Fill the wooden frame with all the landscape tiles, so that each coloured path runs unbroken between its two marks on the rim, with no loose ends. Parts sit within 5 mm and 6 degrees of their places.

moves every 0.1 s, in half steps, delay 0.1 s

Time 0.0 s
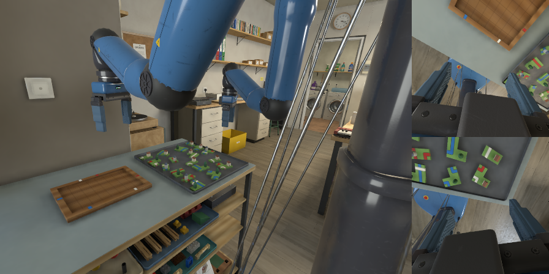C518 R524553480500600500535500594094e552520409 L428540402500600500535500594094e480503345

hold
B500500497
B500499490
B500498480
B500498470
B500497461
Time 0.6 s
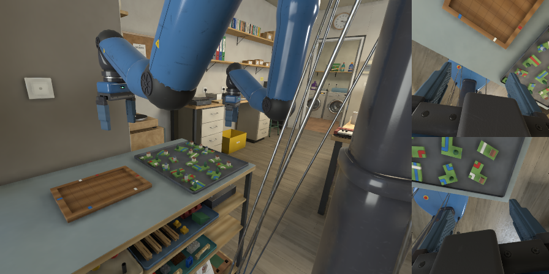C518 R532553482500600500540500591094e556520410 L432540409500600500540500591094e480503350

B500496453
B499495445
B499495438
B500495432
B500494428
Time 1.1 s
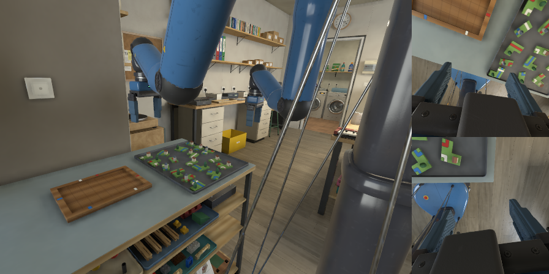C518 R563553486500600500560500580094e570520410 L449540437500600500560500580094e483503368

B499494425
B499494422
B500494421
B500493423
B499494425
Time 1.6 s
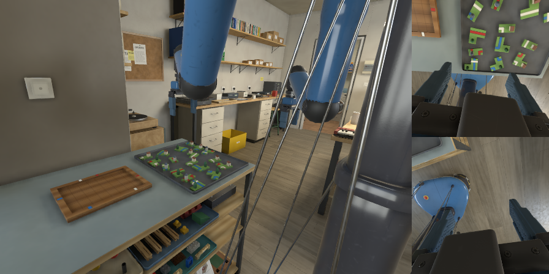C518 R605553480500600500581500559094e589520405 L481540467500600500581500559094e494503391

B499494427
B500495432
B500495438
B499495445
B499496453
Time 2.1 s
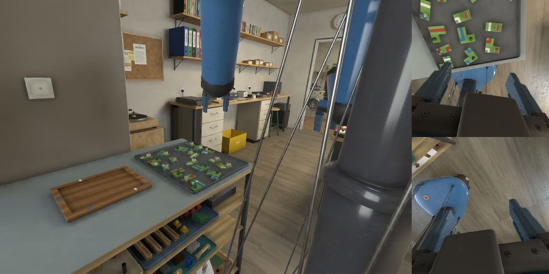C518 R637553465500600500593500537094e603520397 L515540484500600500593500537094e507503408

B500497461
B500498470
B500498480
B500499490
hold
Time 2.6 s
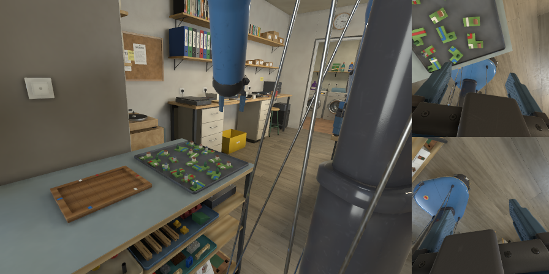C518 R649553457500600500596500527094e608520392 L529540488500600500596500527094e514503413

hold
hold
hold
hold
L500500500500500500460
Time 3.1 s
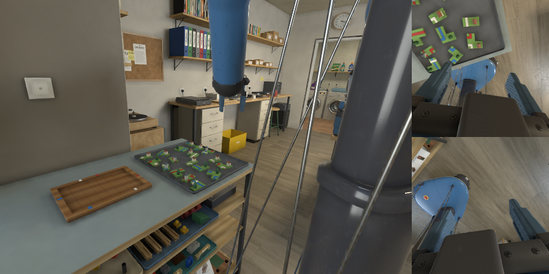C518 R649553457500600500596500527094e608520392 L529540488500600500596500527094e514503413

R497496503 L500502500500504500460
R491492510502502499500 L497504503500508500460
R481480524510504494500 L492512508500522500500
R466468538516504494500 L486522513500540500460
R450456553521506493500 L481532517500558500460
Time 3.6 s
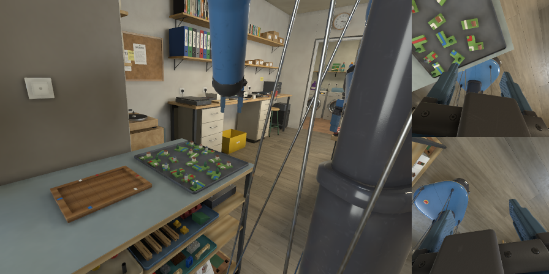C518 R644549462503600507597495525094e608520392 L527543490500600500600500510058e513502414

R437446561524506494500 L477540523500572500468
R429440561530506498500 L474546526500580500500
R423436560531508502500 L474550526500584500500
R418432554532508505500 L474550526502582501500
R413428551533506509500 L475546524502578499500
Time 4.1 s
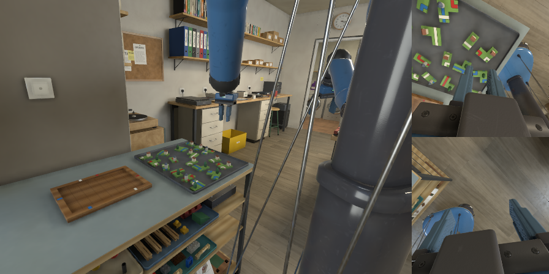C518 R624532479507594532598488515094e608520393 L520556497500600499579500439026e511499418

R409424545532504513500 L481538517500564500500
R406424538531502515500 L486528515502548501500
R415432528526502518500 L490518507502528501500
R432442520522502517500 L495508503500512500500
R457462513516500511500
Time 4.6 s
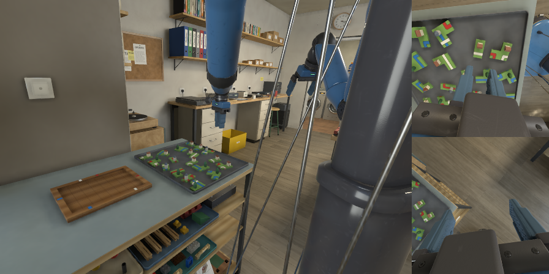C518 R601513488496583556599498510094e607519397 L517563500500600499550499413026e509497421

R478482504507498506500 L502498501502502501500
R492492500
L500500500500500500500
hold
hold
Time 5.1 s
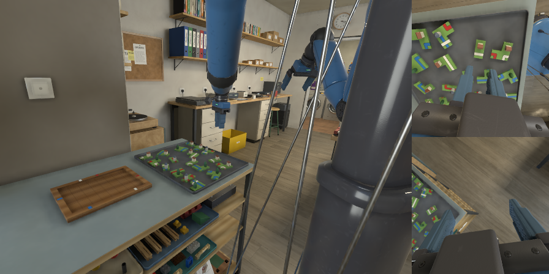C518 R598511489494581558599500511094e607519397 L517563500500600500549500413026e509497421

hold
R500506500e500508500 L501506498e500508500
R500520500e500520500 L501518498e500520500
R500532500e500534500 L501532498e500534500
R500542500e501540496 L500542500e500540500
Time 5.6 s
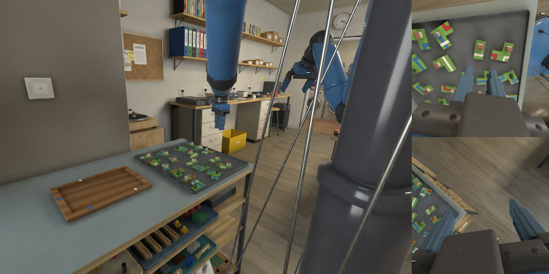C518 R598515489494581558599500511094e607523397 L517567500500600500549500413026e509501421

R500552500e501542490 L500552500e499540502
R500546500e500540492 L500546500e499538502
R500538500e501538498 L500538500e500538500
R500536500e500538500 L500536500e500538500
R501536498e499540502 L500536500e500538500
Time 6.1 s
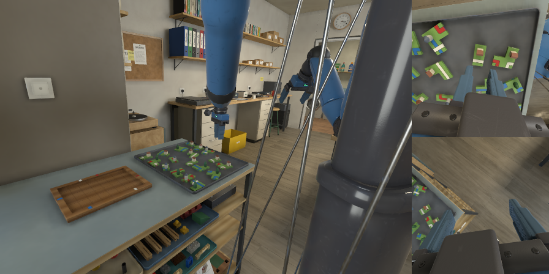C518 R598528489494581558599500511094e607534396 L517580500500600500549500413026e509512421

R501538498e500540500 L500538500e500540500
R500538500e500540500 L500538500e500540500
R500540500e500540500 L500540500e500540500
R500538500e499540502 L500538500e500540500
R500538500e499540502 L500538500e500540500
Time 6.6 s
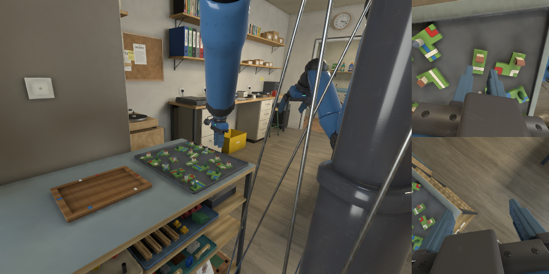C518 R598539489494581558599500511094e607546396 L517591500500600500549500413026e509523421

R500534500e499540504 L500536500e500540500
R500528500e499540510 L500528500e501540498
R500516500e499526510 L500514500e501528498
hold
hold
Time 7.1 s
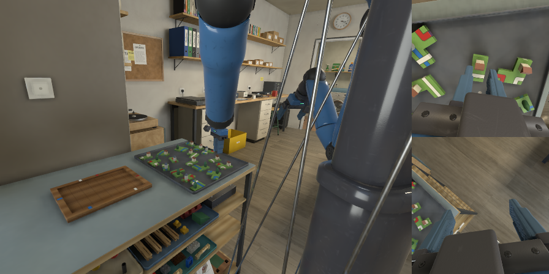C518 R598545489494581558599500511094e607554398 L517597500500600500549500413026e509531421

hold
R501500498
hold
L500508500500498500500
L498520501
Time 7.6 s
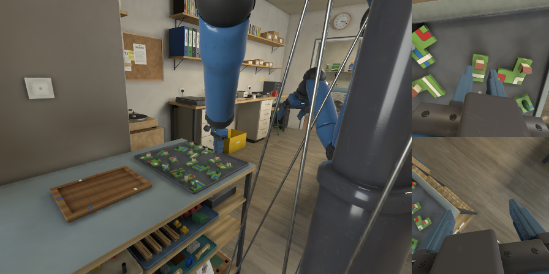C518 R598545489494581558599500511094e607553398 L517598500500600500550500413026e509531421

L498532499500498500500
L498536499500498500500
L500534500
L500524500
L500512500
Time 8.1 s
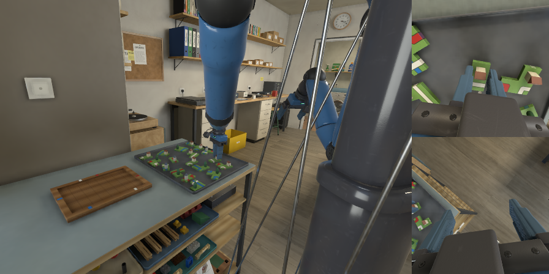C518 R598545489494581558599500511094e607553398 L516606500500600500551500414026e509529423

L500504500
hold
hold
L500500500500500500474
hold
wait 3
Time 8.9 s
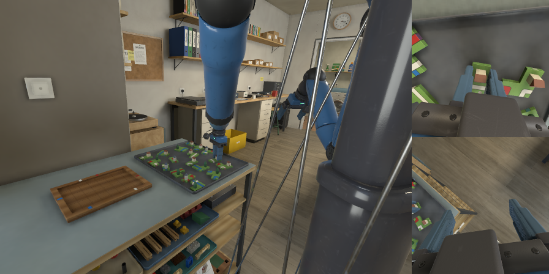C518 R598545489494581558599500511094e607553398 L516607500500600500551500414024e509529423

hold
L501496498
L501488498
L500476500
L500454500
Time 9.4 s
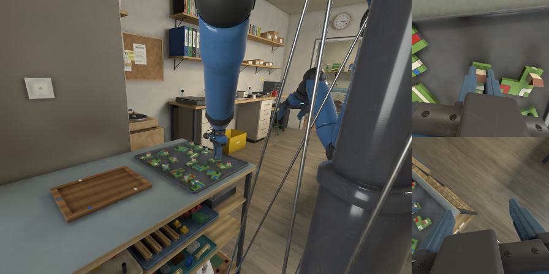C518 R598545489494581558599500511094e607553398 L516605500500600500551500414017e509530422

L498438499
L493450496
L482470491500498500500
L458486478
L432494467498496499500
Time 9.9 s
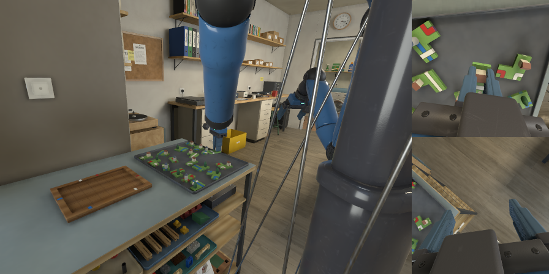C518 R598545489494581558599500511094e607553398 L513593499500600500551500414017e507534418

L410496458498494499500
L394496450500494500500
L386496445500494500500
L385496445499494502500
L385496445499494502500
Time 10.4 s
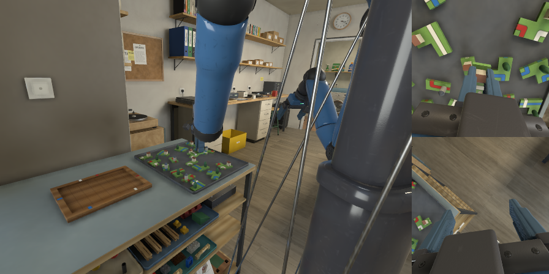C518 R598545489494581558599500511094e607553398 L486592486501600500556500417017e496541406

L383498444499494502500
L383498444498492501500
L383498444498492499500
L385500445500494500500
L385500445499494502500
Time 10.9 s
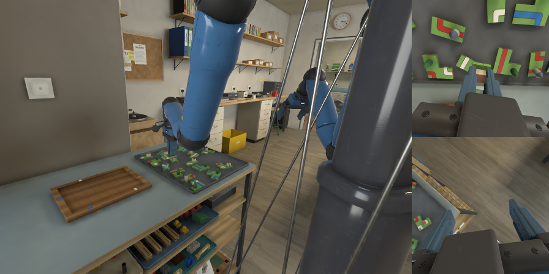C518 R598545489494581558599500511094e607553398 L453592470501600500561499421017e485544398

L383500444499494502500
L383500444499494502500
L385502445499492502500
L385502445499492502500
L385502445499494502500
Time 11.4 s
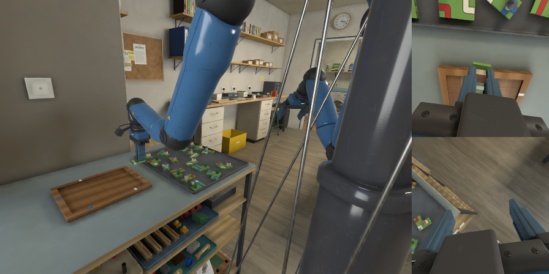C518 R598545489494581558599500511094e607553398 L421592455500600500566499425017e472541395

L384502447499494502500
L386502447499494502500
L392502449499494502500
L412502457500494500500
L434502469
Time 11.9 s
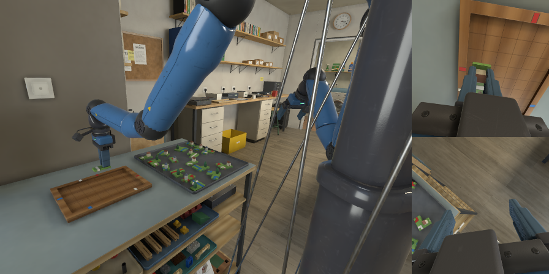C518 R598545489494581558599500511094e607553398 L390593440500600499570499429017e454531395

L459500482499498502500
L481498493
hold
L500498500
hold
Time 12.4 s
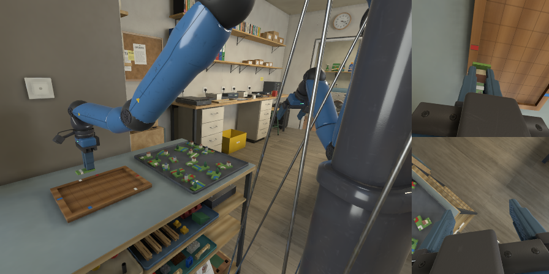C518 R598545489494581558599500511094e607553398 L382593437500600499571499430017e450528395

hold
L503502488500498500500
L507504481500496500500
L506510487
L504514495
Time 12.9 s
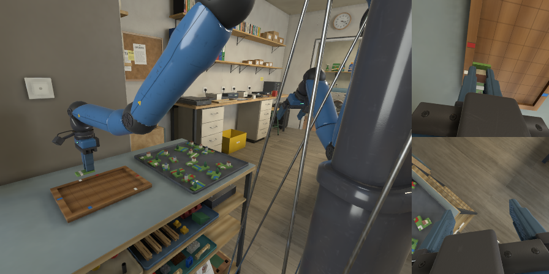C518 R598545489494581558599500511094e607553398 L383595434500600499573499431017e451530393

L501524498
L500532500
L500530500
L500524500
L500518500
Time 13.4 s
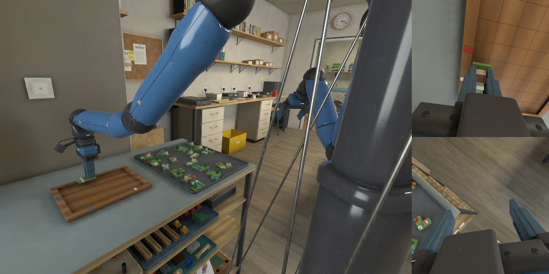C518 R598545489494581558599500511094e607553398 L383602434500600499573499431017e450529394

L500516500
L498512501
L497508503
hold
L500502500
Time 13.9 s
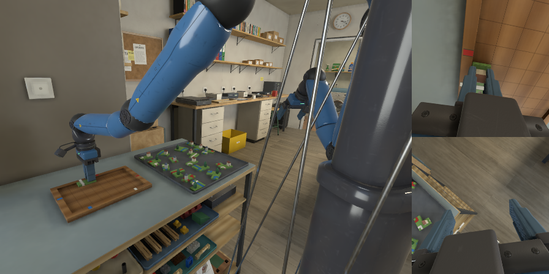C518 R598545489494581558599500511094e607553398 L383605434500600499573499431017e449527394

hold
hold
L500500500500500500510
hold
hold
hold
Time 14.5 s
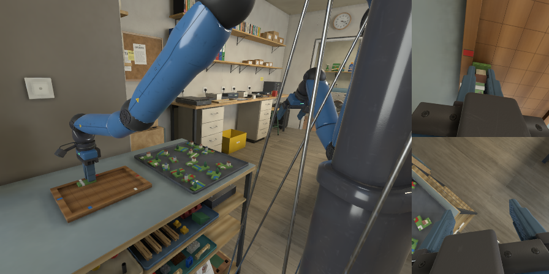C518 R598545489494581558599500511094e607553398 L383605434500600499573499431027e449528394

hold
hold
L500492500
L500482500
L501470498
L502456499
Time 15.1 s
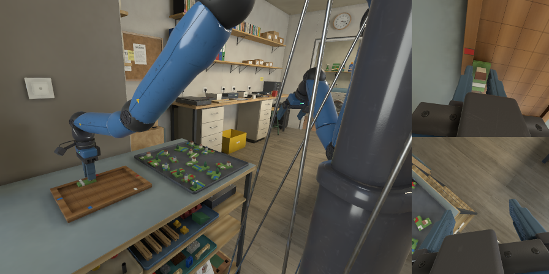C518 R598545489494581558599500511094e607553398 L383602434500600499573500431027e450529394

L510460503500496500500
L523478508500490500500
L545492517500482500500
L574498527500474500500
L598498536500466500500
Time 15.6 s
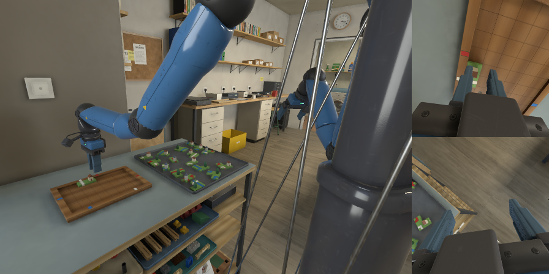C518 R598545489494581558599500511094e607553398 L393596438499600499581500442027e459535392

L613496540500458500500
L619496542500454500500
L621498544501454498500
L623500545501456498500
L623500545501456498500
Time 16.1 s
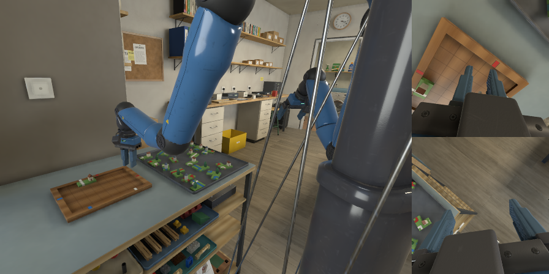C518 R598545489494581558599500511094e607553398 L426595450499600499598501480027e478545390

L623500545501454498500
L623502543501454498500
L623504545501454498500
L623504545501454498500
L623506545501454498500
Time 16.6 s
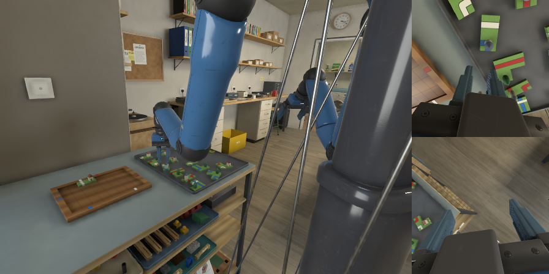C518 R598545489494581558599500511094e607553398 L459595462499600499597501524027e491548390

L623506545501454498500
L623506545501456498500
L618506545502456499500
L605506540502462499500
L585506532501470498500
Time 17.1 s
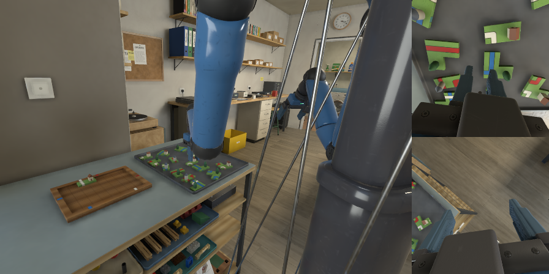C518 R598545489494581558599500511094e607553398 L492597473499600500580501561027e500547394

L558504522501478498500
L530502512501488498500
L511500505
L504500501500498500500
L502500501
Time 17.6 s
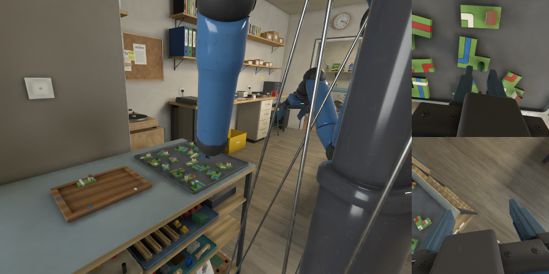C518 R598545489494581558599500511094e607553398 L500598476500600500572500569027e503546397

hold
hold
L500512500
L500526500
L500532500
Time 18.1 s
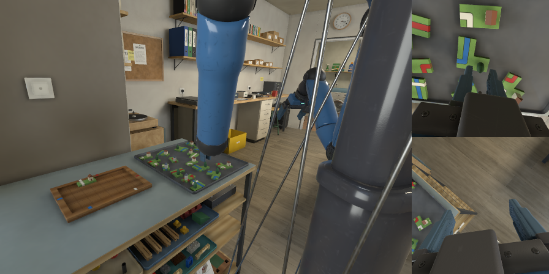C518 R598545489494581558599500511094e607553398 L500601476500600499572501569027e503546397

L500532500
L500526500
L500518500
hold
hold
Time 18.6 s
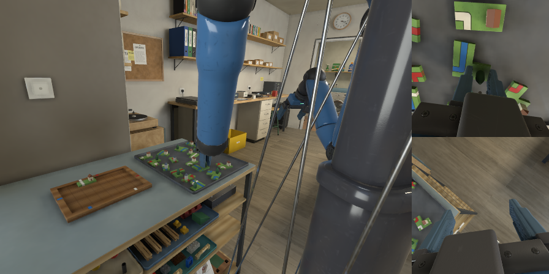C518 R598545489494581558599500511094e607553398 L500607477500600499572501569027e503546397

hold
hold
L500500500500500500473
hold
hold
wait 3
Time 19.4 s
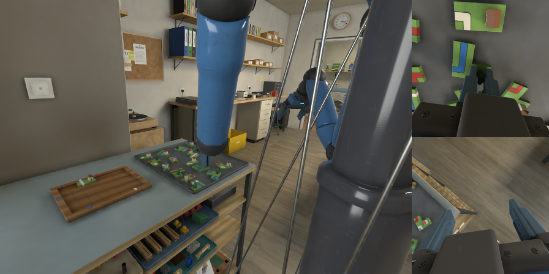C518 R598545489494581558599500511094e607553398 L500607477500600500572500569013e503546397

L500498500
L500488500
L500474500
L501452498
L501438498
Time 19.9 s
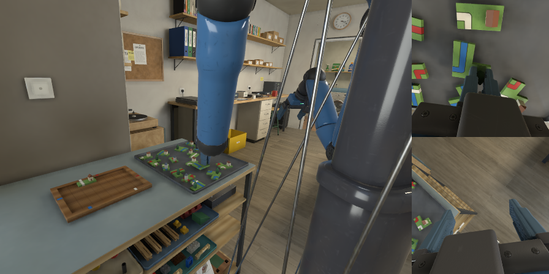C518 R598545489494581558599500511094e607553398 L500601477500600500572500569013e503546397

L491452493
L480474484
L457486467
L433492450500498500500
L413494434
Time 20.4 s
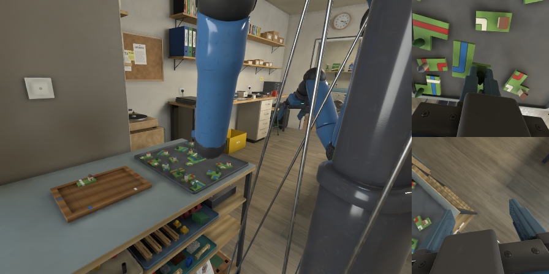C518 R598545489494581558599500511094e607553398 L491593470500600500572500570013e500548392

L399494422500498500500
L396496419
L393498420498498501500
L393498420
L393500420499498502500
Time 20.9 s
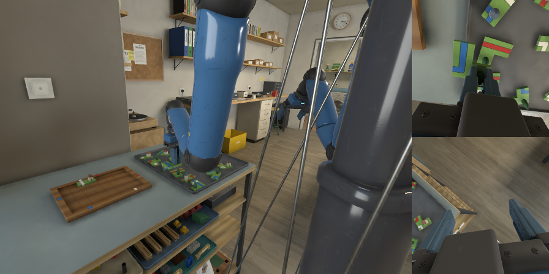C518 R598545489494581558599500511094e607553398 L462592448501600500571499571013e495552378

L392502420499496502500
L392504418
L395506421
L399506424497498503500
L414506437
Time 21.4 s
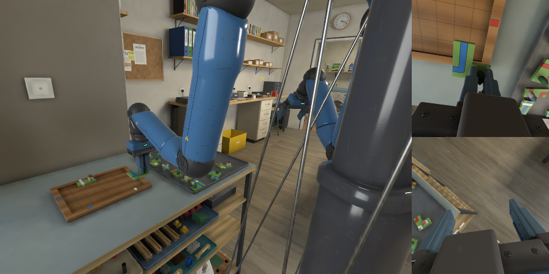C518 R598545489494581558599500511094e607553398 L433593426500600500569500572013e490552373

R500500500 L434506453499498502500
L460502472
L481500486
hold
L498500499
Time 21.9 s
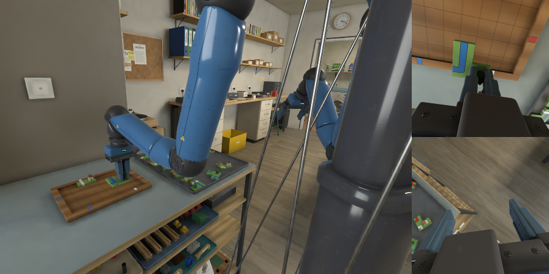C518 R598545489494581558599500511094e607553397 L423594418500600500568501573013e487551373

hold
hold
L499508502
L497518503498500499500
L498526501
L500530500
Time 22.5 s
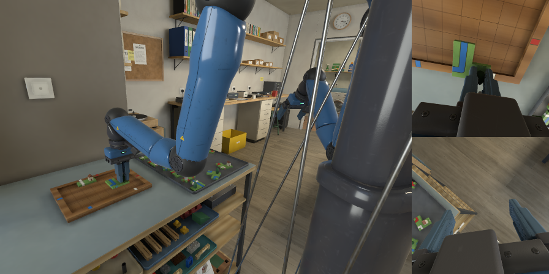C518 R598545489494581558599500511094e607553397 L423597419500600499568501573013e487551374

L502528501
L500524500
L500518500
L501514498
L502512499
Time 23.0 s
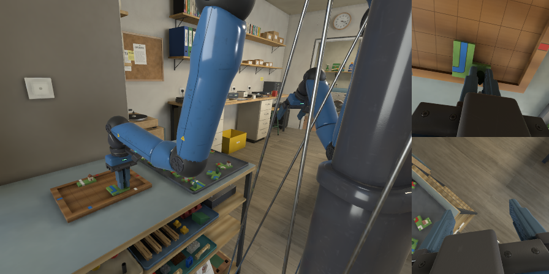C518 R598545489494581558599500511094e607553397 L423604419500600499568501573013e487551373

L503508497
L502504499
hold
L500500500
hold
L500500500500500500513
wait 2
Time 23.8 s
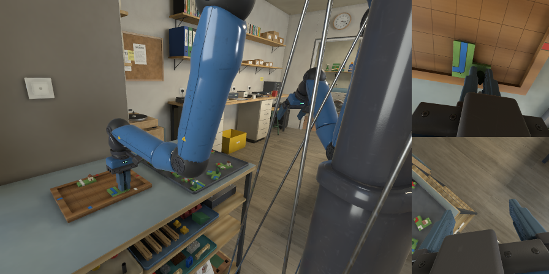C518 R598545489494581558599500511094e607553397 L423605419500600499568501573013e488552373

hold
hold
hold
L500498500
L500488500
L500474500
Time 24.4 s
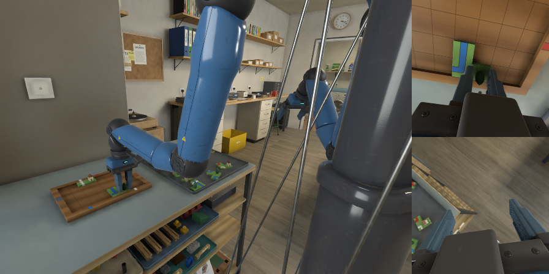C518 R598545489494581558599500511094e607553397 L423605419500600499568501573026e488551373

L500460500
L504454499
L516468500
L534488505
L564494509
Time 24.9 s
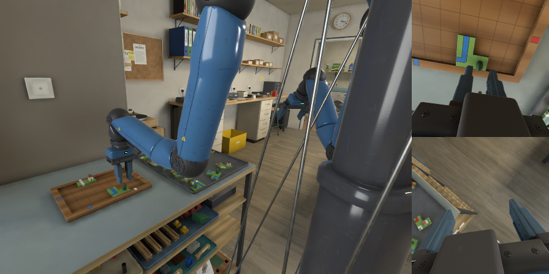C518 R598545489494581558599500511094e607553397 L426596419499600499568501573026e490552372

L592494513
L610496514
L624498516
L628502517502502499500
L628506519
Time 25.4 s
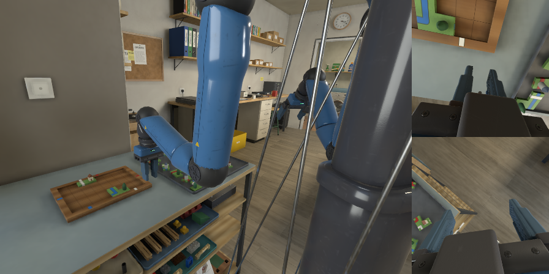C518 R598545489494581558599500511094e607553397 L454595423499600499569502573026e504554361

L626508518
L620510517
L600510513
L576510511
L545506509
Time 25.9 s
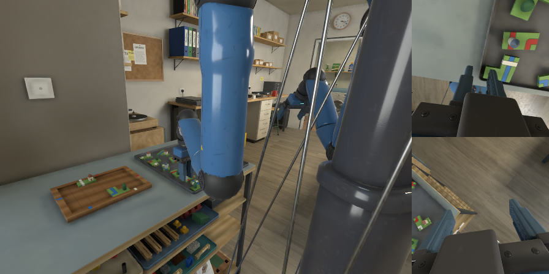C518 R598545489494581558599500511094e607553397 L485597427499600499569501572026e506553352

L522504504
hold
L502500501501502498500
hold
hold
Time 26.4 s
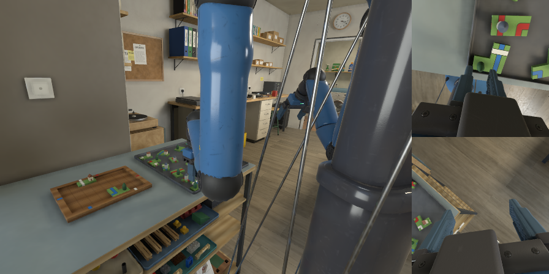C518 R598545489494581558599500511094e607553397 L490598428500600500570500572026e506553351

L500512500
L500526500
L500534500
L500534500
L500526500
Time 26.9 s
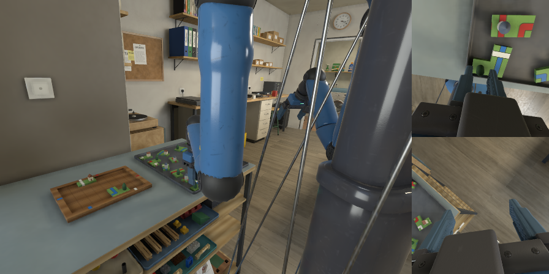C518 R598545489494581558599500511094e607553397 L490603428500600500570500572026e506553351

L500516500
L500508500
hold
hold
L501500498500500500474
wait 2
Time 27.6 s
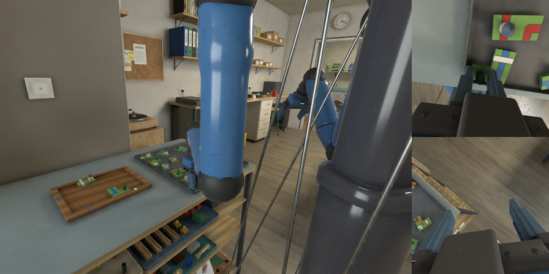C518 R598545489494581558599500511094e607553397 L490607428500600500570500572026e506553350

hold
hold
hold
L499498502
L500488500
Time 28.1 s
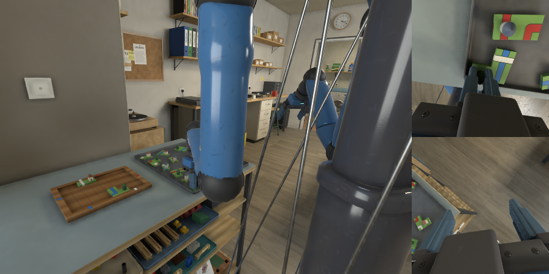C518 R598545489494581558599500511094e607553397 L490607428500600500570500572013e506553350

L500476500
L500456500
L500440500
L492450500500504500500
L480470498500508500500
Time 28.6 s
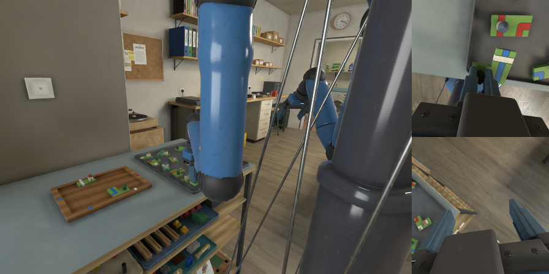C518 R598545489494581558599500511094e607553397 L489596428500600500570500571013e506553352

L457486498500516500500
L430494497500526500500
L404496496500536500500
L383494494499544502500
L373494494499548504500
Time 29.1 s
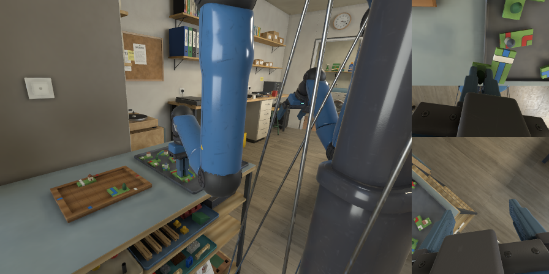C518 R598545489494581558599500511094e607553397 L471593427501600501585499552013e505554359

L373496494499548504500
L373496494499548502500
L371496493499550502500
L371498493499550502500
L371500493499548502500
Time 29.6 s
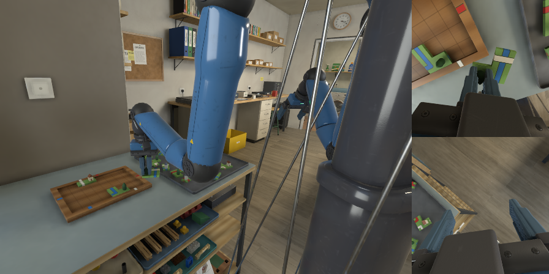C518 R598545489494581558599500511094e607553397 L436592426501600500600499508013e490552374

L371500493499548502500
L371500495499550504500
L371502495499550504500
L373504494499548502500
L377504495501546502500
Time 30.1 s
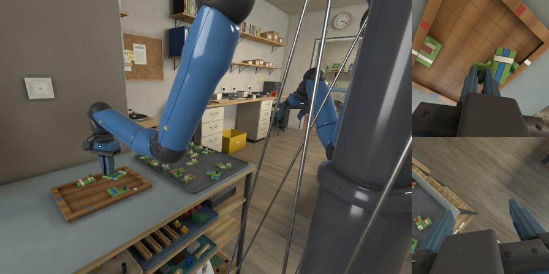C518 R598545489494581558599500511094e607553397 L400593424501600500593499462013e465542384

L383504496501544502500
L402502495499538502500
L426500496499528502500
L456500500501518502500
L481500501
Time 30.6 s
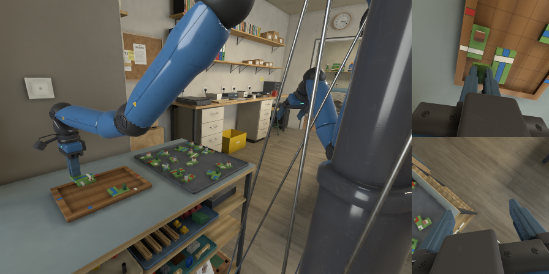C518 R598545489494581558599500511094e607553397 L374594422500600500574500433013e445527389

L496500501499504502500
hold
L499500502500500500500
hold
hold
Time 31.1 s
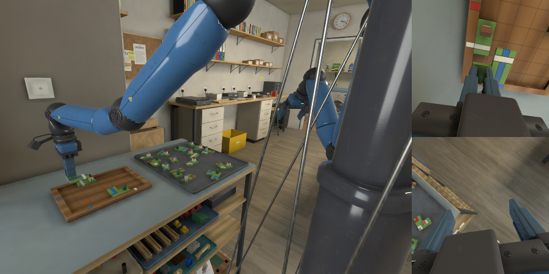C518 R598545489494581558599500511094e607553397 L372594422500600500573500431013e444526389

L501508498
L499518496
L499524498
L500528500
L500528500
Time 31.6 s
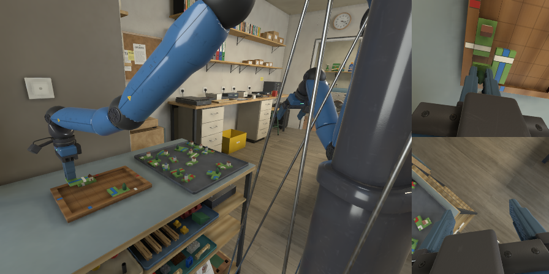C518 R598545489494581558599500511094e607553397 L372598422500600500573500431013e443525389

L500524500
L500520500
L500516500
L499510502
L501506504
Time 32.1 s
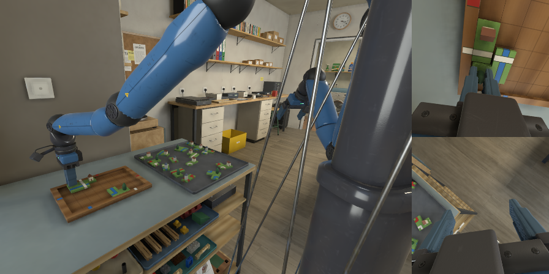C518 R598545489494581558599500511094e607553397 L372604422500600500573500431013e441522390

L501504504
hold
hold
L500500500500498500513
hold
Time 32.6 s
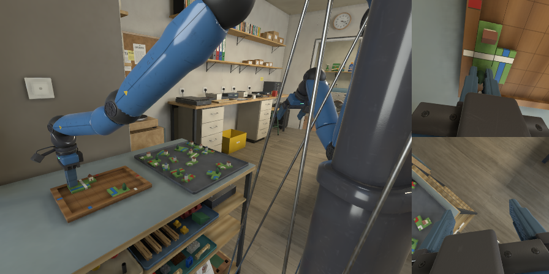C518 R598545489494581558599500511094e607553397 L372605423500600500573500432013e441522391

L500500500500500500500
hold
L500500500
hold
L500498500
L500486500
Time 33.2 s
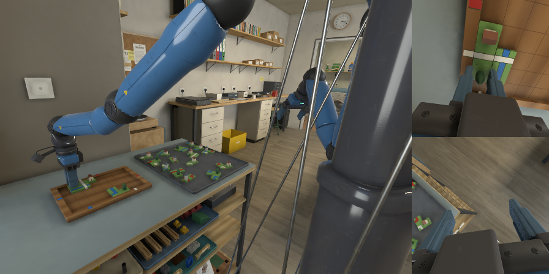C518 R598545489494581558599500511094e607553397 L372605423500600500573500432026e441522391

L500474500
L502462501
L506454502
L518468509
L536488520
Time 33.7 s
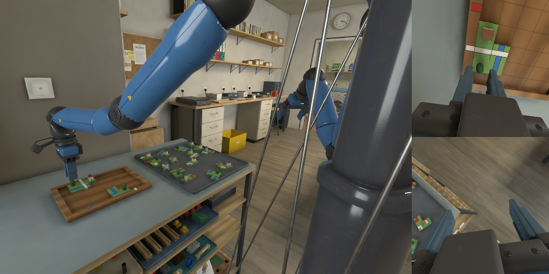C518 R598545489494581558599500511094e607553397 L374596424500600500573500432026e445527389

L562498538
L587498553500498500500
L605496564500496500500
L612496569
L616498570501498498500
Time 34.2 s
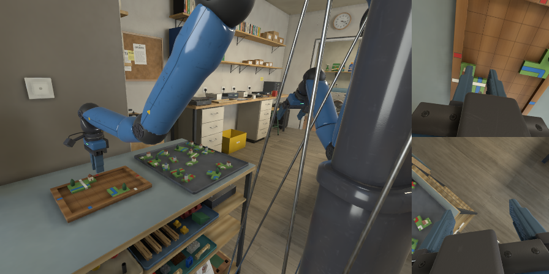C518 R598545489494581558599500511094e607553397 L398595439499600500574501433026e463538391

L616500570501498498500
L616500570
L616500570501498498500
L616502570501496498500
L617502572
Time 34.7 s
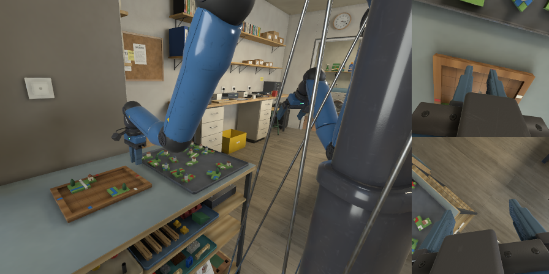C518 R598545489494581558599500511094e607553397 L430595458500600500576500435026e478543395

L616502570500498500500
L616504570500498500500
L615506572501498498500
L613506571501498498500
L612506569501498498500
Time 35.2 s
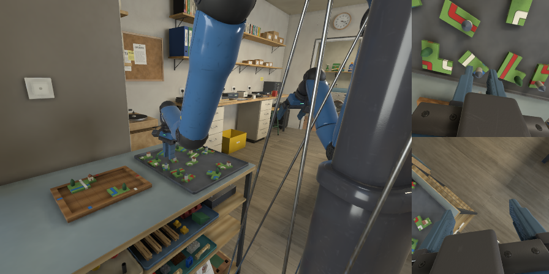C518 R598545489494581558599500511094e607553397 L462596478499600500577500436026e489542403

L608504566501498498500
L591504554501498498500
L569504542
L542502526502498501500
L519500514
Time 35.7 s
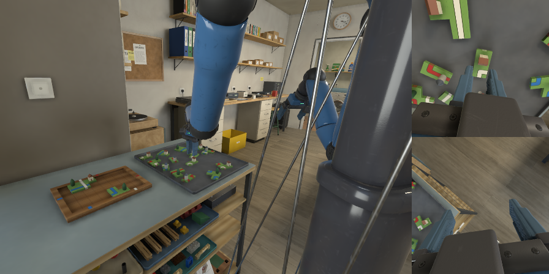C518 R598545489494581558599500511094e607553397 L485598491499600500578500438026e496538412

L505500505501500498500
hold
hold
hold
L500512500
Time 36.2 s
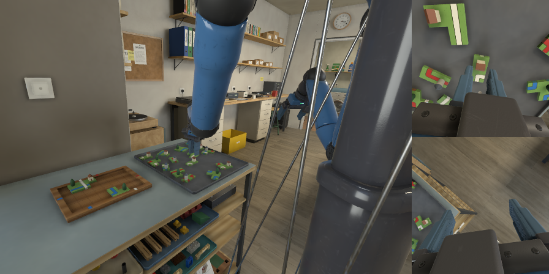C518 R598545489494581558599500511094e607553397 L485598492500600500578500438026e496537413

L500524500
L500532500
L500534500
L500526500
L500516500
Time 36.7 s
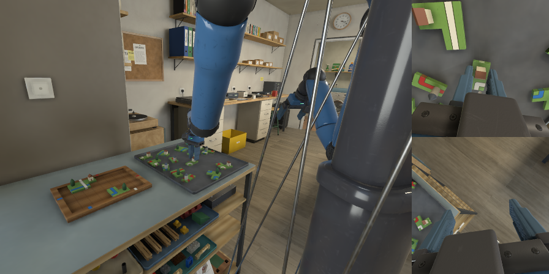C518 R598545489494581558599500511094e607553397 L485606492500600500578499438026e496537414

L500508500
hold
hold
L500498500500500500474
hold
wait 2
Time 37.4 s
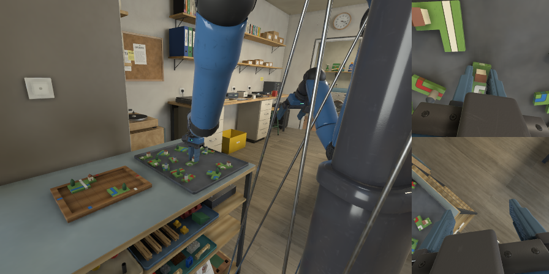C518 R598545489494581558599500511094e607553397 L485607492500600500578500438017e496537414

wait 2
L501498498
L501488498
L500474500
L500452500
L499438498500498500500
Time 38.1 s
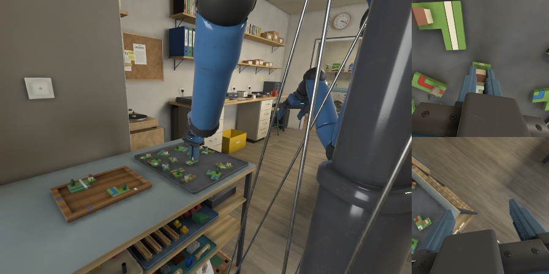C518 R598545489494581558599500511094e607553397 L485602492500600500578500438017e496537413

L490452491500492500500
L478474481500482500500
L454488464500460500500
L432494448498440499500
L412496430498424499500
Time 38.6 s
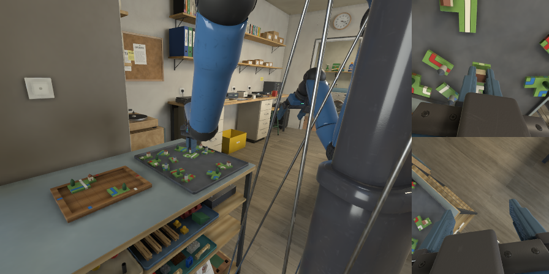C518 R598545489494581558599500511094e607553397 L478593486500600500591500457017e493541406

L400496420500414500500
L395496415500410500500
L395496415498408499500
L395496417498408501500
L394498419498408501500
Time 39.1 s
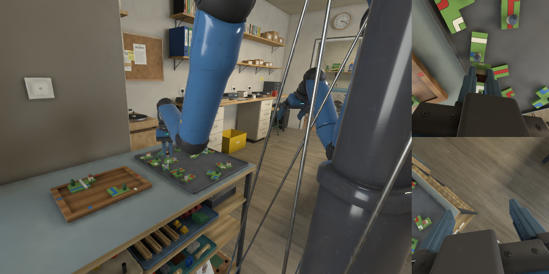C518 R598545489494581558599500511094e607553397 L450592463501600500592499540017e486546393

L393500416500408500500
L393500416500408500500
L395500417498408501500
L393502416498408501500
L392502418499408502500
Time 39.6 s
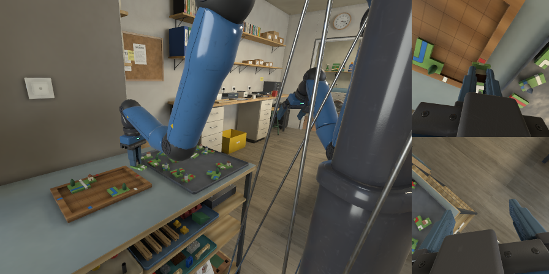C518 R598545489494581558599500511094e607553397 L420592440501600500526500596017e476546386

L395504417499408502500
L396504417499410502500
L399504422500414500500
L414504435500428500500
L435502451499444502500
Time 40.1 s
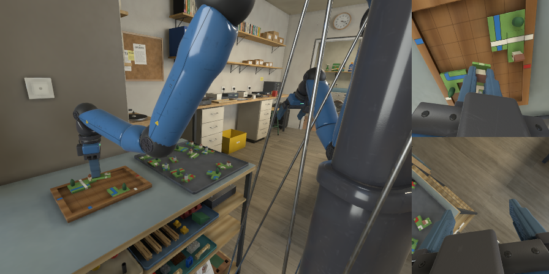C518 R598545489494581558599500511094e607553397 L392593418501600501444500583017e461540381

L461500470499466502500
L481498486499484502500
L495500496
hold
L500500500
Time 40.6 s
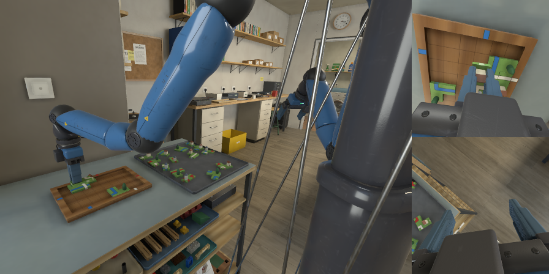C518 R598545489494581558599500511094e607553397 L384594412500600500427500568017e458539381

hold
hold
L501508498
L502518499
L502526499
L500528500
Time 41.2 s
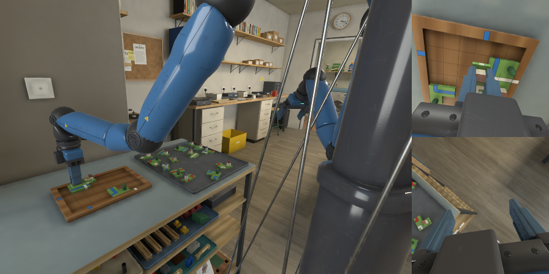C518 R598545489494581558599500511094e607553397 L384597411500600500427500569017e458539380

L500528500
L500524500
L500520500
L500514500
L499510502
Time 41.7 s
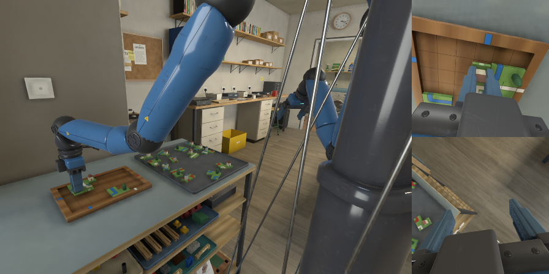C518 R598545489494581558599500511094e607553397 L384604412500600500427500569017e458539381

L498508501
L498504501
hold
hold
L500500500500500500510
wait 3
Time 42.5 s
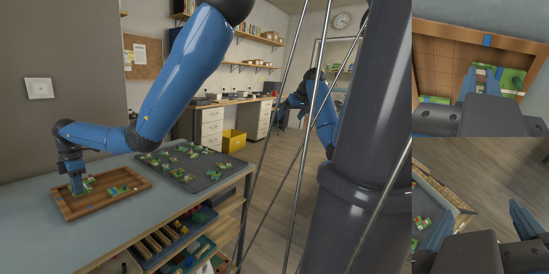C518 R598545489494581558599500511094e607553397 L384605412500600500427499569017e457538381

hold
L500500500
L500498500
L500486500
L500474500
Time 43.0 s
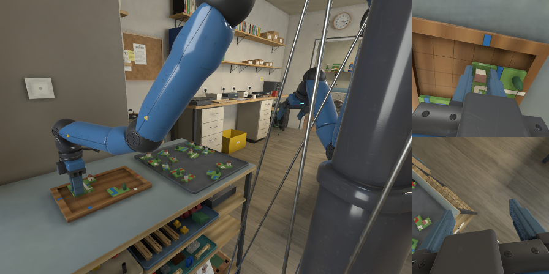C518 R598545489494581558599500511094e607553397 L384604412500600500427499569027e457538381

L502462501
L506454502
L519468505
L538488513501498498500
L568496523501496498500
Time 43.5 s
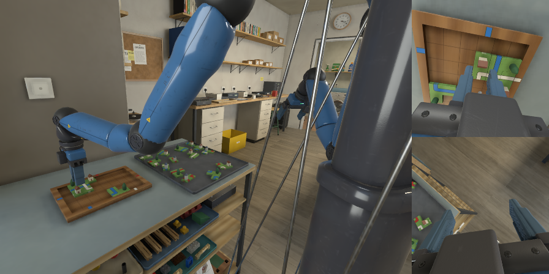C518 R598545489494581558599500511094e607553397 L388596413500600501427499568027e461541380

L595496533500496500500
L613498540498496499500
L623498543498494499500
L627498544500494500500
L627500544501494498500
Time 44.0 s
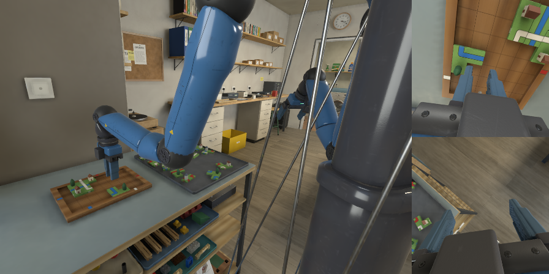C518 R598545489494581558599500511094e607553397 L419595424499600500424499565027e482550377

L627502544501494498500
L627504544501494498500
L629506544501494498500
L629508544501494498500
L625508543501494498500
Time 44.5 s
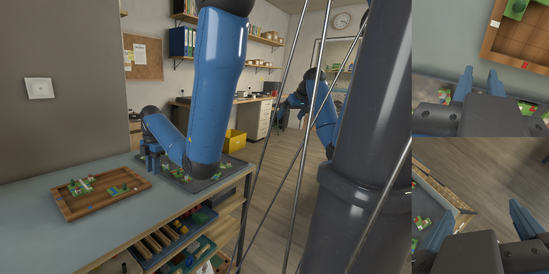C518 R598545489494581558599500511094e607553397 L454596436499600500420500560027e497553371

L619508542501494498500
L600508536501494498500
L577508528
L547506517501498498500
L523502508
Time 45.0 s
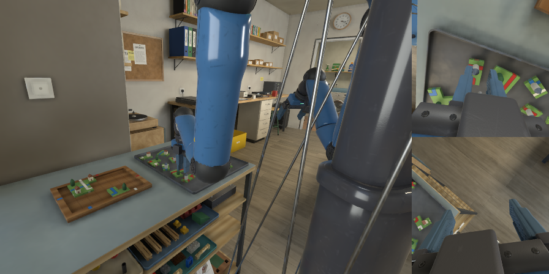C518 R598545489494581558599500511094e607553397 L478597445500600500418500557027e501553370

hold
L502500501
hold
hold
L502512501
L502526501
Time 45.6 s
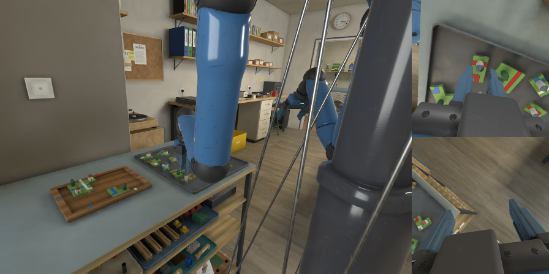C518 R598545489494581558599500511094e607553397 L479599445500600500418500557027e501553370

L500534500
L500534500
L500526500
L500518500
hold
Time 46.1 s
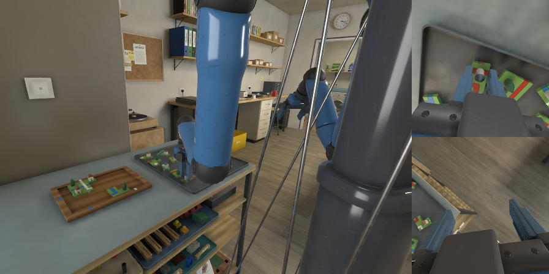C518 R598545489494581558599500511094e607553397 L479607445500600500418500557027e501553369

L500502500
hold
hold
L500498500500498500473
hold
hold
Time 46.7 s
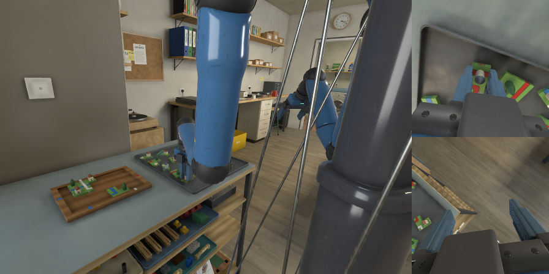C518 R598545489494581558599500511094e607553397 L479607445500600500417500556027e501553369

hold
hold
hold
L500498500
L500490500
L500476500
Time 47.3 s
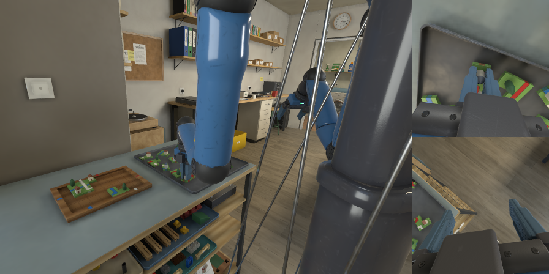C518 R598545489494581558599500511094e607553397 L479606445500600500417500556014e501553369

L500454500
L499438498
L492450498500502500500
L480472498
L453486497500502500500
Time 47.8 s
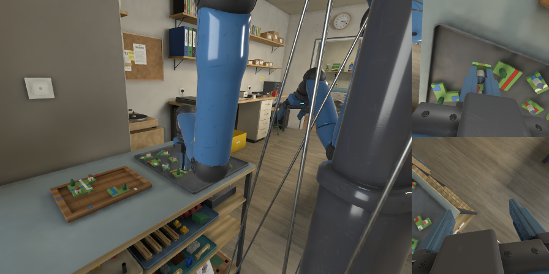C518 R598545489494581558599500511094e607553397 L477594445500600500418500557014e501553371

L426492496500504500500
L402494495500504500500
L383494494499506502500
L373494494499506502500
L369494493499506502500
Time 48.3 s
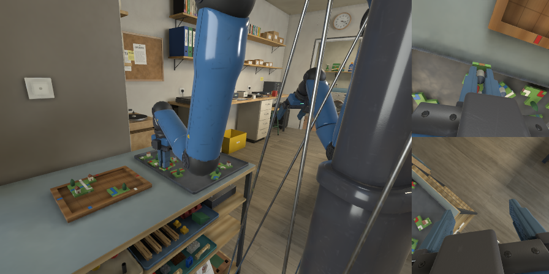C518 R598545489494581558599500511094e607553397 L449592444501600500420500560014e492551379

L369496493499508502500
L371500493499508502500
L371502493499506502500
L372502491499506502500
L376504492499506502500
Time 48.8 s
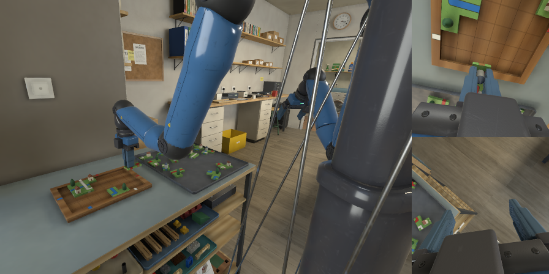C518 R598545489494581558599500511094e607553397 L413592441501600500424501566014e472543389

L381506494499506502500
L402504495501506502500
L426502496
L455502498
L479500500
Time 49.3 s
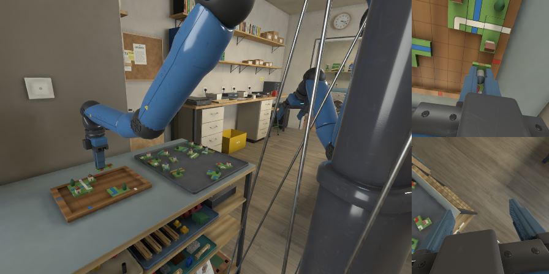C518 R598545489494581558599500511094e607553397 L389594440500600500427500568014e455532395

L494500500500502500500
hold
hold
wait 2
L504508501500498500500
L503518503
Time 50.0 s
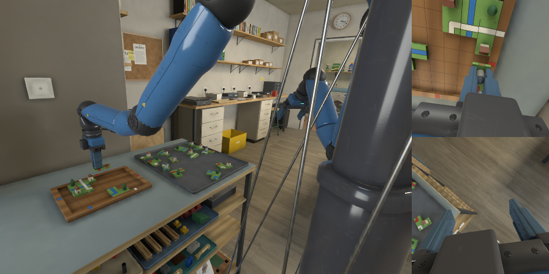C518 R598545489494581558599500511094e607553397 L389594440500600500427500569014e454531395

L501526502500498500500
L502528501
L500528500
L500524500
L501518498
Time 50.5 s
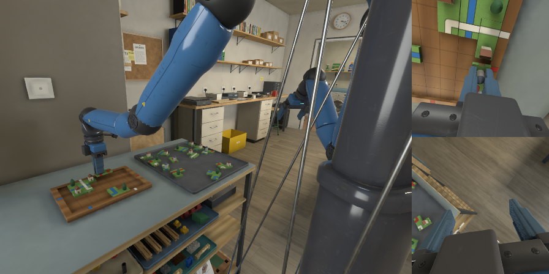C518 R598545489494581558599500511094e607553397 L389602440501600500426501568014e454530396

L501514498
L498512499
L496508501
L496504499
hold
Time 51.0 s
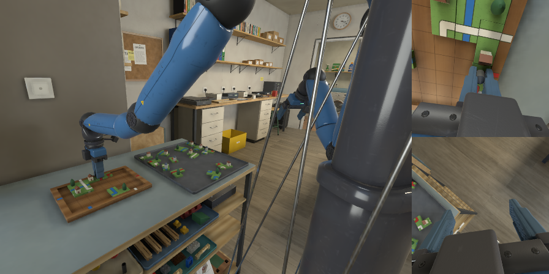C518 R598545489494581558599500511094e607553397 L389605440501600500426501568014e453529396

hold
L500500500
L500500500500500500512
hold
hold
hold
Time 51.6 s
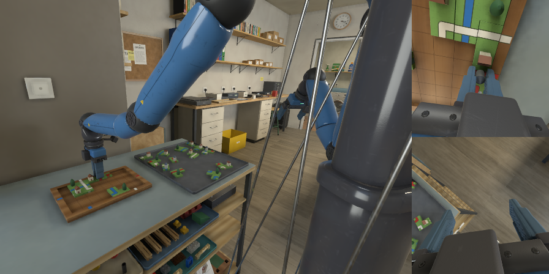C518 R598545489494581558599500511094e607553397 L388605440500600500426500568026e453529396

L500496500
L500486500
L500474500
L502460501
L505454504
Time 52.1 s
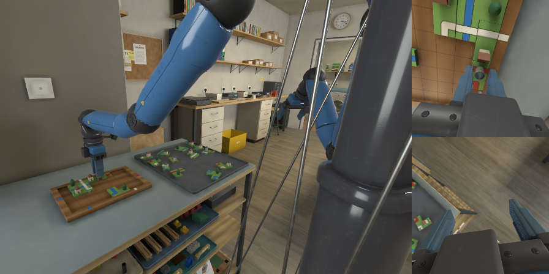C518 R598545489494581558599500511094e607553397 L388600440500600500426500568026e454530395

L518470511500502500500
L535488524500504500500
L562496544500508500500
L585496561500510500500
L600496572498512499500
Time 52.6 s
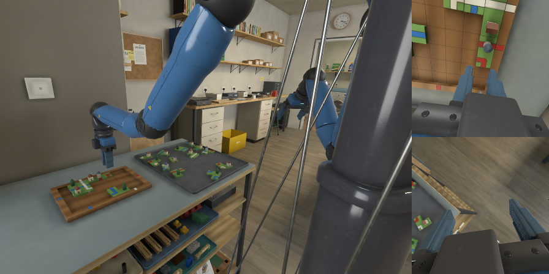C518 R598545489494581558599500511094e607553397 L402595450500600500430500572026e462535397

L607496578500514500500
L611498579500514500500
L609500578501512498500
L609504578501512498500
L609506578500514500500
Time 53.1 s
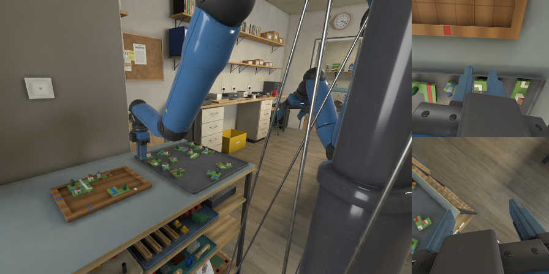C518 R598545489494581558599500511094e607553397 L432595472500600500440500580026e475537405

L608506580500514500500
L604508575501512498500
L587508562502510499500
L568506548502508501500
L541502530500506500500
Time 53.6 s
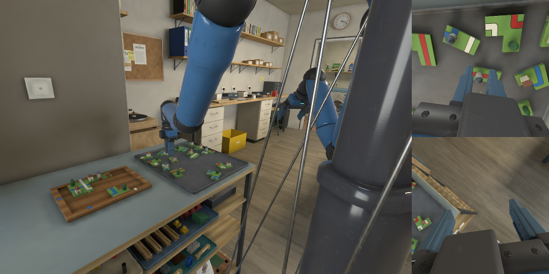C518 R598545489494581558599500511094e607553397 L458597490499600500449500586026e485533415

L519502514
hold
hold
L500498500
hold
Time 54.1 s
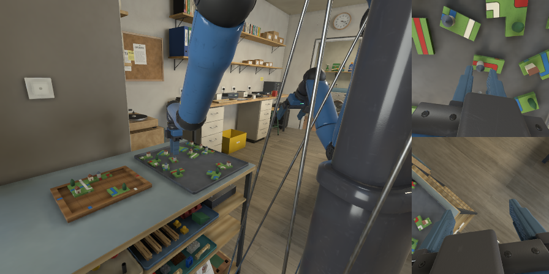C518 R598545489494581558599500511094e607553397 L460597492500600500450500587026e485532417

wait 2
L500512500
L498526499
L498534499
L500534500
L500528500
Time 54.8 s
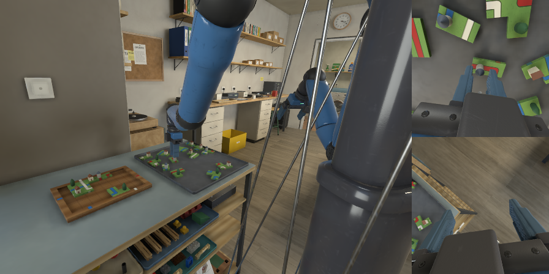C518 R598545489494581558599500511094e607553397 L460603492500600499450500587026e485531418

L500516500
L500506500
hold
hold
L501500498502500501474
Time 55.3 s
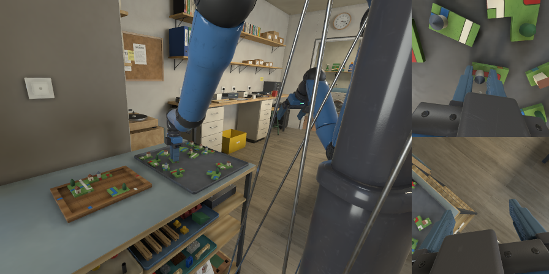C518 R598545489494581558599500511094e607553397 L460607492500600500450500587026e485531418

hold
hold
hold
hold
hold
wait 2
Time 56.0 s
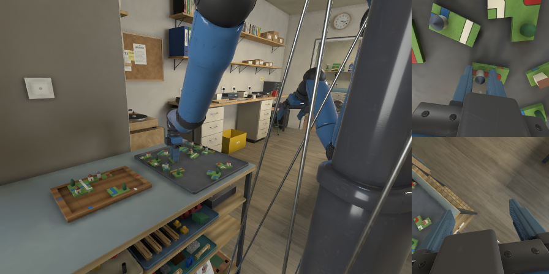C518 R598545489494581558599500511094e607553397 L460607492499600500450499587025e485532418

hold
hold
L500498500
L500490500
L500476500
L500456500
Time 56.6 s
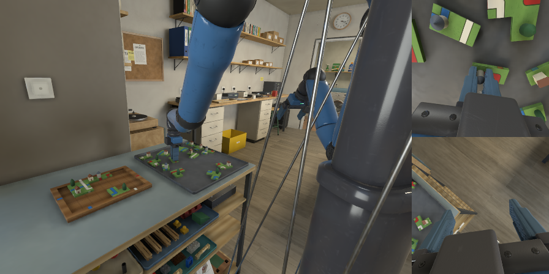C518 R598545489494581558599500511094e607553397 L460605492499600500450499587014e485532417

L501440498
L495450495498502499500
L486468490498508499500
L464482480500522500500
L442492463500534500500
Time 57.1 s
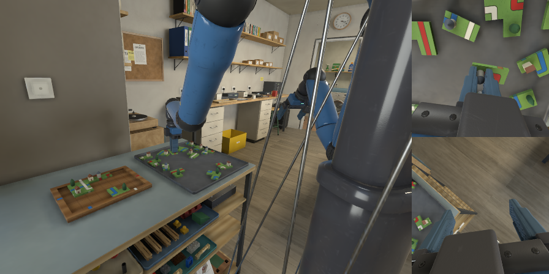C518 R598545489494581558599500511094e607553397 L458593490499600500455500589014e484534414

L421494447498546499500
L408494437498556499500
L400494433500560500500
L397496430499564502500
L395500431499564502500
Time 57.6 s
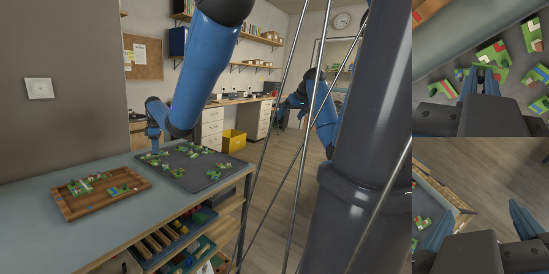C518 R598545489494581558599500511094e607553397 L434592474500600500503500600014e475537406

L397502432499564502500
L400504433499562502500
L406506436499558502500
L423506449499548502500
L442504463499536502500
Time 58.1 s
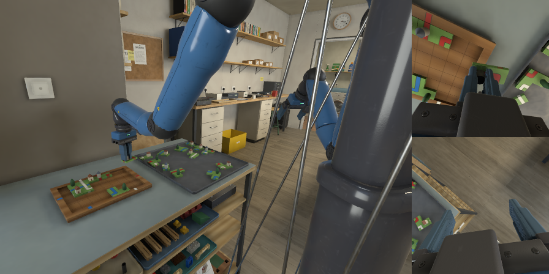C518 R598545489494581558599500511094e607553397 L406593456500600501557500582014e463534400

L465502478499522502500
L484500489500510500500
hold
hold
L500500500
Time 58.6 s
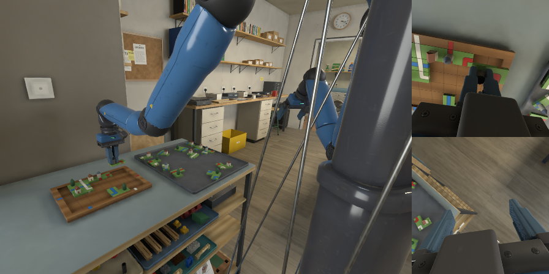C518 R598545489494581558599500511094e607553397 L399594452499600501568500573014e460533399

hold
L501500498
L502508499
L502518499
L502524499
L500528500
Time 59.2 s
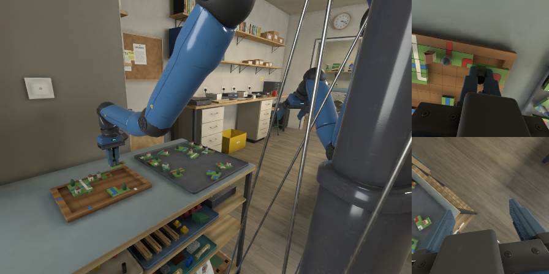C518 R598545489494581558599500511094e607553397 L400597452499600500568500573014e460533399

L500528500
L500524500
L500520500
L500514500
L500510500
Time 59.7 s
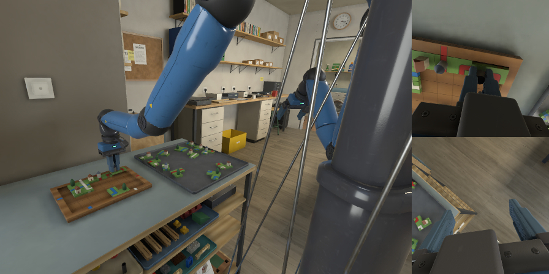C518 R598545489494581558599500511094e607553397 L400604452499600501568500573014e460532400

L498510501
hold
hold
hold
L500500500500500500512
hold
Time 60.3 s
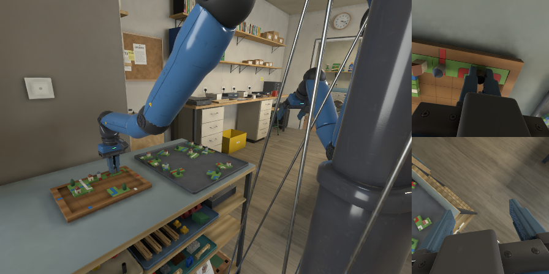C518 R598545489494581558599500511094e607553397 L399605452499600501568500573014e459532400

hold
hold
hold
hold
L502492501
L502480501
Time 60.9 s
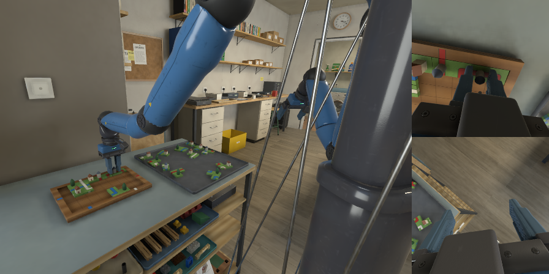C518 R598545489494581558599500511094e607553397 L399605452499600501568500573026e459532400

L501466498
L502456499
L513462499500494500500
L531478502500482500500
L558492502498466499500
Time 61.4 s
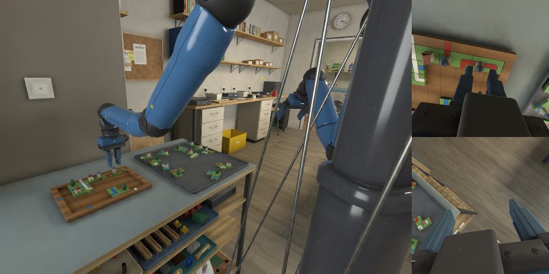C518 R598545489494581558599500511094e607553397 L401596452499600501565500576026e463535398

L586496503499450498500
L609496503501436498500
L624496503500428500500
L629500505500424500500
L629504505501424498500
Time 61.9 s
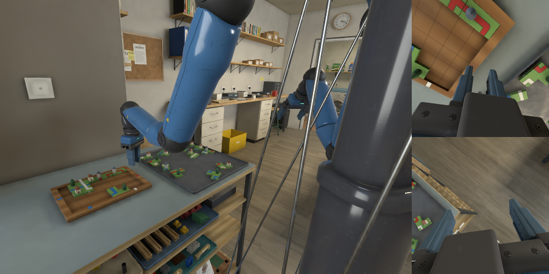C518 R598545489494581558599500511094e607553398 L429595453499600500515500599026e482546390

L629508505501424498500
L628510504501426498500
L613510505501434498500
L593510503501444498500
L566508502501460498500
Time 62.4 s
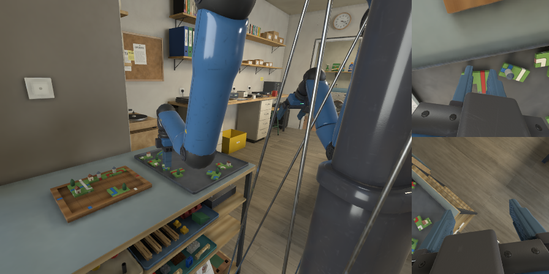C518 R598545489494581558599500511094e607553397 L462597454499600500450499586026e495551381

L535504501501480498500
L514502502501492498500
hold
hold
hold
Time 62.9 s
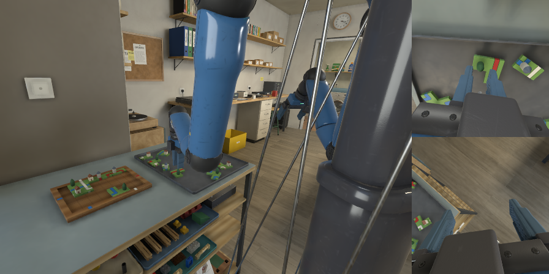C518 R598545489494581558599500511094e607553397 L469598455500600500437500578026e497551380

L500512500
L500526500
L500534500500498500500
L500534500
L500526500500500500500
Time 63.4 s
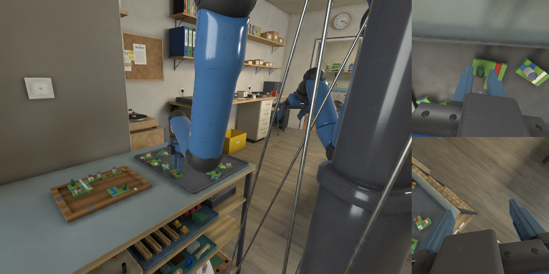C518 R598545489494581558599500511094e607553397 L469604455500600500437500577026e497551380

L500518500
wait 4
L500500500500500500474
hold
hold
hold
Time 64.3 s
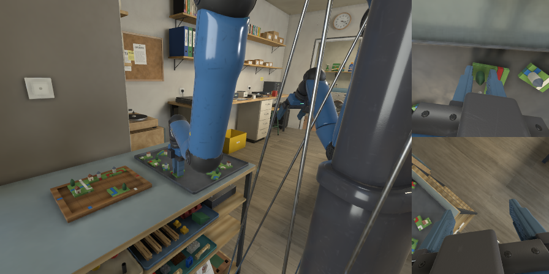C518 R598545489494581558599500511094e607553397 L469607455500600500437500578026e497551380

hold
hold
hold
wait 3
L500498500
L500488500
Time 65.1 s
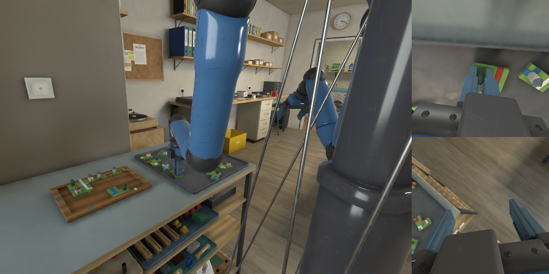C518 R598545489494581558599500511094e607553397 L469607455500600500437500578013e497551380

L500476500
L500456500
L500440500
L494450498500504500500
L484470498500512500500
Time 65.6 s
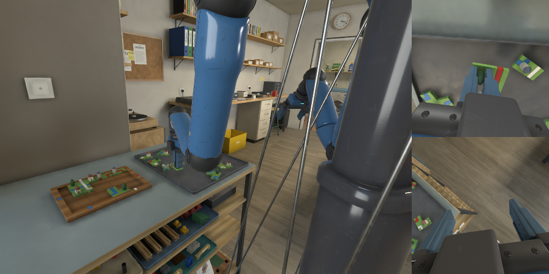C518 R598545489494581558599500511094e607553397 L469595455500600501438499578013e496551381

L462484496498524499500
L440492492498538499500
L418494490500552500500
L400492487500562500500
L392494486499568502500
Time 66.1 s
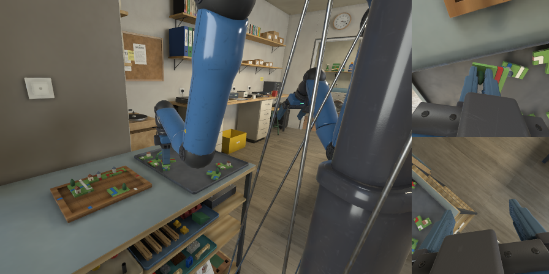C518 R598545489494581558599500511094e607553397 L450592452501600500474500597013e490549385

L392496486501572502500
L392498486499572502500
L392502484499570502500
L394504485499568502500
L400506487499564502500
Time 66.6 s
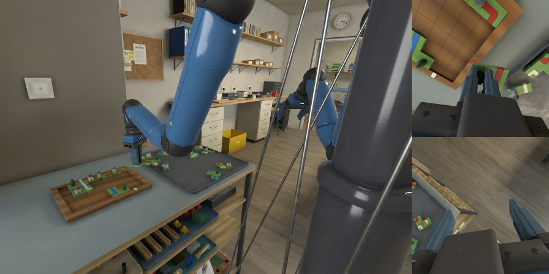C518 R598545489494581558599500511094e607553397 L420593448500600500540500592013e475544391

L418506490500554500500
L440504494502542501500
L464502496501524502500
L484500498499510502500
hold
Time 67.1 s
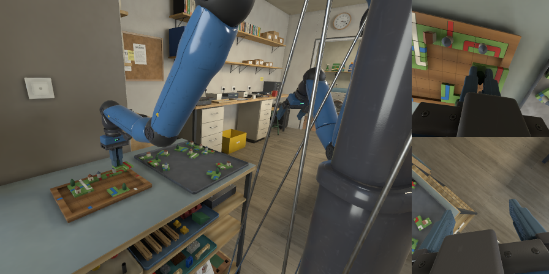C518 R598545489494581558599500511094e607553397 L405594446500600500568500574013e466539394

L500498500500502500500
hold
hold
L499508498
L499518498
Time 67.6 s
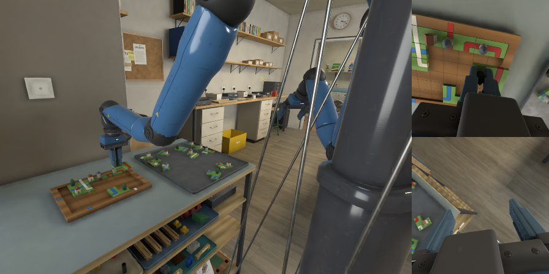C518 R598545489494581558599500511094e607553397 L405595446500600500568500573013e466538394

L501526498
L501530498
L501528498
L500524500
L500518500
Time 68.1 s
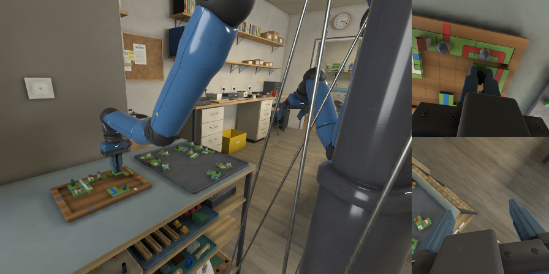C518 R598545489494581558599500511094e607553397 L405602446500600500568500573013e466538394

L500514500
L499512502
L500508506
hold
L499500502
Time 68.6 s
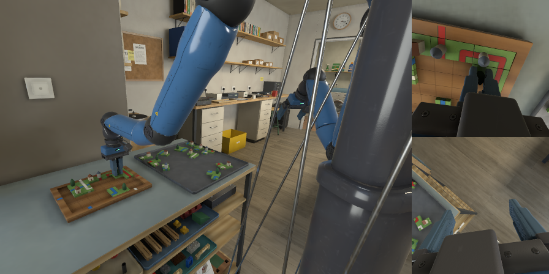C518 R598545489494581558599500511094e607553397 L405605447500600500568500573013e465538395

L500500500
hold
L500500500499500502513
hold
hold
hold
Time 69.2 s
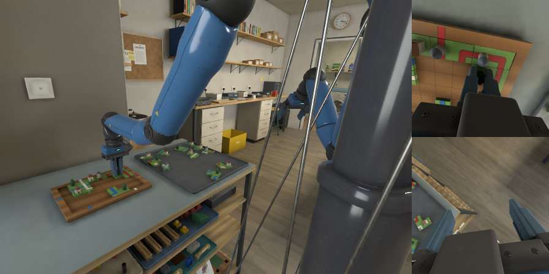C518 R598545489494581558599500511094e607553397 L405605447500600500568501573017e465538395

hold
hold
L501496498
L501486498
L500474500
L502462501
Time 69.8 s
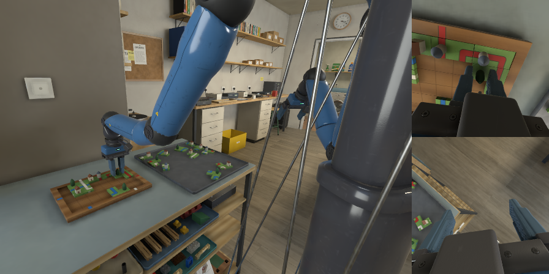C518 R598545489494581558599500511094e607553397 L405603447499600500568501573026e466538394

L506456502
L519470505501502498500
L537488510
L565496518500504500500
L594496526500506500500
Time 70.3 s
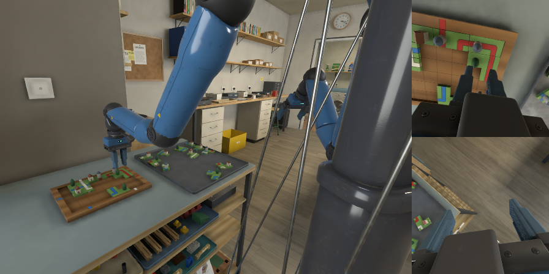C518 R598545489494581558599500511094e607553397 L411596448500600500569500572026e471541393

L614496532500508500500
L623496534500508500500
L627496535500508500500
L627498535501510498500
L627500535501510498500
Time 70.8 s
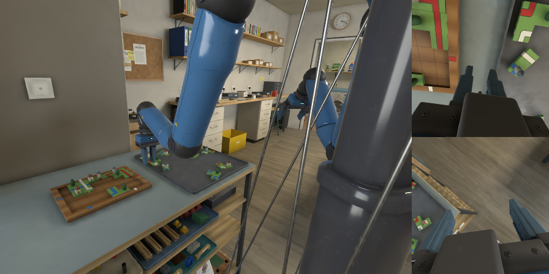C518 R598545489494581558599500511094e607553397 L444595458499600500575501566026e487547390

L627500537501508498500
L627500537501508498500
L627502535501508498500
L629504536501510498500
L629504538499510498500
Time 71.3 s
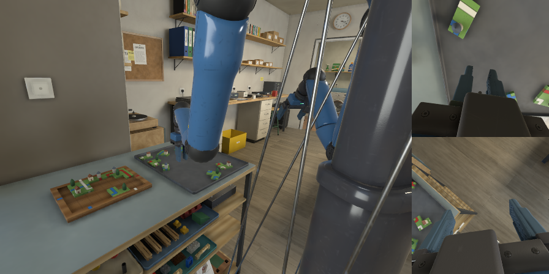C518 R598545489494581558599500511094e607553397 L479595468499600500580500560026e498548391

L627504537501508498500
L627506537501508498500
L625508537500508500500
L621506536500508500500
L602504530501508498500
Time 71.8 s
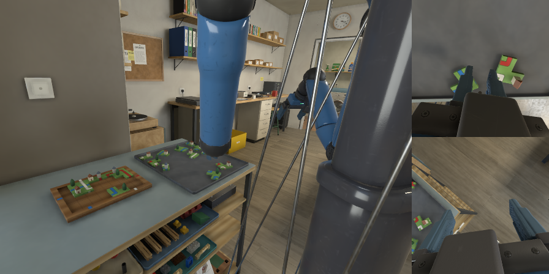C518 R598545489494581558599500511094e607553397 L514597477499600500585501553026e508545400

L577502523
L546502515501502498500
L521502508501502498500
L508500502
L502498501
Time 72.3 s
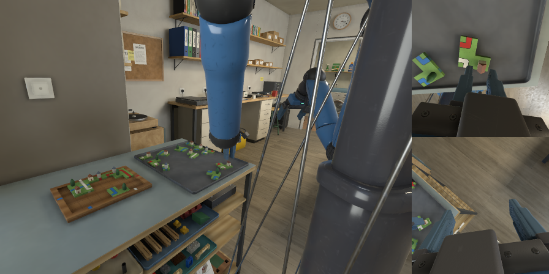C518 R598545489494581558599500511094e607553397 L529598482500600500587500550026e513542404

hold
hold
L499512502
L499526502
L500534500
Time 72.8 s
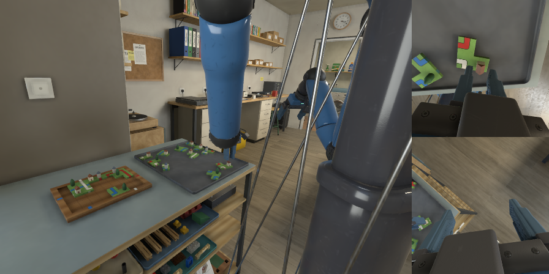C518 R598545489494581558599500511094e607553397 L529600482500600500587500550026e513542404

L500534500
L500526500
L500516500
L500508500
hold
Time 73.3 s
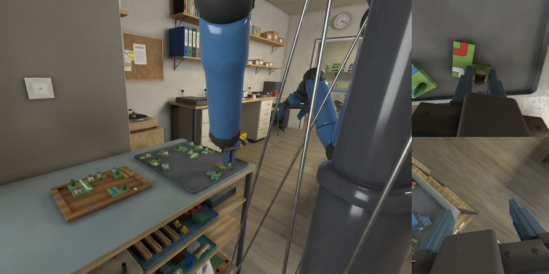C518 R598545489494581558599500511094e607553397 L529607482500600500587500550026e513542404

hold
L500500500500500500474
hold
hold
hold
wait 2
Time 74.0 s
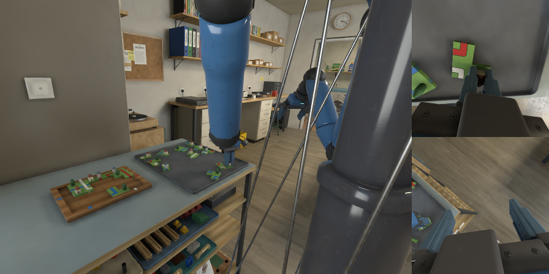C518 R598545489494581558599500511094e607553397 L529607482500600500587500550015e513542404

L501496498
L501488498
L500474500
L500452500
L498438499
L489452495
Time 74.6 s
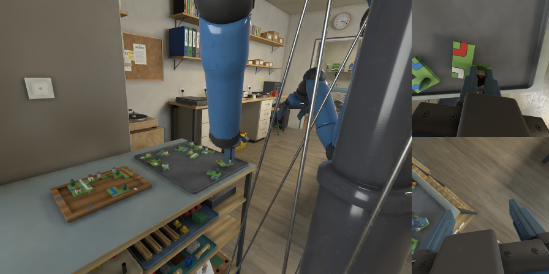C518 R598545489494581558599500511094e607553397 L529599482500600500587500550015e513542404

L475472491500498500500
L449488484500496500500
L422494474500494500500
L398496463500492500500
L383496457499492502500
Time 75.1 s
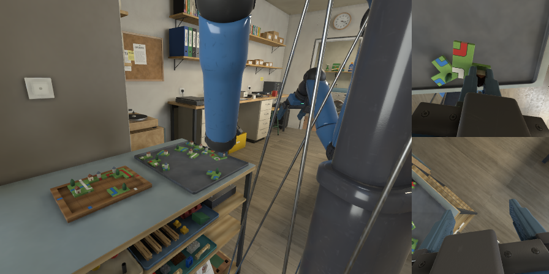C518 R598545489494581558599500511094e607553397 L516593477501600501585499553015e506546397

L377496457499492502500
L375496457498492501500
L373496456498490501500
L373498456499490502500
L375500457499492502500
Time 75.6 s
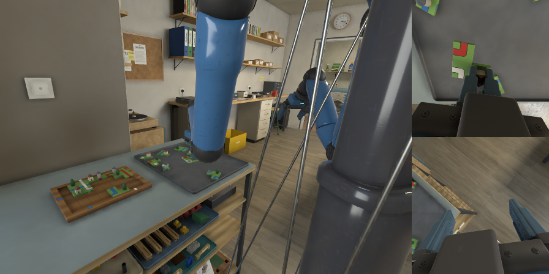C518 R598545489494581558599500511094e607553397 L481592465501600500580500560015e497549388

L375500457499492502500
L373500456499492502500
L373502456499490502500
L373502458499490502500
L373504458499492502500
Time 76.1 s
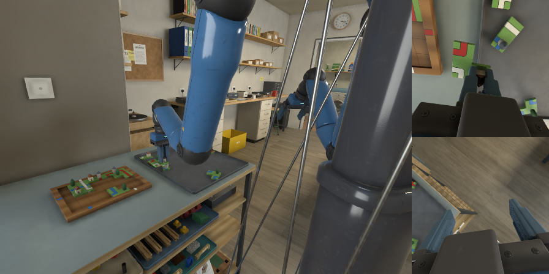C518 R598545489494581558599500511094e607553397 L446592453501600500575500567015e486548387

L376504459499492502500
L383504459499492502500
L400504466499492502500
L424504475
L454502485499498502500
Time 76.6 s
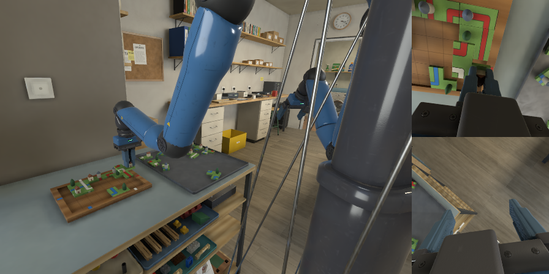C518 R598545489494581558599500511094e607553397 L416594442500600500569500572015e473544389

L477498494
hold
L498500499
L500500500
hold
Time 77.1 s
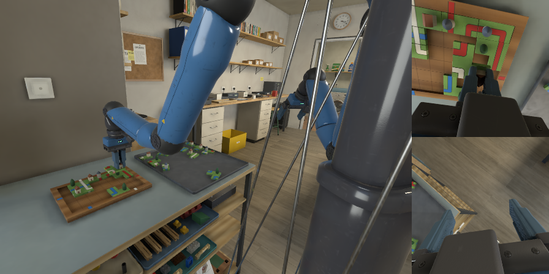C518 R598545489494581558599500511094e607553397 L411594441500600500569500572015e471543389

L500500500
L501508498501498498500
L501518498
L501524498
L500530500
L500528500
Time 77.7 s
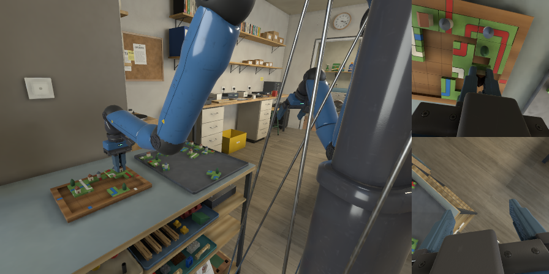C518 R598545489494581558599500511094e607553397 L411599441501600500569500573015e471543389

L500524500
L501520498
L500516500
L501510502
L500508506
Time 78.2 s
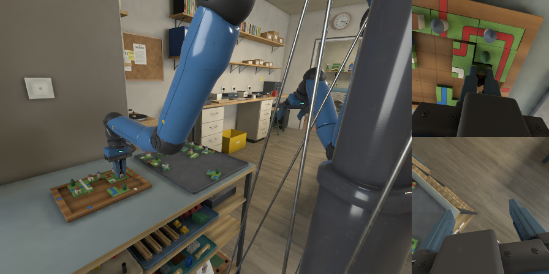C518 R598545489494581558599500511094e607553397 L411605441501600500569500573015e471543389

hold
hold
hold
L500500500500500500511
hold
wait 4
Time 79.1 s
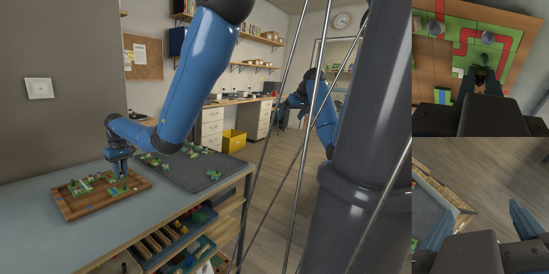C518 R598545489494581558599500511094e607553397 L411605441500600500569500573026e471543389

L500492500
L500478500
L502466499
L502456499500502500500
L512462501500510500500
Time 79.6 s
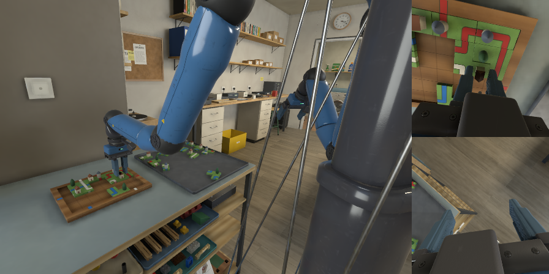C518 R598545489494581558599500511094e607553397 L411600441500600500569500573026e471543389

L531480507500524500500
L559494510500544500500
L591496517500568500500
L614496522500586500500
L627494521500596500500
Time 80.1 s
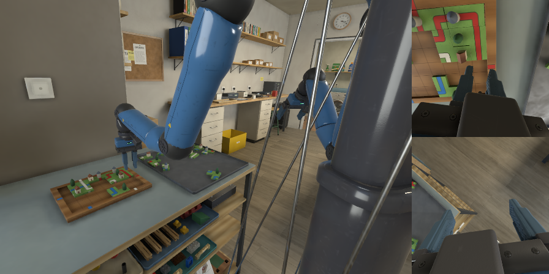C518 R598545489494581558599500511094e607553397 L427595445500600500593500537026e483548385

L633496523500602500500
L635500523500602500500
L634502525501602498500
L634502525499604498500
L634504525498604499500
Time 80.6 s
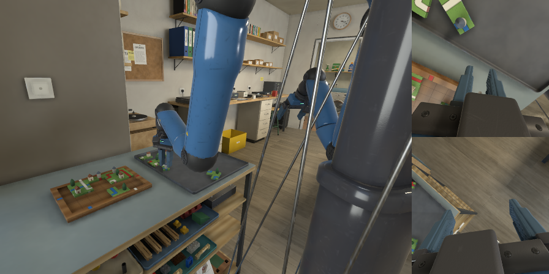C518 R598545489494581558599500511094e607553397 L464595451500600500583500444026e497552379

L634506525501602498500
L633508523501600498500
L630508524501600498500
L618508523501590498500
L597506519501574498500
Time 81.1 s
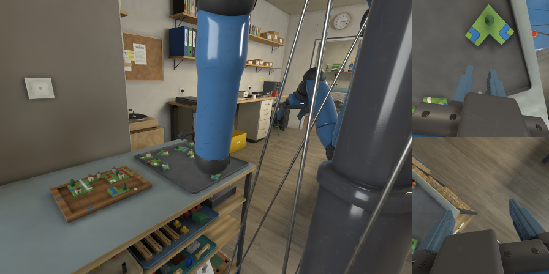C518 R598545489494581558599500511094e607553397 L501596457499600500500500400026e504552379

L567504513501552498500
L537504508501528498500
L515502506501510498500
hold
L500498500500500500500
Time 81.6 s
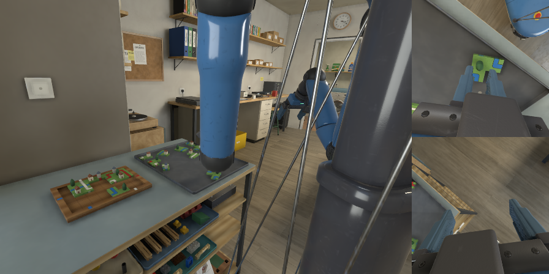C518 R598545489494581558599500511094e607553397 L514598460500600500467500406026e506551381

hold
hold
L502514501
L502528501
L501534498
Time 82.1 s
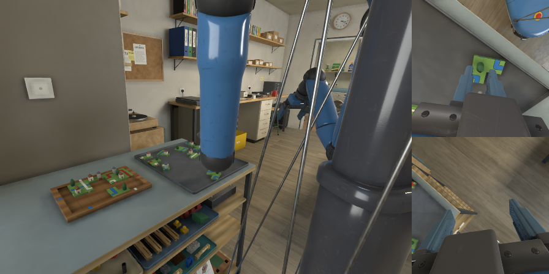C518 R598545489494581558599500511094e607553397 L514601460500600500467500406026e506551381

L501534498
L500526500
L500516500
L500508500
L500502500
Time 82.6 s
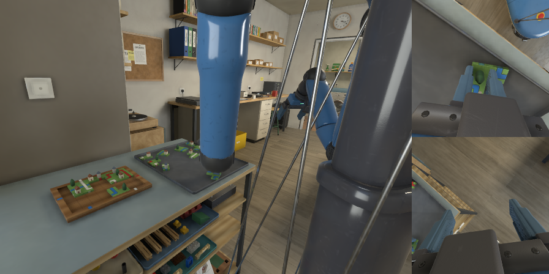C518 R598545489494581558599500511094e607553397 L514607460500600500467500406026e506552380

hold
hold
hold
L500500500500500500474
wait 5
L500496500
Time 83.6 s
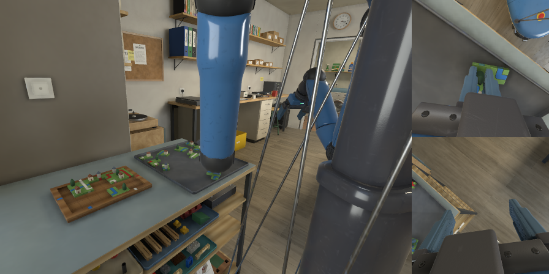C518 R598545489494581558599500511094e607553397 L514607460500600500467500406013e506551381

L500486500
L500474500
L500452500
L498438499500498500500
L489452495500492500500
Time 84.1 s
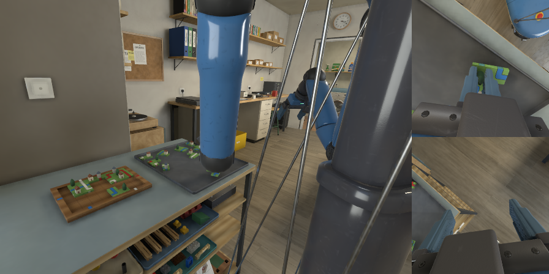C518 R598545489494581558599500511094e607553397 L514599460500600500467500406013e506551381

L474474489500484500500
L448488477500466500500
L420494467500448500500
L397496459498432499500
L382496453498422499500
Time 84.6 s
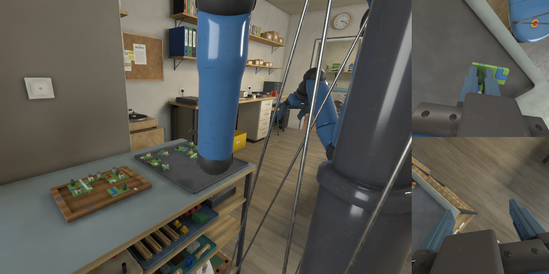C518 R598545489494581558599500511094e607553397 L500593454500600500499500400013e502552375

L375496449499418502500
L375496449499418502500
L375496450499418502500
L373498450498418501500
L373498450498418501500
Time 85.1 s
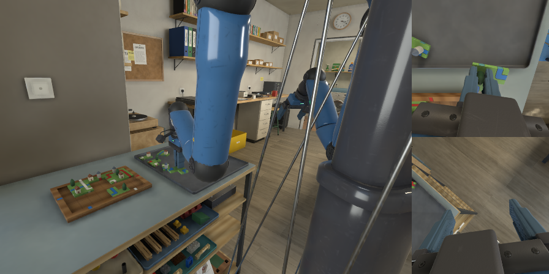C518 R598545489494581558599500511094e607553397 L465592440501600501570500429013e498553371

L375500450499418502500
L373502450499416502500
L373502450498416501500
L373502450498418501500
L373504450499418502500
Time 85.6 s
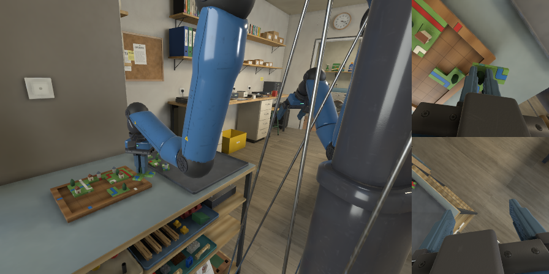C518 R598545489494581558599500511094e607553397 L431592426501600500600499501013e487551375

L375504450499418502500
L382504453499422502500
L401502460499436502500
L421502470499450502500
L451502482499468502500
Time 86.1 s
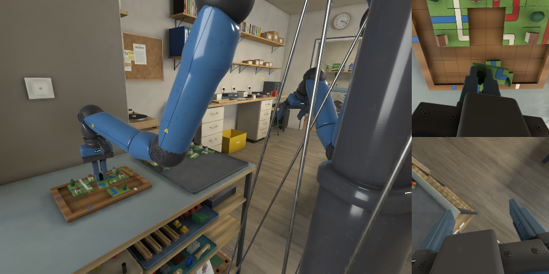C518 R598545489494581558599500511094e607553397 L400594414501600501576499565013e469545378

L477500492499486502500
L492498498500496500500
L498498501500498500500
hold
hold
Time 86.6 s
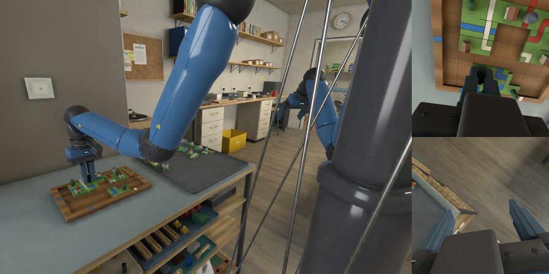C518 R598545489494581558599500511094e607553397 L395594412500600500568500573013e467544378

L501508498
L501518496
L501526496
L501530498
L500530500
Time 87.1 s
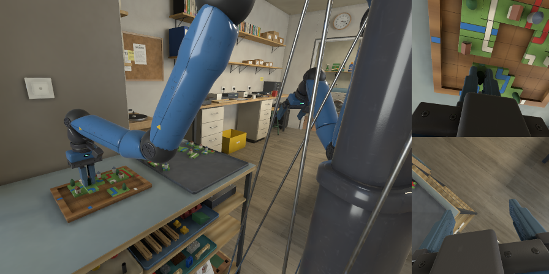C518 R598545489494581558599500511094e607553397 L395598412500600500568500573013e467544378

L500524500
L500518500
L500514500
L501512502
L501508504
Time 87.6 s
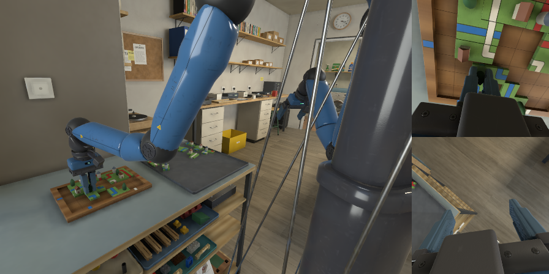C518 R598545489494581558599500511094e607553397 L395604412500600500568500573013e467544378

L499504504
hold
hold
L500500500500500500513
hold
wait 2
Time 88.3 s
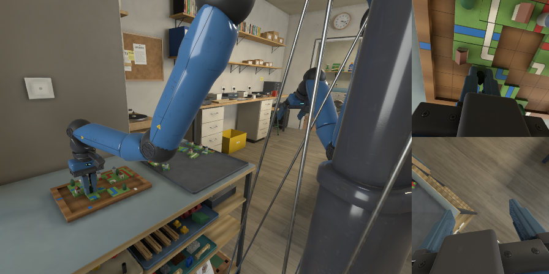C518 R598545489494581558599500511094e607553397 L395605412500600500568500573013e467544378

hold
hold
L500498500
L500486500
L500472500
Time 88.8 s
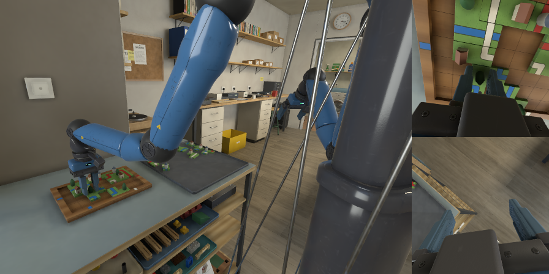C518 R598545489494581558599500511094e607553397 L395604412500600500568500573026e467544378

L502460501
L501456502500504500500
L503470513500518500500
L507486527500534500500
L512490547500556500500
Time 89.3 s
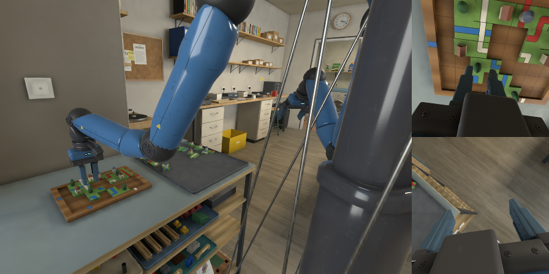C518 R598545489494581558599500511094e607553397 L396596415500600500578500563026e467544380

L515488564500576500500
L518488576500592500500
L521488581500600500500
L522488583500600500500
L522490583500602500500
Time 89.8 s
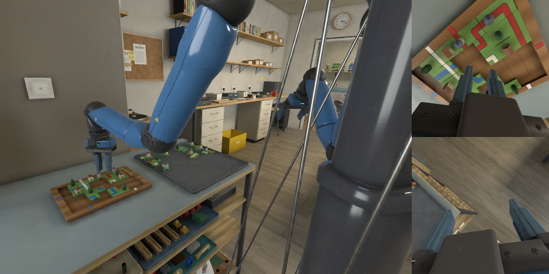C518 R598545489494581558599500511094e607553397 L401592436500600500598500481026e465540389

L521492583500602500500
L520492584502602501500
L520494584502602501500
L521496583500602500500
L521498581500600500500
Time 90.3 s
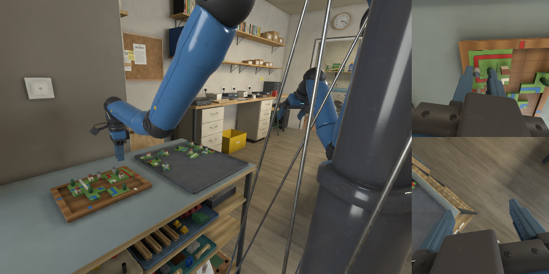C518 R598545489494581558599500511094e607553397 L407591460500600499538499407026e463532403

L520498578502596501500
L517498565502582501500
L513500549502562501500
L508500531502538501500
L504498516500520500500
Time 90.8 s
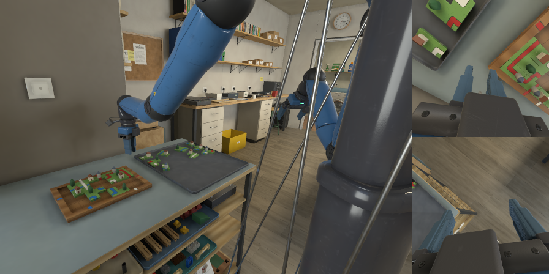C518 R598545489494581558599500511094e607553397 L411591476500600500471500404026e461523414

hold
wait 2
L500500500
hold
B500499500
B504494500
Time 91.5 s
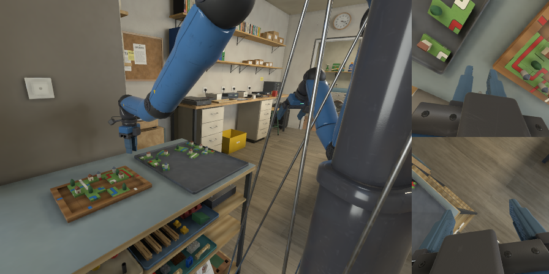C518 R598545489494581558599500511094e607553397 L411591476500600500468500405026e461522415

B511483500
B518471500
B523461500
B528455500
B530451500
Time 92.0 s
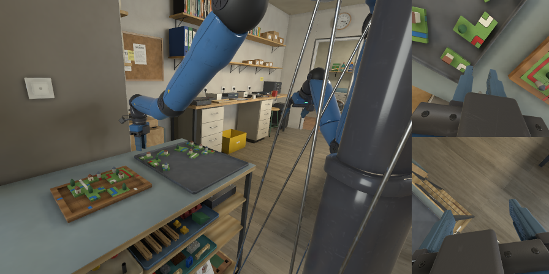C518 R612545503494581558599500511094e620553412 L425591491500600500468500405026e474523429

B529451500
B527455500
B524462500
B518471500
B511482500
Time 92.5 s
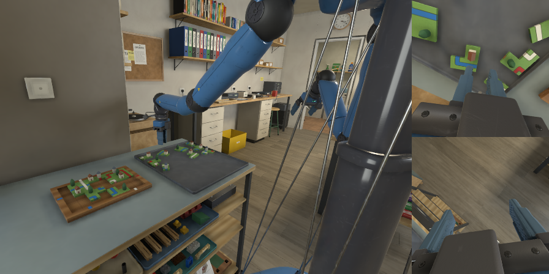C518 R631545524494581558599500511094e639553432 L443591511500600499468499405026e493523449

hold
hold
B500500500
R497502497 L499504498
R503520503e500518500 L503518503e500518500
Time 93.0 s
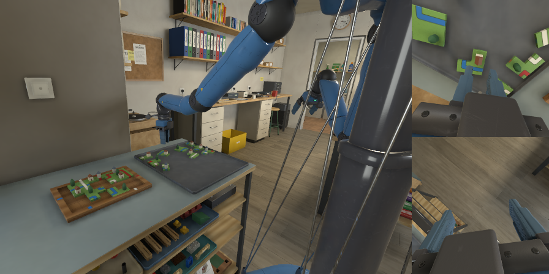C518 R631545524494581559599499511094e640553433 L444592512500600500468500405026e494522451

R507534506e499534502 L505530505e500534500
R501532502e499534504 L502530501e500536500
R498518499e499522502 L498518499e500522500
hold
hold
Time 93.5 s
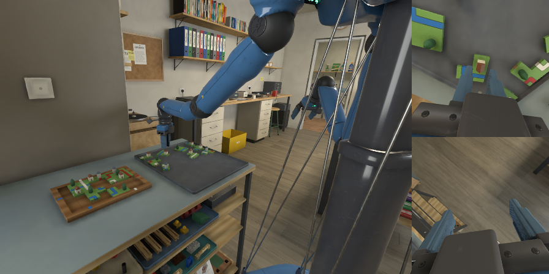C518 R631552525494581558599500511094e640560434 L444598513500600500468500405026e494529451

hold
hold
hold
L502514501
R499498498 L504526499
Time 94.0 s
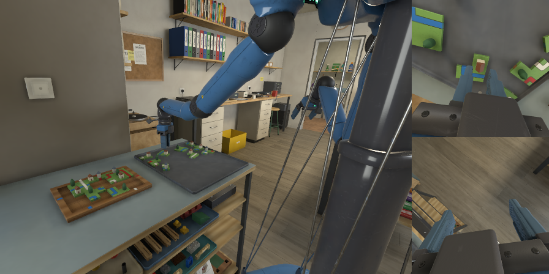C518 R632552525494581558599500511094e640560434 L445599513500600500468500405026e494529451

L504534499
L502534501
L500526500
L500516500
L500508500
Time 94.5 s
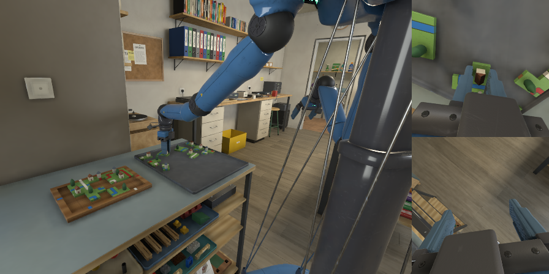C518 R632551525494581558599500511094e640560434 L445607513500600500468500405026e493527452

hold
hold
L500500500500500500474
hold
hold
hold
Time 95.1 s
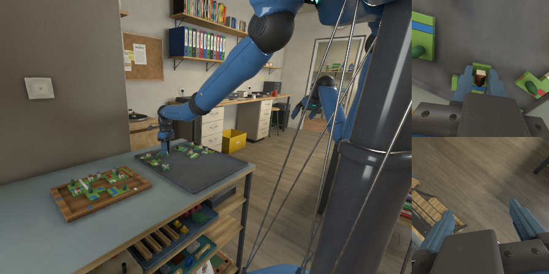C518 R632551525494581558599500511094e640560434 L445607513500600500468500405024e493526453

hold
hold
L500496500
L500488500
L500476500
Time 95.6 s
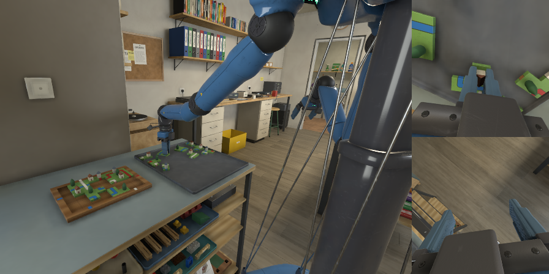C518 R631551525494581558599500511094e640560434 L445606513500600500468500405015e493527452

L501454498
L501436498500498500500
L498450491500494500500
L491472479500484500500
L482486453498464499500
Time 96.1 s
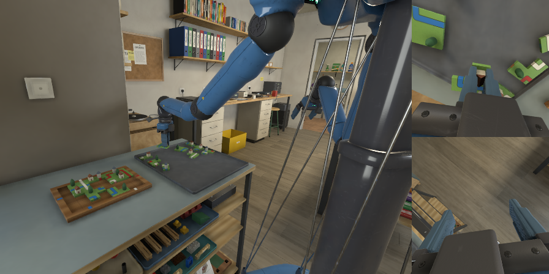C518 R632551525494581558599500511094e640560434 L444594511500600500474500403015e495531449

L472492428498444499500
L463494402500426500500
L457494386500414500500
L455494379500408500500
L455496379500406500500
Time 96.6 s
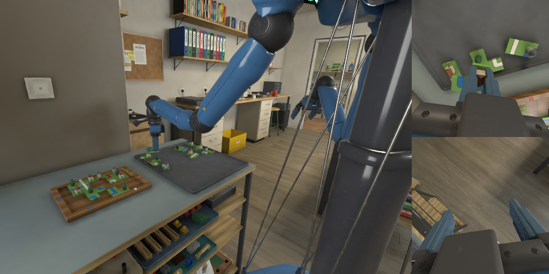C518 R631551525494581558599500511094e640560434 L434592483500600500545500411015e495542432

L455498379498406499500
L453498379498404499500
L453500379500404500500
L453502379500406500500
L453502377498406499500
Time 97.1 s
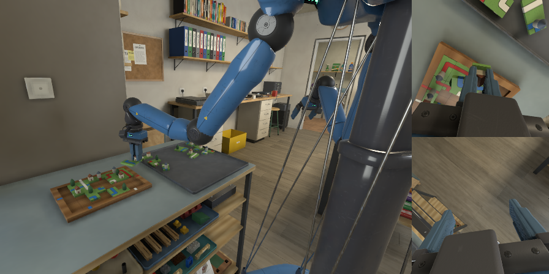C518 R632551525494581558599500511094e640560434 L421592450500600500598500482015e493546417

L453502379498406499500
L454504383500408500500
L456504388500412500500
L466504407500426500500
L474504430498444501500
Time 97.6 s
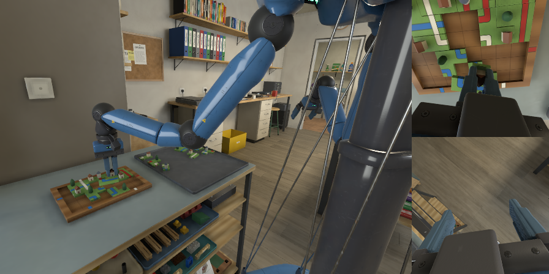C518 R631551525494581558599500511094e640560434 L409593419501600501579499561015e487545405

L483502458498466501500
L493500479500484500500
L500500494
hold
hold
L498508501
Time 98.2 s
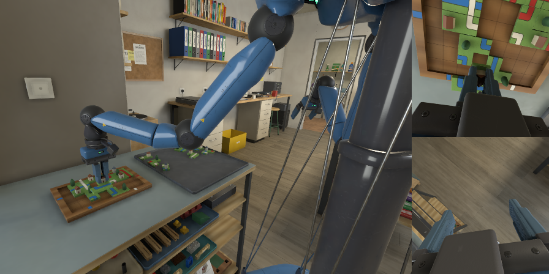C518 R632551525494581558599500511094e640560434 L407593413500600500568499574015e485544403

L498518501500502500500
L498526501
L500532500
L500530500
L500524500
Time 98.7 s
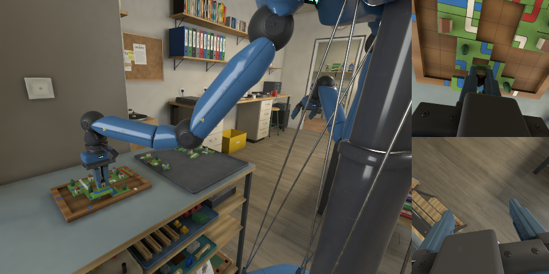C518 R631551525494581558599500511094e640560434 L406600413501600500568499573015e485544403

L500518500
L500516500
L500512500
L500508500
hold
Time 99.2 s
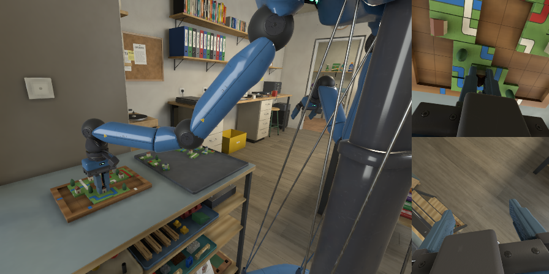C518 R632551525494581558599500511094e640560434 L406605413500600500568499573015e485544403

hold
hold
L500500500500500500511
hold
hold
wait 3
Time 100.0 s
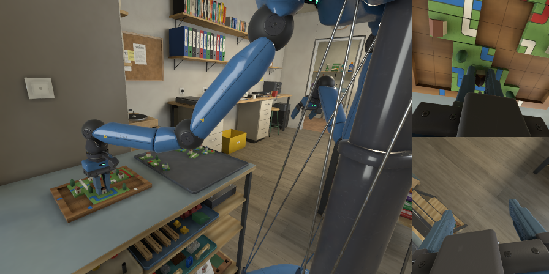C518 R632551525494581558599500511094e640560434 L406605413500600500568500573026e485544403

L501494498
L502482499
L502468501
L499456502
L503460505500494500500
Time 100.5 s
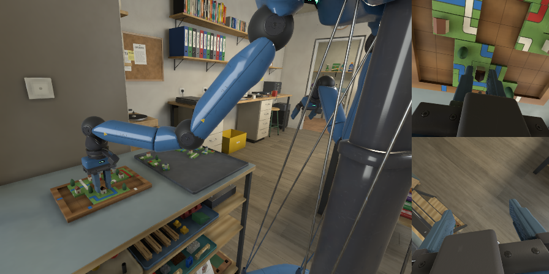C518 R631551525494581558599500511094e640560434 L406600413500600500568500573026e486544403

L509478511500486500500
L519492522500472500500
L528496535500454500500
L537496546500440500500
L545496554500430500500
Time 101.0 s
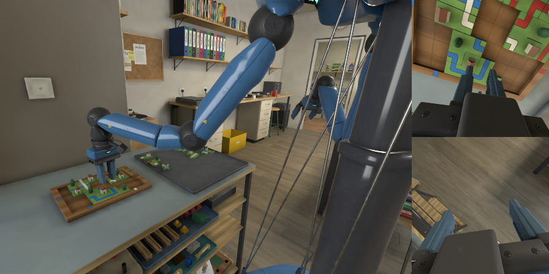C518 R631551525494581558599500511094e640560434 L411595419500600500545500589026e491547406

L548496559501422498500
L550498560501420498500
L550500558500422500500
L548500559500422500500
L548500559501422498500
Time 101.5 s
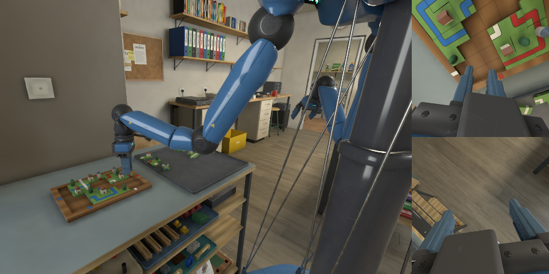C518 R632551525494581558599500511094e640560434 L425595435499600500473500596026e500551411

L548502557501422498500
L548502559502420501500
L550502560502420501500
L550504560500422500500
L548506559500422500500
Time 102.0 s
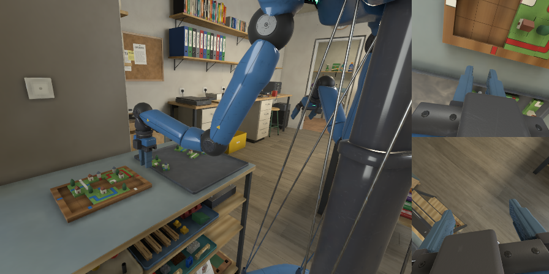C518 R632551525494581558599500511094e640560434 L438595452500600500414500551026e507553415

L547506557500422500500
L547506557502424499500
L542506551502432499500
L532506540500446500500
L522504527500464500500
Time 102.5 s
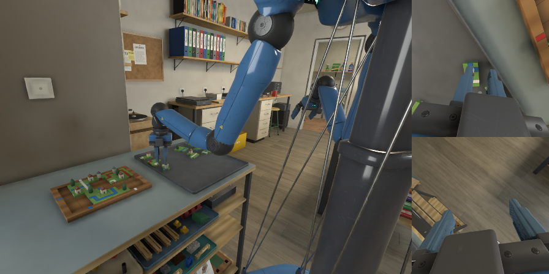C518 R632551525494581558599500511094e640560434 L451597467500600500401500485026e512554418

L511500513502480501500
L505500505
L502500501500498500500
hold
hold
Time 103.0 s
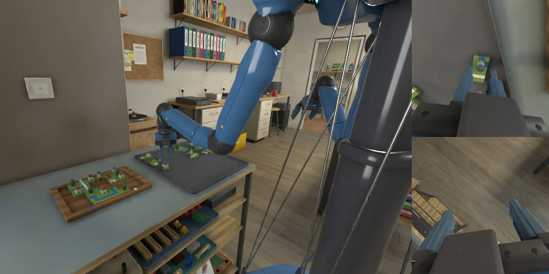C518 R632551525494581558599500511094e640560434 L453598470500600500404500471026e513554419

L500512500
L498526499
L498534499
L500534500
L500526500
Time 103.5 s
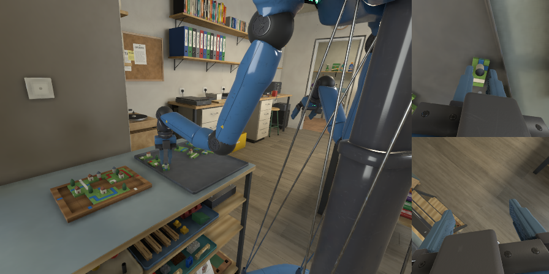C518 R632551525494581558599500511094e640560434 L453603470500600500404500471026e513554418

L500516500
L500508500
hold
hold
L500498500500500500474
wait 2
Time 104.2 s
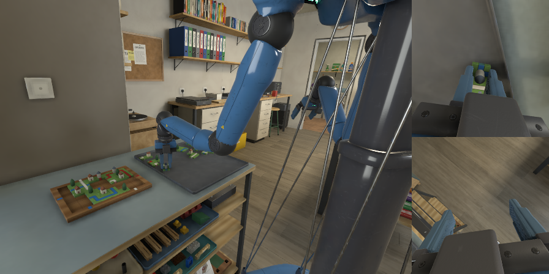C518 R632551525494581558599500511094e640560434 L453607470500600500404500471026e513554418

hold
hold
hold
L501498498
L501488498
L500474500
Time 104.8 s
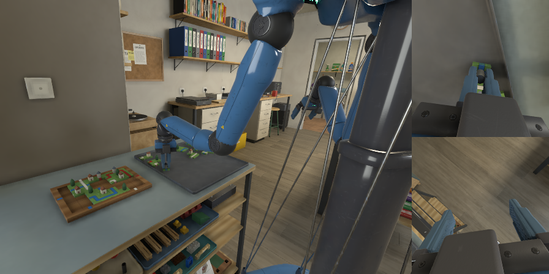C518 R632551525494581558599500511094e640560434 L453606470500600500404500471014e513555418

L500454500
L500438500
L494450492500498500500
L482472483501494498500
L461486462501488498500
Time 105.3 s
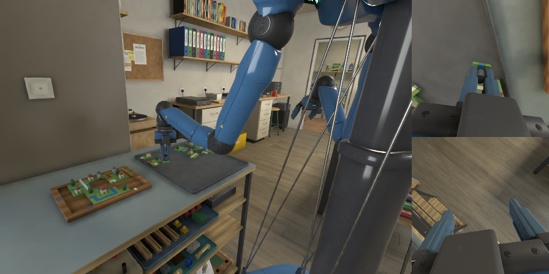C518 R632551525494581558599500511094e640560434 L452594469500600500405500470014e511554419

L441490444500482500500
L423492425498476501500
L412494413498472501500
L407496408500470500500
L407500408500468500500
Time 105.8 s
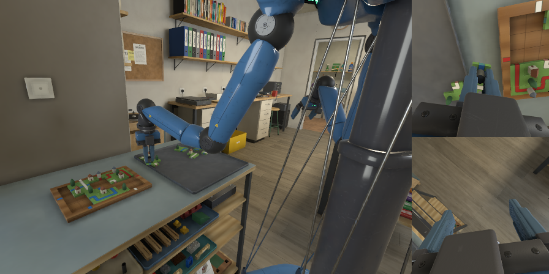C518 R632551525494581558599500511094e640560434 L432592450500600500413500451014e500551414

L407502410499470502500
L412506413499472502500
L427506428498476501500
L445504445498482501500
L465502468499490502500
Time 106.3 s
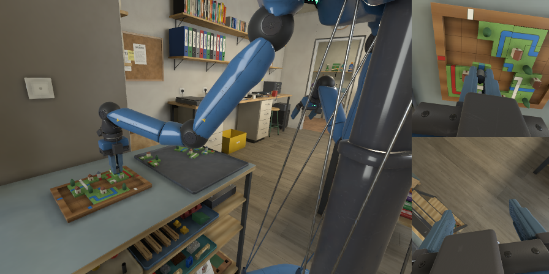C518 R631551525494581558599500511094e640560434 L409593427501600499429500430014e485543409

L485502486499494502500
L495500496
hold
hold
hold
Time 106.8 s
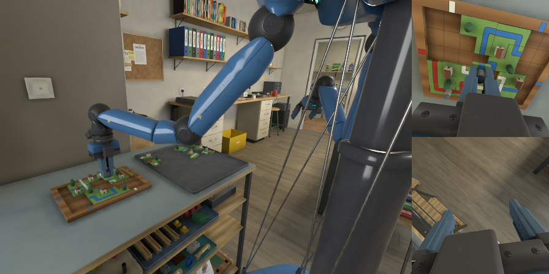C518 R632551525494581558599500511094e640560434 L406594424500600499432499427014e484542408

L500508500
L499518502
L499526502
L498530499
L500528500
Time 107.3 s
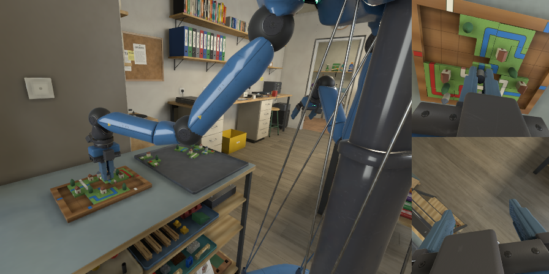C518 R632551525494581558599500511094e640560434 L406599424500600499432499427014e484542408

L500524500
L500520500
L501514498
L502510499
L503510497
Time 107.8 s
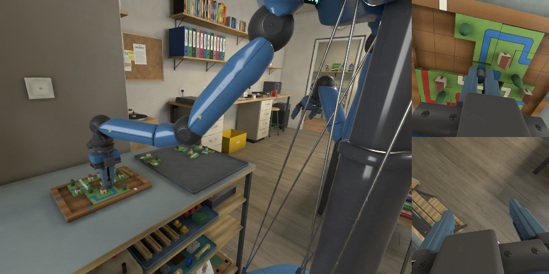C518 R631551525494581558599500511094e640560434 L406604424500600499432499427014e484542408

hold
hold
hold
L500500500500500500512
hold
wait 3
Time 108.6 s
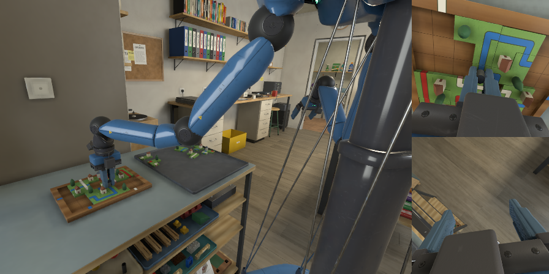C518 R632551525494581558599500511094e640560434 L406605424500600499432499427025e484543408

hold
L500498500
L500486500
L502472501
L502460501
L503456505501504498500
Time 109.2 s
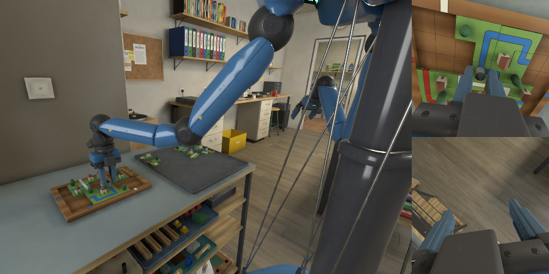C518 R631551525494581558599500511094e640560434 L406601424500600499432499427026e485543408

L509468521501514498500
L518486540500528500500
L532496571500548500500
L543496597500564500500
L553496615500576500500
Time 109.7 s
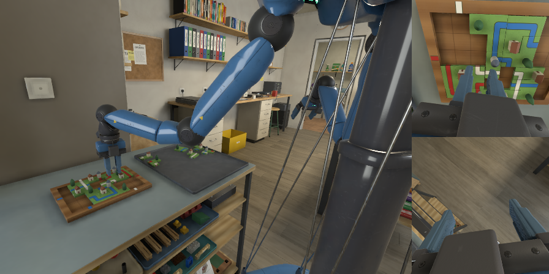C518 R631551525494581558599500511094e640560434 L412595436500600499414500450026e488544414

L557498622500582500500
L557500624501584498500
L557504622501584498500
L555506621502582499500
L553510616502578499500
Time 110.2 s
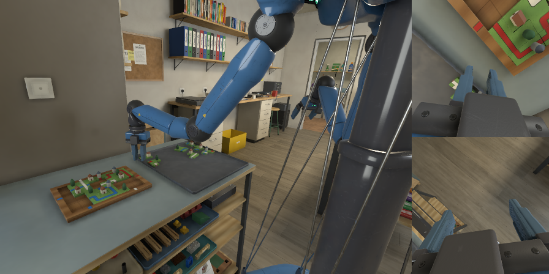C518 R632551525494581558599500511094e640560434 L427595470500600499404500526026e494543428

L545510600502566501500
L535506576502552501500
L523504546500532500500
L511502522500514500500
L502500507
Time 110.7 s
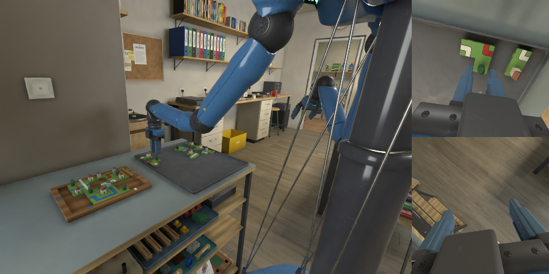C518 R632552525494581558599500511094e640560434 L437598491500600499428500569026e495540437

L499498502502502499500
hold
L500500500500500500500
L500502500
L500512500
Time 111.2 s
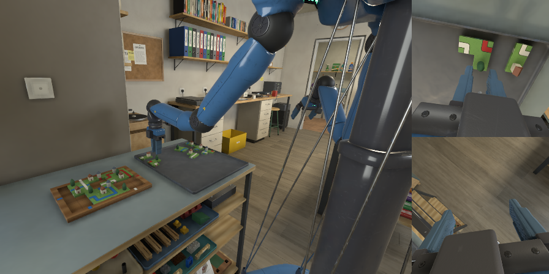C518 R632551525494581558599500511094e640560434 L437598492500600500429500570026e495540437

L498524499
L498532499
L500534500
L500526500
L500516500
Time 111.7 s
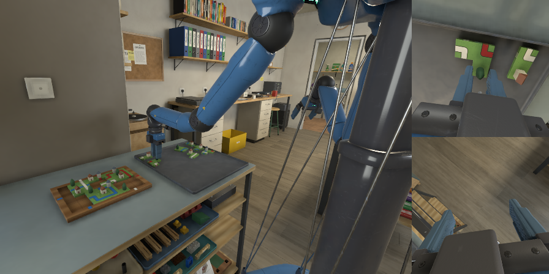C518 R631551525494581558599500511094e640560434 L437605492500600500429501570026e495539437

L500508500
hold
hold
hold
L500498500500500500474
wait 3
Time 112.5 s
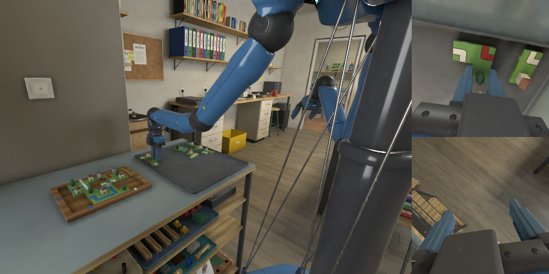C518 R632551525494581558599500511094e640560434 L437607492500600500429500570026e495539437

hold
hold
L500494500
L500484500
L501466498
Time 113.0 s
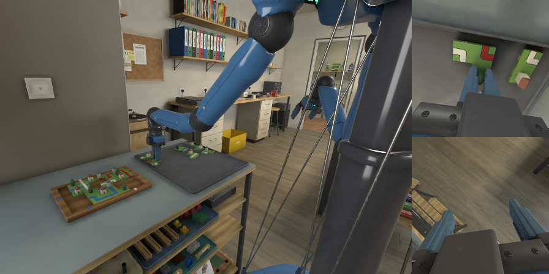C518 R631551525494581558599500511094e640560434 L437606492500600500429500570013e495539437

L502444499
L501442496500502500500
L498460491500506500500
L496480476498518499500
L493490457498534499500
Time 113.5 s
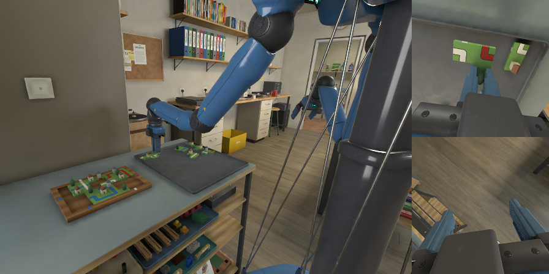C518 R632551525494581558599500511094e640560434 L437594490500600500432500573013e495541435

L491494437500550500500
L487494420500564500500
L486494409500572500500
L485496404498574499500
L485500404498576499500
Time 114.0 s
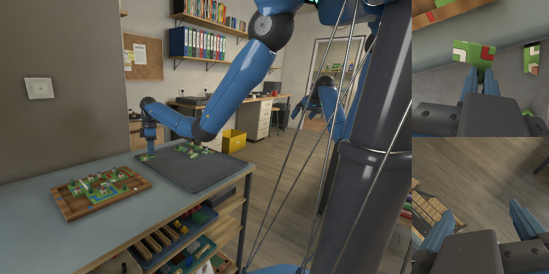C518 R631551525494581558599500511094e640560434 L434592470500600501481499598013e499547423

L487502405498576499500
L487504407498574499500
L486504409500572500500
L487504420499564502500
L491504437498552501500
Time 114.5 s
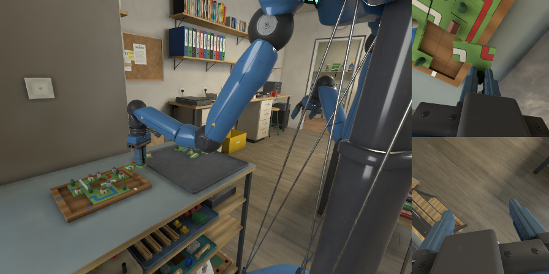C518 R631551525494581558599500511094e640560434 L430593444500600501549499587013e502552412

L493504457498536499500
L498502479500520500500
L500502492
L501500498
L500500500498500499500
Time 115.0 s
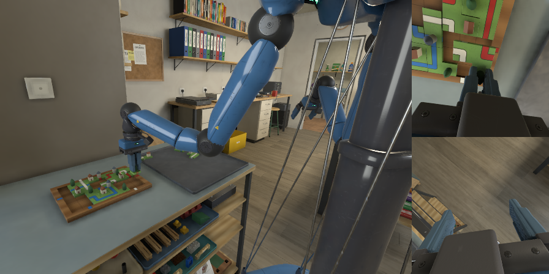C518 R632551525494581558599500511094e640560434 L428594436500600500568500573013e502552410

hold
hold
L499508498
L499516498
L499524498
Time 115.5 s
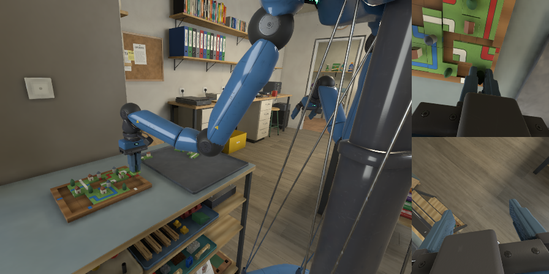C518 R632551525494581558599500511094e640560434 L428595436500600499568500573013e502552410

L498530499
L500530500
L500524500
L500518500
L500514500
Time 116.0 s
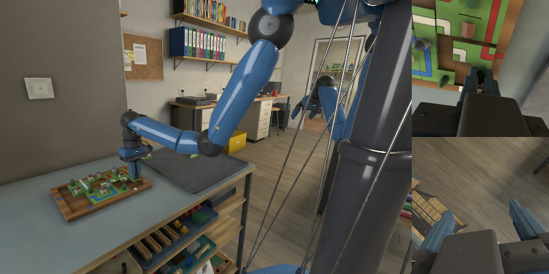C518 R631551525494581558599500511094e640560434 L428603435500600499568500573013e503553409

L499512502
L500508506
L501504504
hold
hold
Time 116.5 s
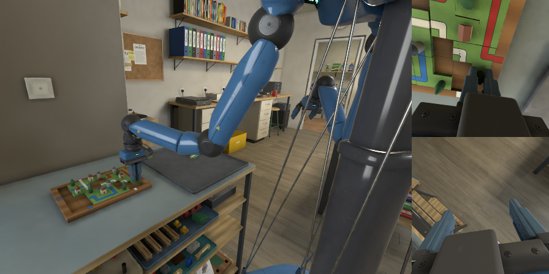C518 R632551525494581558599500511094e640560434 L428605436500600500568500573013e503553410

L500500500500502500513
hold
hold
hold
L500492500
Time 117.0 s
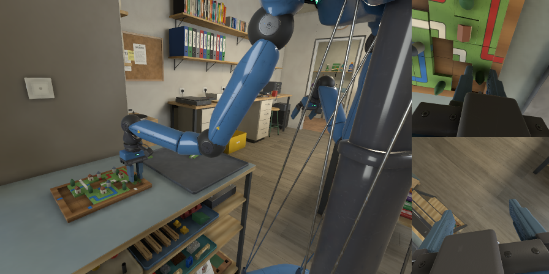C518 R632551525494581558599500511094e640560434 L428605436500600500569500572026e503553410

L500480500
L500466500
L502456501500498500500
L507462510501492498500
L514480525501484498500
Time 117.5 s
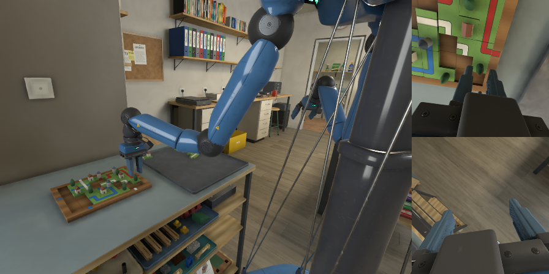C518 R632551525494581558599500511094e640560434 L429596437500600500567500574026e502552410

L529492545500470500500
L545496571500454500500
L556496590500442500500
L565496603500434500500
L567496608500428500500
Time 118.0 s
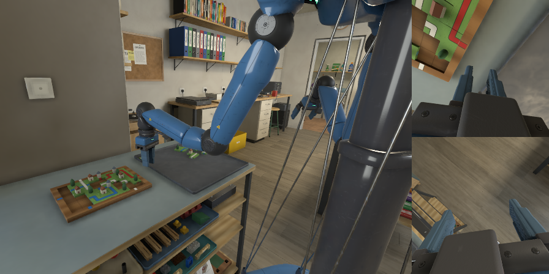C518 R632551525494581558599500511094e640560434 L441595458500600499527501596026e507553416

L567498608500428500500
L567500608502428501500
L567502610502428499500
L567502610502428499500
L567504610502428501500
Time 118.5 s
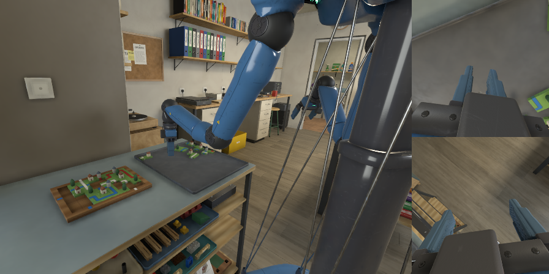C518 R631551525494581558599500511094e640560434 L460595488500600499459501591026e511551429

L565506608502428501500
L564506605502430499500
L559506595502438499500
L547506577502450501500
L532504555502464501500
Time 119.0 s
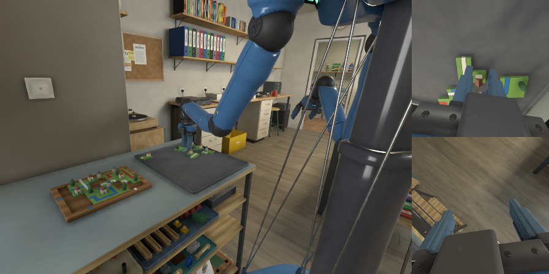C518 R632551525494581558599500511094e640560434 L477597515500600499414500551026e513543444

L517502530502480501500
L506500510501492498500
L501500502501498498500
hold
hold
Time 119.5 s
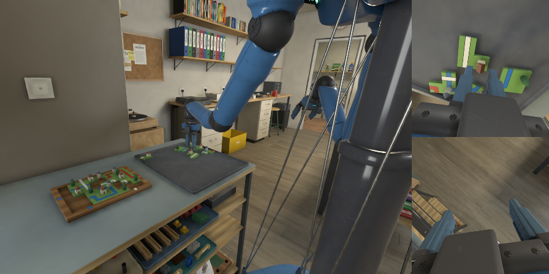C518 R631551525494581558599500511094e640560434 L479598519500600500410500543026e513542447

L500512500
L498526499
L498532499
L498534499
L500528500
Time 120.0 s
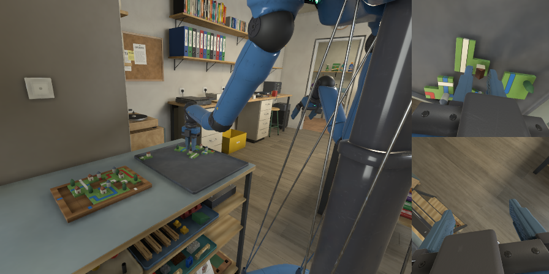C518 R632551525494581558599500511094e640560434 L479604519500600500410500543026e513541447

L500516500
L500506500
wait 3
L500500500500500500474
hold
hold
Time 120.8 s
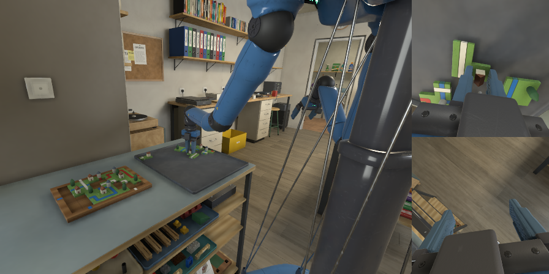C518 R632551525494581558599500511094e640560434 L479607519500600500410500543026e513541447

hold
hold
hold
L500494500
L500484500
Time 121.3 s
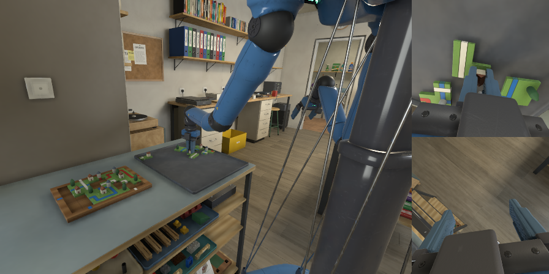C518 R632551525494581558599500511094e640560434 L479606519500600500410500543015e513541447

L501466498
L501444498
L499442496500502500500
L496460491500506500500
L487478472500516500500
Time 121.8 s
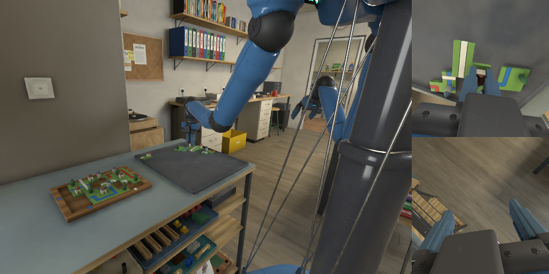C518 R632551525494581558599500511094e640560434 L479594518500600500411500545015e513542446

L475490449500530500500
L462494427498544499500
L453494408498556499500
L448494396500562500500
L445496391499566502500
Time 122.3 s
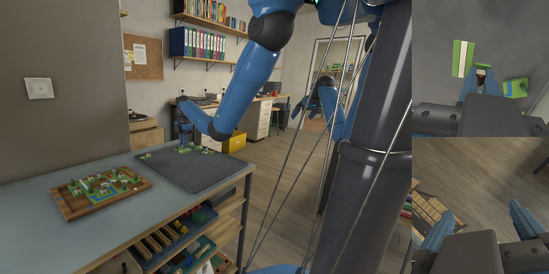C518 R631551525494581558599500511094e640560434 L468592497500600501439500579015e512549432

L446498389498566501500
L446498389498566501500
L445498391498568499500
L443500391498568499500
L443504391498566501500
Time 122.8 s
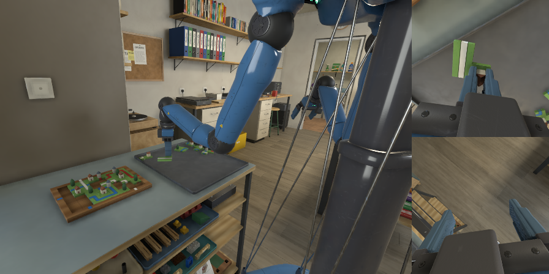C518 R632551525494581558599500511094e640560434 L453592466500600501499499600015e512554418

L443504391498566501500
L445504391498566501500
L447506394499564502500
L453506408499556502500
L462506427498544501500
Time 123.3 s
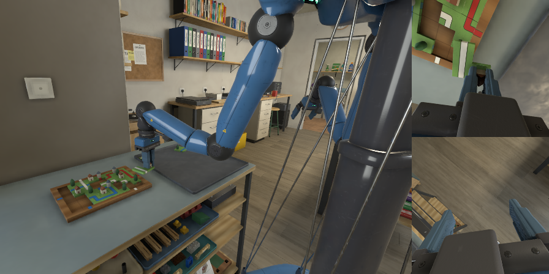C518 R632551525494581558599500511094e640560434 L438593438500600501556500583015e510555408

L472504451498532501500
L485502473498518499500
L495500488
L499498498
hold
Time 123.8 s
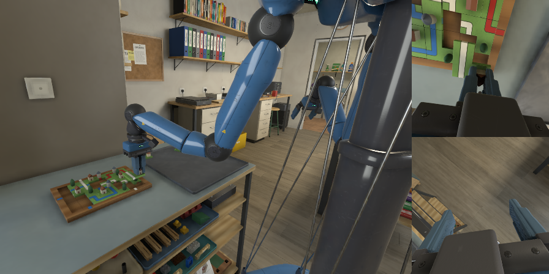C518 R632551525494581558599500511094e640560434 L434594430500600500568501573015e508555407

hold
hold
L498508499
L498518501
L499526502
L500530500
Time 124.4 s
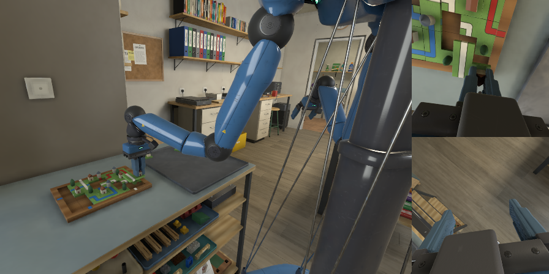C518 R632551525494581558599500511094e640560434 L434597431500600499568500573015e508555407

L501528498
L500524500
L500520500
L500516500
L500510500
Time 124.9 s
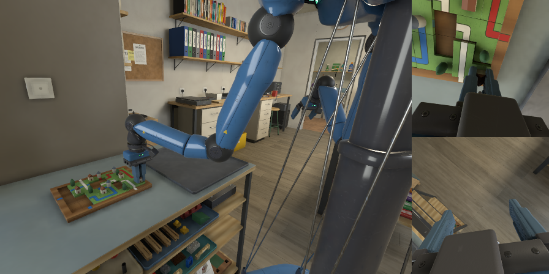C518 R632551525494581558599500511094e640560434 L434604430500600500568500573015e509555406

L500508500
hold
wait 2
L502500501500500500511
hold
hold
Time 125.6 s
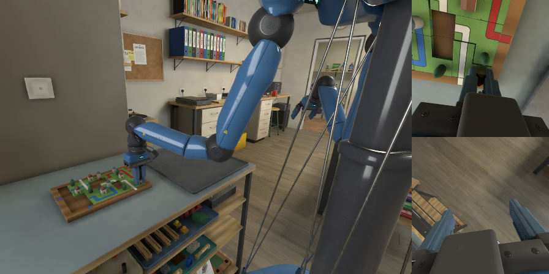C518 R632551525494581558599500511094e640560434 L434605431500600500568501573015e510555406

hold
hold
hold
L501492498
L501482498
L500468500
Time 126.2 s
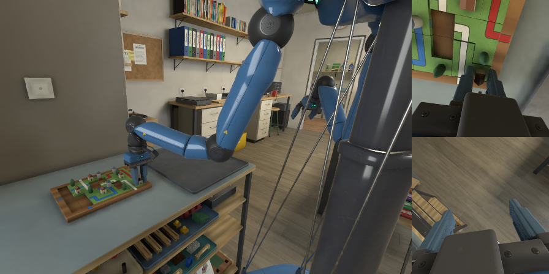C518 R631551525494581558599500511094e640560434 L434604430500600500568501573026e510555406

L499456502
L502458509500504500500
L505474520500508500500
L511484543500514500500
L518484569501522498500
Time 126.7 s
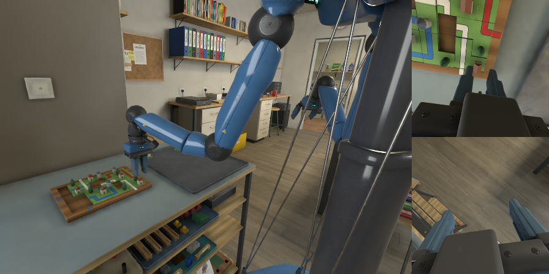C518 R632551525494581558599500511094e640560434 L435595434499600500571501570026e508555408

L526480592501528498500
L537478606500532500500
L544476612500534500500
L547476613500536500500
L554478613502536501500
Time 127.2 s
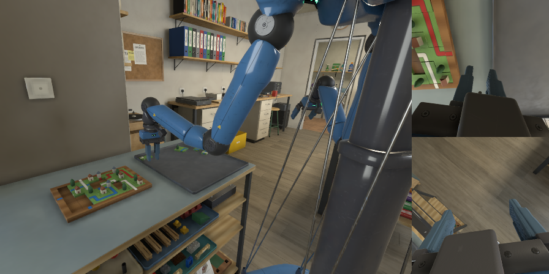C518 R632551525494581558599500511094e640560434 L444589461500600499589501546026e507552419

L560478612502536499500
L565480609501536498500
L569480609500534500500
L576482606502534501500
L581482604502536499500
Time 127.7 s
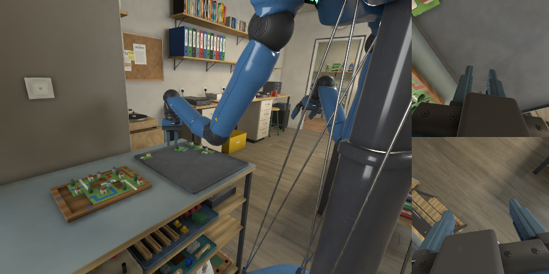C518 R631551525494581558599500511094e640560434 L462583492499600499599501514026e510548434

L586484601501536498500
L591484598500536500500
L595486593502534501500
L596486587502534499500
L589488575501530498500
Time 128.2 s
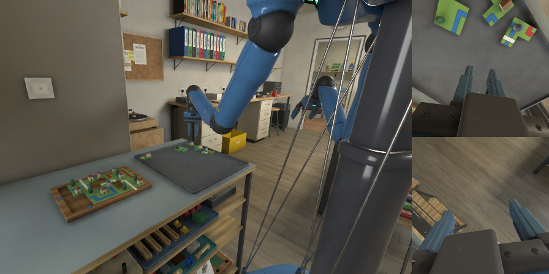C518 R632551525494581558599500511094e640560434 L487580520499600500598501480026e517541450

L574490556501524498500
L550494537500516500500
L526496520502508501500
L510498507502504499500
hold
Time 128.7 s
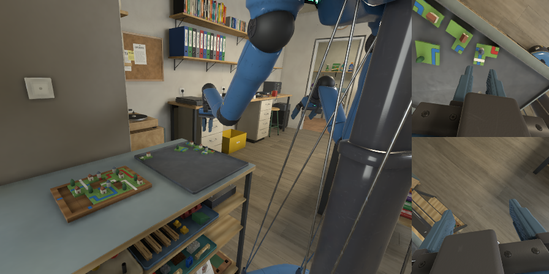C518 R632551525494581558599500511094e640560434 L502578531500600500593500463026e522537456

hold
hold
hold
R500504500 L500502500
R500516500e500516500 L500514500e499516502
R500532500e499534502 L500532500e499534502
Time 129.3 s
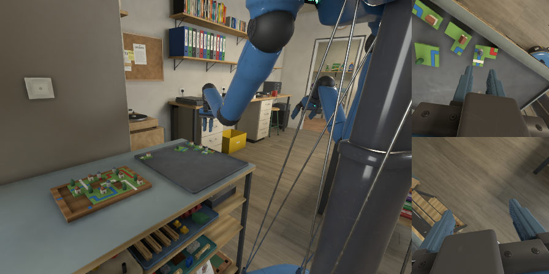C518 R632552525494581558599500511094e640561433 L502578531500600500593500463026e522538456

R500544500e501542498 L500546500e500542500
R500550500e501540490 L500552500e501542498
R500544500e502540494 L500544500e500540500
R500538500e500540500 L500538500e500540500
R500538500e499540502 L500538500e500540500
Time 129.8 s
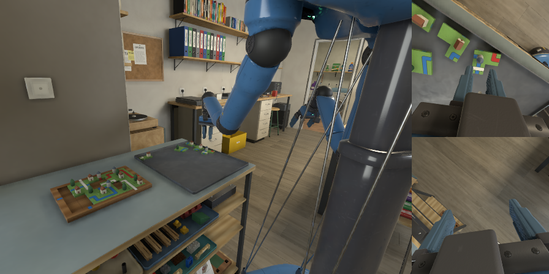C518 R632565525494581558599500511094e640573432 L502591531500600500593500463026e522550456

R501536498e499540504 L501536498e500540500
R500524500e499538512 L500522500e499536502
R500508500 L500508500
hold
hold
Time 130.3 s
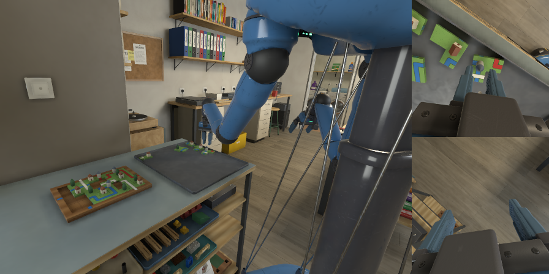C518 R632571525494581558599500511094e640580434 L502597531500600500593500463026e522557456

hold
hold
L500514500
L500528500
L500534500
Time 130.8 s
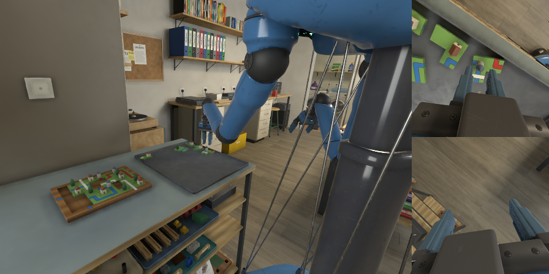C518 R632571525494581558599500511094e640580434 L502599531500600500593500463026e522557455

L500534500
L500528500
L500518500
L500508500
L501502498
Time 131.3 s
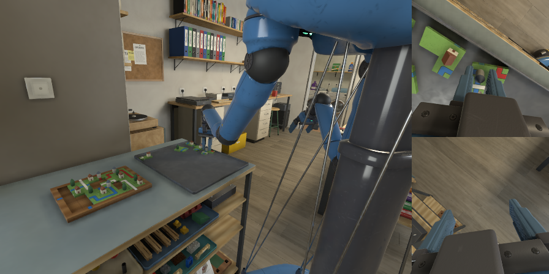C518 R632571525494581558599500511094e640580434 L502607531500600500593500463026e522558455

hold
hold
L500500500500500500474
hold
hold
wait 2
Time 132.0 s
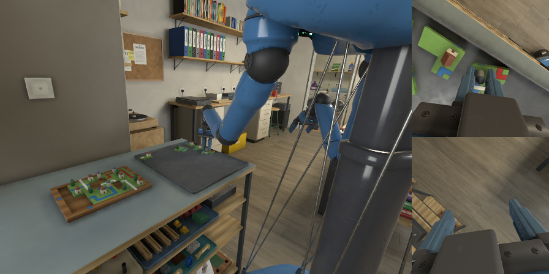C518 R632571525494581558599500511094e640580434 L502607531500600500593500463015e522558454

hold
L500498500
L500488500
L500472500
L500450500
L499436498
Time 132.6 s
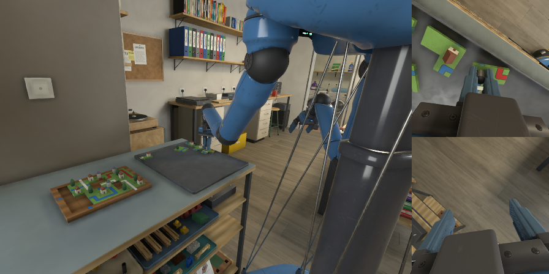C518 R632571525494581558599500511094e640580434 L502603531500600500593500463014e522557455

L489450495500496500500
L475474491498494499500
L450490480498488499500
L423494470500482500500
L402496458500476500500
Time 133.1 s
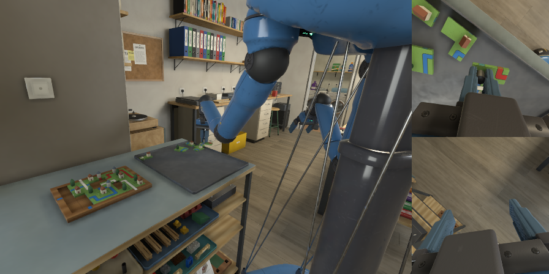C518 R632571525494581558599500511094e640580434 L494593528500600500595500470014e517557455

L390496447500472500500
L386496439499472502500
L387494437499472502500
L388494431500470500500
L389496428500470500500
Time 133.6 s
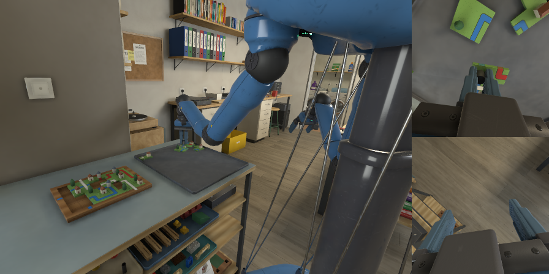C518 R632571525494581558599500511094e640580434 L463592512500600500600500496014e503557447

L391498422499470502500
L394498419499472502500
L399498414499472502500
L401498410500470500500
L404500407500470500500
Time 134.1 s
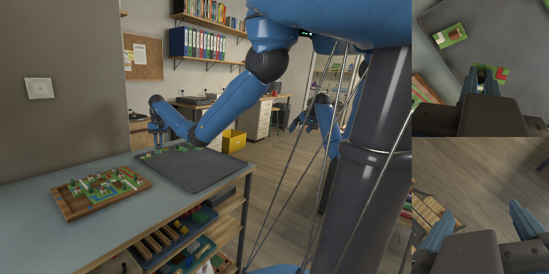C518 R632571525494581558599500511094e640580434 L434592490500600500597500524014e489555437

L407500403499472502500
L412502399499472502500
L415502395500470500500
L418502392500470500500
L423502389498472501500
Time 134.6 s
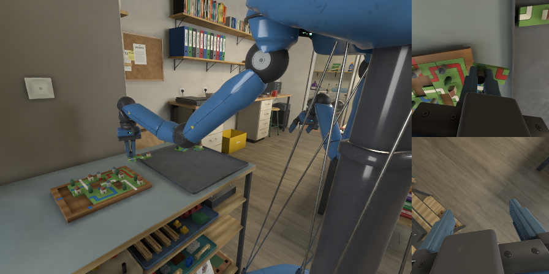C518 R632571525494581558599500511094e640580434 L408592462500600501586499551014e477551425

L429502389498472501500
L436504393499472502500
L449502407499478502500
L462502427500484500500
L477500456500490500500
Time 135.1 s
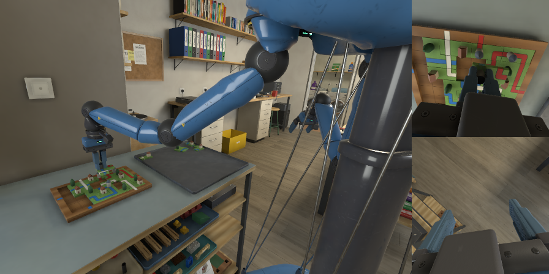C518 R631571525494581558599500511094e640580434 L391594433500600500571500570014e467545414

L491500481499494502500
L497498495
hold
hold
hold
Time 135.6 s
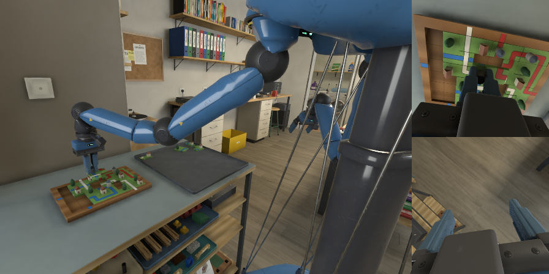C518 R632571525494581558599500511094e640580434 L389594429499600500568500573014e467545412

L500508500
L500518500
L502528501
L502530501
L500528500
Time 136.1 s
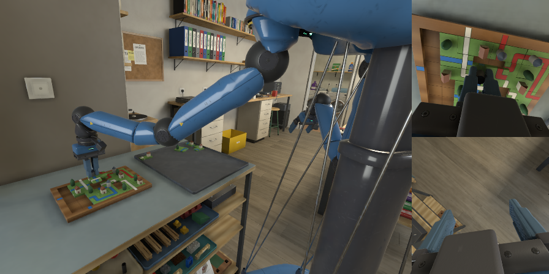C518 R632571525494581558599500511094e640580434 L389599429500600500568500573014e467545412

L500526500
L500520500
L500514500
L500512500
L500508500
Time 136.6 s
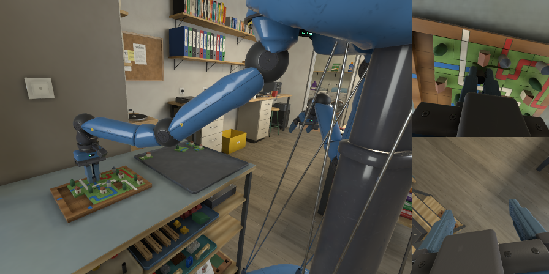C518 R632571525494581558599500511094e640580434 L389605429499600500569500573014e467545412

L500504500
hold
hold
L500500500500500500512
hold
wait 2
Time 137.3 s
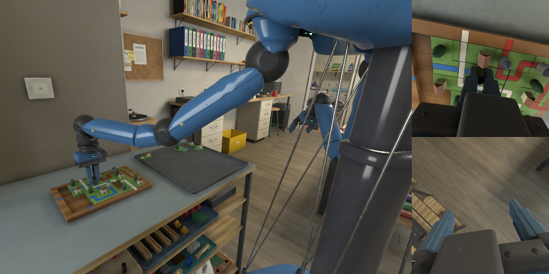C518 R632571525494581558599500511094e640580434 L389605429500600500569500573021e467545412

hold
hold
L500492500
L501480498
L500468500
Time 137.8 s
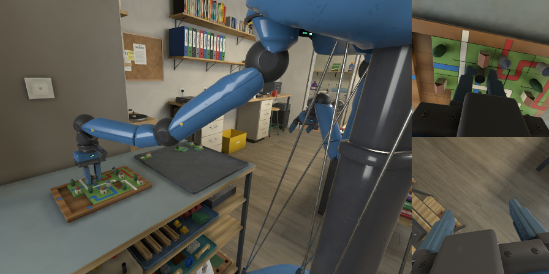C518 R631571525494581558599500511094e640580434 L389603429499600500569500573026e467545412

L502456501
L506460510498494499500
L512478524498486499500
L523490546496474501500
L534496572493458504500
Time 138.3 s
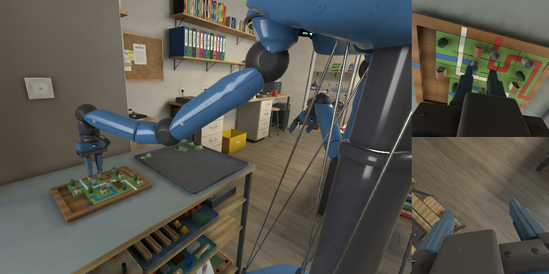C518 R631571525494581558599500511094e640580434 L392595434499600498560502580026e469546415

L544496595492446506500
L553494608493436509500
L555496615495432511500
L555498615494432513500
L553500615496432515500
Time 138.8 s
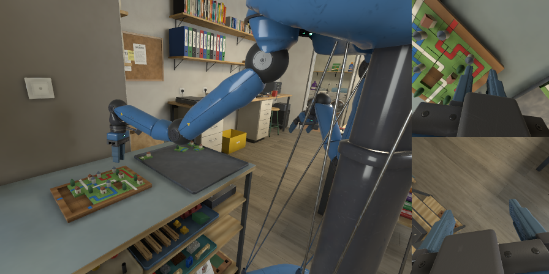C518 R632571525494581558599500511094e640580434 L406595464493599489504511599026e478549431

L553504616499432518500
L555506617501434519500
L554506613503436519500
L547506600505442520500
L536506581506454516500
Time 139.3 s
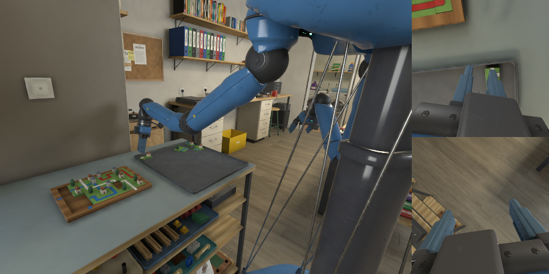C518 R632571525494581558599500511094e640580434 L420596495484597482444506583026e486543449

L524504555505468512500
L513500528504482507500
L505500512
L501498504502498501500
hold
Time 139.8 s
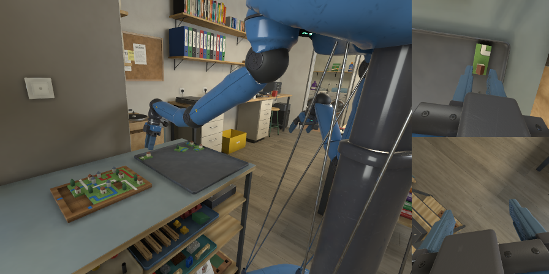C518 R631571525494581558599500511094e640580434 L424597504481596482431500572026e487540454

hold
L500514500
L498526499
L498532499
L500534500
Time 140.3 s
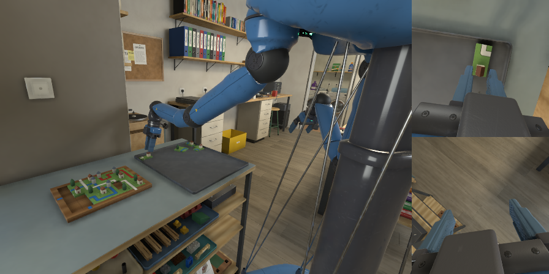C518 R632571525494581558599500511094e640580434 L423602504481597482431500572026e487539454

L500528500
L500518500
hold
hold
hold
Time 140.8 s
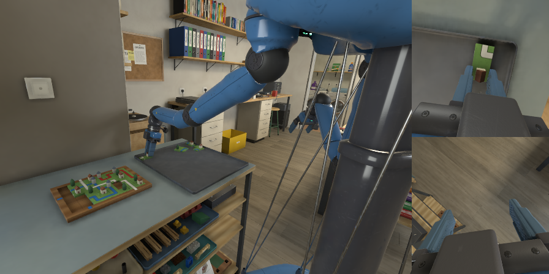C518 R632571525494581558599500511094e640580434 L423606504481597482431500572026e487539455

hold
L500500500500500500474
hold
hold
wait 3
L501494498
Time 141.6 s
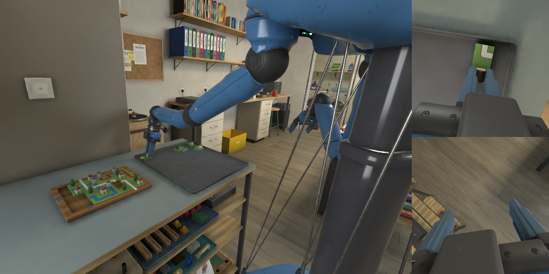C518 R632571525494581558599500511094e640580434 L423606504481597482431500572015e487539455

L501482498
L500462500
L500440500
L502442494500502500500
L500464484500508500500
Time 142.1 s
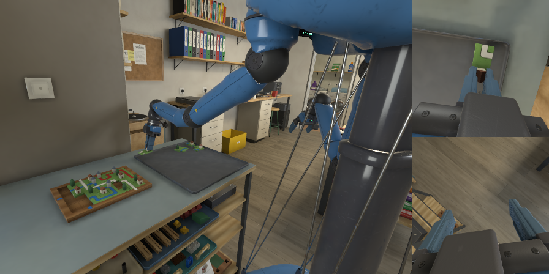C518 R632571525494581558599500511094e640579434 L423595503481597483432499573015e488541453

L495482459498522499500
L493490429498538499500
L490494402500550500500
L489494383500562500500
L490494373498568499500
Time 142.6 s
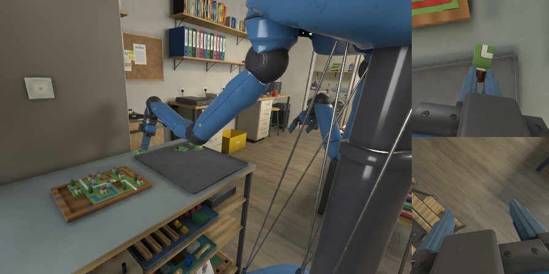C518 R631571525494581558599500511094e640580434 L421592482475597492465499594015e493558436

L491496369498570499500
L490500371498572499500
L490504371498572499500
L490506371498570499500
L492506373498568499500
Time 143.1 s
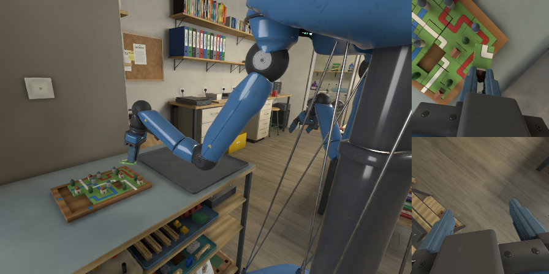C518 R632571525494581558599500511094e640580434 L419592446476597509532500595015e499570413

L494506388500562500500
L496506410500550500500
L497504437498534501500
L497502466498520501500
L499502487
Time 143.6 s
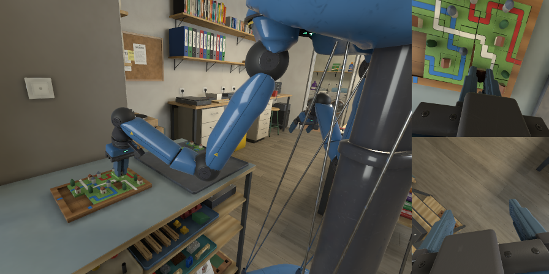C518 R632571525494581558599500511094e640580434 L418593424481597518568500574015e500572403

L501500498500502500500
hold
hold
L499508498
L499518498
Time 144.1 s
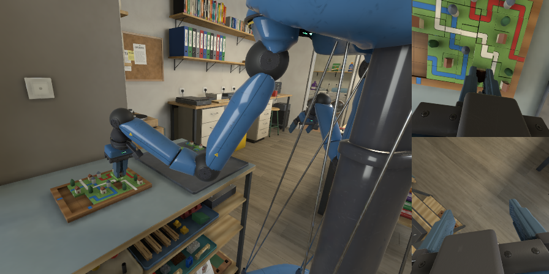C518 R632571525494581558599500511094e640580434 L418594424481597518568500573015e500572403

L500526500
L502530501
L500530500
L500524500
L500518500
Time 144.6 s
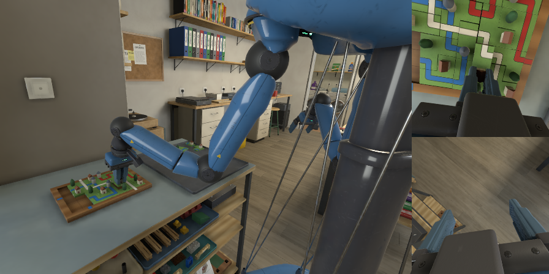C518 R632571525494581558599500511094e640580434 L418601424481597518568500573015e503573403

L500516500
L500512500
L501508498
L500504500
hold
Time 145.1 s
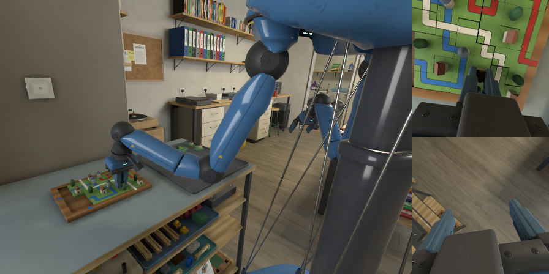C518 R632571525494581558599500511094e640580434 L417604424481597518568500573015e504573402

hold
hold
L500500500500500500511
hold
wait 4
L501492498
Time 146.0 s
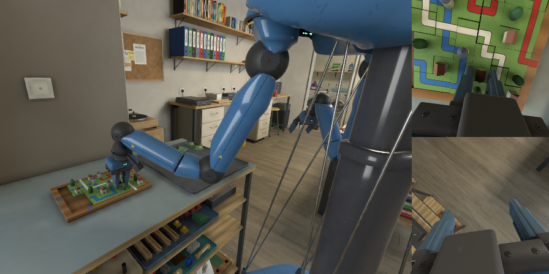C518 R632571525494581558599500511094e640580434 L417605424481597518568500573026e504573402

L501480498
L500468500
L501456502
L506460510498506499500
L510480524496518499500
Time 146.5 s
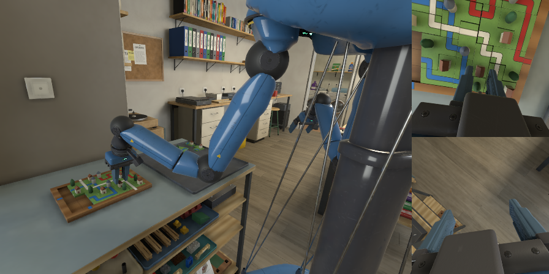C518 R632571525494581558599500511094e640579434 L418597424481597518569500573026e501572403

L518494547494534500500
L530498571491552504500
L541496592490566506500
L549496607488576505500
L556496613488582505500
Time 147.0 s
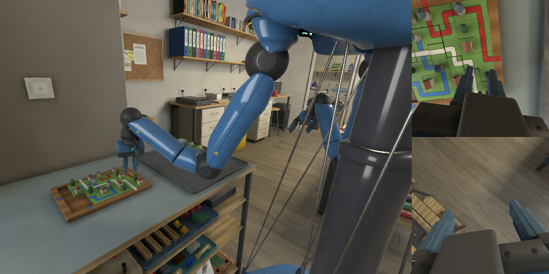C518 R631571525494581558599500511094e640580434 L426595443486598517594507534026e502572411

L558498614488584505500
L560498612488584505500
L562498613490584506500
L564500613493584504500
L566500612493584504500
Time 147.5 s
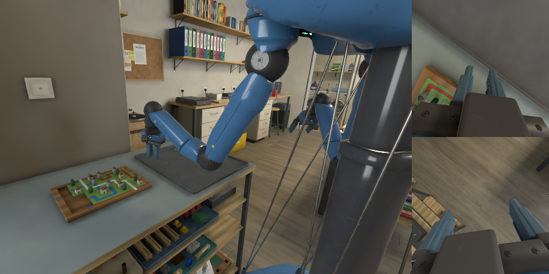C518 R631571525494581558599500511094e640580434 L442594474494599514588512454026e504569424

L571502609493584504500
L573502610493584504500
L574502608493584504500
L576504606495584505500
L579504605495584503500
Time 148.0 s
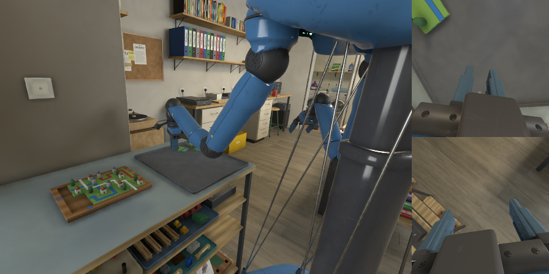C518 R632571525494581558599500511094e640580434 L462595505499600508526508404026e507563441

L581504604495584503500
L582504602495582503500
L581506597495582503500
L574504585495572503500
L560504567498558501500
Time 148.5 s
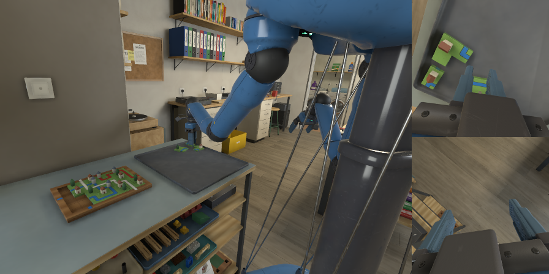C518 R632571525494581558599500511094e640580434 L485597533500600501449501414026e514550460

L540502544500540500500
L521500522500522500500
L507498510
hold
L500500500500500500500
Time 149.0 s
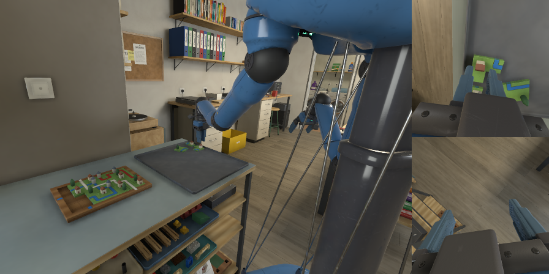C518 R632571525494581558599500511094e640580434 L493597542500600500428500431026e516545466

hold
hold
L498512499
L499526498
L499534498
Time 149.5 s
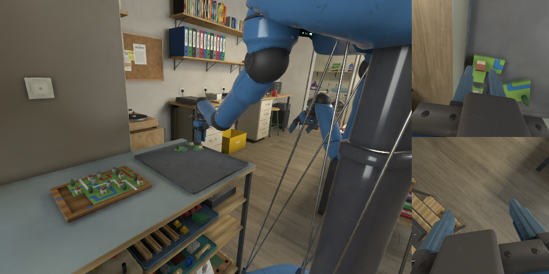C518 R632571525494581558599500511094e640580434 L493600542500600500428499431026e516546465

L498534499
L500526500
L500516500
hold
L500502500
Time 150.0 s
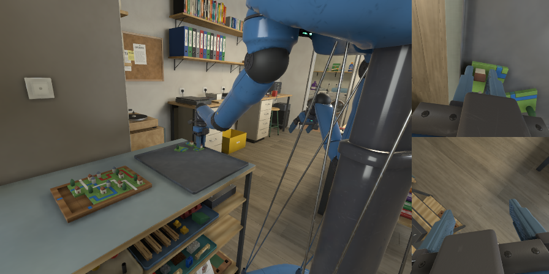C518 R632571525494581558599500511094e640580434 L493607542500600499428499431026e516546465

hold
hold
L500498500500500500474
hold
hold
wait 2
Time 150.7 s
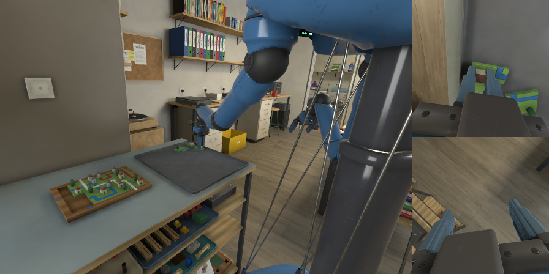C518 R632571525494581558599500511094e640580434 L493607542500600500428499431017e516546465

hold
L501498498
L501488498
L500474500
L500452500
L498436499
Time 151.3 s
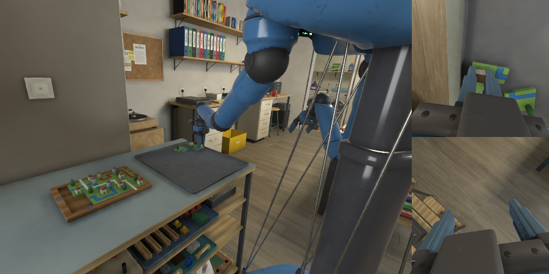C518 R632571525494581558599500511094e640580434 L493603542500600500428500431017e516546465

L491450495500492500500
L478474488500480500500
L453490474501460498500
L428494459501440498500
L407496445500420500500
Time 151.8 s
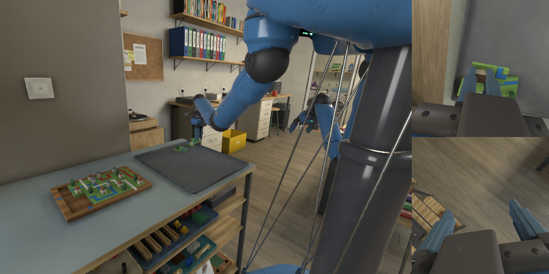C518 R632571525494581558599500511094e640580434 L485593538500600500446500416017e511547462

L396496434498408499500
L394496427498404499500
L395496423499402502500
L398496420499402502500
L401496414498402499500
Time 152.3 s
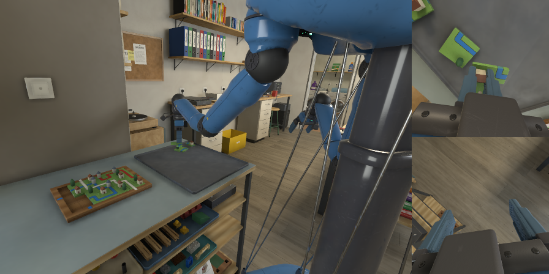C518 R632571525494581558599500511094e640580434 L457592518500600500532500405017e499551452

L402496410498402499500
L405498407500402500500
L408498404500402500500
L411498401500402500500
L414498397498402501500
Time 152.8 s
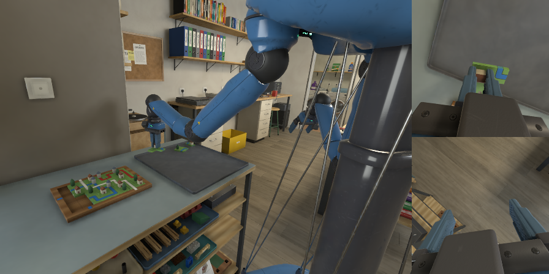C518 R631571525494581558599500511094e640580434 L430592492501600500596499471017e487552439

L419500394498402501500
L424500392500402500500
L427500388500402500500
L430500387500402500500
L435500384500402500500
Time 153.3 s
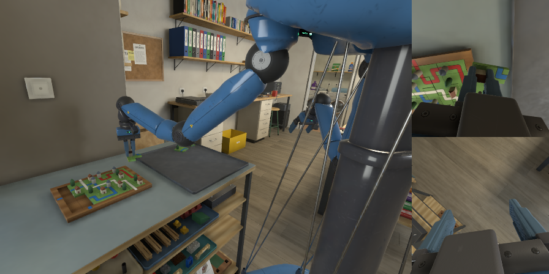C518 R632571525494581558599500511094e640580434 L408592462501600500579499562017e477551426

L440500381499402502500
L444502381499402502500
L448502380500402500500
L453502379500402500500
L459504379498404499500
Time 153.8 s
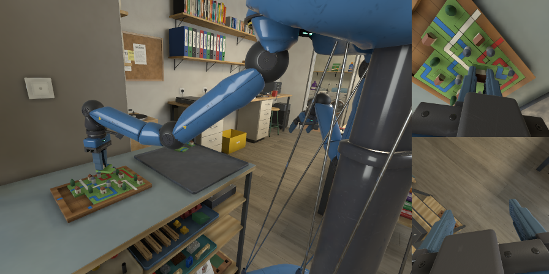C518 R632571525494581558599500511094e640580434 L392593429500600501495499600017e468547410

L464504384500410500500
L473502403499424502500
L482500424499440502500
L490500454500464500500
L496500478500482500500
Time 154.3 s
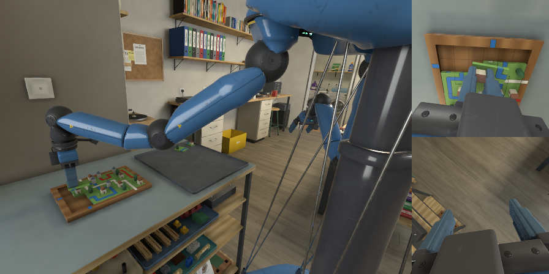C518 R631571525494581558599500511094e640580434 L384594402500600501430499572017e464543399

hold
hold
hold
L501508498
L503518497
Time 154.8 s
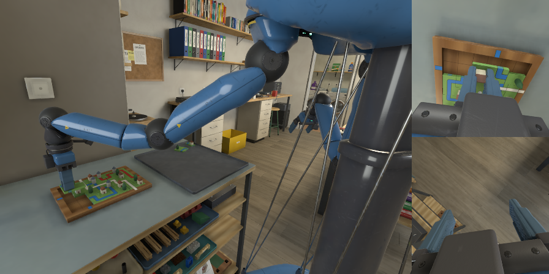C518 R632571525494581558599500511094e640580434 L384594400499600501427499568017e464543399

L502526499
L500530500
L500528500
L500524500
L502520501
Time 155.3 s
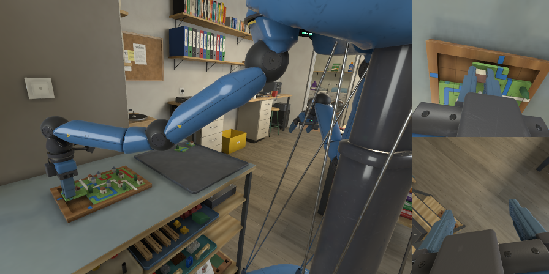C518 R631571525494581558599500511094e640580434 L384602400500600501427499569017e464544399

L500514500
L499510502
L498508501
L498504501
hold
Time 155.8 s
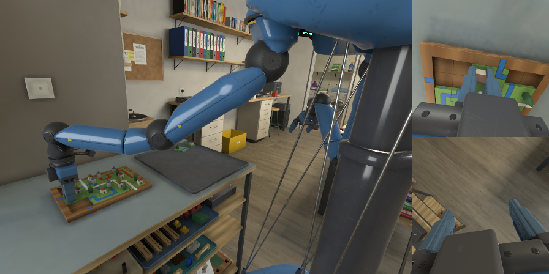C518 R632571525494581558599500511094e640580434 L384605401500600501427499569017e464543399

L500500500
hold
L500500500500500500510
hold
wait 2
L500498500
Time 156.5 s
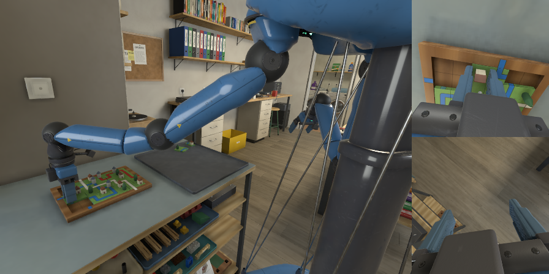C518 R632571525494581558599500511094e640580434 L384605401500600501427499569027e464543399

L500488500
L502474501
L502460501
L503456503
L509468513500498500500
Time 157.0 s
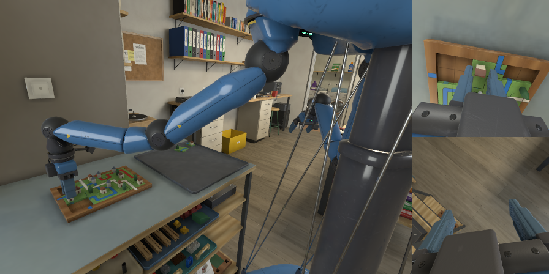C518 R632571525494581558599500511094e640580434 L384598401499600501427499569027e464544399

L517488530
L531496554500496500500
L543496578501494498500
L554498596501492498500
L562496606500492500500
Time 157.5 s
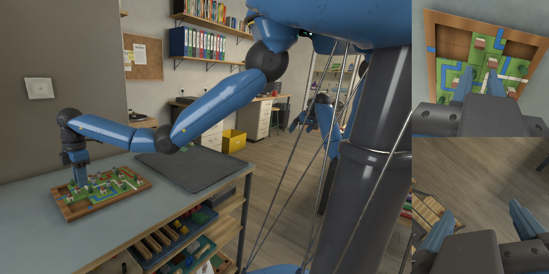C518 R631571525494581558599500511094e640580434 L392595415500600501424499566027e472552407

L562498611500492500500
L562498613501492498500
L562498611501492498500
L562498611501490498500
L564500611501490498500
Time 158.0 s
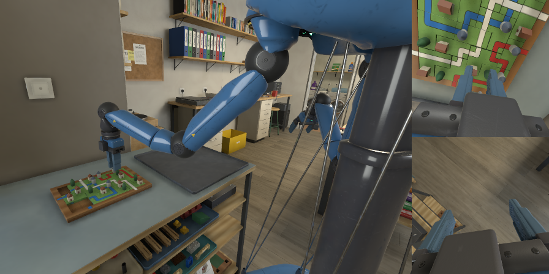C518 R631571525494581558599500511094e640580434 L410595446499600500419499559027e482558420

L564500611501492498500
L562500611500492500500
L562500611500492500500
L562502611500492500500
L562502611502492499500
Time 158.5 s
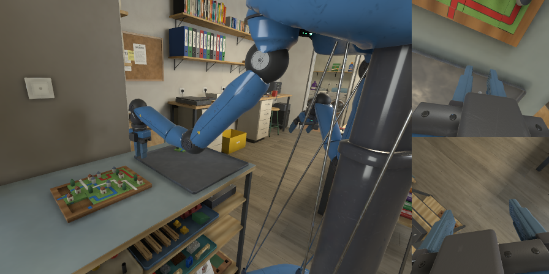C518 R632571525494581558599500511094e640580434 L427595477500600499415500552027e490558434

L562504611502492499500
L562504611500492500500
L562504611500492500500
L562504611502492501500
L561504608502492501500
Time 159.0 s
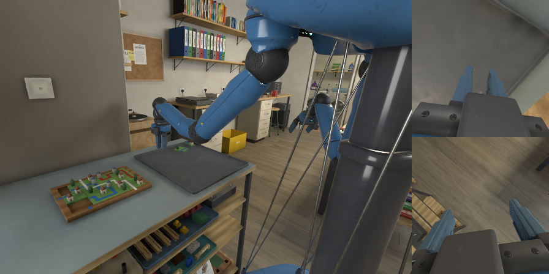C518 R632571525494581558599500511094e640580434 L445596509500600499411500545027e496550450

L556504603502492501500
L547502586502494501500
L537502562500496500500
L521500537
L508500517502498499500
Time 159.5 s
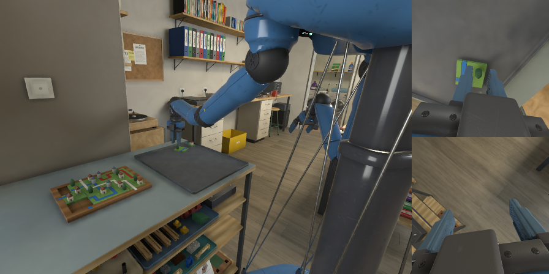C518 R632571525494581558599500511094e640580434 L458597532500600499408500540027e499538464

L501500504
hold
L500498500
hold
hold
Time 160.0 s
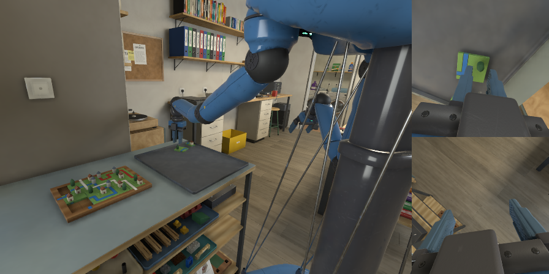C518 R632571525494581558599500511094e640580434 L459597533500600500408500539027e499538464

hold
L498512499
L498526499
L498534499
L500534500
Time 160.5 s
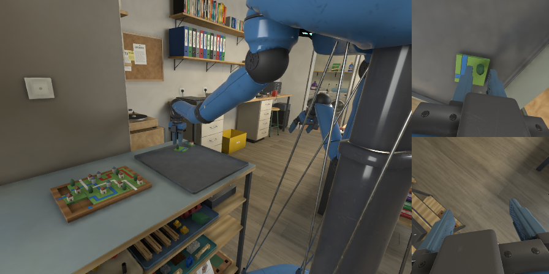C518 R632571525494581558599500511094e640580434 L458602533500600500408500539027e498537464

L500528500
L500518500
hold
hold
L501500498
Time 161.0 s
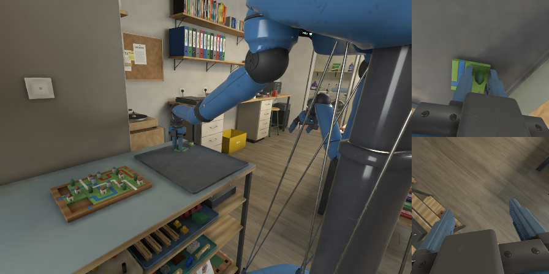C518 R632571525494581558599500511094e640580434 L458607533500600500408500539027e498536465

hold
L500500500
hold
hold
L500500500500500500473
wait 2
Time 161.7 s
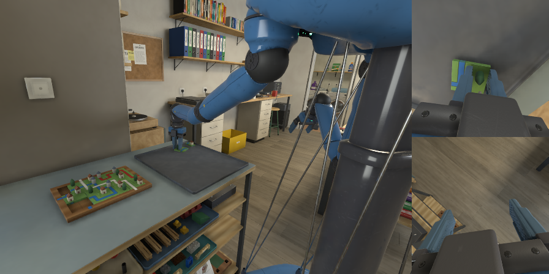C518 R632571525494581558599500511094e640580434 L458607533500600500408500539027e498536465

hold
hold
hold
hold
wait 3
L501496498
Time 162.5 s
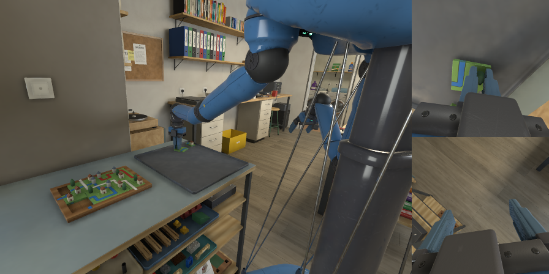C518 R632571525494581558599500511094e640580434 L458607533500600500408500539013e498536465

L501488498
L500476500
L502454501
L501438498
L494450492500498500500
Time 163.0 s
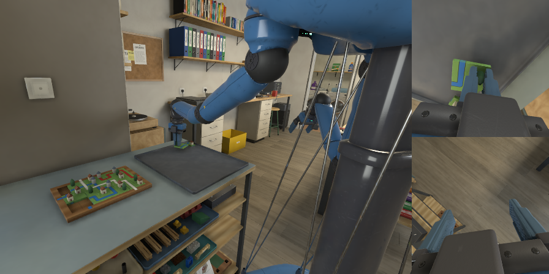C518 R632571525494581558599500511094e640580434 L459597533500600500408500539013e499538463

L485470486500496500500
L467486468498490499500
L448494448498484499500
L432496425500478500500
L421496410500474500500
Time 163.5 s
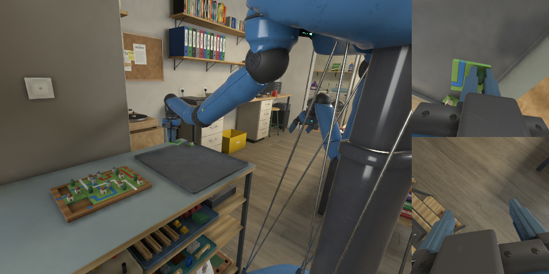C518 R632571525494581558599500511094e640580434 L447593521500600500404500528013e494543457

L420496401500474500500
L423496397500474500500
L428496395500472500500
L431496391498472499500
L434498388498472499500
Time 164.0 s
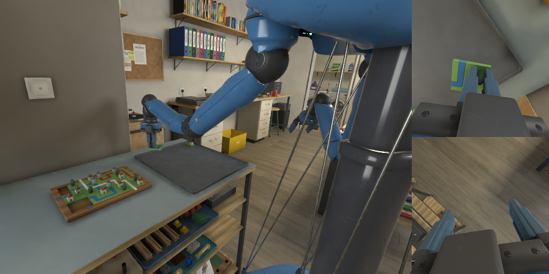C518 R632571525494581558599500511094e640580434 L426592492501600500400501501013e485550441

L436498387499472502500
L441498386499472502500
L445498385498472499500
L450498382498474499500
L454500381500474500500
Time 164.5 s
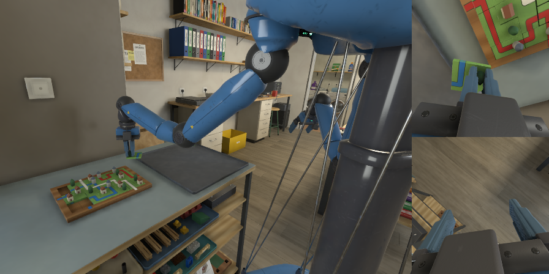C518 R632571525494581558599500511094e640580434 L410592460500600500403500475013e479553426

L459502380500472500500
L463500380500472500500
L467502379498472499500
L472502378498472499500
L476502377499472502500
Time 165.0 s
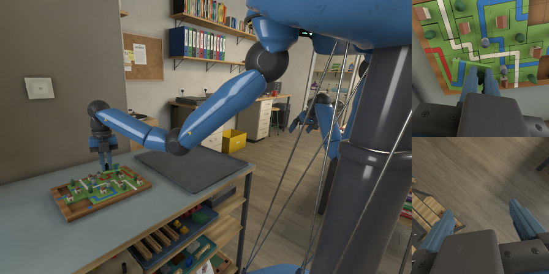C518 R632571525494581558599500511094e640580434 L400592426501600500414501450013e475554410

L480504378499474502500
L485504382500474500500
L488502389500474500500
L492502409498478499500
L497502431498484499500
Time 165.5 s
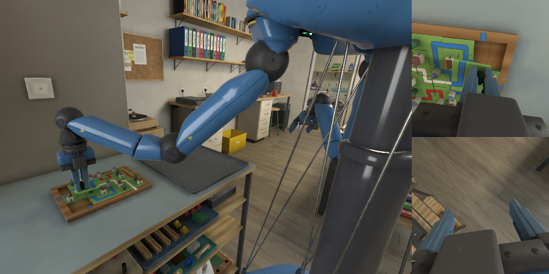C518 R631571525494581558599500511094e640580434 L396593395500600501428501430013e473554396

L499500460
L501500482500496500500
hold
hold
hold
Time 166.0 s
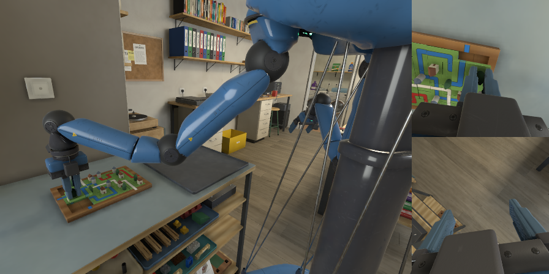C518 R632571525494581558599500511094e640580434 L396594390500600501432501427013e473554394

L500508500
L500518500500498500500
L500526500
L500530500
L502530501
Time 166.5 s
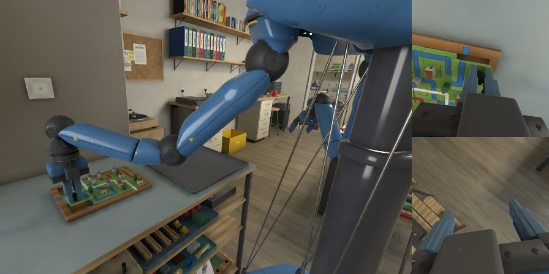C518 R632571525494581558599500511094e640580434 L396599390501600500432501426013e474554394

L502526501
L500520500
L500514500
L500510500
L500510500
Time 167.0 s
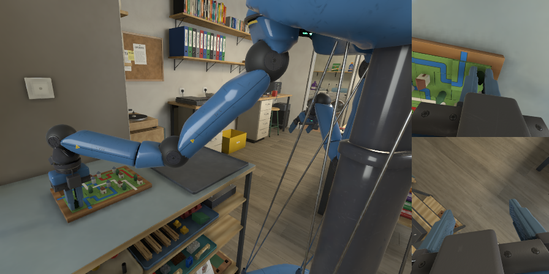C518 R632571525494581558599500511094e640580434 L396605390500600500432501426013e475555394

hold
hold
L500502500500500500513
hold
hold
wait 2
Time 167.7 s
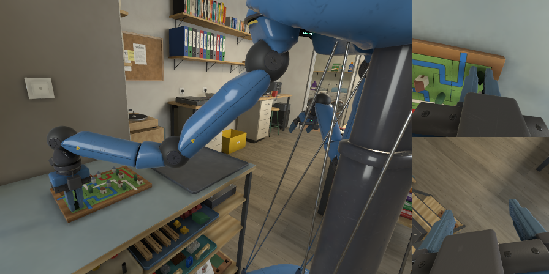C518 R632571525494581558599500511094e640580434 L396605390500600500432501426024e475555394

L500498500
L500496500
L500486500
L500472500
L500460500
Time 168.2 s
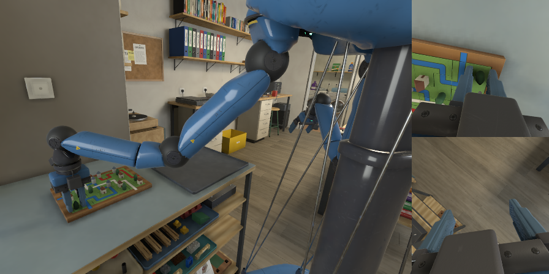C518 R632571525494581558599500511094e640580434 L396603390500600500432501426026e475555394

L501454504
L501466519500504500500
L500482537502510501500
L502486567504518499500
L505484595504526501500
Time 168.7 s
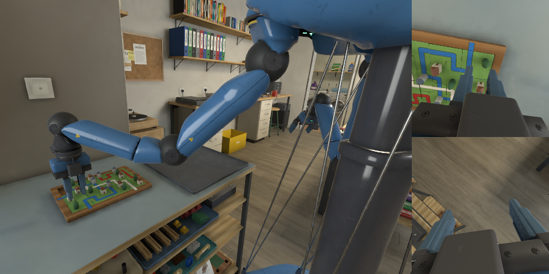C518 R632571525494581558599500511094e640580434 L396595396500600502428501430026e474554397

L508480612504532501500
L514478622504532501500
L519476626506532502500
L523476627506534502500
L527478626506534502500
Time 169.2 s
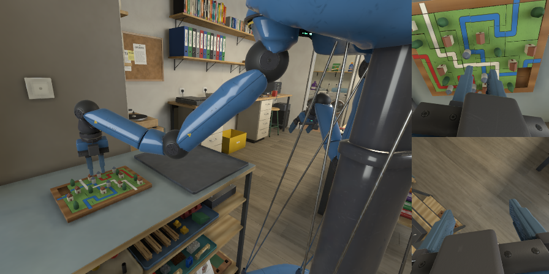C518 R632571525494581558599500511094e640580434 L400589429500600506411502455026e475554412

L531478627506534500500
L535478626506534500500
L542478626506532502500
L548480626506532500500
L550480624506534500500
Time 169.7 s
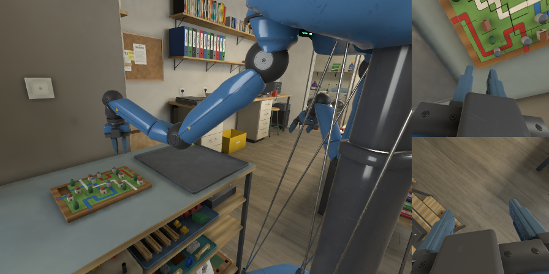C518 R631571525494581558599500511094e640580434 L410583464501599510401503486026e477551427

L555480621506534500500
L560480621506534500500
L564480620506534500500
L571482617506532500500
L576482615506532500500
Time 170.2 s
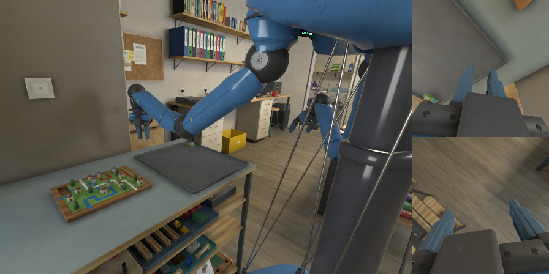C518 R631571525494581558599500511094e640580434 L426578498506599514402503519026e482545444

L578482613506534500500
L581482610507534498500
L587484605507532498500
L592484602507532498500
L595484599507534498500
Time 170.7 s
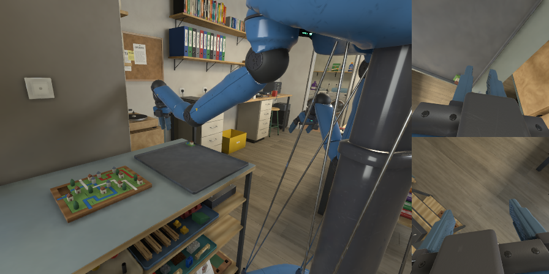C518 R631571525494581558599500511094e640580434 L449574529512598517413502549026e491536460

L596484595506532500500
L596484589506530500500
L584486571505526497500
L565490551505520497500
L537494531502512499500
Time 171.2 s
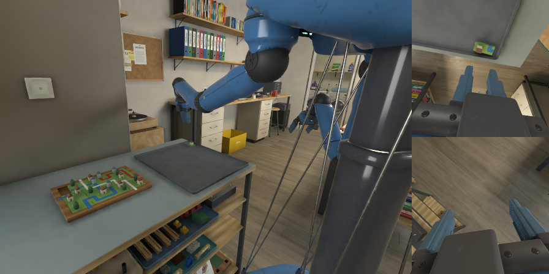C518 R632571525494581558599500511094e640580434 L474570552518597517430501572026e500524473

L517496515502506501500
hold
hold
L500498500
hold
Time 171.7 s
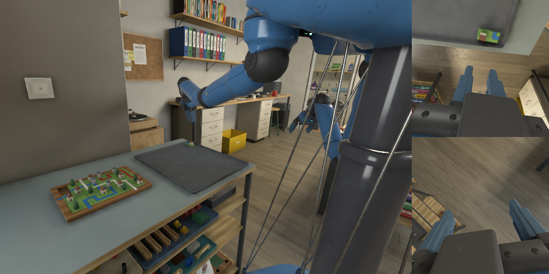C518 R632571525494581558599500511094e640580434 L478569556519597517434500575026e501523474

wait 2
R500504500 L500502500
R500514500e500514500 L500514500e498512499
R500528500e499532502 L501528498e498530499
R500540500e500540500 L500542500e500540500
R500550500e500542492 L499550502e500542500
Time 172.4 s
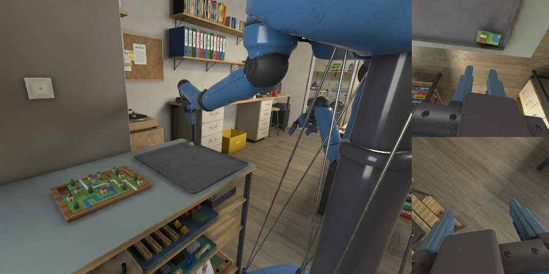C518 R632577525494581558599500511094e640585433 L478575556519597517434500575026e501528474

R500550500e500542492 L500548500e500542500
R500540500e500540500 L501542498e500542500
R501536498e499540502 L501536498e498538499
R501538498e500540500 L501538498e500538500
R500538500e500540500 L500538500e500538500
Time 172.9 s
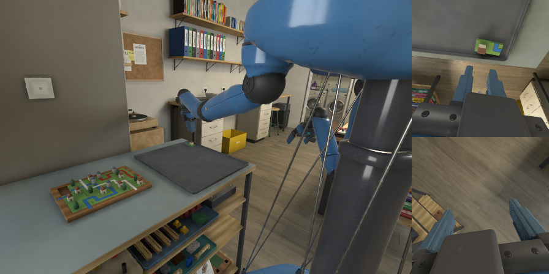C518 R632590525494581558599500511094e640596432 L478588556519597517434500575026e501540474

R500538500e499540502 L500538500e500538500
R500538500e499540502 L500538500e500538500
R500532500e500540506 L500532500e500538500
R500518500e499532512 L501518498e498530501
Re499514510
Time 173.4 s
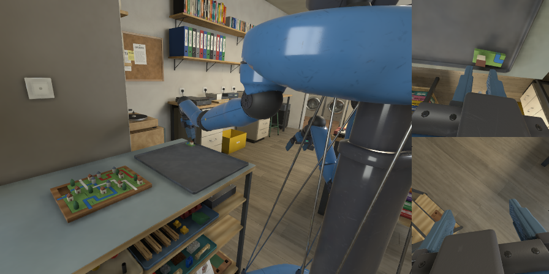C518 R632599525494581558599500511094e640607433 L478597555519597517434500575026e501550474

hold
hold
R501502498 L500502500
hold
L500506500
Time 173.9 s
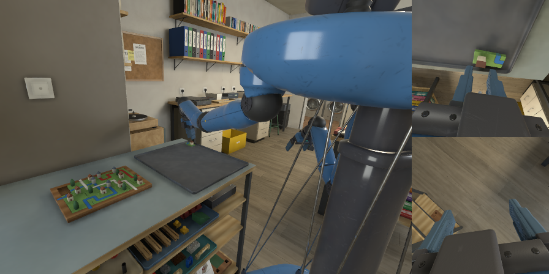C518 R632599525494581558599500511094e640607434 L478597556519597517434500575026e501550474

L500518500
L501530498
L501536498
L498534499
L500524500
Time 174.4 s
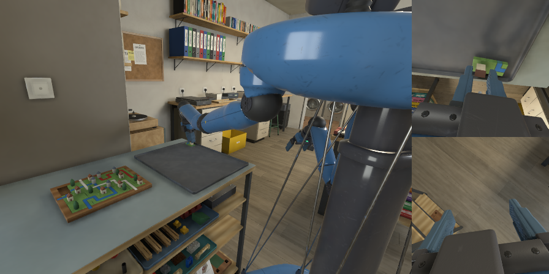C518 R632599525494581558599500511094e640607434 L478604555519597517434500575026e501552473

L500514500
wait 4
L500500500500500500474
hold
hold
hold
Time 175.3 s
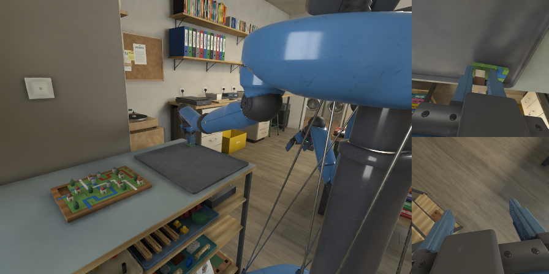C518 R632599525494581558599500511094e640607434 L478606556519597517434500575026e501552473

hold
hold
L501494498
L501484498
L500468500
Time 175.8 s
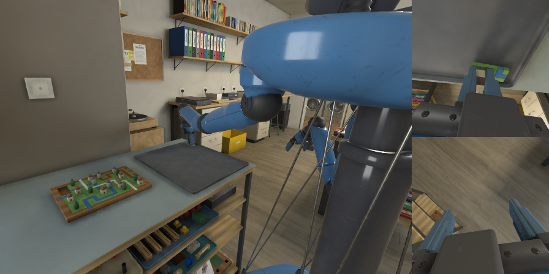C518 R632599525494581558599500511094e640607434 L478605555519597517433500575017e501552473

L500444500
L497440497500504500500
L490458493500508500500
L473476484502516501500
L450488470506528502500
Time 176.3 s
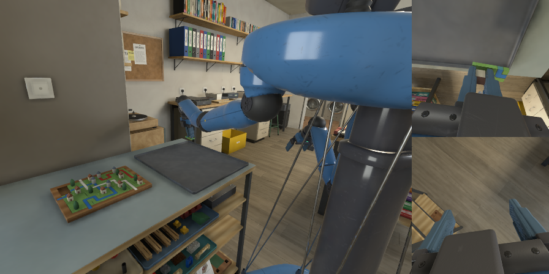C518 R632599525494581558599500511094e640607434 L476593554519597517437499578017e499549473

L428492453507542504500
L411492440508552508500
L399490430507560510500
L397490423504562514500
L398490418504562516500
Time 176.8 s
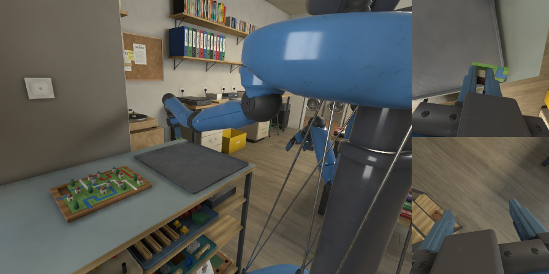C518 R631599525494581558599500511094e640607434 L453591539520597514479490597017e486548466

L401492414502564515500
L402494412498564516500
L403494409495562517500
L404494405493562517500
L409496402489562516500
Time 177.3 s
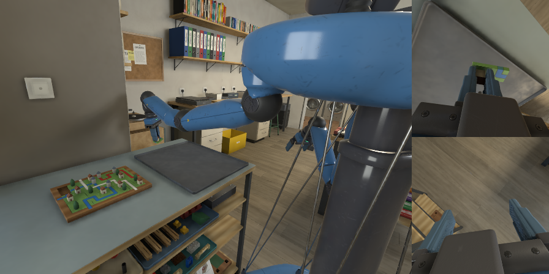C518 R632599525494581558599500511094e640607434 L425589514511599504540492591017e474546456

L412498399487562515500
L415498395486562513500
L417500394485562510500
L420502393485562508500
L423502389484562506500
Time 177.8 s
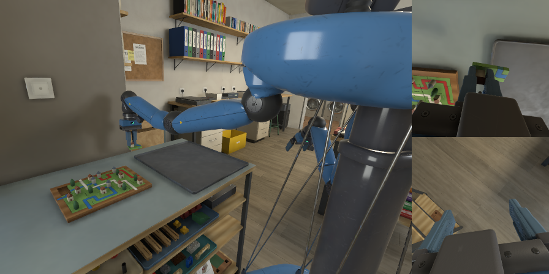C518 R632599525494581558599500511094e640607434 L401589486498599489584508553017e466547445

L428504386482562505500
L432504388483564501500
L434506386484564500500
L439506383485562496500
L444508382487562494500
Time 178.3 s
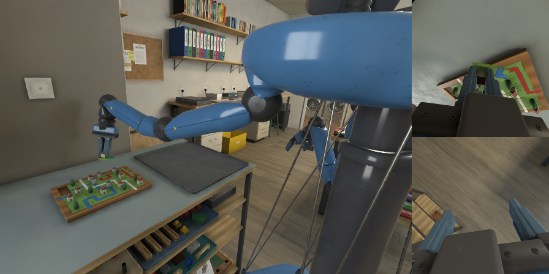C518 R632599525494581558599500511094e640607434 L382590454487597479599512494017e460551431

L447508384490564493500
L455510386490562491500
L462508398492556492500
L471506419496544493500
L481504443498532493500
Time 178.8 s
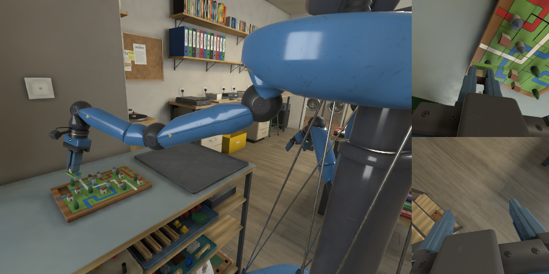C518 R631599525494581558599500511094e640607434 L369593423483596480581502441017e455551416

L490502468499518498500
L496500486500508500500
hold
hold
hold
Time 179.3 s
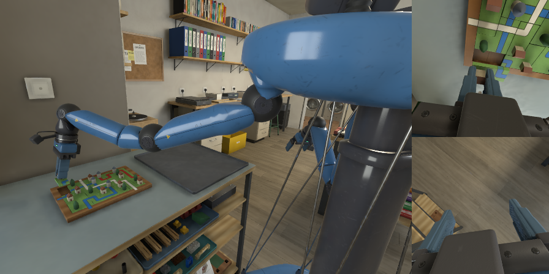C518 R632599525494581558599500511094e640607434 L367593417483597481573500432017e454551413

L501508502
L501518504
L499526504
L499530502
L500528500
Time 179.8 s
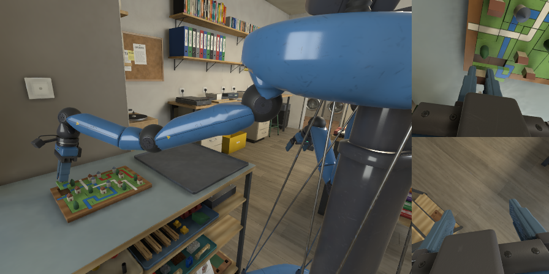C518 R632599525494581558599500511094e640607434 L367599418483597481573500432017e455552413

L501524498
L501518498
L502514501
L500510500
L500508500
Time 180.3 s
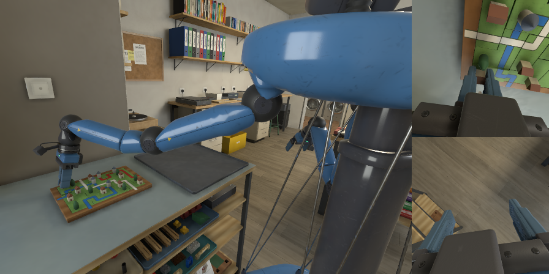C518 R632599525494581558599500511094e640607434 L367604418483597481573500432017e455554413

L500504500
hold
hold
L500500500500500500510
hold
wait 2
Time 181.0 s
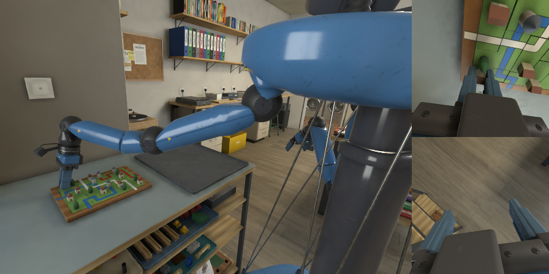C518 R632599525494581558599500511094e640607434 L367605418483597481573500432027e455553413

hold
hold
L500492500
L500482500
L500466500
L500452500
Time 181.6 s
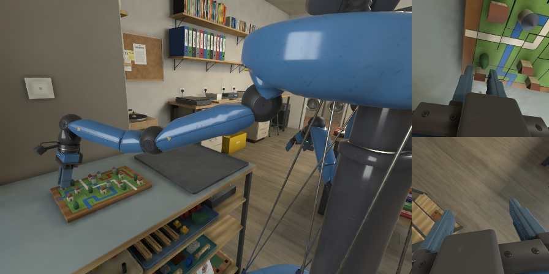C518 R631599525494581558599500511094e640607434 L367601418483597481573500432027e455553413

L504454507500502500500
L508470523502504501500
L516480548504510499500
L525478575506514500500
L532474600510518501500
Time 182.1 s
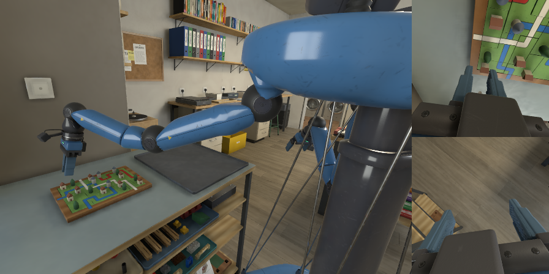C518 R631599525494581558599500511094e640607434 L370592428481597486568502427027e457554418

L538472617513522499500
L542472626511522499500
L543474628511522499500
L542478626513524499500
L540482623513524499500
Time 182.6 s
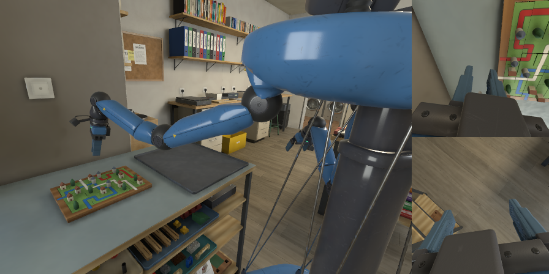C518 R632599525494581558599500511094e640607434 L382585462480598501551511415027e462555431

L536486608511520497500
L530490587509516496500
L521494558507510498500
L512496532504506499500
L503498511
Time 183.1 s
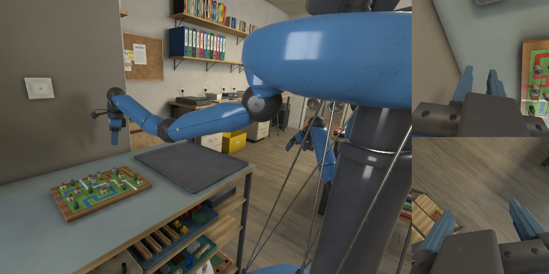C518 R632599525494581558599500511094e640607434 L389582483482598510539516410027e464551440

hold
L500500500
hold
hold
hold
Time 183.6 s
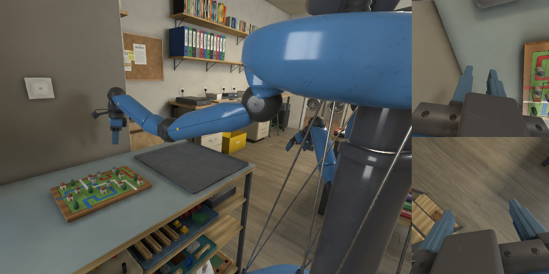C518 R632599525494581558599500511094e640607434 L389582484482598510539517410027e464551440

hold
hold
hold
hold
hold
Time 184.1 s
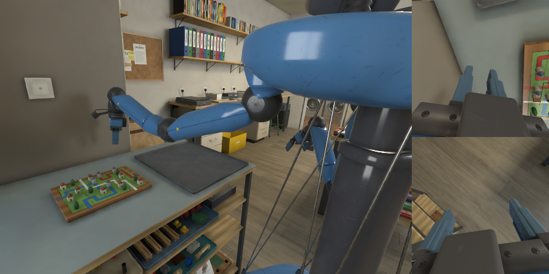C518 R632599525494581558599500511094e640607434 L389582484482598510539517410027e464551440

done
